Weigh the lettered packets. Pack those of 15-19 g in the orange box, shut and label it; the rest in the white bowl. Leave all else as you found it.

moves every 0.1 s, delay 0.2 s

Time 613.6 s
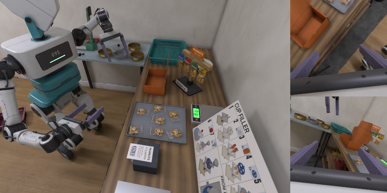C543 R432657395546507588586474457128e335673363 L457637491532590470421507439128e415594581

hold
R494501502499501500500
R485502504497502501500
R476502505497502501500
R471500505499500500500
R474499504502499499500
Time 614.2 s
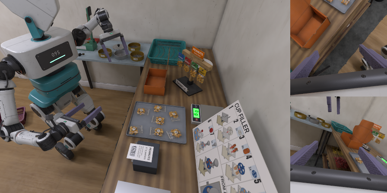C543 R426658396548510587586473456128e327674364 L457637491532590470421507439128e415594581

R479498502503498499500
R487499501502498500500
R495499500
R499500500501499500500
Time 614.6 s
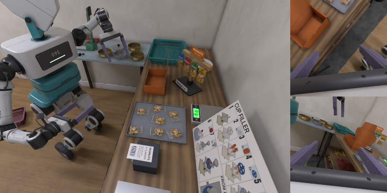C543 R417657398547508588586474456128e319675365 L457637491532590470421507439128e415594581

hold
hold
R500498500 L500498500
R500493500e501493501 L500493500e500493500
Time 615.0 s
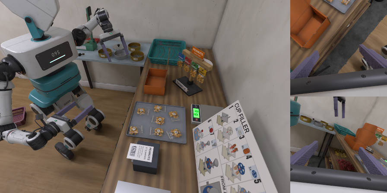C543 R417657398546507588586474457128e319675365 L457637491532590470421507439128e415594581

R500485500e501485501 L500486500e499484500
R500479500e501480500 L500479500e500480500
R500475500e501479499 L500475500e503481499
R500476500e501479499 L500476500e503481499
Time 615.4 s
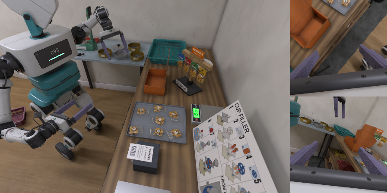C543 R417652398546507588586474457128e319672365 L457632491532590470421507439128e415591581

R500479500e500480500 L500479500e501480500
R500481500e500480500 L500481500e500480500
R500480500e500480500 L500480500e501480500
R500480500e500480500 L500480500e500480500
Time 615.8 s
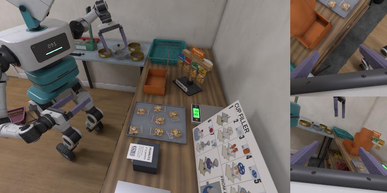C543 R417642398546507588586474457128e320663365 L457622491531590470421507439128e416582581

R500480500e500480500 L500480500e500480500
R500480500e500480500 L500480500e500480500
R500481500e500480500 L500481500e500479500
R500482500e500480500 L500482500e499479500
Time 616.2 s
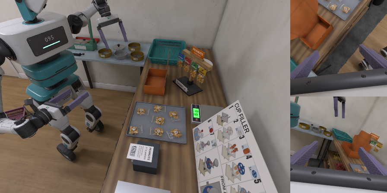C543 R417632398546507588586474457128e320651365 L457612491532590470421507439128e416571581

R500485500e499481502 L500485500e497478501
R500491500e499486502 L500490500e497483501
L500497500
hold
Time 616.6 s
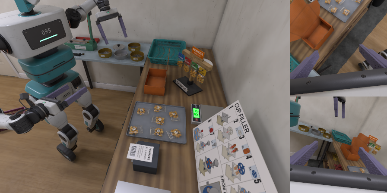C543 R417625398546507588586474457128e319643366 L457605491532590470421507439128e415562581

hold
hold
hold
B500500503
B500500514
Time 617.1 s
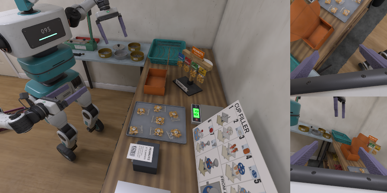C543 R417625398546507588586474457128e319643366 L457606491532590470421507439128e415562581

B500500530
R501500501 B500500545
L500500501 B500500556
R500499501 B500500564
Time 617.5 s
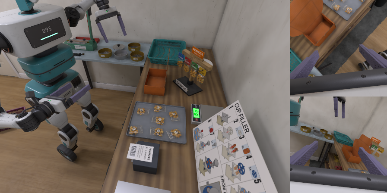C543 R422625404539507592590474464128e328643364 L454606500534590473427507432128e405562587

R500499501 L499499501 B500500567
B500500566
B500500560
B500500549
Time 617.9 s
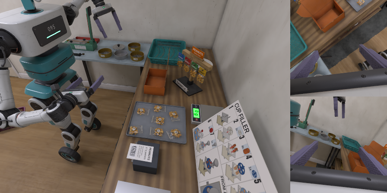C543 R432625419522507597595474481128e343643362 L446605519538590479440507421128e386562595

R500500499 L501500500 B500500535
B500500520
B502500506
R500500498 L500500499 B510500500
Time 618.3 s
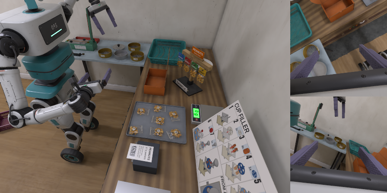C543 R438625432508507599596474494128e361643364 L438605533541590485451507413128e364562600

B523500499
B536500500
B546500500
B554500500
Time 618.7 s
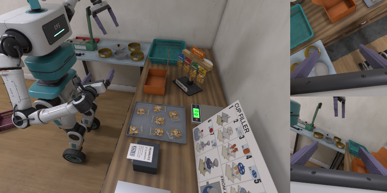C543 R444625430508507599596474494128e365643363 L444605532541590485451507413128e369562599

B559500500
B562500500
B562500500
B560500500
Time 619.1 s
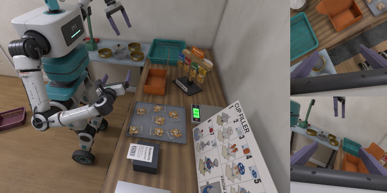C543 R472625426508507599596474494128e395643359 L472605528541590485451507413128e399562595

R499500501 B555500500
B548500500
B538500500
B527500500
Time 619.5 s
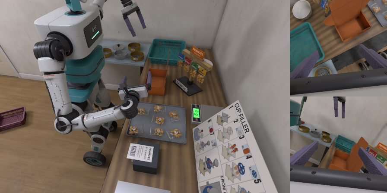C543 R494625424508507599596474494128e414643356 L495606525541590485451507413128e418562593

B515500500
B504500498
B499500489
B499500475
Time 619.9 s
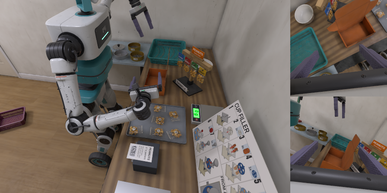C543 R505625422508507599596474494128e427643355 L505606524540590485451507413128e432562591

R501500499 L501500499 B500500462
R501501498 B500500450
L501500499 B500500441
B501500434
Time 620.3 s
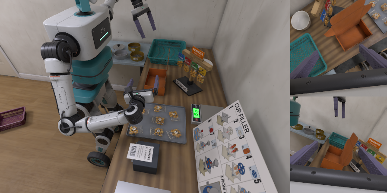C543 R500625412519507598595474483128e415643354 L511605513539590480442507419128e446563588

B501500429
R500500500 B500500427
B500500429
B500500433
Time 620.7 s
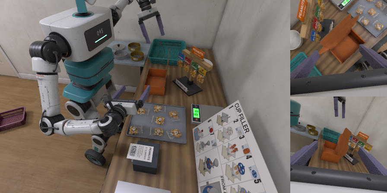C543 R488625394540507592589474463128e393643355 L521606490533590472426507433128e474563577

B500500439
B500500448
B500500459
B500500471
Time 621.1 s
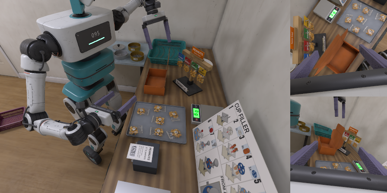C543 R475625381556507582581474447128e374643360 L525605469528590467415507448128e496563563

R501500501 L500500501 B500500484
hold
hold
hold
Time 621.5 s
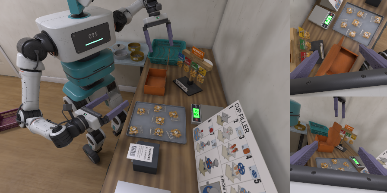C543 R470625377561507579577474442128e369643363 L526605462526590465412507453128e502563558

L500500500
hold
hold
hold
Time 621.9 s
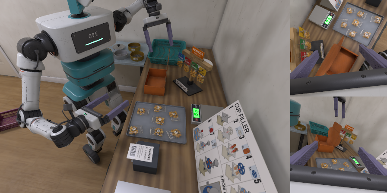C543 R470625378561507579578474443128e369643363 L526605463526590465412507453128e501562559

L500500498499500500500
L500499496498500501500e502504500
L500498493496500502500e505508498
L500497490495500502500e506510499
L500496487494500502500e507511499
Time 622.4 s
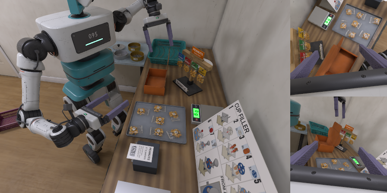C543 R470625378561507579578474443128e369643363 L526605461524589462412504453128e502564559

L499496484493501503500e510513496
L499494481492502503500e511515496
L498493479491502504500e513515493
L497491476491503504500e514513491
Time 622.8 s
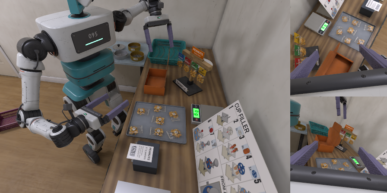C543 R470625378561507579578474443128e369643363 L525603455521586454411497454128e505568557

L495489473491504504500e517510488
L494489471491504504500e518510485
L493487470492504503500e519508483
Re500498501 L491486469493505502500e520503481
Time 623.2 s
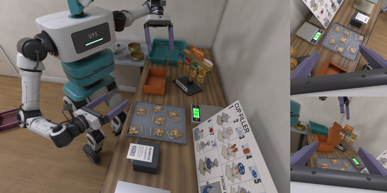C543 R470625378561507579578474443128e369643363 L523599442511580441410483461128e513575551

Re500501501 L490486469494506501500e519497480
L488485469495506501500e518494477
L487485470496506501500e517489476
L488486472498506499500e516485476
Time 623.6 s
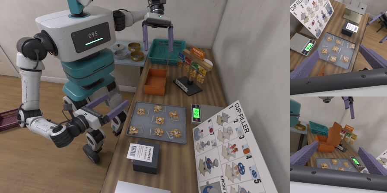C543 R470625378561507579578474443128e369643363 L518592429504574433407478470128e522575541

L489487475499505498500e513481477
L489489477500504497500e509476479
L491490479500503496500e505473481
L493491481501502495500e503473484
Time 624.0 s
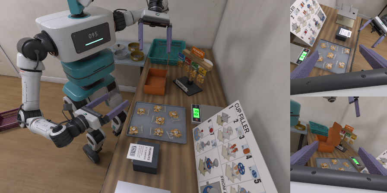C543 R470625378561507579578474443128e369643363 L513587419500573432405479477128e527569533

L495492484502501495500e501473485
L498493487502500495500e499475486
L500493489502500495500e496475488
L501494491502499495500e494476491
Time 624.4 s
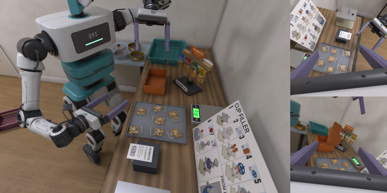C543 R470625378561507579578474443128e369643363 L510583410505575434403488479128e528554523

L502495494502498495500e493478492
L503495495502498495500e494481494
L504495496501499496500e494484496
L504496497501499497500e494487498
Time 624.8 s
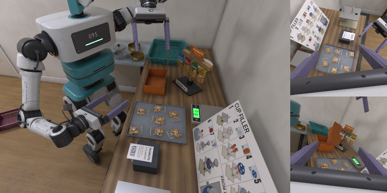C543 R470625378561507579578474443128e369643363 L511581407512577437403496477128e525544520

L502498499501499497500
L501499499
hold
hold
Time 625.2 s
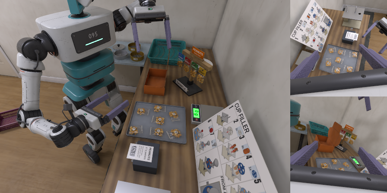C543 R470625378561507579578474443128e369643363 L512580406516577438403500475128e524540519

hold
R500506497498504502500 L503514499499496500460
R501512495495509505500 L507529497499491500460
R502515494492512505500 L512540496499488499460e504501491
R503515492490514504500 L516546496499486499460e505501487
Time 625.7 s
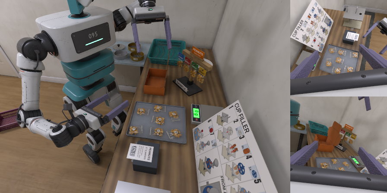C543 R470626377563509578577474441128e368643363 L513582406517576438404500473128e524541518

R504515492489514503500 L517548497498485499475e508504484
R504514493489514503500 L518548499497485499500e510508480
R504513493489514503500 L517548499497485499500e512511475
R504512493488514503500 L516549499497484500500e514516471
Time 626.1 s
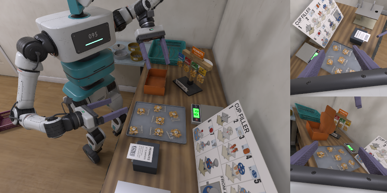C543 R472633374576523561565470431128e359643366 L519602404531575442411500454088e526542513

R503512492488514503500 L514550499496484500500e514521468
R502512490489514504500 L511549499496484500500e513524465
R501511488490514505500 L506548498497483500500e511526456
R499510485490514507500 L503547495498482500500e508528450
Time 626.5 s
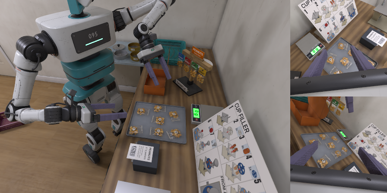C543 R473639370586538535550459423128e350642372 L527627403546572448426497432074e533552496

R497508482492513510500 L498544493499482500500e501530444
R495507479494513512500 L495542493500482499500e495531443
R493506475496512513500 L492539491501482499500
R490504472499510515500e517496479 L489538491502482499500
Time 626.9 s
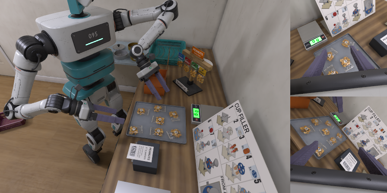C543 R472643363585552512539454420128e351642371 L527647401558571460447496415074e533565472

R485502466504510515500e515491475 L488538491502483499500
R480501461508510513500e508488476 L489538492502485499500
R477501458511508510500e500487481 L492532495501490500500
R475499456514507506500e495487486 L496523497500495500500
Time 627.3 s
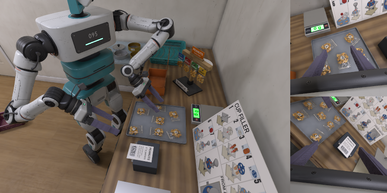C543 R466645350572569500534465413128e356638361 L522665397568571479472499404074e525581452

R473499457516506503500e492489491 L499512499500498500500
R472500458515506502500e492490492
R470503460512507503500e492490493
R470505464508507504500e492491495
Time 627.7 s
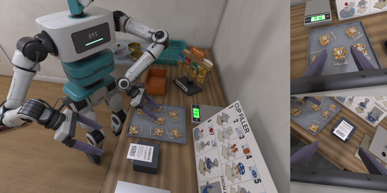C543 R454644331567573510527488404128e353633356 L520673396569571486480500402074e522587449

R475506473504506505500
R481506482501505504500
R490503491
R497501497499501501500
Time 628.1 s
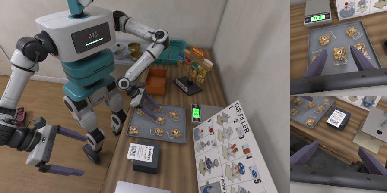C543 R443646318565575512519500402128e350630355 L520673396569571485479500402074e522586449

hold
hold
hold
L504512499
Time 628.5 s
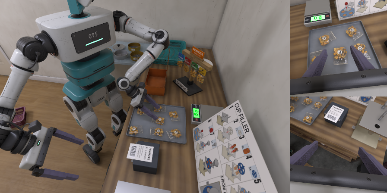C543 R440647316564576510516500401128e349629355 L520673396569571485479500402074e522586449

L508523498
L510525498
L509521498
L508518499
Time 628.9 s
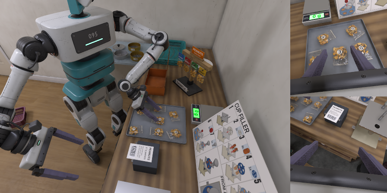C543 R440647316564577510516500401128e349629355 L523679396569571486479500402074e522591449

L506514499
L503508499
L501502499
hold
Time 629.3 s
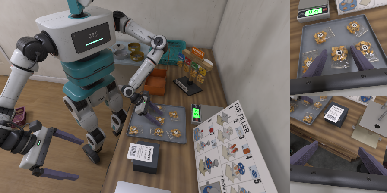C543 R440647316564577510516500401128e349629355 L526686395569571486480500402074e521594449

L500500500500500500460
L500500500500500500460
L500500500500500500460
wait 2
L500500501500500500476
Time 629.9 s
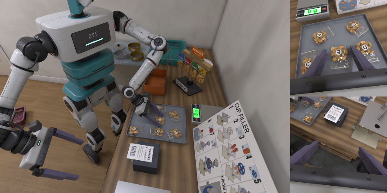C543 R440647316564577510516500401128e349629355 L526687395569571485479500402061e521595449

hold
hold
L501498500
L501490500
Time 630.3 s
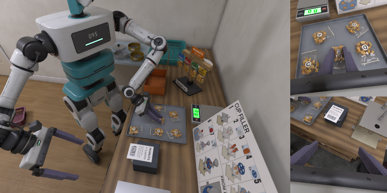C543 R440647316564577510516500401128e349629355 L526687395569571485479500402027e521595449

L504480500501500501500e505483502
L514470500502500502500e511473509
L525466501503499503500e513470514
L538472503505499505500
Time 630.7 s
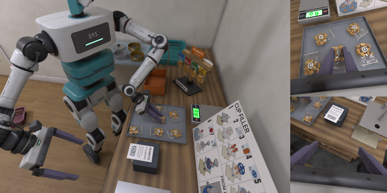C543 R440647316564577510516500401128e349629355 L528680395569571486479501402027e524588451

L546481503507499506500
L550489505507499506500
L551493504506500507500
L552497505504501507500
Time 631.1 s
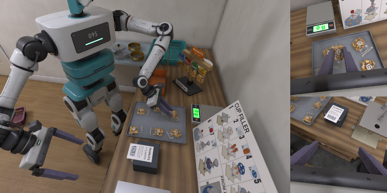C543 R440647316564577510516500401128e349629355 L545670396563577494480508402027e530578460

L551500505503501507500
L551503506502503506500
L552504506500505505500
L552503507497506502500
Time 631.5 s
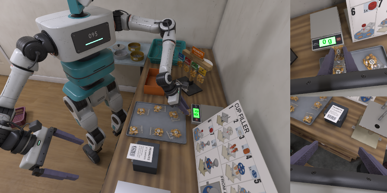C543 R440647316564577510516500401128e349629355 L568669397554584498478512403027e532579466

L552502508495507500500
L552502508494509497500
L550503507493510496500
L541510506493509496500
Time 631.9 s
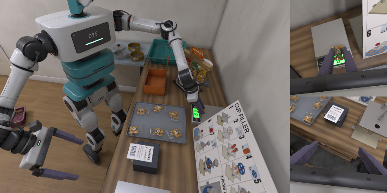C543 R440647316564577510516500401128e349629355 L592670400551585490469507405027e534583473

L530516505495506497500
L516518503497504498500
L506516501498502498529
L501510500
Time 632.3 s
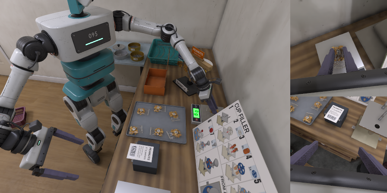C543 R440647316564577510516500401128e349629355 L608675402553582477459500409027e534590475

hold
L500500500
hold
hold
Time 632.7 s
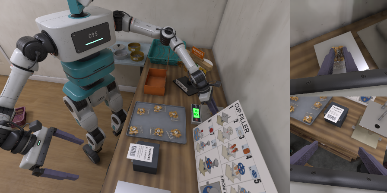C543 R440647316564577510516500401128e349629355 L609679402554581475458500409039e534592475

L500499500500500500518
L500493500
L500486500
L500485500
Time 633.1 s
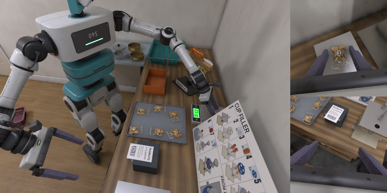C543 R440647316564577510516500401128e349629355 L609678402554581475458500409074e534591475

L499488500e502489503
L500493500
hold
hold
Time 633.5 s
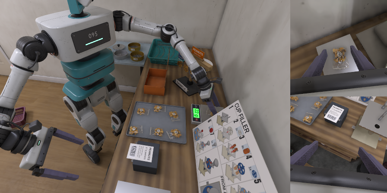C543 R440647316564577510516500401128e349629355 L609672402554581475458500409074e535587477

hold
L499508499
L498515499
L499517500
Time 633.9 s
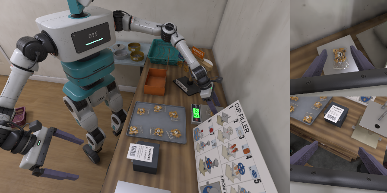C543 R440647316564577510516500401128e349629355 L609673402554581475458500409074e535588476

L499515500
L499508499
hold
hold
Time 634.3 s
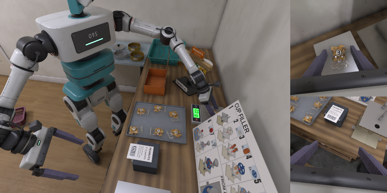C543 R440647316564577510516500401128e349629355 L608679402553581475458500409074e534591474

L500500501500500500460
L501500500500500500460
L501500500500500500460
hold
hold
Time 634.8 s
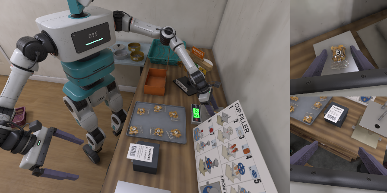C543 R440647316564577510516500401128e349629355 L608679402554581475458500409074e534591474

L500500500500500500471
hold
hold
hold
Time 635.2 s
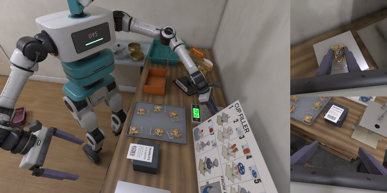C543 R440647316564577510516500401128e349629355 L608679402554581475458500409034e534591474

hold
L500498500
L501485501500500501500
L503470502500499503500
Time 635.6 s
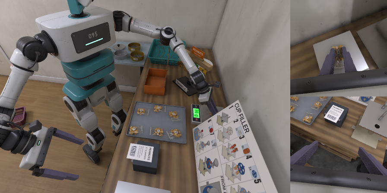C543 R440647316564577510516500401128e349629355 L608679402554581475458500409022e534591474

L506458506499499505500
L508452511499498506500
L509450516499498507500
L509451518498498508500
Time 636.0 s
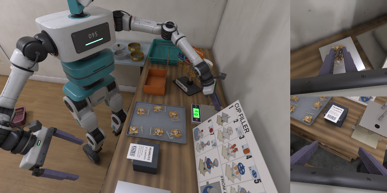C543 R440647316564577510516500401128e349629355 L611662405549584475460496408025e536582479

L511452520498497508500
L511453521499497508500
L511455524498497508500
L511458528498497508500
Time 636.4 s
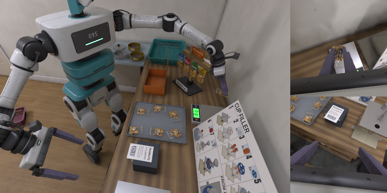C543 R440647316564577510516500401128e349629355 L616640413539588475464490407022e537574484

L512465536498497508500
L512473541497496507500
L513485547497496505500
L512495551498496504500
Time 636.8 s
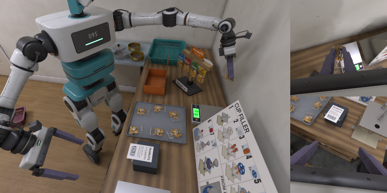C543 R440647316564577510516500401128e349629355 L621625428530592473471482406022e537569484

L510506552498496502500
L509513550498496501500
L509518550498496500500
L508522548498497500500
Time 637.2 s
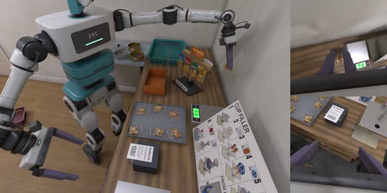C543 R440647316564577510516500401128e349629355 L627626451528592472477478405022e537570495

L506526547498497499500
L506527546498497499500
L505527547498497498500
L505527546499497498500
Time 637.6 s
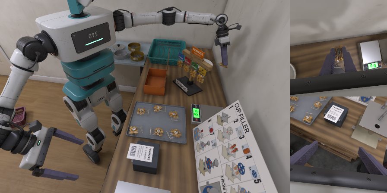C543 R440647316564576510516500401128e349629355 L630637472530591470481475405022e537576508

L504527546499497498500
L502527546500497497500
L501526548501498497500
L499525548501498497500
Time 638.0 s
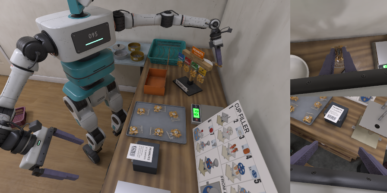C543 R440647316564577510516500401128e349629355 L632649492535589470485474405022e534582517

L497525547502498496500
L494524549504498494500
L489521550506499493500
L484517549508500492500
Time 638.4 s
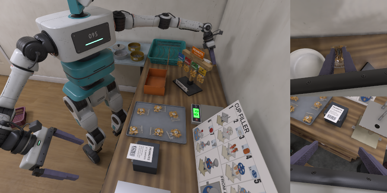C543 R440647316564577510516500401128e349629355 L632660514541587474486478404022e530587527

L480514546510500491500
L478513542511501491500
L481511532509501493500
L486510521505500496500
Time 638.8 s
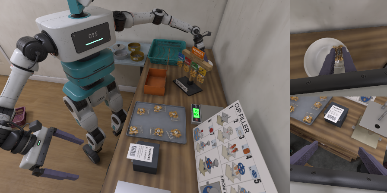C543 R440647316564576510516500401128e349629355 L624667535553584486483494402022e518583546

L493506510503500498500
hold
L500500500
hold
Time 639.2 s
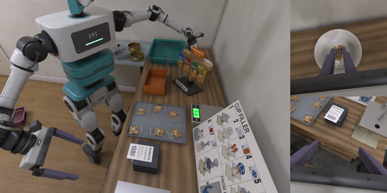C543 R440647316564577510516500401128e349629355 L621669541557582490483500401022e514581550

L500502500
L503512501
L506523501
L508529501
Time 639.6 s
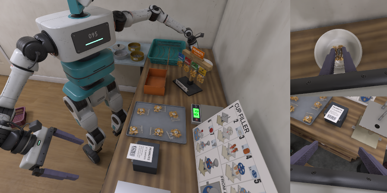C543 R440647316564577510516500401128e349629355 L621670541557582490483500401022e515582550

L507529502
L506523501500500500500
L504517500500500500532e509512486
L502509500
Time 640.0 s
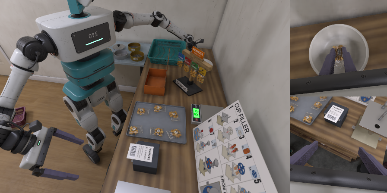C543 R440647316564577510516500401128e349629355 L624683541556582490483500402022e521591541

hold
hold
hold
L500500500
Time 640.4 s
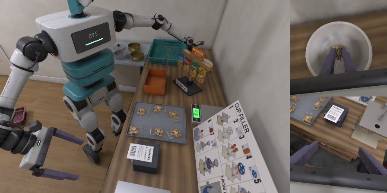C543 R440647316564577510516500401128e349629355 L625686541557582490483500401043e522592539

hold
hold
L503485499500500501500
L507470498500500502500
L510459493501499504500
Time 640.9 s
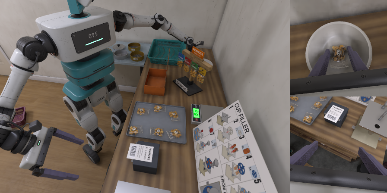C543 R440647316564577510516500401128e349629355 L625685541556582490483500402054e522591540

L512456485501498505500
L514455481502497507500
L514457476502497508500
L514459471502497509500
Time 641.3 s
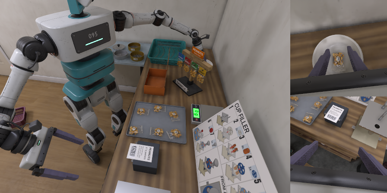C543 R440647316564577510516500401128e349629355 L629669538552585492484500401054e523585540

L512462468502497509500
L507465462502497507500
L502469458501496505500
L499472455500496504500
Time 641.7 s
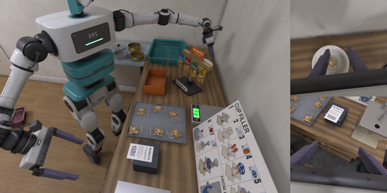C543 R440647316563577510516500401128e349629355 L634649523540592497489502401054e533579521

L496475452499497503500
L494478451499497502500
L492480451499497501520
L490482450499497501500
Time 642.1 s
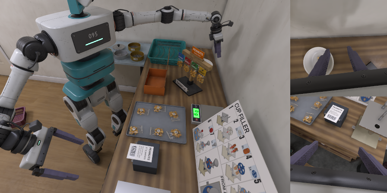C543 R440647316563577510516500401128e349629355 L633637503535594499495501400054e535573514

L489483449498497501500
L488484449497497500500
L487486449498497499500e501487488
L486486449498496499500e501488485
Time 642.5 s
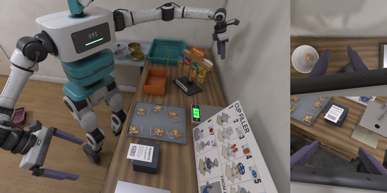C543 R440647316563577510516500401128e349629355 L629629483534594499499500400055e536570511

L485487449497497499500
L484489449497497499500
L483490450498497499500
L481491450498498498500
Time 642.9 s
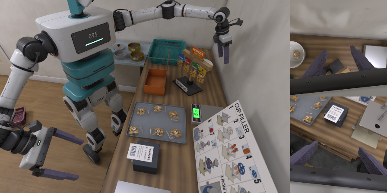C543 R440647316564577510516500401128e349629355 L622623461536593498504496400074e536565505

L480493451498499498500
L477496452498499498500
L474498453498500497500
L472501455499501496500
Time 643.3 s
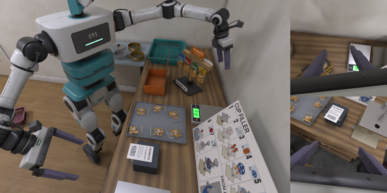C543 R440647316563577510516500401128e349629355 L613619439538592496508493401074e536562496

L470504457499501496500e498494485
L467507459499502497500
L465509462499503496500
L463513465500504496500
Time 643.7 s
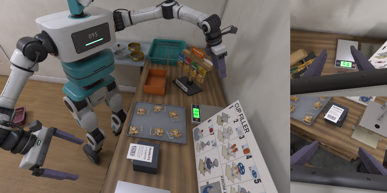C543 R440647316563577510516500401128e349629355 L600620419543590494507491401074e535560489

L461515467500504496500
L460517470500504495500
L459519474500505495500
L458522477501506495500e497501483
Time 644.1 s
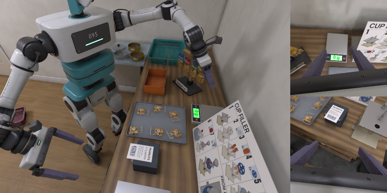C543 R440647316563577510516500401128e349629355 L583625403549587492501490401074e535560483

L458524480501507495500
L457524481501507495500
L457525483502506495500
L457527484502506495500
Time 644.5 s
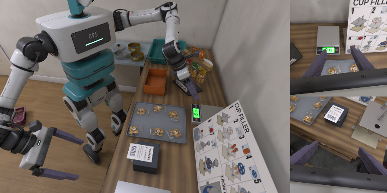C543 R440647316563577510516500401128e349629355 L564634393555582487491491401074e533561475

L458527484501507495500
L459528484501507495500e489512469
L459529484502506495500e485514465
L460530484502506495500e482518464
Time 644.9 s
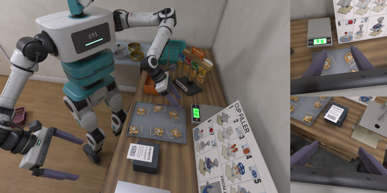C543 R440647316563577510516500401128e349629355 L544646387560578483481494402074e530566463

L462532485501506495500
L465534487501506496500
L470534489501505496500
L480529492500504498500
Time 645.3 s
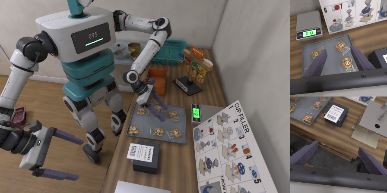C543 R440647316563577510516500401128e349629355 L524661379565573478470498405074e520577445

L490523496500502499500
L497513498
hold
hold
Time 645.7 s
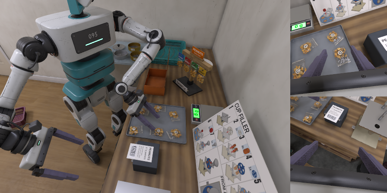C543 R440647316563577510516500401128e349629355 L517673377567571476466500406074e514585440

hold
L506511499500500500496
L511523497
L511525497
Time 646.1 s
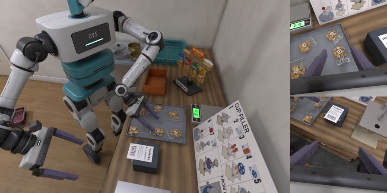C543 R440647316564577510516500401128e349629355 L517674376567570476466500406074e515585440

L509520498e497509499
L507517498
L506514498
L503508499
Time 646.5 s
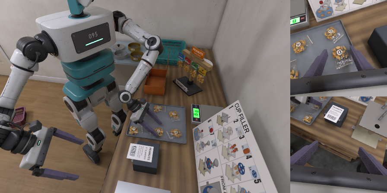C543 R440647316564577510516500401128e349629355 L522685375567570476466500406070e513591439

L501503500
hold
L500500500500500500460
L500500500500500500460
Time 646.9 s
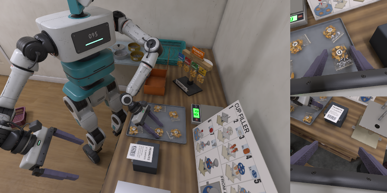C543 R440647316564577510516500401128e349629355 L523687375567570476466500406070e513593439

L500500500500500500460
hold
L500500500500500500469
hold
hold
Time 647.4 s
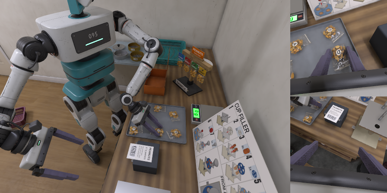C543 R440647316564577510516500401128e349629355 L523687375567570476466500406031e513593439

hold
hold
hold
L500498500
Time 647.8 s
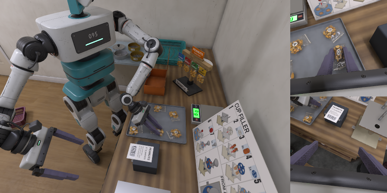C543 R440647316564577510516500401128e349629355 L523687375567570476466500406028e513593439

L500490500
L503480501501500501497
L510469505502499501496
L519463509502498502500
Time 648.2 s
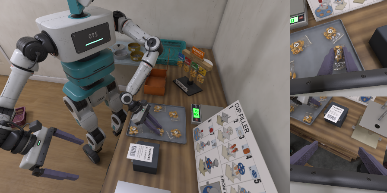C543 R440647316564577510516500401128e349629355 L523684375567571476466500406025e513592440

L529469514504498503503
L539480519506497504500e519477523
L544491521506497505500e517485525
L546498523506497505500e515491524
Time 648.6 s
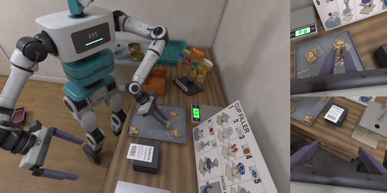C543 R440647316564576510516500401128e349629355 L536669381564575483469505405027e523578448

L546502523506496505500
L546501521505497505500
L546500520504498506500
L547499520503498506500
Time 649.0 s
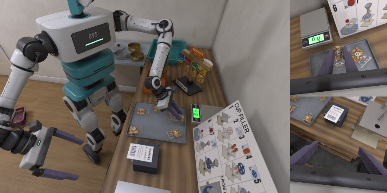C543 R440647316564577510516500401128e349630355 L557669390558581493473511404027e529576458

L547498518501500505500
L547498516499502504500
L548499514497504502500
L549501512495505500500
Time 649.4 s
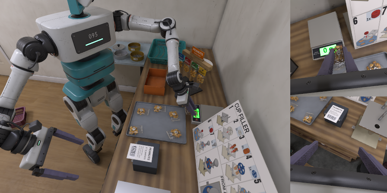C543 R440647316564577510516500401128e349629355 L578669397552586495472511405027e533577467

L549505510493507498500e505508515
L547508509493508496500e503511514
L538513507494507496500
L527517506496506496500
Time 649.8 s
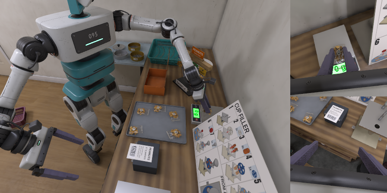C543 R440647316564577510516500401128e349629355 L600670401552584482463503407027e535581474

L515518503497504497500
L506516502498502499529
L501509500
hold
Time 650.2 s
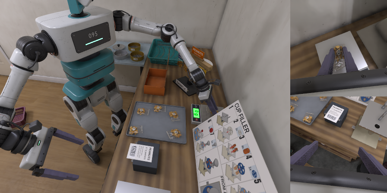C543 R440647316564577510516500401128e349629355 L608677403553581475458500409027e535587476

hold
L500500500
hold
L500499500500500500518
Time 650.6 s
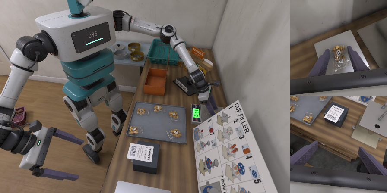C543 R440647316564577510516500401128e349629355 L608678403553581475458500409056e534589475

L499493500
L500486500
L500485501
L500488500
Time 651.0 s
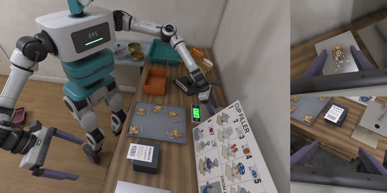C543 R440647316564577510516500401128e349629355 L608675403553581475458500409074e535587476

L500494500
L500498500
hold
hold
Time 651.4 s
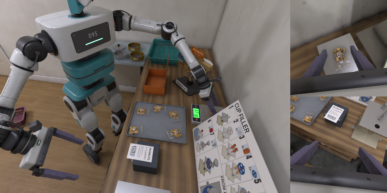C543 R440647316564577510516500401128e349629355 L608672403553581475458500409074e536585478

L500507499
L500515499
L499518499
L500515500
L500508499
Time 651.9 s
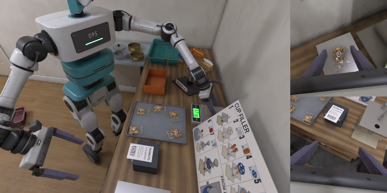C543 R440647316564577510516500401128e349629355 L608676403553581475458500409074e535588476

hold
L500500500
L500500501500500500460
L500500501500500500460
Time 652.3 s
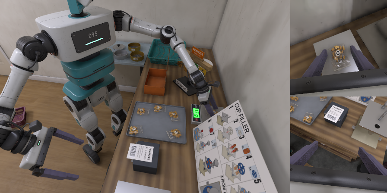C543 R440647316564577510516500401128e349629355 L607679403553581475458500409074e534590475

L500500500500500500460
L500500500500500500460
L500500500500500500473
hold
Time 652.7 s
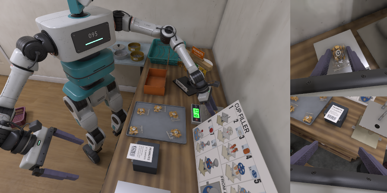C543 R440647316564577510516500401128e349629355 L608679403553581475458500409038e534590475

hold
hold
L498499500
L492488500501498498500
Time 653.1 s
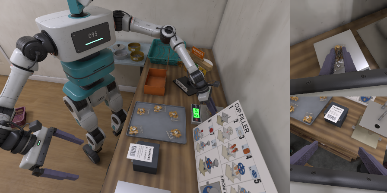C543 R440647316564577510516500401128e349629355 L608679403553581475458500409022e534590475

L484477500501497496500
L471474499501495492500
L459478499501492489500e502480503
L454483499501491487500e500486492
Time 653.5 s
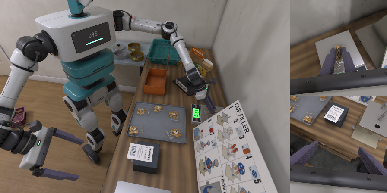C543 R440647316564577510516500401128e349629355 L602673403558578477461502408022e536585478

L452488499502490487500
L450491502502490491500
L448493505501490496500
L447496508502489501500
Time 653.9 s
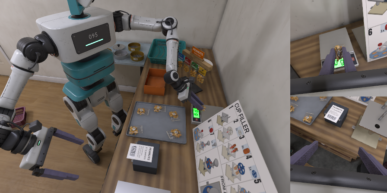C543 R440647316564577510516500401128e349630355 L579665403575566488476510403022e535579474

L445498511502489505500
L445499513502489509500e496499487
L445500515502489512500e497497490
L446500516501489514500
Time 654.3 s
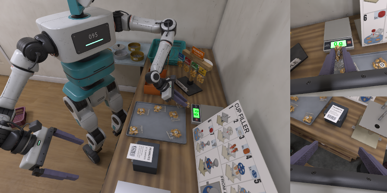C543 R440647316564577510516500401128e349629355 L555663409572570501491510401022e533579468

L447501517501489515500
L449501521501489516500
L450501525500489516500
L454501532500487514500e504504514
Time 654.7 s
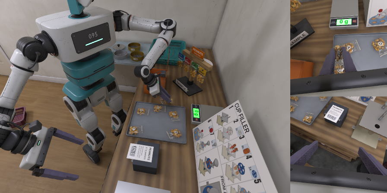C543 R440647316564577510516500401128e349629355 L536663416557581511503511401022e533579468

L460502538499486512500e505502520
L470502545499485508500
L480502551499485505500
L492502554499486501500
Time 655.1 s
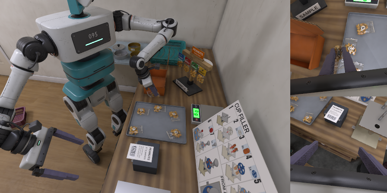C543 R440647316564576510516500401128e349630355 L517663434537591519523511403022e536581478

L502502554499487497500
L508502554499488495500
L511503553500489494500
L512503551500489493500e493498546
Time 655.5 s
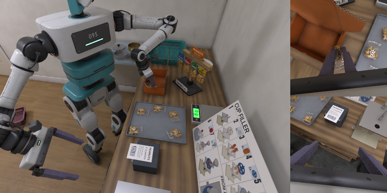C543 R440647316564576510516500401128e349630355 L517663458536590523542507409022e538582499

L511503547500490494500
L509504537500492495500
L506505526500494496500
L503503513
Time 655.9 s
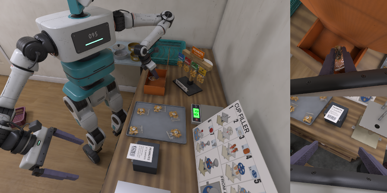C543 R440647316564576510516500401128e349629355 L523665478540587528555501417022e534582519

hold
L500500500
hold
L501503500
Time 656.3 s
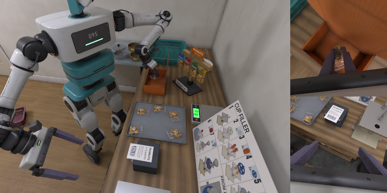C543 R440647316564577510516500401128e349629355 L523666481541587528557500418022e533583522

L502516502
L503530504
L504537504
L504537504e498519498
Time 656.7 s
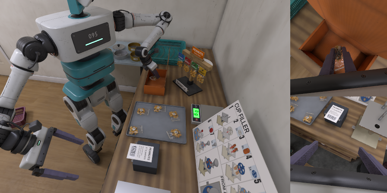C543 R440647316564577510516500401128e349629355 L524673482541586529557500418022e533585522

L503530503e496519502
L502521502499500500532e495515504
L501511501e496509503
hold
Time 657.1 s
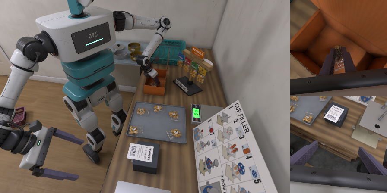C543 R440647316564577510516500401128e349629355 L526685483541586529557500418022e532592521

hold
hold
hold
L500498499
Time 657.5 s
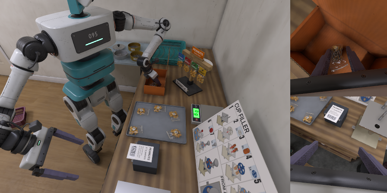C543 R440647316564577510516500401128e349629355 L526687483541587528557500418054e531594522

L498487496
L495473492500501501500
L491464483501503502500
L489461474501506502520
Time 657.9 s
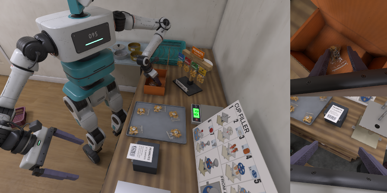C543 R440647316564577510516500401128e349629355 L525683482541587528557500418054e531593522

L487466465501510503500e513490468
L486475458501513504500e513493458
L485485452501515505500e511496452
L485493450501516506500
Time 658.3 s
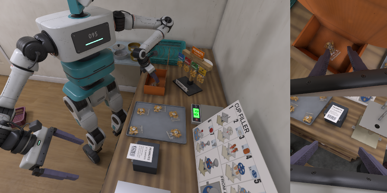C543 R440647316564577510516500401128e349629355 L520668470541588524547503412060e534589514

L485497449500517506500
L484500449499517504500
L482506451497517501500
L480510453496516498500e493508454
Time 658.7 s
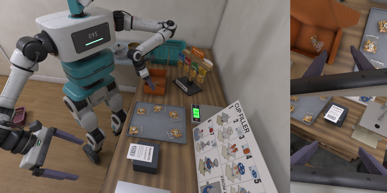C543 R440647316563577510516500401128e349629355 L511664445538591514520507402074e537589488

L478509456496515493500e488508447
L476505458496514490500
L474503461497514490500
L475504464498512490500e473498445
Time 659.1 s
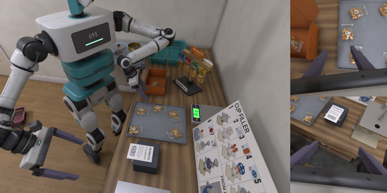C543 R440647316563577510516500401128e349629355 L502668427546589501499502400074e533592472

L483509474499508493500e477493458
L491513485499505496500e487501480
L496509494
hold
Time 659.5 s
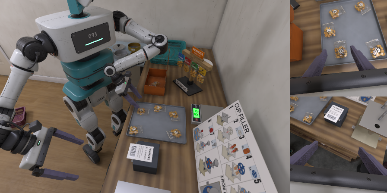C543 R440647316563577510516500401128e349629355 L493672414557582491484500401074e520593448

hold
L504513500
L509525500
L510526500
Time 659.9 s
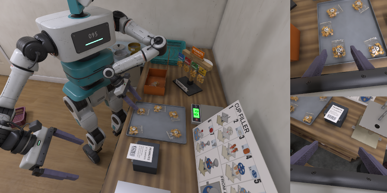C543 R440647316564577510516500401128e349629355 L493675413557582490483500401074e520595448

L509522500
L507519500
L506515499
L503509499
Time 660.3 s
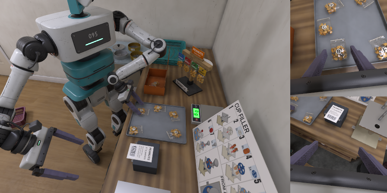C543 R440647316564577510516500401128e349629355 L497685413557582490483500401074e520599450

hold
hold
L500499500500501500460
L500499500500500500460
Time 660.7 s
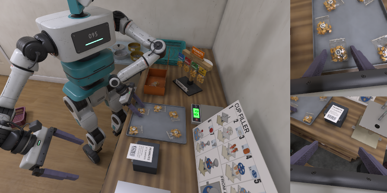C543 R440647316564577510516500401128e349629355 L497687413557582490483500401074e520600451

L500500500500500500460
L500500500
L500500500500500500460
L500500500500500500490
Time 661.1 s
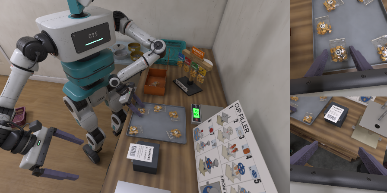C543 R440647316564577510516500401128e349629355 L497687413557582490483500402047e520600451

L500500500500500500492
hold
hold
hold
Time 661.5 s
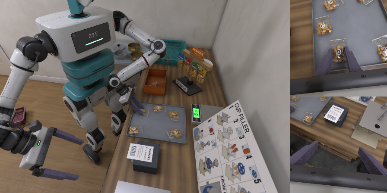C543 R440647316564577510516500401128e349629355 L497687413557582490483500402037e520600451

hold
hold
hold
hold
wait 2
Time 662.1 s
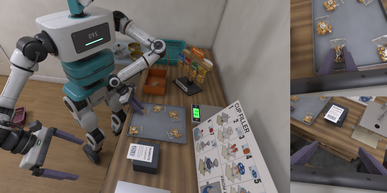C543 R440647316564577510516500401128e349629355 L497687413557582490483500402027e520600451

L501498500
L502490500
L505479499501500501500
L516470498502500501500
L529466496503499502500e517468516
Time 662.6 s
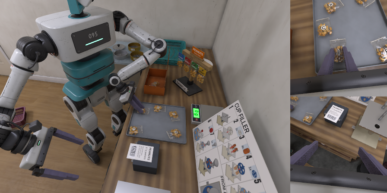C543 R440647316564577510516500401128e349629355 L498684413556582490483500402027e521599451

L540471495504499503500e519466523
L546478495504500503500e517472527
L550484495504500503500e513478526
L552488494504500503500
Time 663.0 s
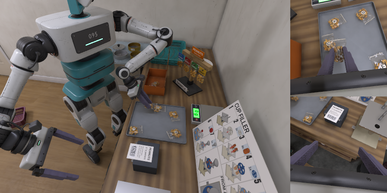C543 R440647316564576510516500401128e349629355 L512671410554584495483504402027e528587458

L553492494503500503500
L553495495503501503500
L553496495502502503500
L553498495500503504500
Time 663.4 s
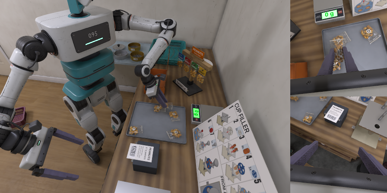C543 R440647316564577510516500401128e349629355 L538666407549587500483510402027e534578471

L554502495498504503500
L554505496497505503500
L553506496496506502500
L553507496496507500500
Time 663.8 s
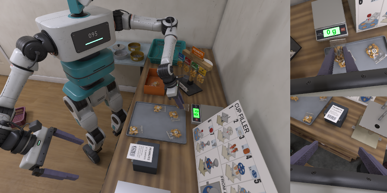C543 R440647316564577510516500401128e349629355 L559666404544590497478508403027e535578476

L554506498496507498500e501507503
L554506499495507496500e500506504
L555505500495508494500
L553506501495507492500
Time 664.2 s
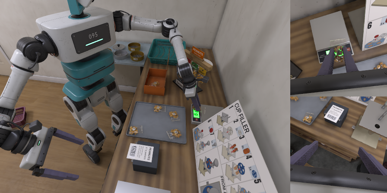C543 R440647316563577510516500401128e349630355 L583669403543589488469503405027e536582479

L543513502496506492500
L531517501497505493500
L517519501
L506518500499501498529
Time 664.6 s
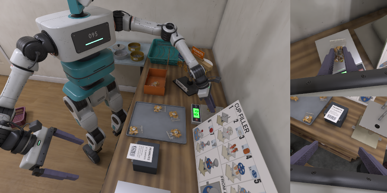C543 R440647316564577510516500401128e349629355 L606674403551583477459500409027e535589478

L501511499
hold
hold
hold
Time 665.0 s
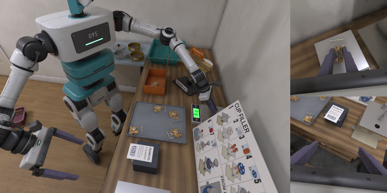C543 R440647316564577510516500401128e349629355 L608678403552582476458500409027e534592476

hold
L500499500500500500518
L500493500
L500486500
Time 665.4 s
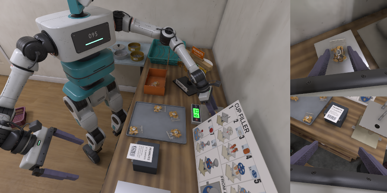C543 R440647316564577510516500401128e349629355 L608679403552582476458500409066e534592476

L500485500
L500488500
L500494500
L500498500
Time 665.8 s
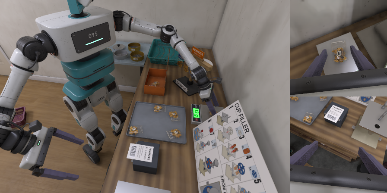C543 R440647316564577510516500401128e349629355 L608673403552582476458500409074e535589478

hold
hold
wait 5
L499508500
L498515501
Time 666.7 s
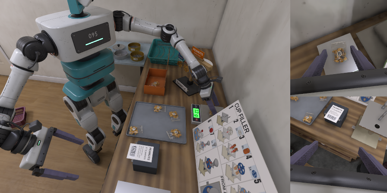C543 R440647316564577510516500401128e349629355 L608672403552582476458500409074e535589478

L497517501
L498514500
L499508500
L499503500
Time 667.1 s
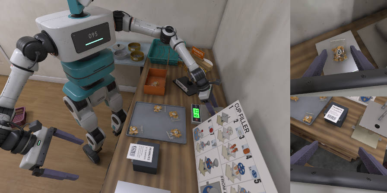C543 R440647316564577510516500401128e349629355 L607678403552582476458500409074e534592477

hold
L500500500500500500460
L500500500500500500460
L500500500500500500460
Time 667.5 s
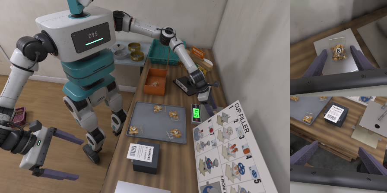C543 R440647316564577510516500401128e349629355 L607679403552582476458500409074e534593477

hold
L500500500500500500467
hold
hold
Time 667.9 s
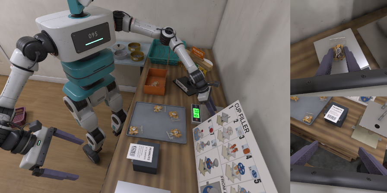C543 R440647316564577510516500401128e349629355 L607679403552582476458500409034e534593477

hold
hold
hold
L501498500500500500497
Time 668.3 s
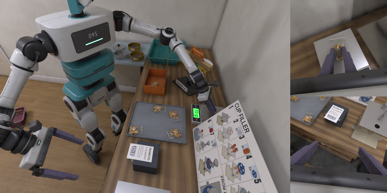C543 R440647316564577510516500401128e349629355 L607679403552582476458500409023e534593477

L501485500501500501500
L500471501501499502500
L502459503502498503500
L505452505503497504500
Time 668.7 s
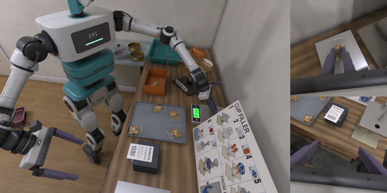C543 R440647316563577510516500401128e349629355 L607675403551583477458500409020e535591478

L507449507503497505500
L508450508504497506503
L509451509504496506500
L509451510504496506500
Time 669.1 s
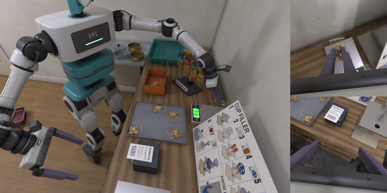C543 R440647316564577510516500401128e349629355 L609654406547586482462501407020e536581479

L510452515504496506500
L512455521503495506497
L513464531500495506500
L513473538498496506509
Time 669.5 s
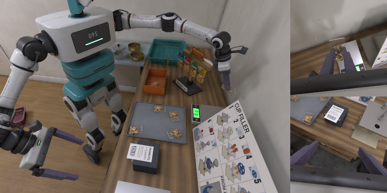C543 R440647316564577510516500401128e349629355 L615630413538592491469504405023e533570470

L514484545497496505500
L513495548495497504500
L512504550494497503500
L511510549493498502500
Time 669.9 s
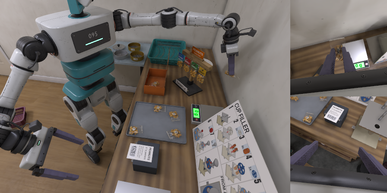C543 R440647316564576510516500401128e349629355 L621622432531594488474496404022e535567477

L510515547493498502500
L510517546493498502500
L508519545493499501500
L508519546493499501500
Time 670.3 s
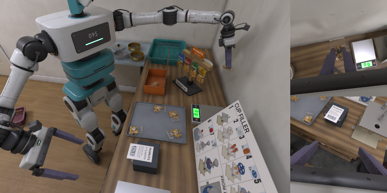C543 R440647316564576510516500401128e349629355 L626628453528594479477485404022e538571495

L507520547494498500500
L506521546495498500500
L505520546495499499500
L503520546496499498500
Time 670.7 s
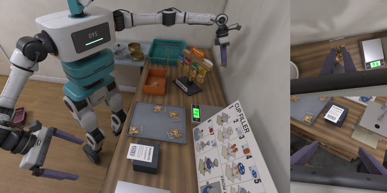C543 R440647316564576510516500401128e349629355 L629636471528592471479477405022e537576505

L502520548498498498500
L501521548499498498500
L499521547500499496500
L496521548502498495500
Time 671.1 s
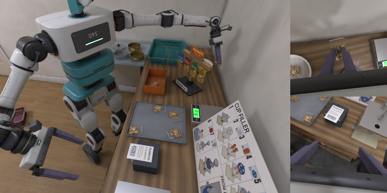C543 R440647316564576510516500401128e349629355 L631646494531589467481472406022e535582515

L493520548504498494500
L490521548506498493500
L488521548508498492500
L486520547509498491500
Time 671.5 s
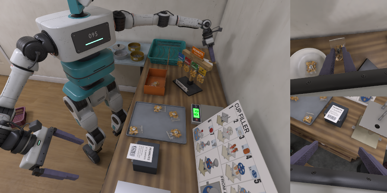C543 R440647316564576510516500401128e349629355 L630654513539588472481478404022e530585528

L485520545509498491500
L486519541509498492500
L490517532507499494500
L493513522505499496500
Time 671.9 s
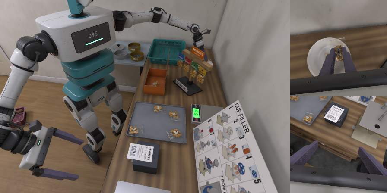C543 R440647316564576510516500401128e349629355 L624664536553584486482495402022e517582547

L496507511
hold
hold
hold
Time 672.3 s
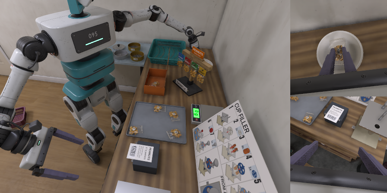C543 R440647316564577510516500401128e349629355 L622668542556582490483500401022e515582550

hold
hold
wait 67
L502512500
L504524499
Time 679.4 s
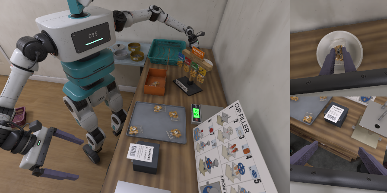C543 R440647316564577510516500401128e349629355 L622668542556582490483500401022e515582549

L506530499
L505529500
L504523500
L503516500500500499532e506510490
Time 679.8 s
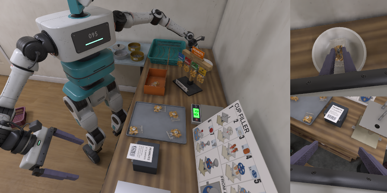C543 R440647316564577510516500401128e349629355 L624678541556582490483500401022e518586545

L502509500e505504493
Le502501497
hold
hold
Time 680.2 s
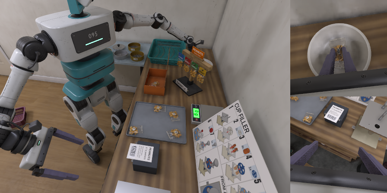C543 R440647316564577510516500401128e349629355 L625684541557582490483500401022e521591540

hold
hold
hold
hold
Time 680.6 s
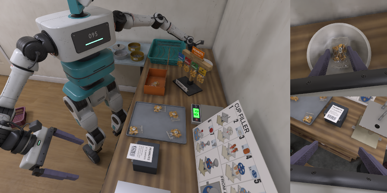C543 R440647316564577510516500401128e349629355 L625684541557582490483500401054e521591540

hold
hold
L503485497500500501500
L506470493500500502500
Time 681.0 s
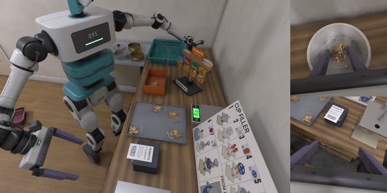C543 R440647316564577510516500401128e349629355 L625684541557582490483500401054e521591540

L509459487499501503500
L510455480498501504500
L510455476498501505500
L510456473498501506500
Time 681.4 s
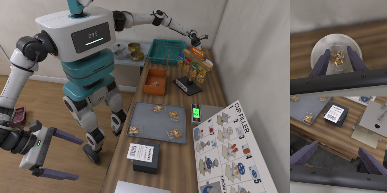C543 R440647316564577510516500401128e349629355 L628670537554584489482498402054e521587542

L510457470498501507500
L509459468498502507500
L507460466498502507500
L506462464498501506500
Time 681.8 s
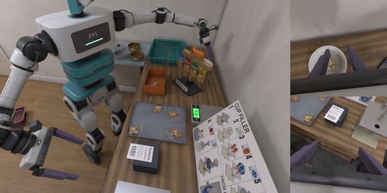C543 R440647316563577510516500401128e349629355 L632648522544589485480493402054e527581533

L503465460499500505500
L499468457500500504520
L494471455500500503500
L491475454500499502500
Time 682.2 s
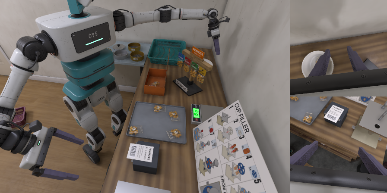C543 R440647316563577510516500401128e349629355 L633634507537591483480490402054e532577523

L488479454501499501500
L486481452501499501500
L484483452501499500500e500490496
L482486452501499499500e500490496
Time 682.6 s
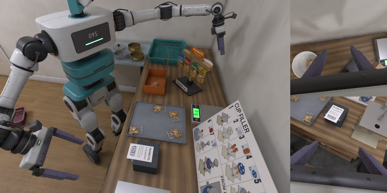C543 R440647316563577510516500401128e349629355 L627622484535593485482491402074e533571520

L481489453502498498500
L480490452502498498500
L478492452502498498500
L477494453502497498500
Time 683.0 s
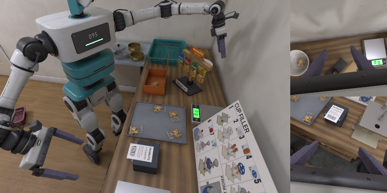C543 R440647316564577510516500401128e349630355 L619617466538592488484494401074e533568518

L476495454502497497500
L475497454502498497500
L472499456503498497500
L470501457503498497500
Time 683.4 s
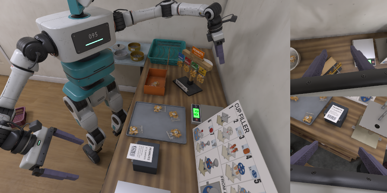C543 R440647316563577510516500401128e349630355 L608614445542590493488498401074e535565511

L468504460502498496500e502493478
L465507462501498496500
L463510466501498496500
L461514470501499496500
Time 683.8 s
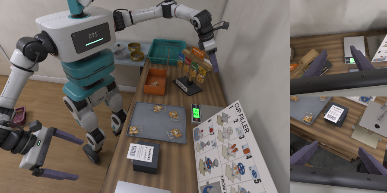C543 R440647316563577510516500401128e349629355 L594615427548588498491502400074e536563500

L458517475501499495500
L457520480500499495500
L456524486500499496500
L456527492500499496500e500505486
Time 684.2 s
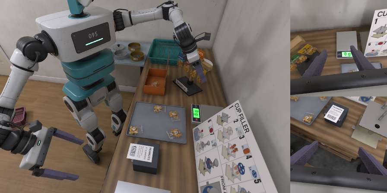C543 R440647316563577510516500401128e349629355 L573623414555583500494504400074e536564490

L457529497499500496500
L458531501499500496500
L459532504499500496500
L460532506499500496500
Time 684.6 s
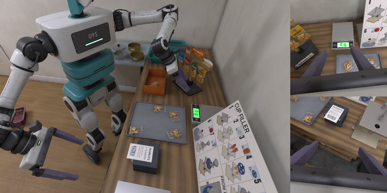C543 R440647316564577510516500401128e349629355 L553636413561579499494503400074e536567483

L460533506499501496500
L460534506499501497500
Re501500500 L461536506499500497500e494523472
L463536506499500496500
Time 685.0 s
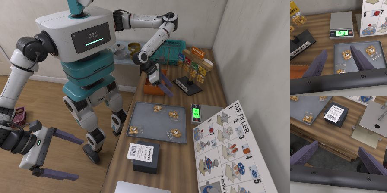C543 R440647316564577510516500401128e349629355 L538648416566575497493502400074e536574477

L467537505499500496500
L472537505499500498500
L481531503500500499500
L490523502500500499500
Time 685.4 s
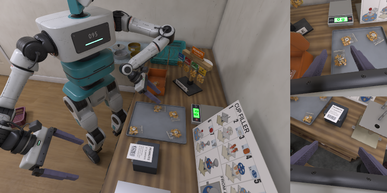C543 R440647316563577510516500401128e349629355 L522665419570571496493500400074e531586465

L496513501
hold
hold
hold
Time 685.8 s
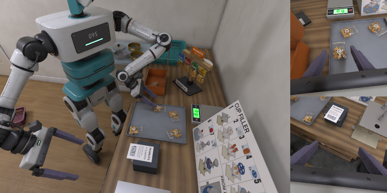C543 R440647316564577510516500401128e349629355 L518673420571570495493500400074e528595460

hold
L505508498500500500484
L509517496
L510519496
L509518497
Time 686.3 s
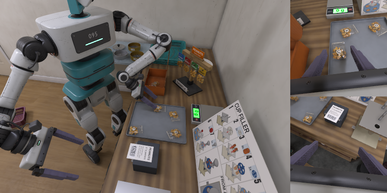C543 R440647316564577510516500401128e349629355 L520676419571570496494500400074e528595461

L507516498e499504500
L506513499e500501500
L505511499
L504511499
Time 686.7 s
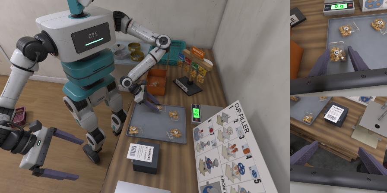C543 R440647316564577510516500401128e349630355 L524684418571570496493500400058e527598461

L502507500
hold
hold
L500500500500500500469
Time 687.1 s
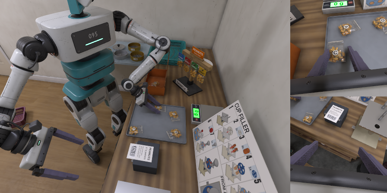C543 R440647316564577510516500401128e349629355 L525687417571570495493500400058e527600461

hold
hold
hold
hold
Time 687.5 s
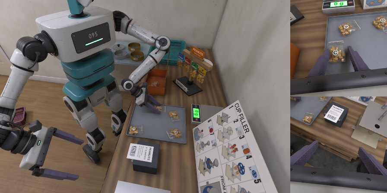C543 R440647316564577510516500401128e349629355 L525687417571570496493500400057e527600461

hold
L500499500
L502490499
L505479499501501501500
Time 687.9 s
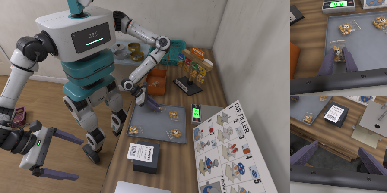C543 R440647316564577510516500401128e349629355 L525686417571570495493500400027e527600461

L514469497502501501500
L525465494504501501500
L537472492507502502500
L546482491509502503500
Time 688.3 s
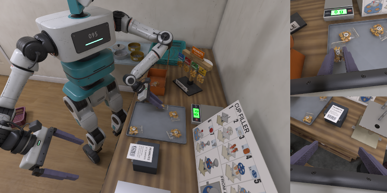C543 R440647316564577510516500401128e349629355 L531674416570571497492503400027e531590465

L551490490509502504500e505480509
L552495490508503504500e503485506
L552498490506504505500e502492505
L551499490504504506500e502495506
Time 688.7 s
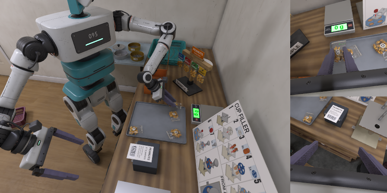C543 R440647316564577510516500401128e349630355 L550669411566575504489515402027e533583468

L551500490500504508500
L551500490496504510500
L552501492494506508500
L552503494492509505500
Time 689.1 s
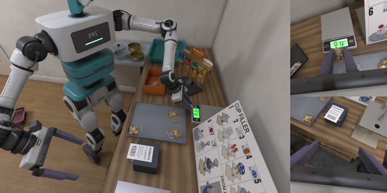C543 R440647316564577510516500401128e349629355 L572669406558581504481517403027e534580471

L552505496491511501500
L552507498491512497500
L543512499493511496500
L530517500495508497500
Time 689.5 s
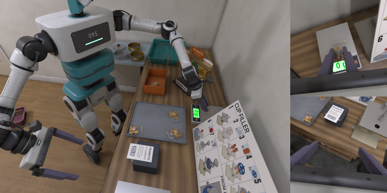C543 R440647316564577510516500401128e349629355 L598670403552584484466504406027e536585477

L517519500497505498500
L507518500498503499529
L501511500499501499500
hold
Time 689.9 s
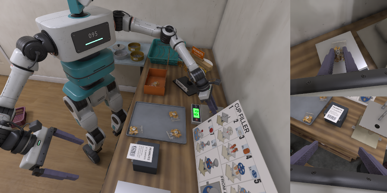C543 R440647316564577510516500401128e349629355 L608678403553581475458500409027e534592477

hold
L500501501
hold
L500499500500500500518
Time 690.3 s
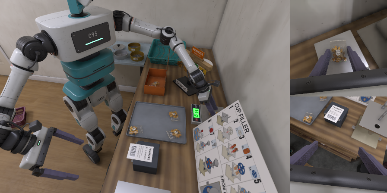C543 R440647316564577510516500401128e349629355 L608678403553581475458500409056e534592477

L500493500
L500486500
L500485500
L499488499
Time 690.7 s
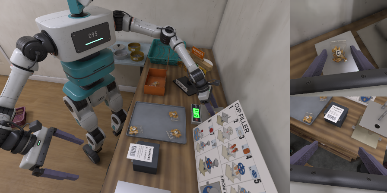C543 R440647316564577510516500401128e349629355 L608676403553581475458500409074e535590478

L500493500
hold
hold
hold
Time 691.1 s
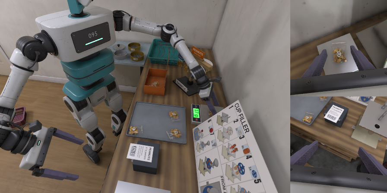C543 R440647316564577510516500401128e349629355 L608672403553581475458500409074e535589479

L499508501
L498515502
L497517502
L498515501
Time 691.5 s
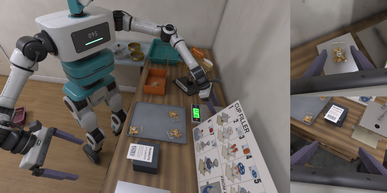C543 R440647316564577510516500401128e349629355 L607674403553581475458500409074e535589479

L499509501
hold
hold
L500500500500500500460
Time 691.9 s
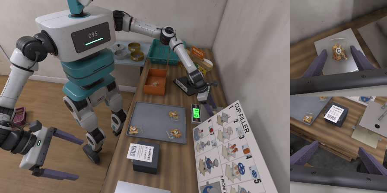C543 R440647316564577510516500401128e349629355 L607679404553581475458500409074e535592478

L500500500500500500460
L500500500500500500460
hold
L500500500500500500471
hold
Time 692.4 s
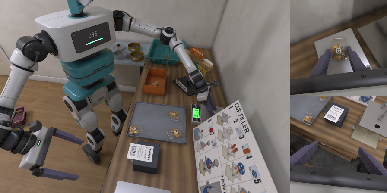C543 R440647316564577510516500401128e349629355 L607679404553581475458500409034e535592478

hold
hold
hold
L500500500500500500497
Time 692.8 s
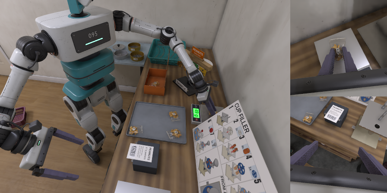C543 R440647316564577510516500401128e349629355 L607679404553581475458500409023e535592478

hold
hold
L500498500
L497485498501499499500e503487500
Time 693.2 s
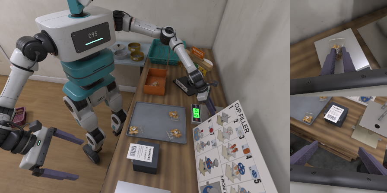C543 R440647316564577510516500401128e349629355 L607679404553581475458500409020e535592478

L493471496503498498500
L483463501507496496503
L474461509509494493500
L469461515507496493500
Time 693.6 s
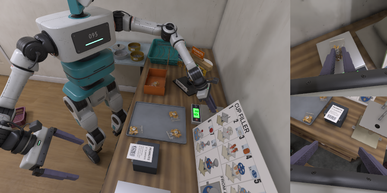C543 R440647316564577510516500401128e349630355 L603669403557580481461506408020e536584479

L467462519504499495500
L468464522500503497497
L468464522497506499500e499479545
L468464523495508501500e495482550
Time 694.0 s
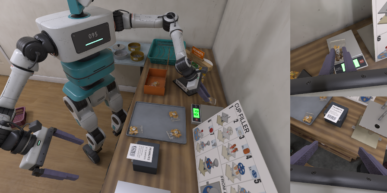C543 R440647316564577510516500401128e349630355 L590654410564576487464515408023e537576486

L468465523494509503509e491487553
L468466523495507505500e488491549
L467465523497504506500e486490543
L465466523499500508500e487490532
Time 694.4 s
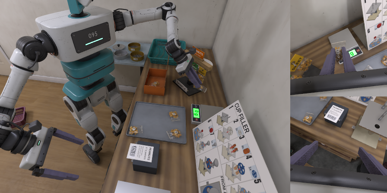C543 R440647316564576510516500401128e349629355 L577638421560575474453507412020e536568509

L464466523501496510500e489489523
L464467524503493512500e492487512
L464468524504491513500e494486505
L464468522504491512500e495485502
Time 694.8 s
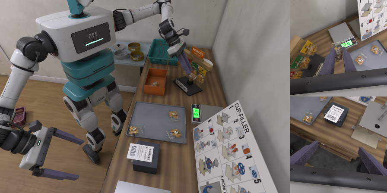C543 R440647316564577510516500401128e349630355 L562622432551582474455500411022e531564524

L466470520504493510500e495486501
L472477516503495507500
L481484511502497505500
L490491505
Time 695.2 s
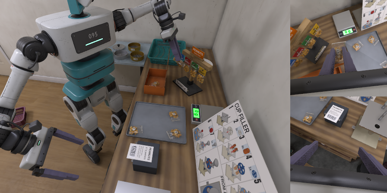C543 R440647316564577510516500401128e349630355 L547609442541590484465499406022e528558526

hold
hold
hold
hold
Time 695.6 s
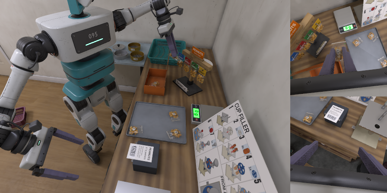C543 R440647316564577510516500401128e349630355 L543606444538591486467499406022e527556527

hold
hold
B500500502
B500500512
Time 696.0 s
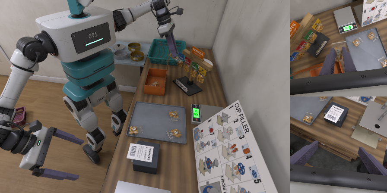C543 R440647316564577510516500401128e349630355 L543606444538591486467499406022e527556527

B500500528
R501500501 L501500502 B500500540
R502500501 B500500542
B500500532
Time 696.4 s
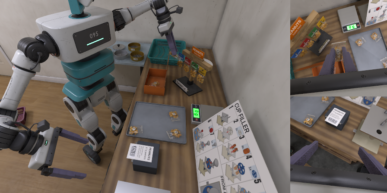C543 R451647318563577515523500403128e357630350 L544606454539591489474499403022e522556535

L499500499
R498500499 L499500498
hold
hold
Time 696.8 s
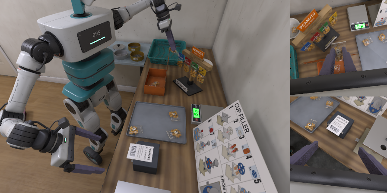C543 R459647321562577519529500404128e363630347 L544606461540591491480499402022e517556542

hold
hold
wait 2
L486503503501496500500
L470506506502491500500
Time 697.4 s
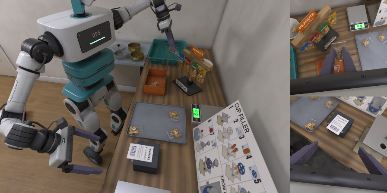C543 R458647321562577518529500404128e363630348 L544606461540591491480499402022e517556541

L458506510504489501500
L453508514506488503500
L461519516507487506500e504489485
L472531516507485507500e507495485
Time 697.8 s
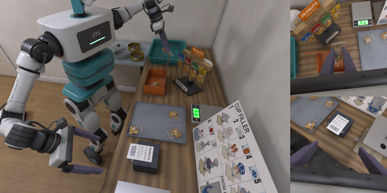C543 R458647321562577518529500404128e363630348 L533608464540592498490503401022e518554539

L484541515508485508500e511505484
L492547514508485508500e513513484
L497550514507484507500e513519488
L501551515505485504500e510520492
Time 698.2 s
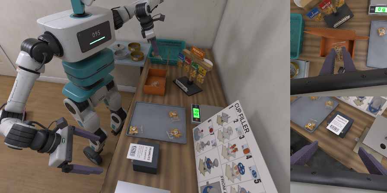C543 R458647321562577518529500404128e363630348 L520620471531594517511514402022e521552532

L503550518503485499500e507522499
L504546520500486494500e503521505
L506538522497488490500
L508531522496490486500
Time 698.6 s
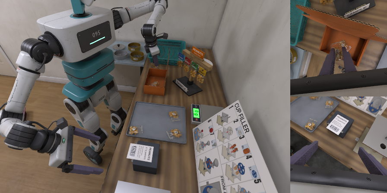C543 R458647321562577518529500404128e363630348 L520645479520593531536523410022e526563529

L507526521496491485500e495525519
L507523519496493486500e493529519
Re500500500 L506520515496495489500e493525515
L504516510497496492500e496516508
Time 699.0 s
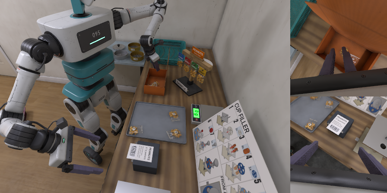C543 R458647321562577519529500404128e363630348 L524659489533589530553509416022e523574537

L502509504
hold
hold
hold
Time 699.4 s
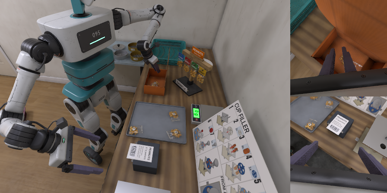C543 R458647321562577518529500404128e363630348 L525665493540587528557500418022e522578539

hold
L498503496500504501540e498505502
L497506491499509503540e498507504
L495508487498513506540e496506505
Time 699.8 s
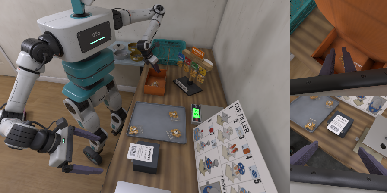C543 R458647321562577518529500404128e363630348 L525665493540587528557500418022e522578539

L495509485498515507540e497502506
L494509484498516507540e499498503
L494510484498517507528
L494510484498517507500
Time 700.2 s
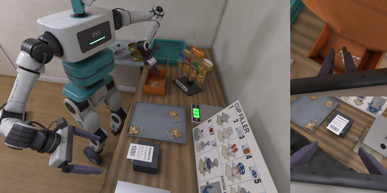C543 R458647321562577518529500404128e363630348 L523668488538590520542502409036e521581540

L493510485498516507500
L493509485498516507500
L493509485498516508500
L493509485497515507500
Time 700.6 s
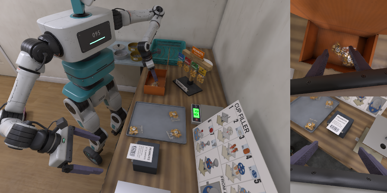C543 R458647321562577518529500404128e363630348 L520673480530595507514503401064e521581541

L494508486497514506500
L495507490499511505500
L496505493499507504500e499505501
L498502497499504502500
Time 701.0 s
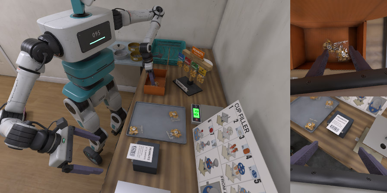C543 R458647321562577518529500404128e363630348 L517677474522597499493501400064e521581541

L500500499
hold
hold
L494508499500499501495
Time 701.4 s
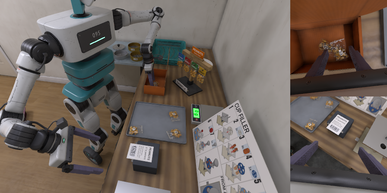C543 R458647321562577518529500404128e363630348 L516678472519598497486500401064e521582541

L489516499500498502500
L489518498500499502500
L491516499500499502500
L494515500
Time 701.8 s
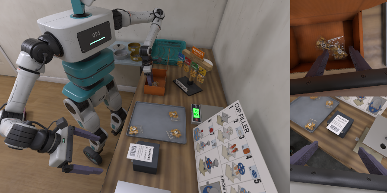C543 R458647321562577518529500404128e363630348 L512683472517599498487500401059e522585538

L496513500
L498507500
hold
hold
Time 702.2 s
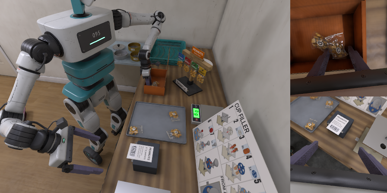C543 R458647321562577518529500404128e363630348 L510688472515599498488500401059e523587537

L500500500500500500462
hold
hold
hold
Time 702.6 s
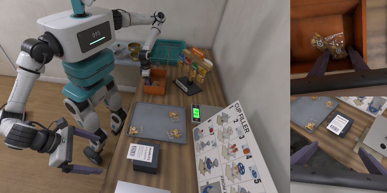C543 R458647321562577518529500404128e363630348 L510688472516599498488500401059e523588536

hold
hold
L501499500500500500497
L502492500
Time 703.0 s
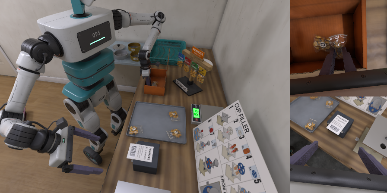C543 R458647321562577518529500404128e363630348 L510688472516599498488500401022e523588536

L504484499
L508482498500500497500
L513484497500500495500
L516489497500500494500e501495500
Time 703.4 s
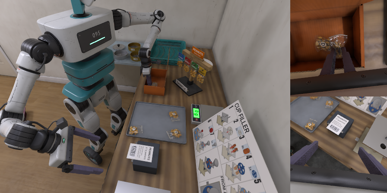C543 R458647321562577518529500404128e363630348 L512683471517598498488500401019e522585538

L515493497499500494500e501495499
L509497498500500495500
L503499499500500498500
hold
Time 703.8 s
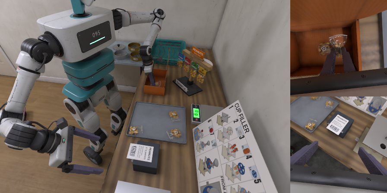C543 R458647321562577518529500404128e363629348 L518679470525597497488500401019e523584537

hold
hold
hold
hold
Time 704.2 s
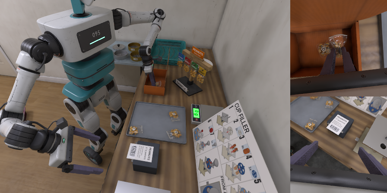C543 R458647321562577518529500404128e363629348 L518679470526597497488500401019e523584538

hold
hold
hold
hold
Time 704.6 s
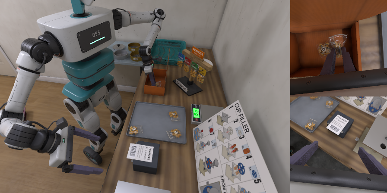C543 R458647321562577518529500404128e363629348 L518679470526597497488500401019e523584538

hold
hold
hold
hold
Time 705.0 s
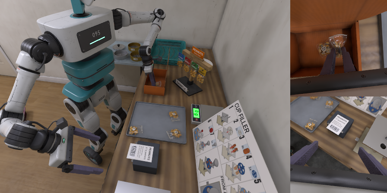C543 R458647321562577518529500404128e363629348 L518679470525597497488500401019e523584538

hold
hold
hold
hold
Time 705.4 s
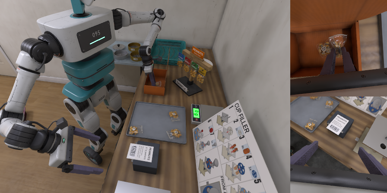C543 R458647321562577518529500404128e363629348 L518679470525597497488500401019e523584538

hold
hold
hold
hold
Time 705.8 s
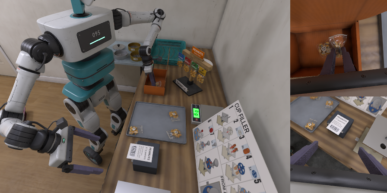C543 R458647321562577518529500404128e363629348 L518679470525597497488500401019e523584538

hold
hold
hold
hold
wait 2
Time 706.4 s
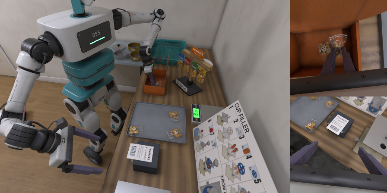C543 R458647321562577518529500404128e363629348 L518679470525597497488500401019e523584538

hold
hold
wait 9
L501509500
L501517499
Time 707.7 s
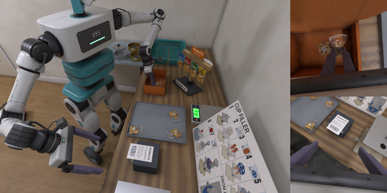C543 R458647321562577518529500404128e363629348 L518679470525597497488500401019e523584538

L501518499
L501516499500500500528
L501510499
L500503500
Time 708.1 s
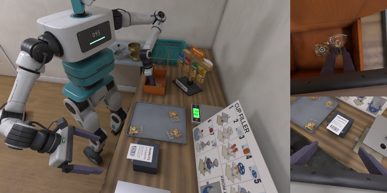C543 R458647321562577518529500404128e363629348 L519686470525597497488500401019e524586536

hold
hold
hold
L501498500
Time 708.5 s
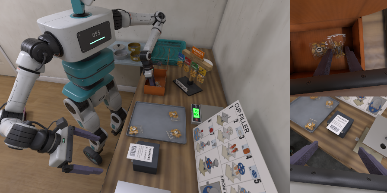C543 R458647321562577518529500404128e363629348 L519687469525597497488500401047e524587535

L502487500
L503473500
L504459500e495480512
L505451499e495477511
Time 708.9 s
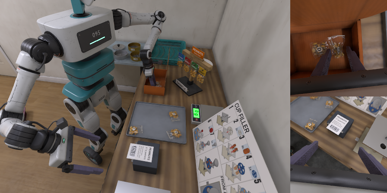C543 R458647321562577518529500404128e363629348 L520681469526597497488500401047e523585537

L505447496e494479508
L505447492500501499527e497481504
L505450485e504479490
L504455477501501499500
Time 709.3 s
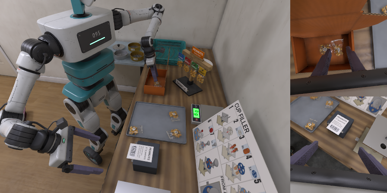C543 R458647321562577518529500404128e363630348 L522658467526596496487499401047e521575541

L504470464501501498500
L502488454501501497500
L499508451501501497500
L498522452500501497500
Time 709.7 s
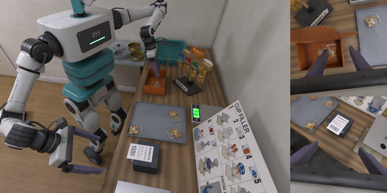C543 R458647321562577518529500404128e363630348 L523645453529596497486501401074e528568525

L498529454499502497500e510510444
L499531455499502497500
L500530454499502496500
L502529453498502495500
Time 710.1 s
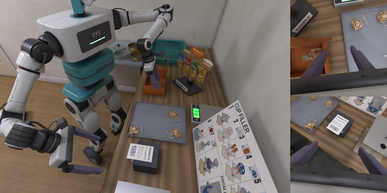C543 R458647321562577518529500404128e363630348 L521656432533594497484502401074e532572498

L506525452498502494500
L511521452498502493500
L520511452498502490500e488508459
Re499500500 L528502452497501488500e486503462
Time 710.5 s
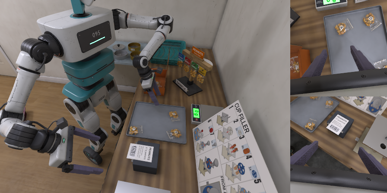C543 R458647321562577518529500404128e363630348 L522666413540592495482502402074e530578482

L531497451496500486500
L530499452496500485500
L525503453497498485500
L520509456497497486500
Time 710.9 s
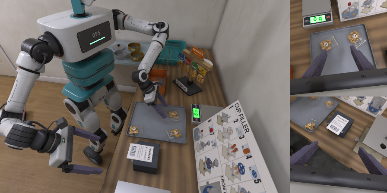C543 R458647321562577518529500404128e362629348 L534667389558581491482501402074e521583460

L514513468497498490500
L509514482498499494500
L506510493
hold
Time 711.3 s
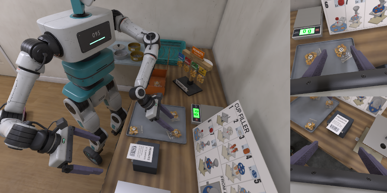C543 R458647321562577518529500404128e362629347 L540672374569572491486501401074e509591447

hold
hold
hold
hold
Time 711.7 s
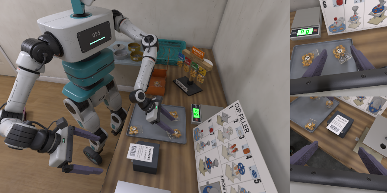C543 R458647321562577518529500404128e362629348 L540673374570571490486500401074e509592446

L506511499499500499500
L512523498
L512526498
L511521498
L509517498
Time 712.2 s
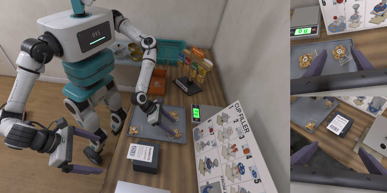C543 R458647321562577518529500404128e362629348 L543679373570571490486500401074e506597446

L508514499
L505508500
L501503500
hold
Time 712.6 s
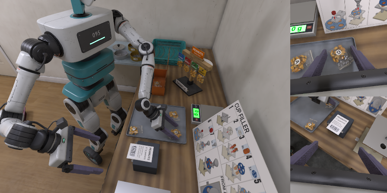C543 R458647321562577518529500404128e362629348 L547687373570571490486500401074e503602445

L500500500500500500460
L500500500500500500460
L500500500500500500460
hold
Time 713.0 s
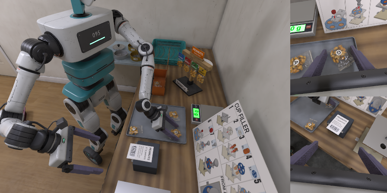C543 R458647321562577518529500404128e362629348 L547687373570570490486500401074e503602445

L500500500500500500490
L500500500500500500492
hold
hold
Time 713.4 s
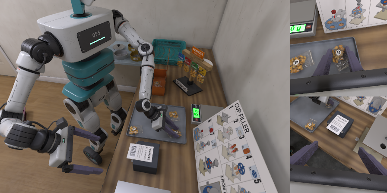C543 R458647321562577518529500404128e362629348 L547687373570570490486499401042e503602445

hold
hold
L500498500
L501490501
L504481503499500499500
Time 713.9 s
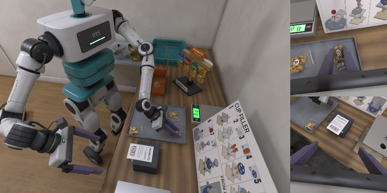C543 R458647321562577518529500404128e362629348 L547687373570570490486499401027e503602445

L511471510496501496500
L519465517493501494500e530471524
L527467525491501492500
L532473529489503491500
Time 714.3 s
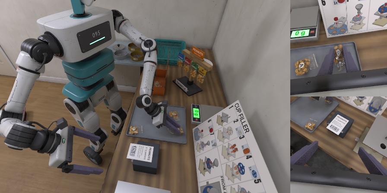C543 R458647321562576519529500404128e362630348 L551677375573567486485496401027e513592451

L535481530490505494500
L538488529494507499500
L540497524499509504500e517484541
Re500500500 L541505520503510509500e512485533
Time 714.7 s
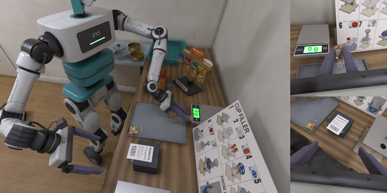C543 R458647321562576519529500404128e363630347 L565666387577557472478483404027e526584470

L544508518506506509500e506491518
L547509516508501506500e501503503
L549506513509495503500e496512488
L547509513509491501500e491519475
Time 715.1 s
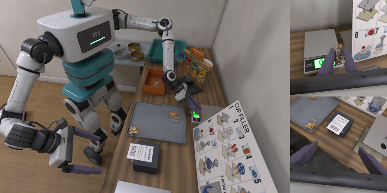C543 R458647321562577518529500404128e363630347 L585668396568566468470485406027e529581479

L538514511508492500500
L528517508506494499500
L516518505504496499500
L506516503502498499529
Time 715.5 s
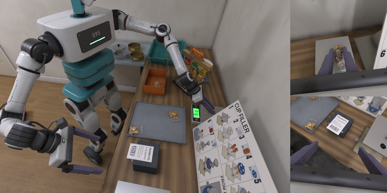C543 R458647321562577518529500404128e362630348 L603672400569570482479496402027e526588471

L501510501
hold
hold
hold
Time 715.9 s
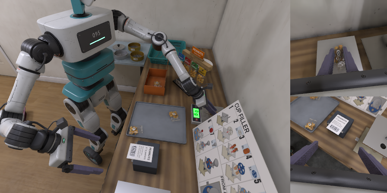C543 R458647321562577518529500404128e362630348 L607678402570570487482500402028e522596465

hold
L498498500500500500529
L491489501
L482480503
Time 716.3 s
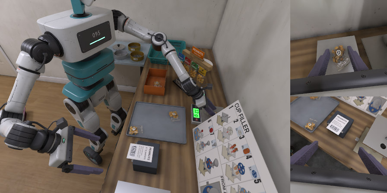C543 R458647321562577518529500404128e363630348 L607678402570570487482500402066e522595465

L469483505
L460493507
L464500506e505485510
L474501504
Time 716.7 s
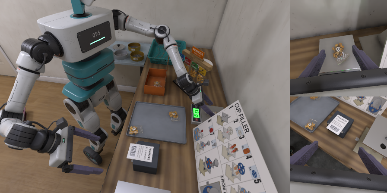C543 R458647321562577519529500404128e363630348 L599672403570570487482499402085e526586472

L487501502
hold
hold
hold
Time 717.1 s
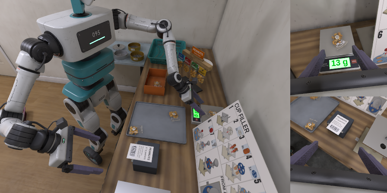C543 R458647321562577518529500404128e362629348 L588671405570570487482499402085e528582475

hold
L499501499
hold
hold
hold
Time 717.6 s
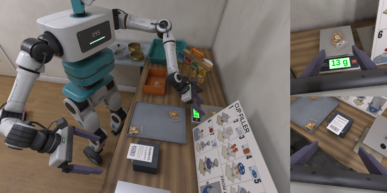C543 R458647321562577518529500404128e362629348 L588672405570570487482500402085e528582475

L511501498500500500489
L524502496
L532503496
L533503496
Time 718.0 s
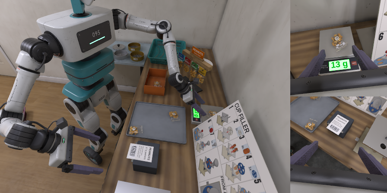C543 R458647321562577518529500404128e362629348 L591672404570570487482500402085e528583474

L526507496500500500500
L519510497
L512513499
L507513499
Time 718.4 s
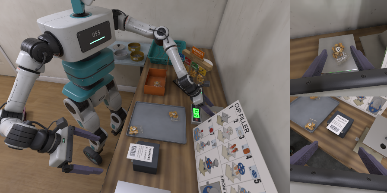C543 R458647321562577518529500404128e362629348 L604675402570571488483500402074e524592467

L503508499
hold
hold
L500500500500500500460
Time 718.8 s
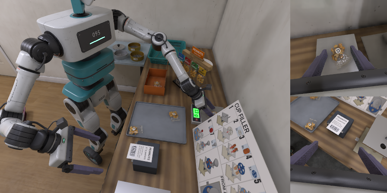C543 R458647321562577518529500404128e362629348 L606679402570570487483500402074e521596465

L500500500500500500460
L500500500500500500460
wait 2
L500500500500500500471
hold
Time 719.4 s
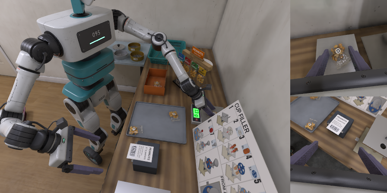C543 R458647321562577518529500404128e362629348 L606679402570570487482500402051e521596465

hold
hold
hold
L500498501
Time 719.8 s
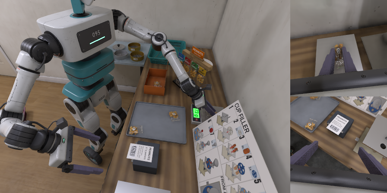C543 R458647321562577518529500404128e362629348 L606679402570570487482500402022e521596465

L501485501500500501500
L503470503501499502500
L504459509502498505500
L505453515503498508500
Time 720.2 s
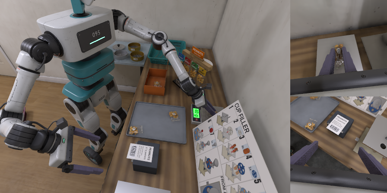C543 R459647321562577518529500404128e362629348 L607674402570571488483500402022e524591467

L506451519504498510500
L505453522504498511500
L506454524505497511500
L507454526505497511500
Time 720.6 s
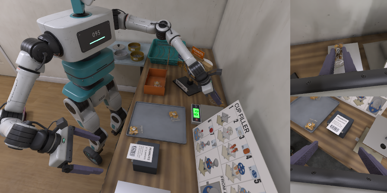C543 R458647321562577518529500404128e362629348 L609656408562578493485503401022e527580472

L506457528504499511500
L507460533503500510500
L510466539501501508500
L512473542499503506500
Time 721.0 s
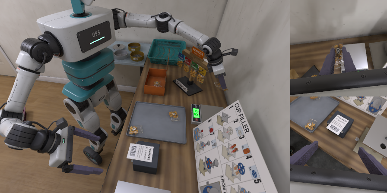C543 R458647321562577518529500404128e362629348 L612634421547588501487507401022e527570474

L514481546496505504500
L515488548494506502500
L515496548492508500500
L515502547491509498500
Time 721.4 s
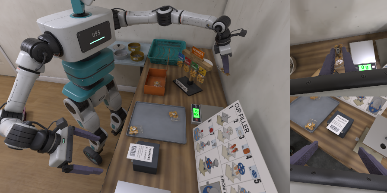C543 R458647321562576519529500404128e362629348 L618623440539592495481503402022e531566489

L515507547490509497500
L515510547489510496500
L513513547489510495500
L512514547490508495500
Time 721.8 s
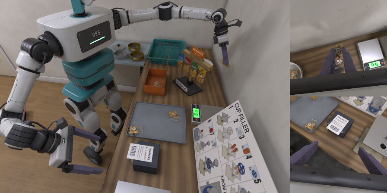C543 R458647321562576519529500404128e362629348 L625624458540589479470491405022e532568507

L510516547491506495500
L507517547493505495500
L504519548495503494500
L502521548497501494500
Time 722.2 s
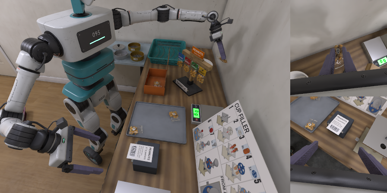C543 R458647321562576519529500404128e362629348 L630630479542582460457479412022e529576523

L499523548499499495500
L496525548501496495500
L492527547503493494500
L488528546504490494500
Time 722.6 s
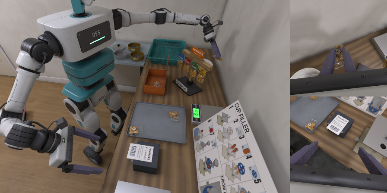C543 R458647321562577519529500404128e362629348 L632641503549575456454479414022e523584537

L486529545506489495500
L485529544507488495500
L485529543507488495500
L485528540506488495500
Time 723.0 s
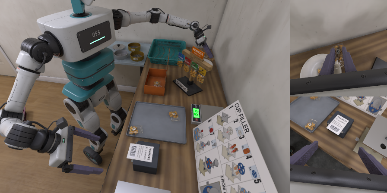C543 R458647321562576519529500404128e362629348 L627653524561573470467489406022e512585552

L489524530505491496500
L493518520503494498500
L496510511
L499503504501499500500
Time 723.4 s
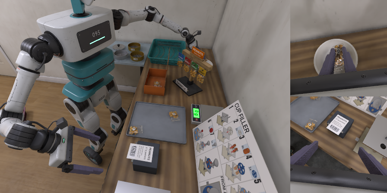C543 R458647321562577518529500404128e362629348 L622664539569570486481499402022e508585557

hold
hold
hold
hold
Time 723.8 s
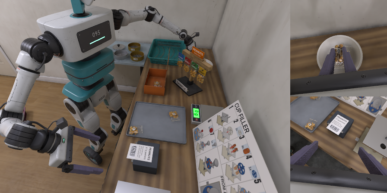C543 R458647321562577518529500404128e362629348 L621666541570570488483500401022e507585557

L500499500
L500499501
hold
hold
hold
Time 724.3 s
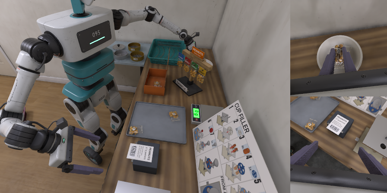C543 R458647321562577518529500404128e362629348 L622666542570570488483500401022e507585557

hold
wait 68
L501502500
L503512500
L505522500
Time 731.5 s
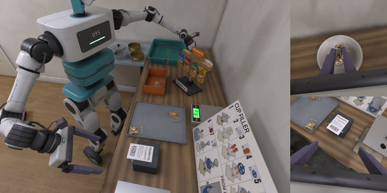C543 R458647321562577518529500404128e362629348 L622666542570570488483500401022e508585557

L506528499
L506529500e511519485
L505524500e509516486
L503517501500500500532
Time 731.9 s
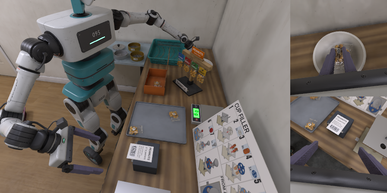C543 R458647321562577518529500404128e362629348 L624677541570570487483500402022e512592551

L502509500
hold
hold
hold
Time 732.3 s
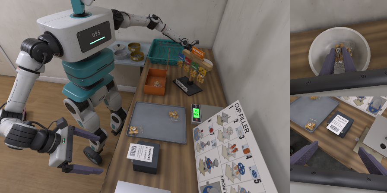C543 R458647321562577518529500404128e362629348 L625682541570570487483500402022e513596549

hold
hold
hold
hold
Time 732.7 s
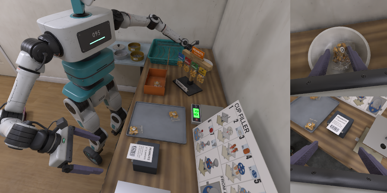C543 R458647321562577518529500404128e362629348 L625682541570571487483500402054e513596549

hold
hold
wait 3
L502486497
L504471492499500501500
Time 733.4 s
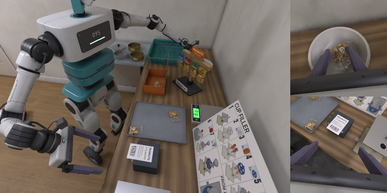C543 R458647321562577518529500404128e362629348 L625682541570570487483500402054e513596548

L507462483499499503500
L509461474499498505500
L512461468498497505500
L513463465498497506500
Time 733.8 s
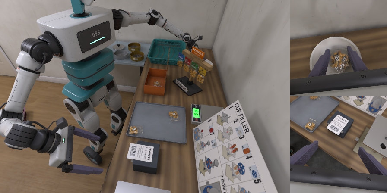C543 R458647321562577518529500404128e362629348 L628667534567573487484498401054e514586550

L513466463498498506500
L513467461498498506500
L514468460497498506500
L514469459497498505500
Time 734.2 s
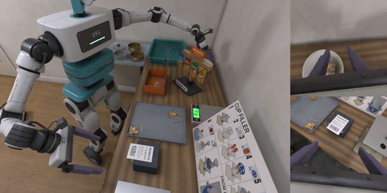C543 R458647321562577518529500404128e362629348 L633651517561579488488494401054e520582542

L513471458498498505500
L511471458499498505520
L509471456498498504500
L506472455498498503500
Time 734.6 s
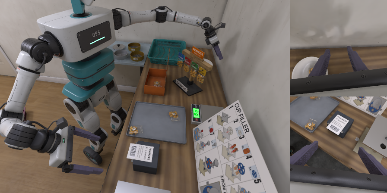C543 R458647321562577518529500404128e362629348 L638638499554583487492490401054e528577525

L501474454499498502500
L497475454500498501500
L492478454500499499500
L487480453500499497500e500485497
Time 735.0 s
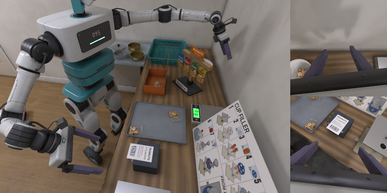C543 R458647321562577518529500404128e362629348 L638626478551585487495488401074e532572510

L482484454500500496500e497483504
L477487455500500495500
L473490458501500493500
L469493459501501492500
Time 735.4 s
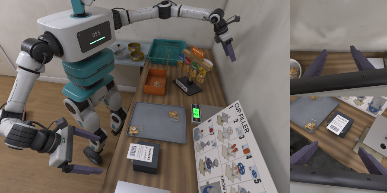C543 R458647321562577518529500404128e362629348 L630619458557581488495488401074e531565511

L465496461501502492500
L463499464502502492500
L462502465502503492500
L461505465502504493500e500494491
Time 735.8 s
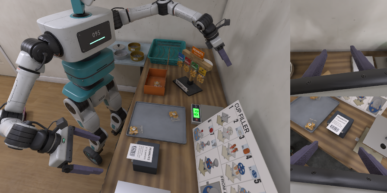C543 R458647321562577518529500404128e363629348 L614616441567573488492491401074e530561513

L461509466503505495500
L460513468503507496500
L459519470503509498500
L459523472504510501500
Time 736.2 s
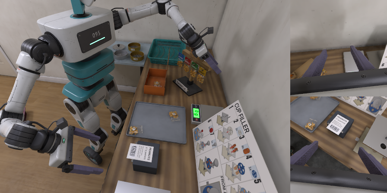C543 R458647321562577519529500404128e363630347 L599619428572568486485496401074e530560510

L460527475505511503500e502502488
L460531478505513505500e502504490
L462535483505515507500e502507495
L464538486505516508500e502509497
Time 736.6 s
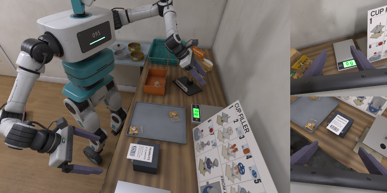C543 R458647321562577518529500404128e363629348 L578631416567570478467502406074e531562503

L466539488505515509500e502510497
L468539490505515510500e502511497
L469539492505515510500e502512496
L469539492505515509500e502513494
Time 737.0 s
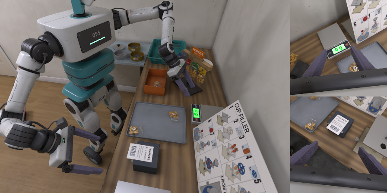C543 R458647321562577519529500404128e363630348 L562649411551580470445504417074e531566501

L469539492505515509500e502514492
L471538493504514509500e501513489
L478532495503510507500e501513492
L487523498502506504500e500511494
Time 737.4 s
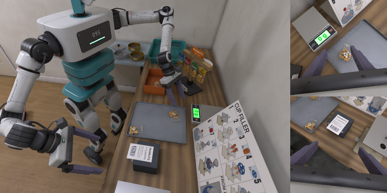C543 R458647321562577518529500404128e362629348 L550664409535588467429502429074e532571499

Re500501500 L494512499501503502500
hold
hold
hold
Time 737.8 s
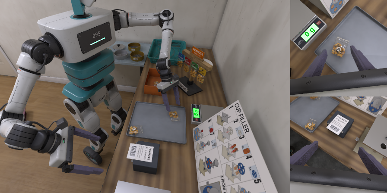C543 R458647321562577518529500404128e363629347 L545672407528590467424500436074e532574495

L503513499
L505525497
L505527496
L505523496
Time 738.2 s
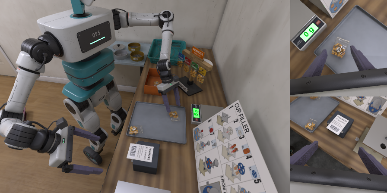C543 R458647321562577518529500404128e363630348 L546678407527591468424500435074e532578493

L504520497
L503516497
L501509498
hold
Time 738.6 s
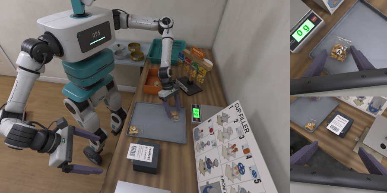C543 R458647321562577518529500404128e363630348 L548686406527591468424500435074e532583491

hold
L500500500500500500490
L501500500500500500490
L500500500500500500490
hold
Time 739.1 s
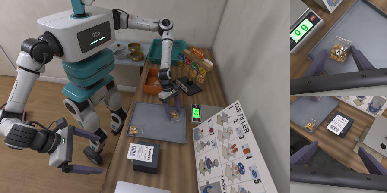C543 R458647321562577518529500404128e363630348 L548688405527590467424500435074e531585490

L500500501500500500490
L500500501500500500490
L500500500500500500490
hold
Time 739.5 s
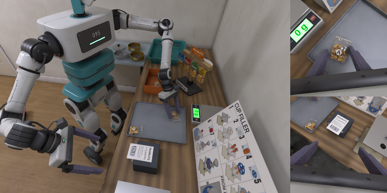C543 R458647321562577518529500404128e363630348 L548688406527590467424500435064e531585490

hold
L500500500500500500490
L500500500500500500490
L500500500500500500490
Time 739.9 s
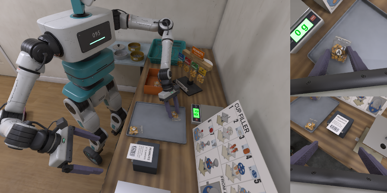C543 R458647321562577518529500404128e363630348 L548688405527590467424500435049e531585490

L500500500500500500490
L500500500500500500490
hold
L500500500500500500491
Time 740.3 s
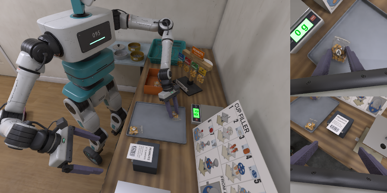C543 R458647321562577518529500404128e363630348 L548688405527590467424500435037e531585490

hold
hold
hold
hold
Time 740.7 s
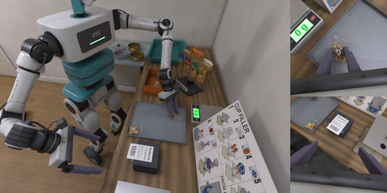C543 R458647321562577518529500404128e363630348 L548688405527590467424500435027e531585490

L501498500
L502488500
L503475500
L505463502501499500500e502476508
L508457506502498499500e500472510
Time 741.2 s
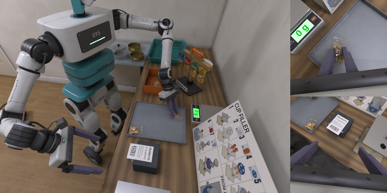C543 R458647321562577518529500404128e363630348 L548684405527590467424500435026e532582492

Re500501500 L514458513502496499500e500473514
L518462521502495498500
L521460522500494495500
L519462523498494492500
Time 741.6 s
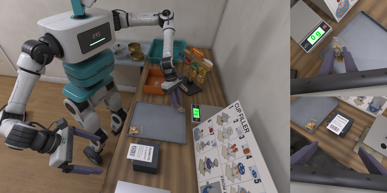C543 R458647321562576519529500404128e363630347 L552668408530591470426502433026e532573496

L517461523496494494500
L514462525496494498500e492483532
L512465526498493502500
L509469524500493505500
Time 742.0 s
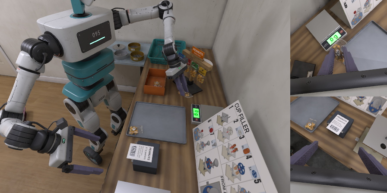C543 R458647321562576519529500404128e363630348 L561651418540587470432506426026e531565509

L506476518501495505500
L504483512501496502500
L503491506
hold
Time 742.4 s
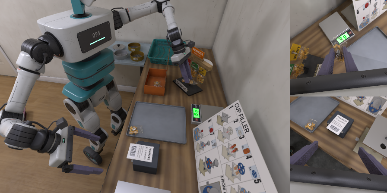C543 R458647321562577518529500404128e363630347 L566636429538588473440501420026e527559520

L501500500500500500500
hold
hold
hold
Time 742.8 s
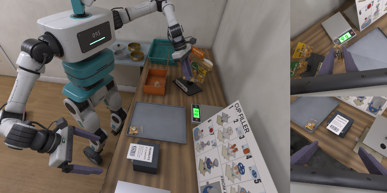C543 R458647321562577518529500404128e363630347 L566634430539588474441502419026e527559520

B500500499
B499500492
B497500480
R499500499 L499500499 B494500465
R498500499 L499499498 B492500452
B490501442
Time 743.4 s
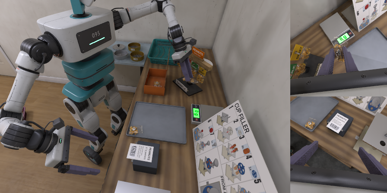C543 R452647320562577516525500403128e355630351 L564635424537588472438502422026e530559514

R499500500 B489501435
L499500500 B488501430
B488500428
B488500430
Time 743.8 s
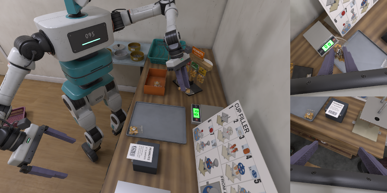C543 R422647317564577504506500400128e332630368 L552635399532588466424502435026e535559492

B489501435
B491501443
B493501453
L501500500 B494500466
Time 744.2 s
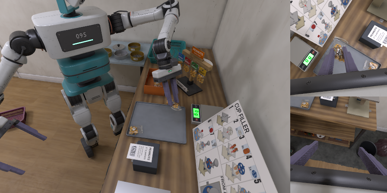C543 R388647321564576490485500401128e312630389 L532634374524588460412502452026e536559470

R501500500 B496500480
L501500501
R502500500 L502500501
hold
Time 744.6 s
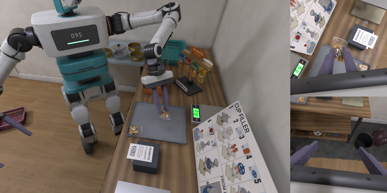C543 R374647325563576485476500403128e306630397 L522634365520588458408502460026e535559462

L500500500
hold
hold
hold
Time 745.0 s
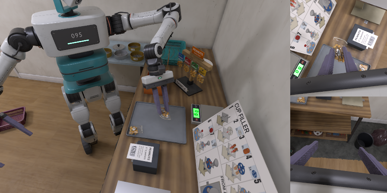C543 R375647325563577485477500403128e306630396 L523634365520588458408502460026e535559463

hold
hold
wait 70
L507505504499498500500
L515511508498496499500
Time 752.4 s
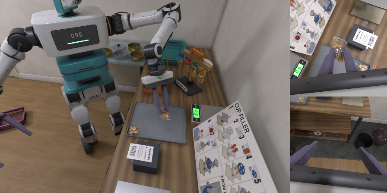C543 R375647325563577485477500403128e306630396 L523634365520588458408502460026e535559463

L526515514497493497500
L535516518495490496500
L540517521496489495500
L542518524499489496500e504510519
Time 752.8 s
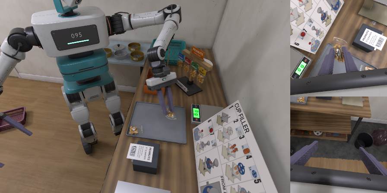C543 R375647325563577485477500403128e306630396 L534640370528585456413503451026e538563469

L541519526503489497500e502506512
L540521528506489499500e502511508
L539522530509489500500e502512505
L538523531511490501500
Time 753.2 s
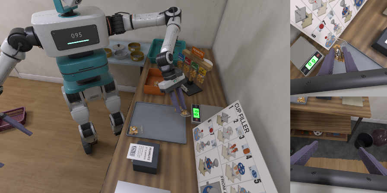C543 R375647325563577485477500403128e306630396 L551648380538585462421507438026e539566475

L537522529510491501500
L538521527508491501500
L540520524505493502500
L542519520502495502500
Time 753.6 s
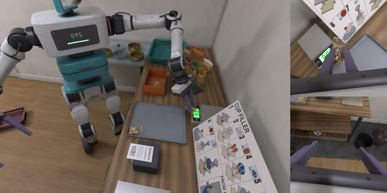C543 R375647325563577485477500403128e306630396 L570659394541590483433517428026e540572476

L544517516498496501500
L545515510493498500500e501509504
L545515506489499499500e501510506
L544516503487500499500
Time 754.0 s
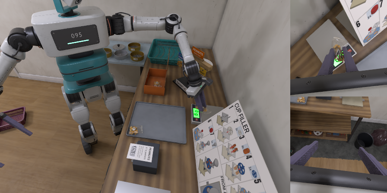C543 R375647325563577485477500403128e306630396 L590667400539590483436513424026e540576477

L536517502489501499500
L525518502492501499500
L513517501495501499500
L506515501498500499530
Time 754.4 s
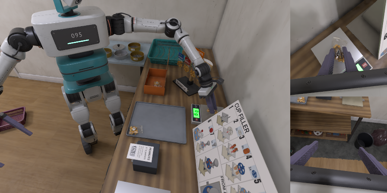C543 R375647325563577485477500403128e306630396 L605675401539587469436501423026e540582477

L502509500
hold
hold
hold
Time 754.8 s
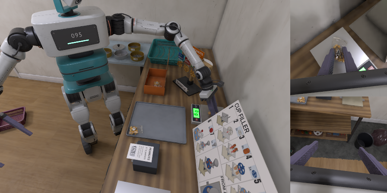C543 R375647325563577485477500403128e306630396 L607679402540586468436501423036e540585476

hold
L500499500500500500518
L500493500
L500486500
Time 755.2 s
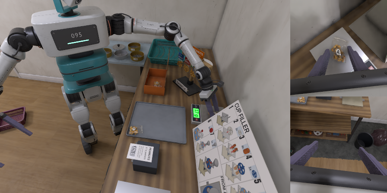C543 R375647325563577485477500403128e306630396 L607679401540586467436500423074e540585476

L500485500
L500488500
L500493500
hold
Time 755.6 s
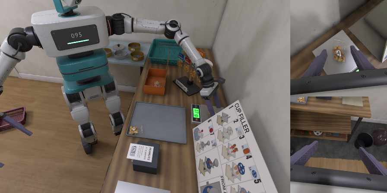C543 R375647325563577485477500403128e306630396 L607673401540586467436501423074e540582478

L500500500
hold
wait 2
L500508501
L499515502
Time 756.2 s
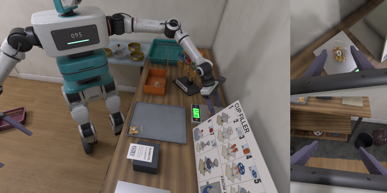C543 R375647325563577485477500403128e306630396 L607672401540586467436500423074e540582478

L499517502
L500514501
L500508501
hold
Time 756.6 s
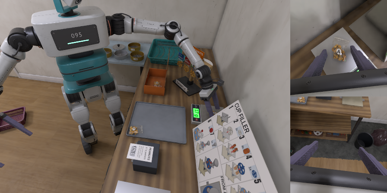C543 R375647325563577485477500403128e306630396 L607678402540586467436501423074e540584477

hold
L500500500500500500460
L500500500500500500460
L500500500500500500460
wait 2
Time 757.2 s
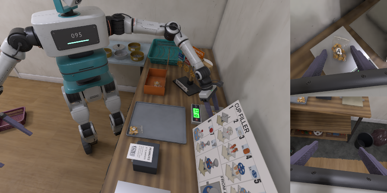C543 R375647325563577485477500403128e306630396 L607680402540586467436500423074e540585477

L500500500500500500468
hold
hold
hold
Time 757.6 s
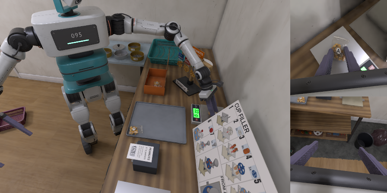C543 R375647325563577485477500403128e306630396 L607680402540586467436500423034e540585477

hold
hold
hold
L499499500
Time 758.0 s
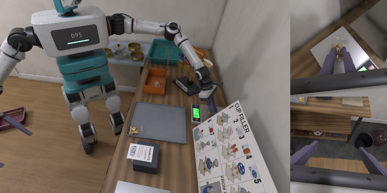C543 R375647325563577485477500403128e306630396 L607679402540586467436500423022e540585477

L494488500501499501500
L486476499503498502500
Re500500500 L470475499506496504500e501479507
L456480500508493506500
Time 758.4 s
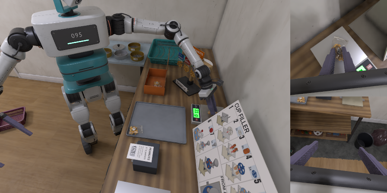C543 R375647325563577485477500403128e306630396 L605676402539586469437501422022e540584478

L451485501508492505500
L449489501506492504500
L448490500503491503500
L448489500501491502500
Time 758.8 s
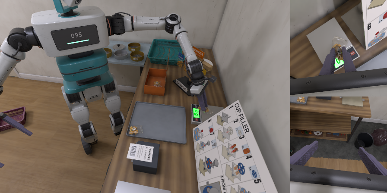C543 R375647325563577485477500403128e306630396 L583667403536592483446506416022e540575481

L449490500498492500500
L449490499497492499500e500495503
L449490499496492499500e499493496
L449490499496492499500
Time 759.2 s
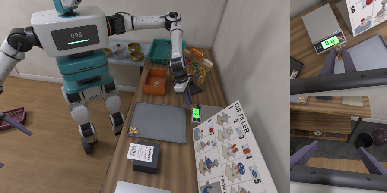C543 R375647325563577485477500403128e306629397 L561662404538591486457504410022e540573483

L449491501496492498500
L449491502496492497500
L449494505498493496500
L450495506499494494500
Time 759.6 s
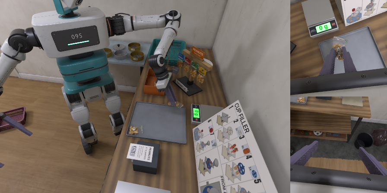C543 R375647325563577485477500403128e306630396 L538658405543589484468499405022e540572478

L451497507500494494500
L451497508501494494500e488498444
L452499509501495495500
L456500507501495496500
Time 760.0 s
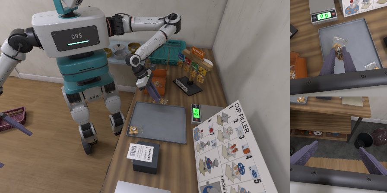C543 R375647325562577485477500403128e306630396 L516656408553584488477501403022e536571458

L465501505501496498500
L475501503500497499500
L487501502
hold
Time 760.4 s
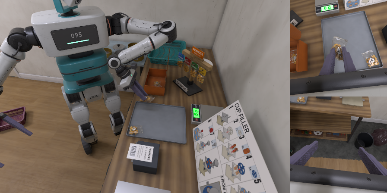C543 R375647325563577485477500403128e306630396 L500656411558581491482502402022e528574440

hold
hold
hold
hold
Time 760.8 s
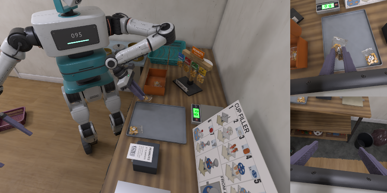C543 R375647325563577485477500403128e306630396 L499656411557581492483502401022e527575439

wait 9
B500500505
B500500518
R501500500 B500500536
L501500501 B500500551
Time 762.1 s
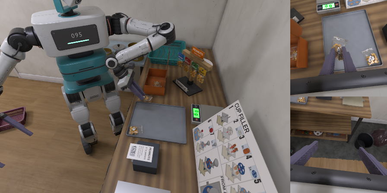C543 R378647325563576486479500402128e307630394 L500656414558581493485502401022e528575442

R502500500 B500500558
B500500558
L500500500 B500500551
B500500538
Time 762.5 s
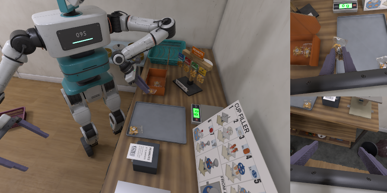C543 R403647323564577497496500400128e321630379 L508656431558582503502502400022e530575464

R499500500 B500500520
R498500500 L499500499
hold
hold
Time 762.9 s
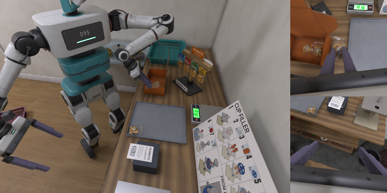C543 R414647323564577502503500400128e328630373 L510656439558582507509502400022e530575473

hold
hold
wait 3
L500500501500499500500
L502502507499495501500
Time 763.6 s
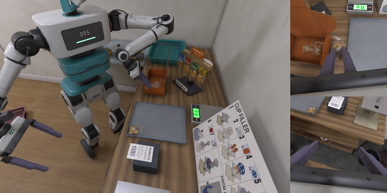C543 R413647323564577502503500400128e327630374 L510656438558581507509502400022e530575473

L504504515499490503500
L505504522499487506500
L504502526498485508500
L504504531499484509500
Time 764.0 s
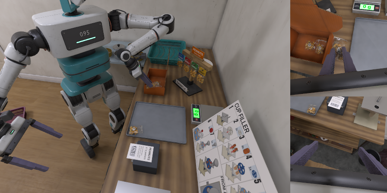C543 R413647323564577502503500400128e327630373 L512657444552584513522501402022e532576480

L505507534500485510500
L509509541500484507500
L512508548501483502500
L514506551501483498500e491502551
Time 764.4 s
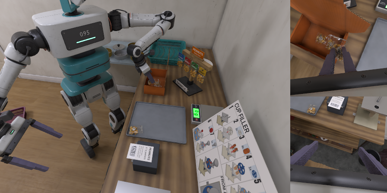C543 R413647323564576502503500400128e327630374 L515660460536590523545505411022e534577502

L515504549501482495500e489501546
L514504547501483494500
L513505543501484495500
L510507534501488496500
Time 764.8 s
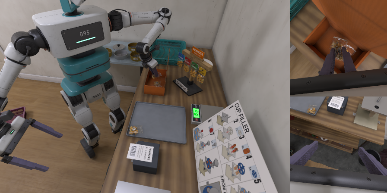C543 R413647323564576502503500400128e327630374 L521662479534589532565503424022e531578519

L507508523501492497500
L503505511
L501501503500499499500
hold
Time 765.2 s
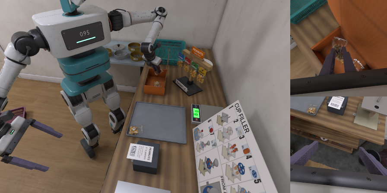C543 R413647323564577502503500400128e327630374 L526665492532587538576500435022e525580534

hold
hold
hold
hold
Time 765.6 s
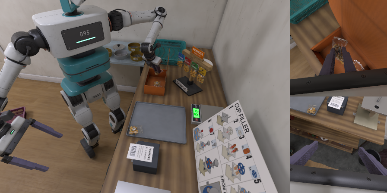C543 R413647323564577502503500400128e327630374 L526665492533587538576499435022e525580534

hold
hold
hold
L502516501
L504532503
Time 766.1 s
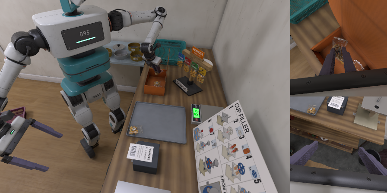C543 R413647323564577502503500400128e327630374 L525665492533587538576500435022e525580534

L505538505
L504537505e502514493
L503530504e501514494
L502521502500500500532e501510497
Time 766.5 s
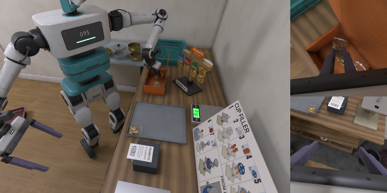C543 R413647323564577502503500400128e327630374 L527678494533586538576500435022e527585530

L501510500e501504498
L500503500
hold
hold
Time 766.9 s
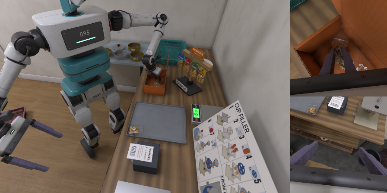C543 R413647323564577502503500400128e327630373 L528686494533586539576500436023e527587528

hold
L499498500
L496486497499501501500
L492472493499502501500
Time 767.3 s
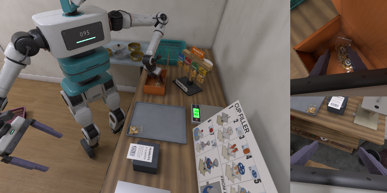C543 R413647323564577502503500400128e327630373 L528686494533586538576500436054e527587528

L487464483499505502500
L484464470498509505500
L485471459497512506500
L485480451496515507520e514494469
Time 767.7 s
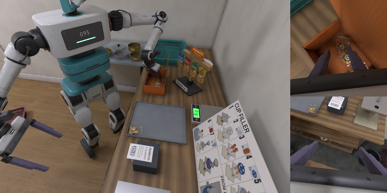C543 R413647323564577502503500400128e327630373 L523674489532588534572501431054e527584529

L486489447495516508500e513495463
L488496446495516508500e512495464
L488501446495516508500
L488502446495517508500
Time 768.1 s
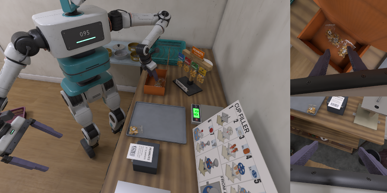C543 R413647323564577502503500400128e327629374 L516666467528593522555503416059e532582514

L488502445495517508500
L487503445495516507500
L486503445494515505500
L485503445494513503500e499502462
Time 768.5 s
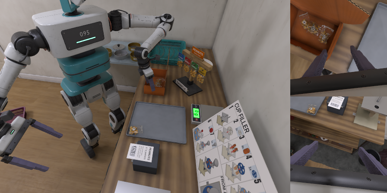C543 R413647323564577502503500400128e327630373 L510667443521597510531503405074e534583497

L483503446494511500500e495501455
L482502447495508496500
L480502449496506493500
L478501450497505490500
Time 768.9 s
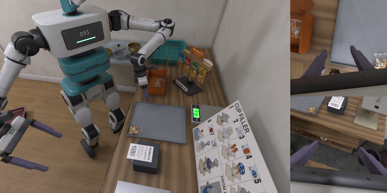C543 R413647323564577502503500400128e327630374 L502668419519598499513496401074e531584476

L479500451499507489500
L480500451501510490500
L482501451503513491500e465499450
L483503455505514492500e464499457
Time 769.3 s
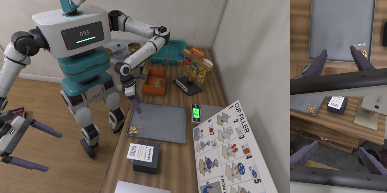C543 R413647323564577502503500400128e327630374 L492668397532594494502493400074e519586451

L488507466504511494500e471502470
L493511479502507497500
L498508490
hold
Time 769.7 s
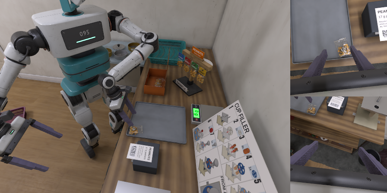C543 R413647323564577502503500400128e327630374 L485671380541591494484500401074e505587437

L500500500
hold
hold
hold
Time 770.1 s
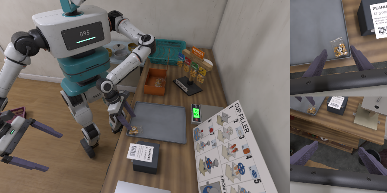C543 R413647323564577502503500400128e327630373 L485672379541591493483500402074e505588437

L502510501500500499488
L504520502
L505522501
L505520501
L504518501
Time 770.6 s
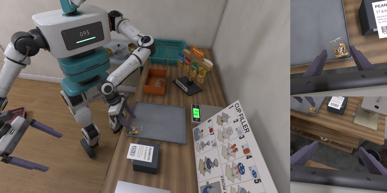C543 R413647323564577502503500400128e327630373 L486678379542590493483500401070e504591437

L503515500
L502513500
L502512500
L502507500
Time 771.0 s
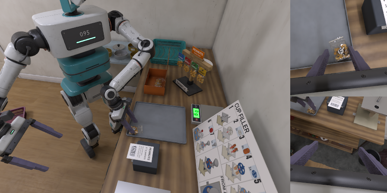C543 R413647323564577502503500400128e327630373 L488685379542590493483500401062e503595438

hold
hold
L500501500500500500465
hold
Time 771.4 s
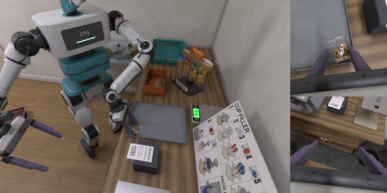C543 R413647323564577502503500400128e327630373 L488688379542590493483500402062e503596438

hold
hold
hold
hold
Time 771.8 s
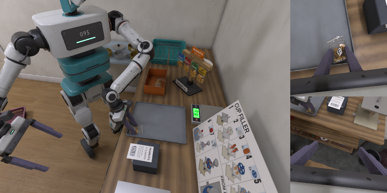C543 R413647323564577502503500400128e327630373 L488688379542590493483500402027e503596438

L501494500
L502484500499501500500
L509473500497502499500
L520464501495504497500
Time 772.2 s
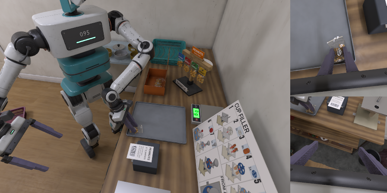C543 R413647323564577502503500400128e327630373 L488686379542590492482500402027e504594438

L533465503493507494500
L544474505490510493500
L550484507490511493500e532481540
L552490509491510493500e528486542
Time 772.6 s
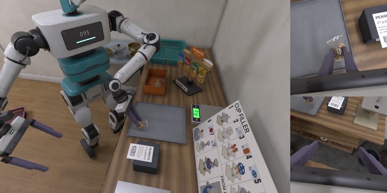C543 R413647323564576502503500400128e327630374 L499672380546586480474492404027e516585448

L552494511494509495500e524491543
L552498514498507498500e519491540
L552500515501505500500e514492535
L551502517504504501500e510493532
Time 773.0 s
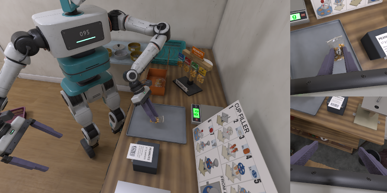C543 R413647323564576502503500400128e327630373 L522668384548579463459483410027e528579467

L550504519507503502500e507493525
L550504519508502503500e504493517
L551504518508501503500e502493511
L551503517507500503500
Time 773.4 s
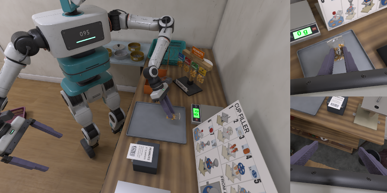C543 R413647323564577502503500400128e327629374 L545669391545583466454489412027e532576478

L552501515506500502500
L552499513505500500500
L553499512503499499500
L554498510502499498500
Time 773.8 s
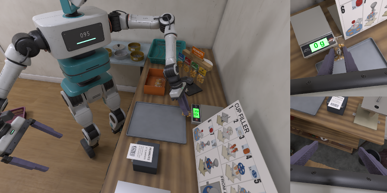C543 R413647323564577502503500400128e327630373 L569670397541587475454496411027e532577480

L554498509501499498500
L553500507500498497500
L548507506499498497500
L537515504499499497500
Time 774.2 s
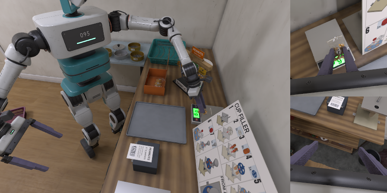C543 R413647323564577502503500400128e327630373 L593669401543587478456499410027e531582476

L524519504
L512519502500499498500
L504514500500499498529
L501507500500500499500
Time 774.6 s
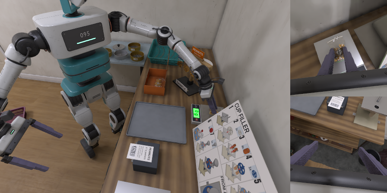C543 R413647323564577502503500400128e327630373 L606675402546586478457499410027e528591470

L500501500
hold
hold
hold
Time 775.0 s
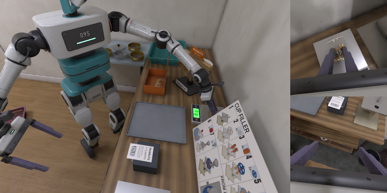C543 R413647323564577502503500400128e327630373 L607678403547585478458500409032e527594468

hold
hold
L500496500500500500518
L500489500
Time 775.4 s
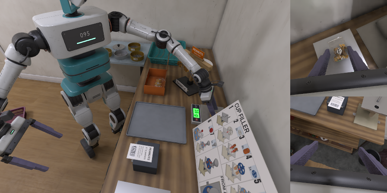C543 R413647323564577502503500400128e327630373 L607678403547585478458500409056e527594468

L500485500
L500486500
L500491500
L500496500
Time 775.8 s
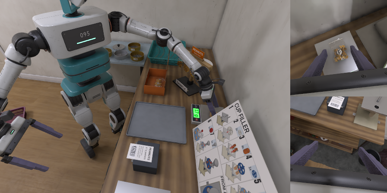C543 R413647323564577502503500400128e327630373 L607674402547585478458500409074e529590470

hold
hold
hold
L499508498
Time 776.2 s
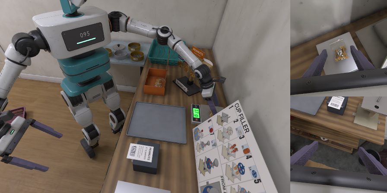C543 R413647323564577502503500400128e327630373 L607672402547585478458500409074e529589471

L498515497
L498517496
L499514497
L499509499
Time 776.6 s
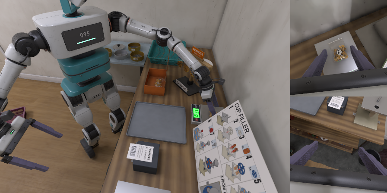C543 R413647323564577502503500400128e327630373 L607676402547585478458500409074e527593468

L500503500
hold
L500500500500500500460
L500499500500500500460
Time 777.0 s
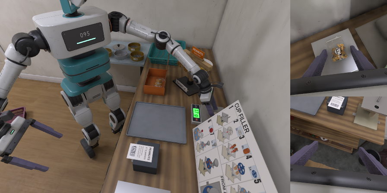C543 R413647323564577502503500400128e327630373 L607679401547585478458500409074e526595467

L500499500500500500460
L500500500
hold
L500500500500500500464
hold
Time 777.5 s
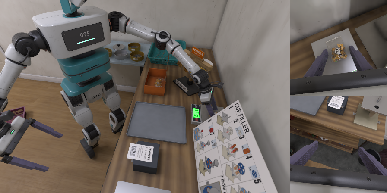C543 R413647323564577502503500400128e327630373 L607679401547585478458500409057e526594467

hold
L499498500
L493487499499499498500
L486475499499499496500
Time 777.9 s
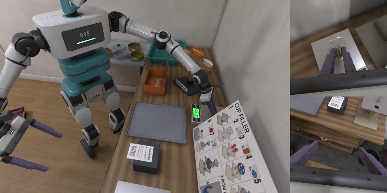C543 R413647323564577502503500400128e327630373 L607679401547585478458500409022e526594467

L477473499498498494500
L470477498497496493500
L463481498496495492500e506483522
L456482498496495491500e504493517
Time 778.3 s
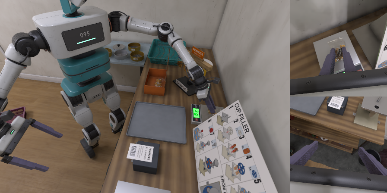C543 R413647323564577502503500400128e327630373 L601670401553582477459501409022e531584475

L452484499497493493500e501492507
L449488502498492497500
L447494507500491501500
L447498511501489504500
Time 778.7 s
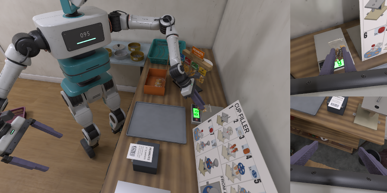C543 R413647323564577502503500400128e327631373 L579662401565573478468499405022e533577483

L446501513502489507500
L445503514503489509500e498498489
L445505516504488511500e497498486
L445506518504487512500e497499487
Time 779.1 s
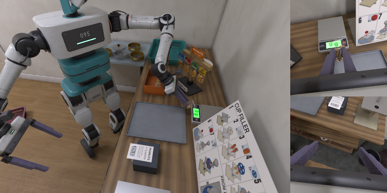C543 R413647323564577502503500400128e327630373 L556660407563577488483499401022e532576480

L445506521504487512500e498501491
L446505524503487512500e499502495
L450505530503486511500
L456504537503485509500
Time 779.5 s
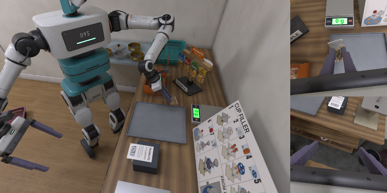C543 R413647323564577502503500400128e327630373 L533662416550586503502502400022e531576476

L464503544502484507500
L475500549502484505500
L486499553501485502500e504500532
L497499554501487499500e503497537
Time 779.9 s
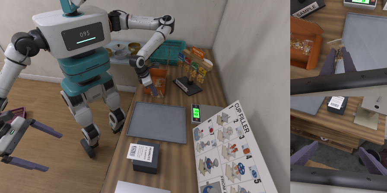C543 R413647323564577502503500400128e327630373 L517663433539591515524506403022e533578483

L505497554501488496500
L509497554501489495500
L511498553500489495500
L512499551500489495500
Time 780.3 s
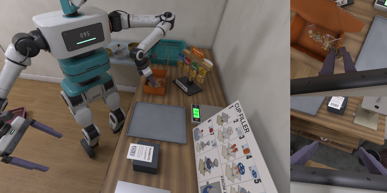C543 R413647323564576502503500400128e327631373 L517662457538590522542504409022e534578502

L510500544501491495500
L507502533501494496500
L505503521500496498500
L502502509
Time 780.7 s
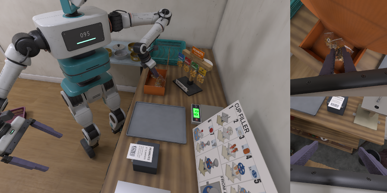C543 R413647323564576502503500400128e327631373 L522662478541587527555500417022e530580523

hold
L500500500501500500500
hold
L501508501
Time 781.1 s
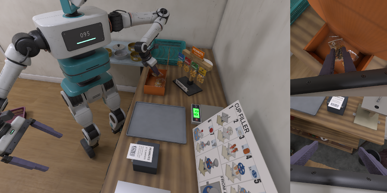C543 R413647323564577502503500400128e327631373 L523662481541587528557499418022e529580526

L503522502
L505534502
L506538503e500518495
L505535503e499519498
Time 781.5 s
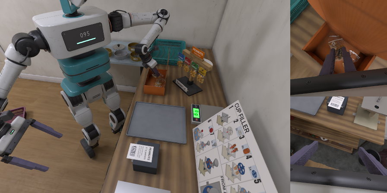C543 R413647323564577502503500400128e327631373 L524669482541586529557500418022e529583524

L503527502e500512497
L502517501499501500532
hold
L500501501500500500500
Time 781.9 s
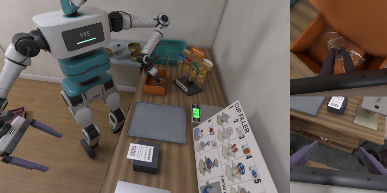C543 R413647323564577502503500400128e327630373 L526683483541586528557500418022e529589522

L500500500
hold
hold
R498495503498499500460 L499494498
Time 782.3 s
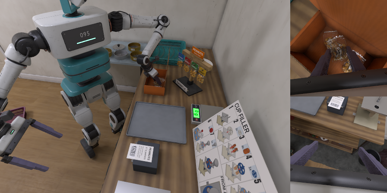C543 R413647323564577502503500400128e327630373 L526684483542586528557500418054e529589522

R493485508494497501460 L497481494500502500500
R489472513490496500460 L495470487501506501500
R488461518488496496500 L494465477503511502500
R492455521488496494460 L494467469504515503500
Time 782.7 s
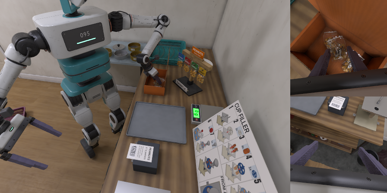C543 R411642325564577499506493400128e324629374 L525678481542587527555500416054e529587523

R501454522489496495460e500498498 L495474466504517503500e509490471
R512454521493496497460 L496482466504518503500e508490468
R524457520498496500468 L497486466504518503500
R529465517501496502500 L497489468503516503500
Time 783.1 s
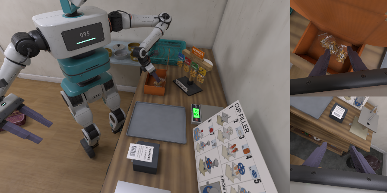C543 R410622335569572488510475404053e323627373 L522665468544587522534506406054e533583511

R528474512503497502500 L497492474502513502500
R527480509504498502500 L498494478502511502500
R526484507504498503500e512464475 L498495480502511502500
R525488505504498503500e525480477 L499495482502510501500
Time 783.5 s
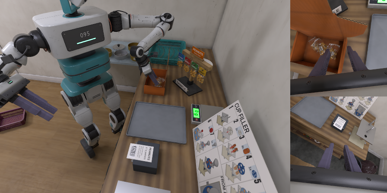C543 R422609341567574493515477404032e324607358 L520660455545588516511512401054e534581501

R526491503503497503500e537492478 L499495483502509501500
R526494503503497504500 L499495484501509502500
R528497502503497506500 L499495483501510502478
R536506499502496510500 L498493478503514502500
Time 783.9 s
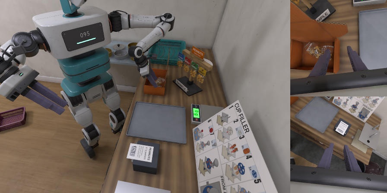C543 R433604343562578499520483403032e338601348 L520658447546588512496516401054e534579496

R542517494500494513500e555486486 L499491473504517503500
R540528489498494514500e544479490 L500491472503517503500
R534535485497494514500e542488496 L500490475503517503500
R530539482496494514500e542494500 L501489478503518503500
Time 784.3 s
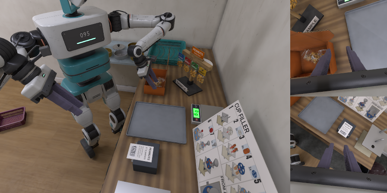C543 R449608341547588506530490405032e361596341 L519655437544589506474520406031e534576490

R527539481495494515500e539490502 L502490480503518503500
R523534480495494514500e541489504 L504490484503518502500
R519524481495494513500e537488506 L504489487503518502500
R510510486496495510500e527486505 L505490490503518502500
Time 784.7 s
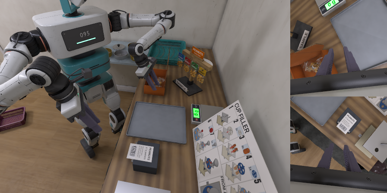C543 R462625333525597504540494409032e380591341 L519650427541591499448523417032e533572488

R503498490497496506500e515487503 L505491491503518503500
R500496495 L504493491503517503500
L505494491503517502500
L504496492503518502500
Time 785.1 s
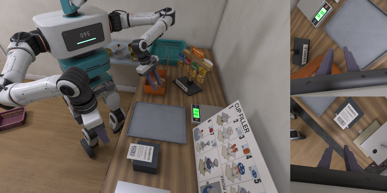C543 R465628327512599502547496412032e389586342 L521646423537593494429524434032e533571491

L503497493504518503500
L503497493504518503500e500494506
L503498493503518503500
L503498493503518503500
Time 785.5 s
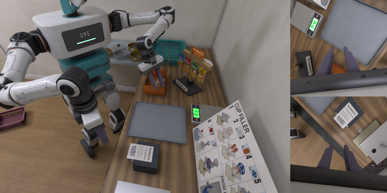C543 R465628327512599501548496412032e389586342 L523644419531595489412524459032e533569494

L502498493503518503500
L502498494503517503500
L502497494504517502500
L502496493503517502500
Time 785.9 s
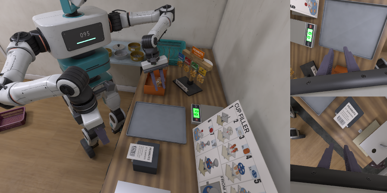C543 R465628327512599501547496412032e389586342 L524643416523596486403521486032e533569495

L502496493503515502500
L501497496502512502500
L501498497501508501500
hold
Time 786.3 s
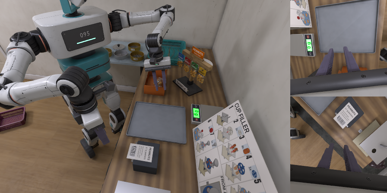C543 R465628327512599501547496412032e389586342 L525642413517598486402518511032e533569495

hold
L500500500500500500500
B494500497
B481500492
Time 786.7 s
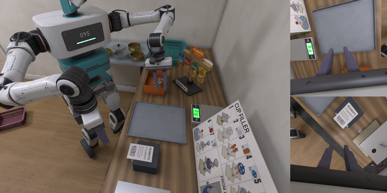C543 R465628327512599501547496412032e389586342 L525641412515598486403517516032e533569494

B466500485
B454501480
L498498501 B447501478
R499500500 B448501478
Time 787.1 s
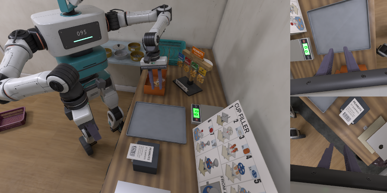C543 R451628335511599501544496410032e375586353 L514641417515598486403517520032e526569499

L500500499 B454501480
R501501500 L501501499 B466501485
B482500492
B496500500
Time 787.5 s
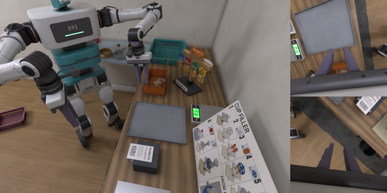C543 R429628348512599500538495408032e355586370 L497641427514598484405518525032e514569507

B502500510
R501501499 B502500521
R501499501 B500500532
L500499502 B500500542
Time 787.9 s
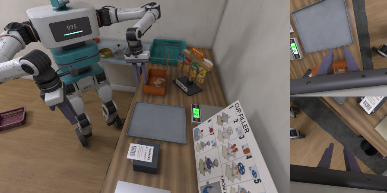C543 R432628349512599500540496408032e355586371 L498641429514598485404517524032e513569509

B500500550
R501500500 B499500558
B499500565
B500500570
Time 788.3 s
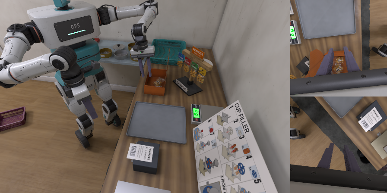C543 R454628359511599502554496416032e377586368 L507641449516598487402517508032e509569531

L500500501 B500500574
R501501500 B500500576
L500500501 B500500577
B500500577
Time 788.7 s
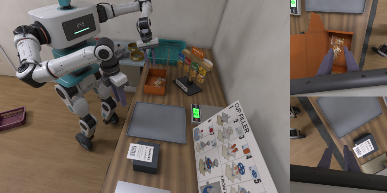C543 R483628379510599505572496430032e405586371 L513641479519598491403517486032e497569559

B500500574
B500500570
B500500565
B500500559
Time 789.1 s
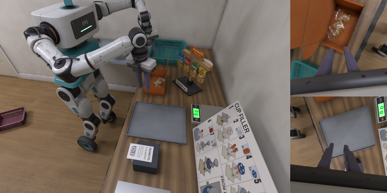C543 R504628402509599507584496446032e426586377 L514641506520598495407517466032e483569579

L500500499 B500500550
R500500499 B500500541
B500500532
R499500499 B500500522
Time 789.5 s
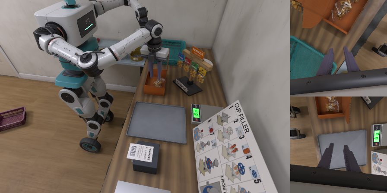C543 R518628427508599508593496463032e450586389 L509641530521598499415517450032e463569598

R499500499 L500500499 B500500511
R499500498
L501500499
R500500500
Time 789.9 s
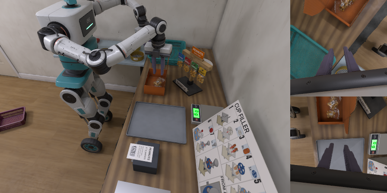C543 R521628432508599509594496467032e454586391 L507641535521598500418517446032e458569602

L500500500
hold
hold
R502501501 L502500499500501500500
R510503505499499500500 L511497496500505501500
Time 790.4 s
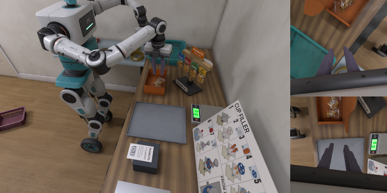C543 R521628432508599509594496467032e454586391 L507641535521598500417517446032e459569601

R519505510497497499500 L522494492500509501500
R525507516494494500500 L534492489500513501500
R524507520492492502500 L541490486500516501500
R517507519491493504500 L541489485501517502500
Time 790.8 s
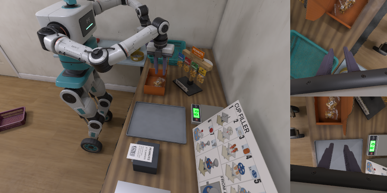C543 R525629434508599507595495469032e457585396 L512640533520598499414517452032e461568599

R509507516491494505500 L538489486502517503500
R505509513493495504500 L532490489503517503500
R504510511496497502500 L526490492502517504500
R502506506498499501500 L520491495502517505500
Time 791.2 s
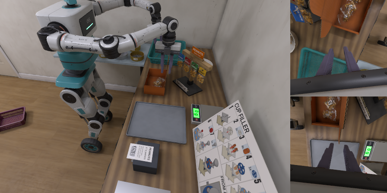C543 R533633443500600494598499481032e465579421 L531635526514599496403513479032e471568581

L516494496501516505500
R500500500 L518499491501515505500
L520505486501513505500
L517509484501510503500
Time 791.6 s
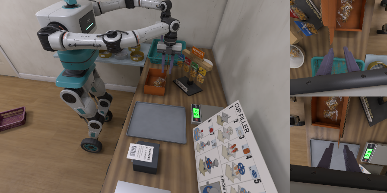C543 R534635445498600491598500483032e465579425 L540632523504600496400505504032e476569565

L513509487501506501500
L507505493
L503501498
hold
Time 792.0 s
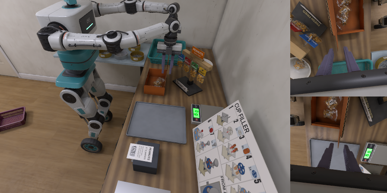C543 R534635445498600491598500483032e465579425 L546635517499600496401500517032e477572548

hold
R501511500500499500500 L500511501
R502523500 L499523501500499500500
R502528500 L499528501
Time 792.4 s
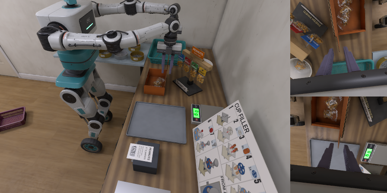C543 R534635445498600491598500483032e465579425 L546635516499600497401500517032e477572546

R500526498 L500526500
R499521498 L500521499
R500515499 L500515499
R500508500 L500508500
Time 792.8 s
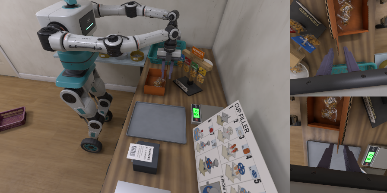C543 R534646445498600491599500483032e465584424 L546646516499600497401500516032e477577549

hold
R500500499 L500500500
R500500499500500500493 L500500499500500500493
hold
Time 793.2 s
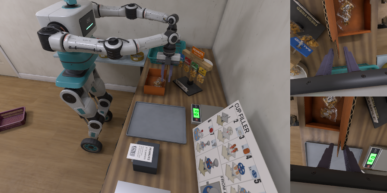C543 R534650444498600491599500484032e465586424 L546650516500600497401500516032e477579549

L500500500
hold
R500500500500500500493
R500500500500500500493 L500500500500500500493
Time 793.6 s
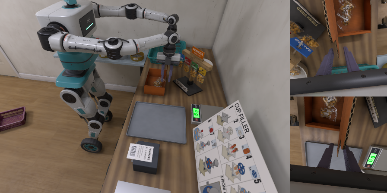C543 R534650444498600491599500484025e465587424 L546650516500600497401500516027e477579548

R500500500500500500493
R500500500500500500493 L500500500500500500493
R500500500500500500494
R500500500500500500496 L500500500500500500496
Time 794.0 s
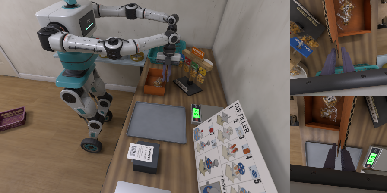C543 R534650444498600491599500484011e465587424 L546650516500600497401500516011e477579548

R500500500500500500497
L500500500500500500497
R500500500500500500497
hold
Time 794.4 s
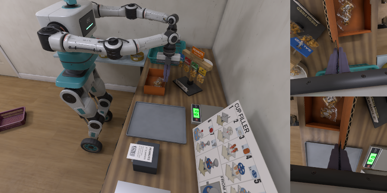C543 R534650444498600491599500484002e465587424 L546650516500600497401500516003e477579548

hold
R499500501500504500504 L498500500500496500500
R497500501500510500500 L496500500500490500504
R494500502500514500500 L495500500500486500500
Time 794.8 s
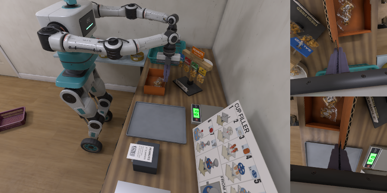C543 R534650444499600491599500483002e465587424 L546650516499600497401500515002e477579549

R493500502500517500500 L494500500500483500500
R493500503500518500500 L493500499500482500500
R494500503500519500500 L493500499500481500500
R494500504500519500500 L493500499500481500500
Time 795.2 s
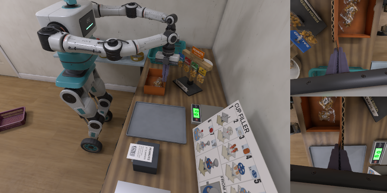C543 R532650445497600492593500464002e464587422 L544650516500600497400500496002e477579554

R494500504500518500500 L493500498500482500500
R494500504500518501500 L493500497500482500500
R494500505500519501500 L493500497500481501500
R494500505500519500500 L494500496500481500500
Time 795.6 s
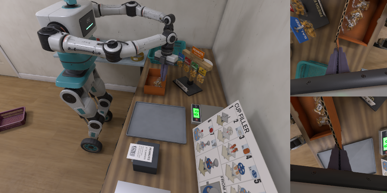C543 R529650446495600493580499440002e464589420 L541650516502600497405501469002e477578559

R495500505500518500500 L494500496500481500500
R496500506500518500500 L495500496500482500500e500494501
R496500506500519500500 L495500496500482500500e500495501
R496500506500519500500 L495500495500481500500
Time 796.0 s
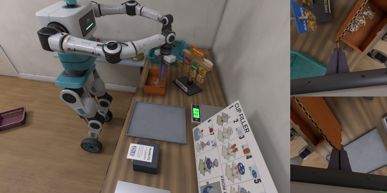C543 R527650449493600495557500418002e464590420 L538650514502600497420500440002e477576562

R497500506500518500500 L495500495500481500500
R497500507500518499500 L495500495499482499500
R496501507500518498500e498509496 L494501495499482497500
R495501507500518497500 L494501494499482496500
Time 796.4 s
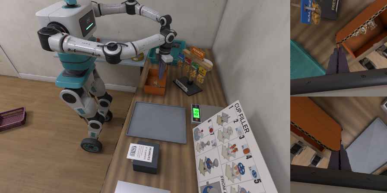C543 R526650451492600497535500406002e464590420 L536650512503600498437500422002e477575562

R495502507501518496500 L494502494499482496500
R495503507501517494500 L494503494498483494500
R494504507501516492500 L492504495497484492500
R493505507501515490500 L491505496497485490500
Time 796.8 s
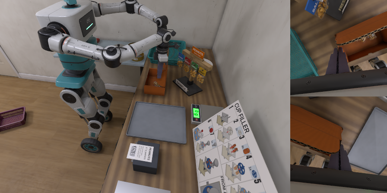C543 R524651455498600498505499400002e462596415 L533651509510599498464502407002e476574567

R491507505500512488500 L491507497496488488500
R490509504500508485500 L491509499496492485500
R490510503499505484500 L489510501497495484500
R490512502499502483500 L489512502497498483500
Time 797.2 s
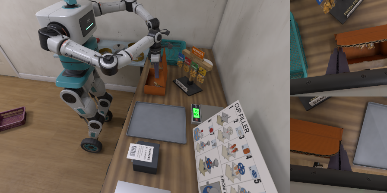C543 R520654457516599497485499401002e457603405 L529654508528596495482500402002e473573576

R490513501498501483500 L490513502498499483500e495507513
R490513500498500483500 L492513501498499483500e497510508
R492513500498500483500 L493513501498499483500
R494512501498500485500 L495512501498499486500
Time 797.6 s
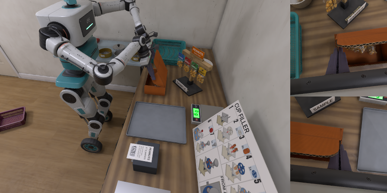C543 R516658458542590493482501402002e451610398 L524658508553585491485499401002e471576583

R496509501499500489500 L497509501498500489500
R498505501500500494500
R499502500 L500501500
L501500500500499500500
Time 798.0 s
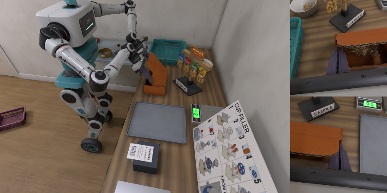C543 R514663459559580490483501402002e447615395 L522663509568572488484499401002e470583585

hold
hold
L500500500500500500512
hold
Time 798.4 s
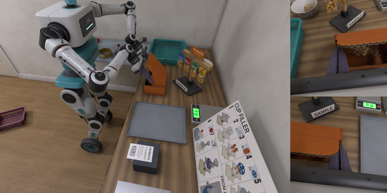C543 R514663459559580490482501402002e447615395 L522663509569572488484499401002e470583585

hold
hold
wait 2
L499498500
L492491501
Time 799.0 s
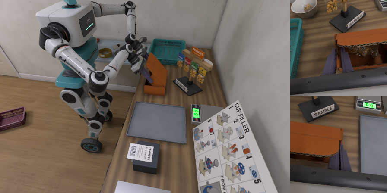C543 R514663459559580490483501402002e447615395 L522663509569572488485499401014e470583585

L483482502
Re499500499 L475474503e496485508
L472470504500500501500e494482511
L474469504498503505500e488479517
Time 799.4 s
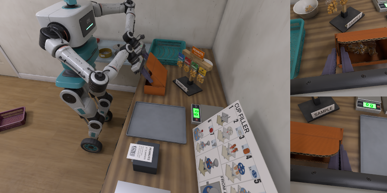C543 R514663459559580490483501402002e447615395 L515656510569572488485499401014e469579587

L478470503495505510500e481476526
L478469502494506512500e477477528
L479469498494506511495e480480520
L488471483494506511500e492479504
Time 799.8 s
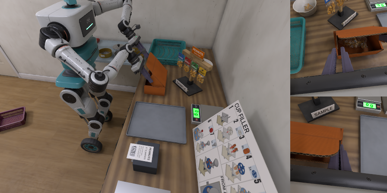C543 R514663459559580490483501402002e447615395 L504642512559578480479491403014e462570598

L499474468494506512495e506483487
L507481467496505510500
L511490475497504507497
L513494480497503505500
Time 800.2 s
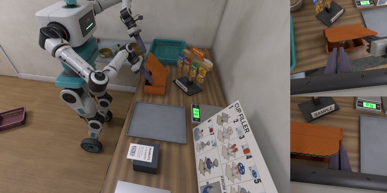C543 R514663459559580490483501402002e447615395 L502631501543585470473480406008e462562595

L514496482497502503500
L511503487498501502500
L507509493
L504510496
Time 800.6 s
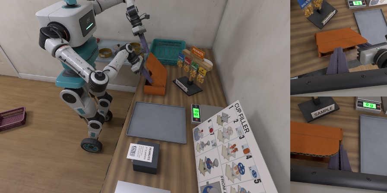C543 R514663459559580490483501402002e447615395 L507629494537586466472476407000e465562590

L502508498
L499507500500500498500
L495507501500500497500
L494508501500499497500
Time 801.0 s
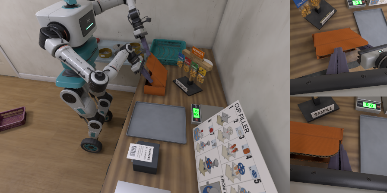C543 R514663459559580490482501402002e447615395 L508633492537586465471475408000e467565588

R500500501500500500512 L494508501500500497500e499500502
L496506501
hold
hold
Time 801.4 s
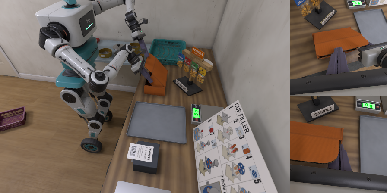C543 R514663459560579489482501402002e447615396 L506635492541584465470476408000e466565589

L499502500500500500500
hold
hold
hold
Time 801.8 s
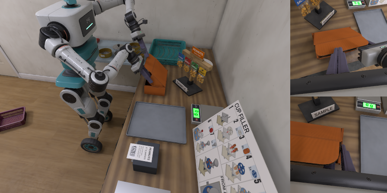C543 R514663459560580490482501402014e447615396 L506636493541584465470476408000e466565589

hold
R493490500
R484479501
R478471503e508481495
R476469500e511469491
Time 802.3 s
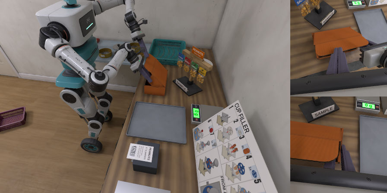C543 R510659459560580490482501402014e447614395 L505636493541584465470476408000e466565589

R481479482501500501500e497474476
R490490464503499503500
R510489465508497506500
R529484477511495508500
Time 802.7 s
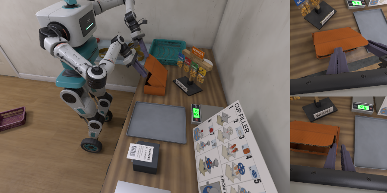C543 R502649452559581493483503401014e445603385 L505636493541584465470476408000e466565589

R535486490511495507500
R532491499510496505500
R531494502509496505500
R530497505508496505495
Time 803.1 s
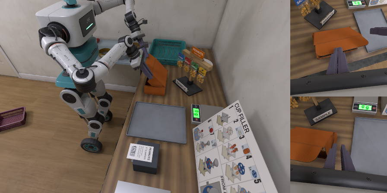C543 R513644446551586508489516402014e440599377 L505636492541584465470476408000e466565589

R530506519509496505500
R530516534510495505495
R530521541510495506497
R528521541509496505500
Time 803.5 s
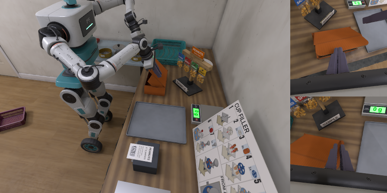C543 R527645451543587524493529405008e444599382 L505636492541584465470476408000e466565589

R522522538507497504497
R516523535505498503500
R514523533505498502500
R513523532505498502500
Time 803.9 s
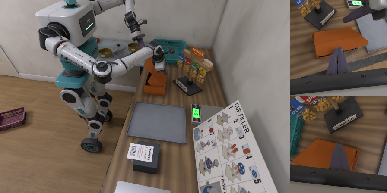C543 R539655470534586538496542409000e455604402 L505636492541584465470476408000e466565589

R514524532504498502500
R513524531503498502500
R510526525502499501500
R506527519
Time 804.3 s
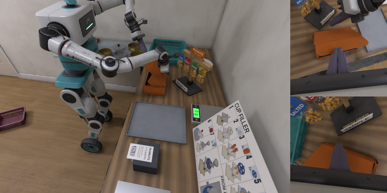C543 R546665484529584545497548412000e460606419 L505636492541584465470476408000e466565589

R501523513
R498515508
R498508504
hold
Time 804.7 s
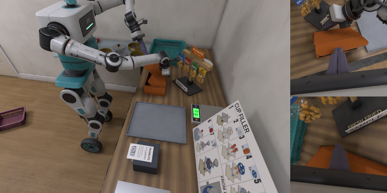C543 R547675490529584546498549413000e460609428 L505636492541584465470476408000e466565589

hold
hold
hold
R500501500500500498500 L499505501500500499500
R500500500499500496500 L496509501499500497500
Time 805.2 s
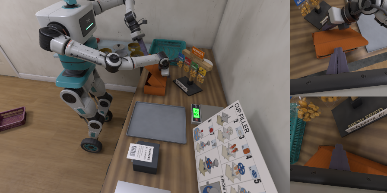C543 R547675490529584546498549413000e460609428 L505636492541584465470476408000e466565589

R500500500499500495500 L494514502499499496500
R500500500499500494500 L495517502499499495500
R500500500499500493500 L497519501500500494500
R499500501499500494500 L499521501500500494500
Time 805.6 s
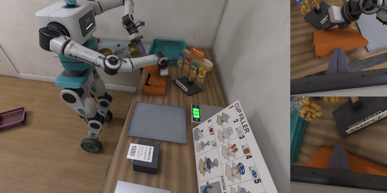C543 R547675490535582545501547412000e459611425 L503639493545581464469476408000e466568590

R498501501500499495500 L503522501499499494500
R497502502500499496500 L506522501499499494500e502517500
R496503502499500497500 L509521502499499494500e502516498
R496503502499500497500 L509520501499499494500
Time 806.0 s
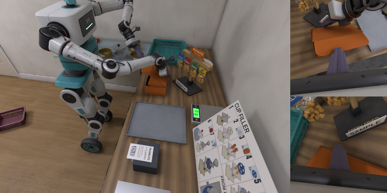C543 R548674490545578543506546411000e456613418 L500648493552577462467478408000e467576591

R497503502499499497500 L508520500500500494500
R497503501499499497500 L509520500500500495500
R498503501499500496500 L510519500
R498503501499500494500 L510517500500500500500
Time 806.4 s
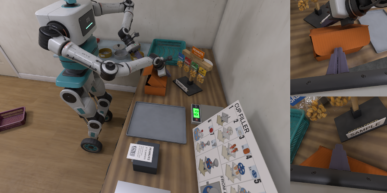C543 R548673490550576542509544411000e455614416 L503657493558572462465480408000e467584590

R499502501499500492500 L511516499501500504500e504500494
R499502501499499491500 L513516499501499508500e506494491
R499502500499499488500 L511514499502499513500e507488489
R499501500498500485500 L507511500502500516500e507483488
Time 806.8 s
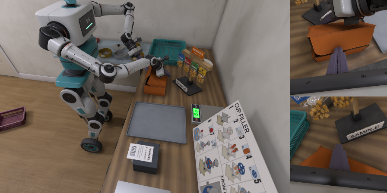C543 R548673490557572540513541410000e454616414 L506663492555575463466479408000e468586588

R499501500499500485500 L502507500502500514500
R499501501500500487500 L499503500501500510500
R499502500500500492500 L499500499
hold
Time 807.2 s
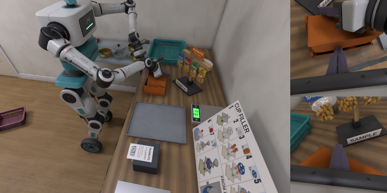C543 R548672490571560538521534408000e449623411 L507669493536587466472475407000e471579583

hold
hold
R500495499502505505500 L496498503500500500500
R499487499503509511500e510488505 L490496507
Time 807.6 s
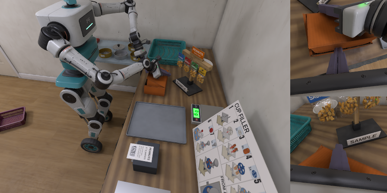C543 R548672490572558538522533408000e448624411 L507668492535587466472475407000e471579583

R491481496503509512500 L488494514
R481483491502508511500 L489493520
R477484488502508510500 L493493521
R476484489502508509500 L497493519e489491516
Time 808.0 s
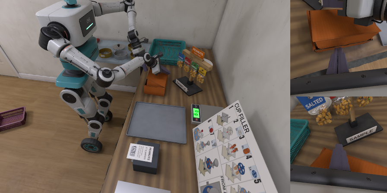C543 R543665488566568532504539408000e450620410 L503666498535587466472475407000e467578590

R471489494503510511500 L499496511
R469495499503510513500
R477505502501506509500
R487512502
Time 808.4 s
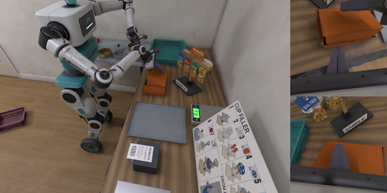C543 R531660486558577526484543411000e449619407 L502664504535587465472475407000e464576595

R493516502 L501500500
R494519501500500501500
R497517501
R498516500
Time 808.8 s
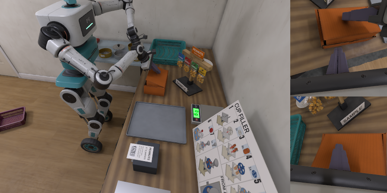C543 R527666487557578525481542411000e448622407 L502664503535587466472475407000e465576595

R499511500
R500508500
R500506500
hold
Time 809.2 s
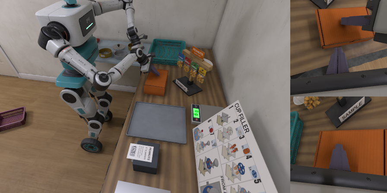C543 R527669487557578525481542411000e447624408 L502664504535587466472475407000e465576595

hold
R500489499
R500475497500501500500 L500499500501499500527
R502461490501503500500e507485489 L502494498503497497500
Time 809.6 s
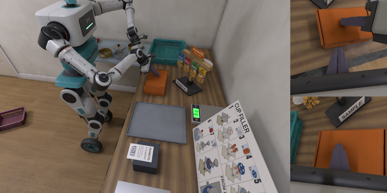C543 R526668487556579525481542411000e447623407 L502664504535587466472475407000e465576595

R502458481503505500540e506483483 L506489496504495493500
R501469467504508500540 L513492493506493490500
R500485456506510501540 L520496491509491488500
R500501451507512501540 L520498490509491488500
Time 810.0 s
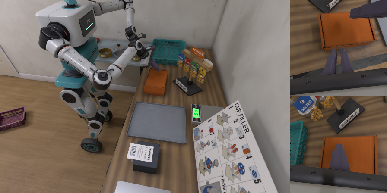C543 R527654481558577524476545414000e449618403 L504661502543586472476481405023e466575592

R500511451506513500540 L516496492508491489500
R499514451505513499540 L511496495507493491500
R499511450505513498520 L506498496505495493500
R499506448505514497500 L503500498e504498486
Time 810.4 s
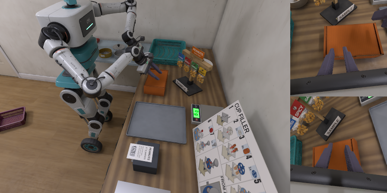C543 R526654459562575520461553424049e439619390 L512660498560579489487496401027e473577577

R500500448504514496500 Le501498496
R501496448505513495500 L500500500500500500500
R502494449506512495500e471490474
R503496449509510497500
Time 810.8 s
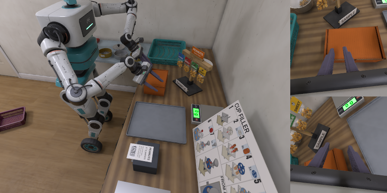C543 R525656433571570511449562440058e422620375 L513660498564577493490500401027e475578571

R503498450512508498500
R503499452513507498500 L500500501
R503498456512506498500
R502497465509506498500
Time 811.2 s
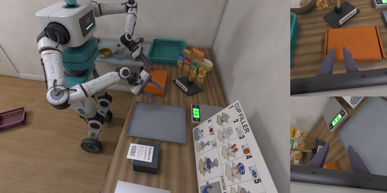C543 R525655411575564513445573459058e409613365 L513660498564577493490500401027e475578571

R501497476506505499500
R501499488503503500500
R501500496
hold
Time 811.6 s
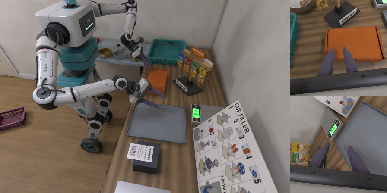C543 R525653400578561514444577470058e404610362 L513660498564577493490500401027e475578571

hold
B500500499
B496500489
B490500473
R498499499 L499499498 B485501456
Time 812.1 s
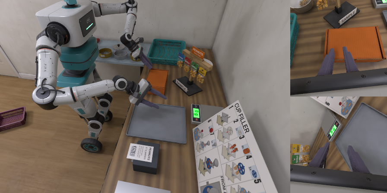C543 R524654398578562513443577471058e402609362 L513660496564577493489500401027e475578570

R498499498 B481501445
R499500499e499496498 B479501441
B481501445
B485501457
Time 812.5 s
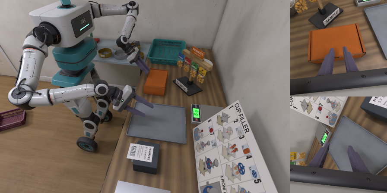C543 R499654378579562500440577480058e373609361 L504660477562577483473500404027e479578555

B491500474
R502501501 L501501501
R502501501 L501501501
hold
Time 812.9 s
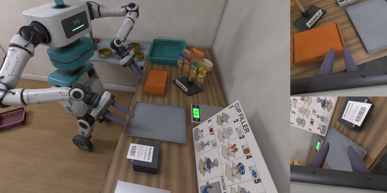C543 R484653368579561493438577485058e357608363 L497659466560576477465500406027e479578547

hold
hold
hold
hold
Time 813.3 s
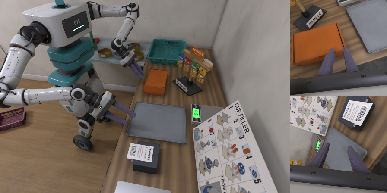C543 R485653369579562494438577485058e358609363 L497660467560577478465500406027e479578547

R499503487501504500500
R497507472502507499500
R494510461504508500500
R492511456506508501500
R491511458507507498500
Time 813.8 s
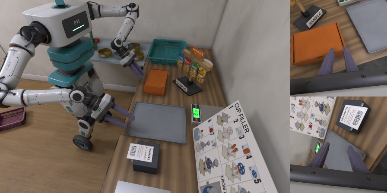C543 R484656361578561490438578491058e356608363 L497660467560577477465500406027e479578547

R490510462507506495500
R491508470505505495500
R493505478503504496500
R497502488
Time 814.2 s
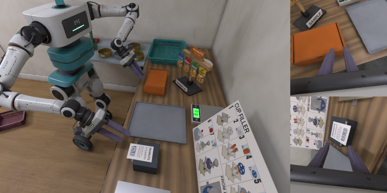C543 R480660345579560488440580504058e353606362 L497660467560577477465500406027e479578547

hold
hold
hold
hold
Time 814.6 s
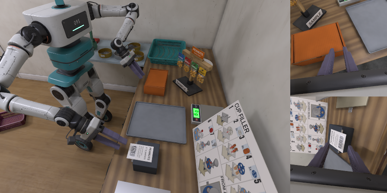C543 R478661339581557487443582508058e351605362 L497660467560577477465500406027e479578547

hold
R500501501
hold
R500500501
hold
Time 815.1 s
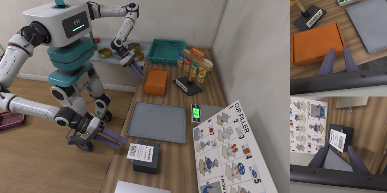C543 R478661339581557487443582509058e351606362 L497660467560577478465500406027e479578547

R500500500
R502501499
R509506499e509504501
R516511499
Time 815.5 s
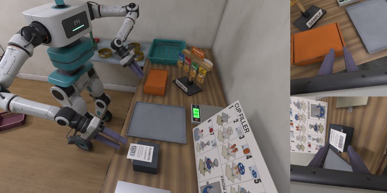C543 R478661339581557487443582508058e352606362 L497660467560577477465500406027e479578547

R519514498
R519515498
R516511498
R512508498
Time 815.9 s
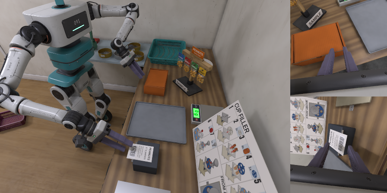C543 R486667338581557487443582508058e360611364 L497660467560577478465500406027e479578547

R506504499
hold
hold
R500500500500500500460
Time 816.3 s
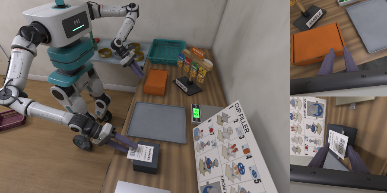C543 R489669338581557487443582508058e364614365 L497660467560577478465500406027e479578547

R500500500500500500460
R500500500500500500460
hold
hold
R500500500500500500460
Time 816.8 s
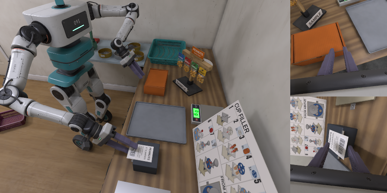C543 R489669338581557487443582508052e364614365 L497660467560577477465500406027e479578547

R500500500500500500480
hold
hold
hold
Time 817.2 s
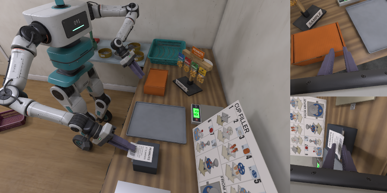C543 R489669338581557487443582508015e364614365 L497660467560577478465500406027e479578547

R500499500
R501495500500500500500
R502488500
R503481499
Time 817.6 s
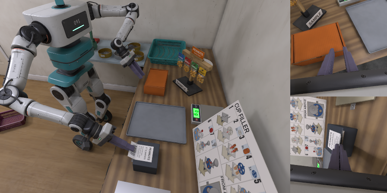C543 R489668338581557487443582509000e364613365 L497660467560577478465500406027e479578547

R504477499
R505472500
R505470500
R505468499
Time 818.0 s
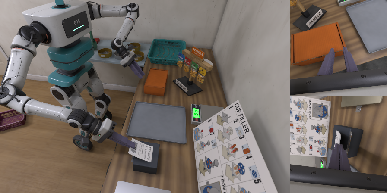C543 R491660338581557487443582509000e364611364 L497660467560577478465500406027e479578547

R505468500 L501500499
R505471509500497500500 L505499496500503501500
R506475520500493500500 L509497494501506503500
R509482535499488500500 L511496492502508504500
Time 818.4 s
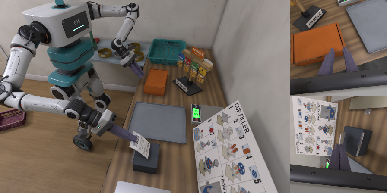C543 R493645339581557488443582508000e365607362 L498660466559577477463500407027e479577548

R512490548499484501500 L510497491502508504500
R513497554499482501500 L508497493502507504500
R513500554499482501500 L505497495501505503500
R512500554499482501500
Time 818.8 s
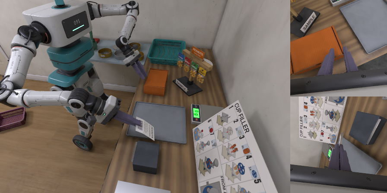C543 R497639355581558503442581496000e367606362 L502658463553581473454501411027e479575549

R511499555498481501500
R510498555498481500500e521503507 L500500500
R509498554498482500500e524502508
R508496554499482500500e525503510
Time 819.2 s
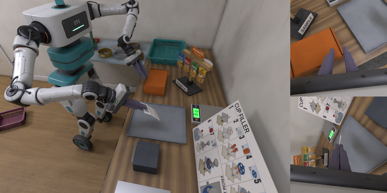C543 R504639382576560526445580475000e378609366 L503658462550582472451500413027e479574550

R508495554500482500500
R507495554501482500500
R506496555502482501500
R505495555503482501500
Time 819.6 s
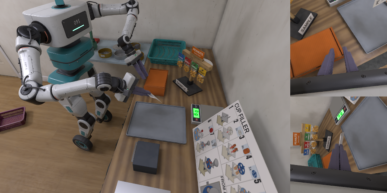C543 R508637403567560543453580462000e387610369 L503658462550582472451500413027e479574550

R504494553503482501500
R504494550503483500500
R504494546503484500500
R504496536502488500500
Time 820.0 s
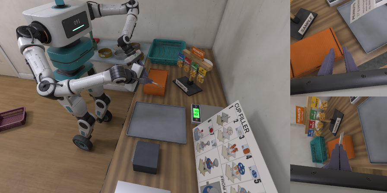C543 R511635429550558564466581453000e404611379 L503658462550582472451500413027e479574550

R503497524500492500500
R501498511500496500500
R501499503
R501500500500500500500
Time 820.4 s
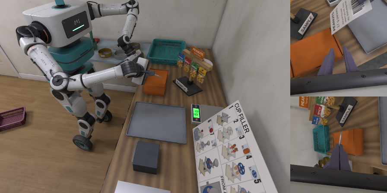C543 R513633441541557571472582450000e411609385 L503658462550582472451500413027e479574550

hold
B500500501
B500500511
B500500527
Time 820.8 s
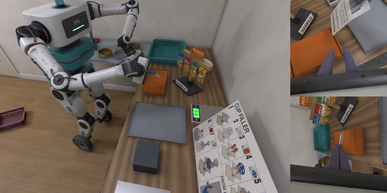C543 R513633441540557571472582450000e412609386 L503658462550582472451500413027e479574550

B500500544
R500500502 L501500502 B500500556
B500500559
B500500554
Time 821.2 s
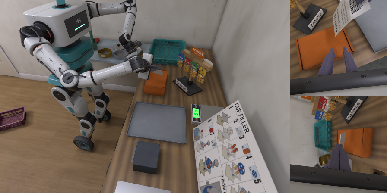C543 R518633459531557576479582447000e425609392 L506658479553582478463500407027e472574563

B500500543
B500500526
hold
R500500497 L500500498
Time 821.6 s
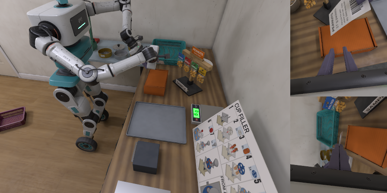C543 R522633479521558579486582444000e437609399 L507658497556582485475500403027e463574575

hold
R500500500
hold
hold
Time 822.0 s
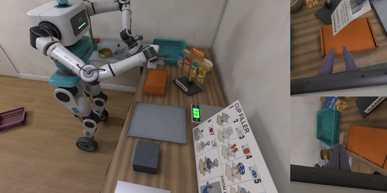C543 R522633479521557579486582444000e438609400 L507658497556582486475500403027e462574576

hold
R501511501500499500500 L500500500500499500500
R502522502500498500500 L500499501
R502530503500497501500 L501499501500499500500
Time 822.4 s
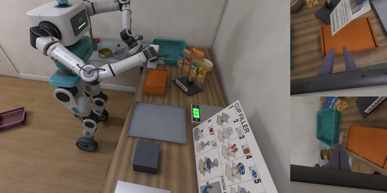C543 R522634479521557579486582444000e438609400 L507658497556582486475500403027e462574576

R503533503500497500500 L501499502500498500500
R502530502500498500500 L501500501500498500500
R501524500 L500500501500498500500
R500519499 L500499501
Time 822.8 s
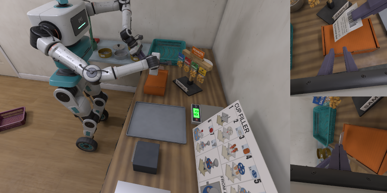C543 R523648480517557580488582444000e439613406 L508657497556582487478500402027e462574576

R500517498
R499518494
R498520490
R498522488
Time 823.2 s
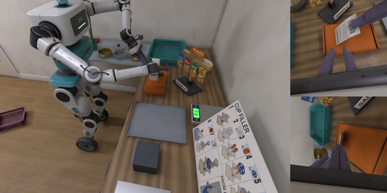C543 R523657479517557580488582444000e438616407 L508657498556582488479500402027e462574575

R499522490
R499519493
R500514497
R500508499
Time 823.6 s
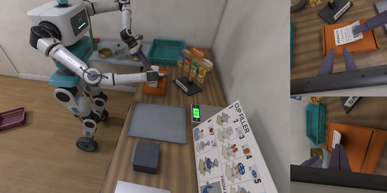C543 R522666475517557580488582444000e437618408 L508657498556582488479500402027e462574575

hold
hold
hold
hold
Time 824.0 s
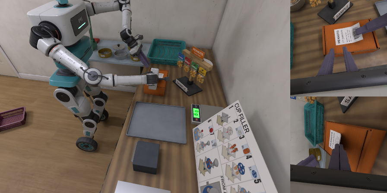C543 R522668474517557580488582444000e437619408 L508657498556582488479500402027e462574575

hold
R500499500
hold
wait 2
L512505494
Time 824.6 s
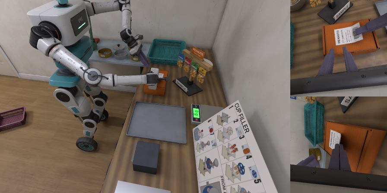C543 R522668474517557580488582444000e437619408 L508657498556582488479500402027e462574575

L525511487
L534516481
L537517480e507513469
L532518484
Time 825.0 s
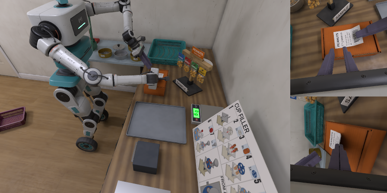C543 R522668474517557580488582444000e437619408 L515660494556582488479500402027e464578569

L525518489
R500499500 L515516495
R500497500500500500513 L506512498
L502507500
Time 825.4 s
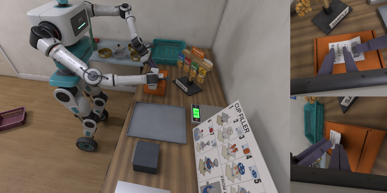C543 R522668474517558580488582444000e437619408 L527669487556582488479500402027e465584559

L500505501
hold
hold
hold
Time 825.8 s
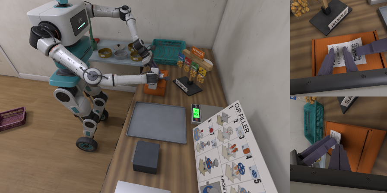C543 R522667474517558580488582443006e437619408 L528670487556582487479499402027e465585559

R500500498
R499501493
R498501486
R496499478
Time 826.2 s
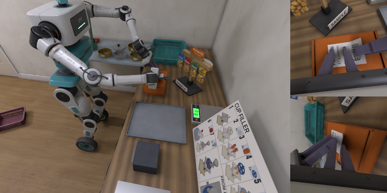C543 R522667474517558580488582444013e437619407 L528670487557581487479499402027e465585559

R495496471 L501502502
R494490467 L501495502
R494483465500500500540 L500488500
R494474469500499500540 L498485490
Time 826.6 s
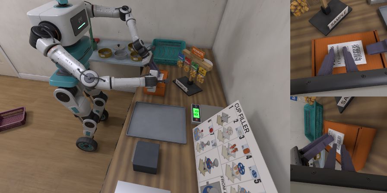C543 R520666465517558580488582444013e434619402 L528670487556582487479499402027e465585559

R495467474500499500540 L496488482
R497467481500500500540 L496496478
R498472487500500500539 L497504479
R499483494 L498511487
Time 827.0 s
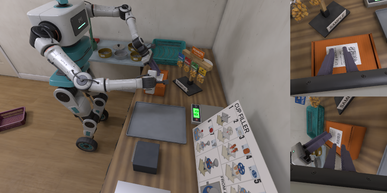C543 R517655451517558580488582444025e431615393 L527665483556582488479500402027e465582557

L499514496
R500500500 L500512500e500505496
L500508501e500502498
Le500500500
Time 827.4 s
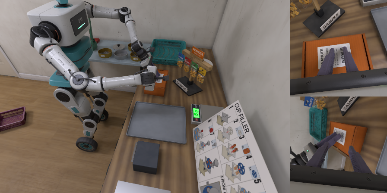C543 R516647448517558580488582444064e430612389 L526670477556582488479500402027e465586551

L500501500
L499495500
L497487501500500501537
L491474502
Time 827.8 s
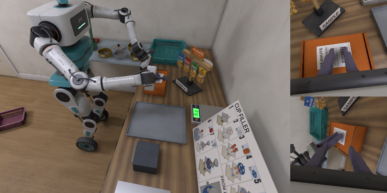C543 R516647448517558580488582444064e430612389 L526671477557582488479500402027e465586550

L482465503
L473463505
L468465506
L469474506e497477512
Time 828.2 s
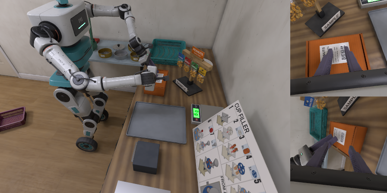C543 R516647448517558580488582444064e430612389 L520658478556582488479500402059e465577557

L475484505e498485506
L485493503
L496498501500499500500
L500500500
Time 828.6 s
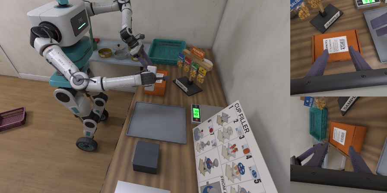C543 R516647448517558580488582444064e430612389 L509649481556582488479500402064e464570561

hold
hold
hold
hold
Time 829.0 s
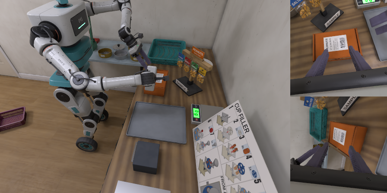C543 R516647448517558580488582444064e430612389 L508648481556582488480500402064e464570561

hold
hold
hold
hold
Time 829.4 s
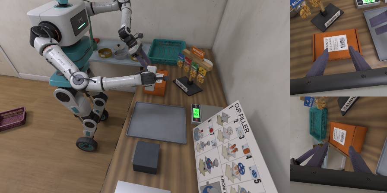C543 R516647448517558580488582444064e430612389 L508648481556582488480500402064e464570561

hold
hold
hold
hold
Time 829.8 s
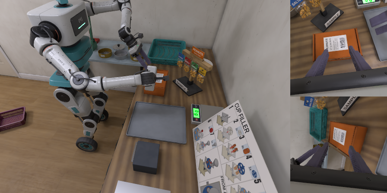C543 R516647448517558580488582444064e430612389 L508648481556582488480500402064e464570561

done
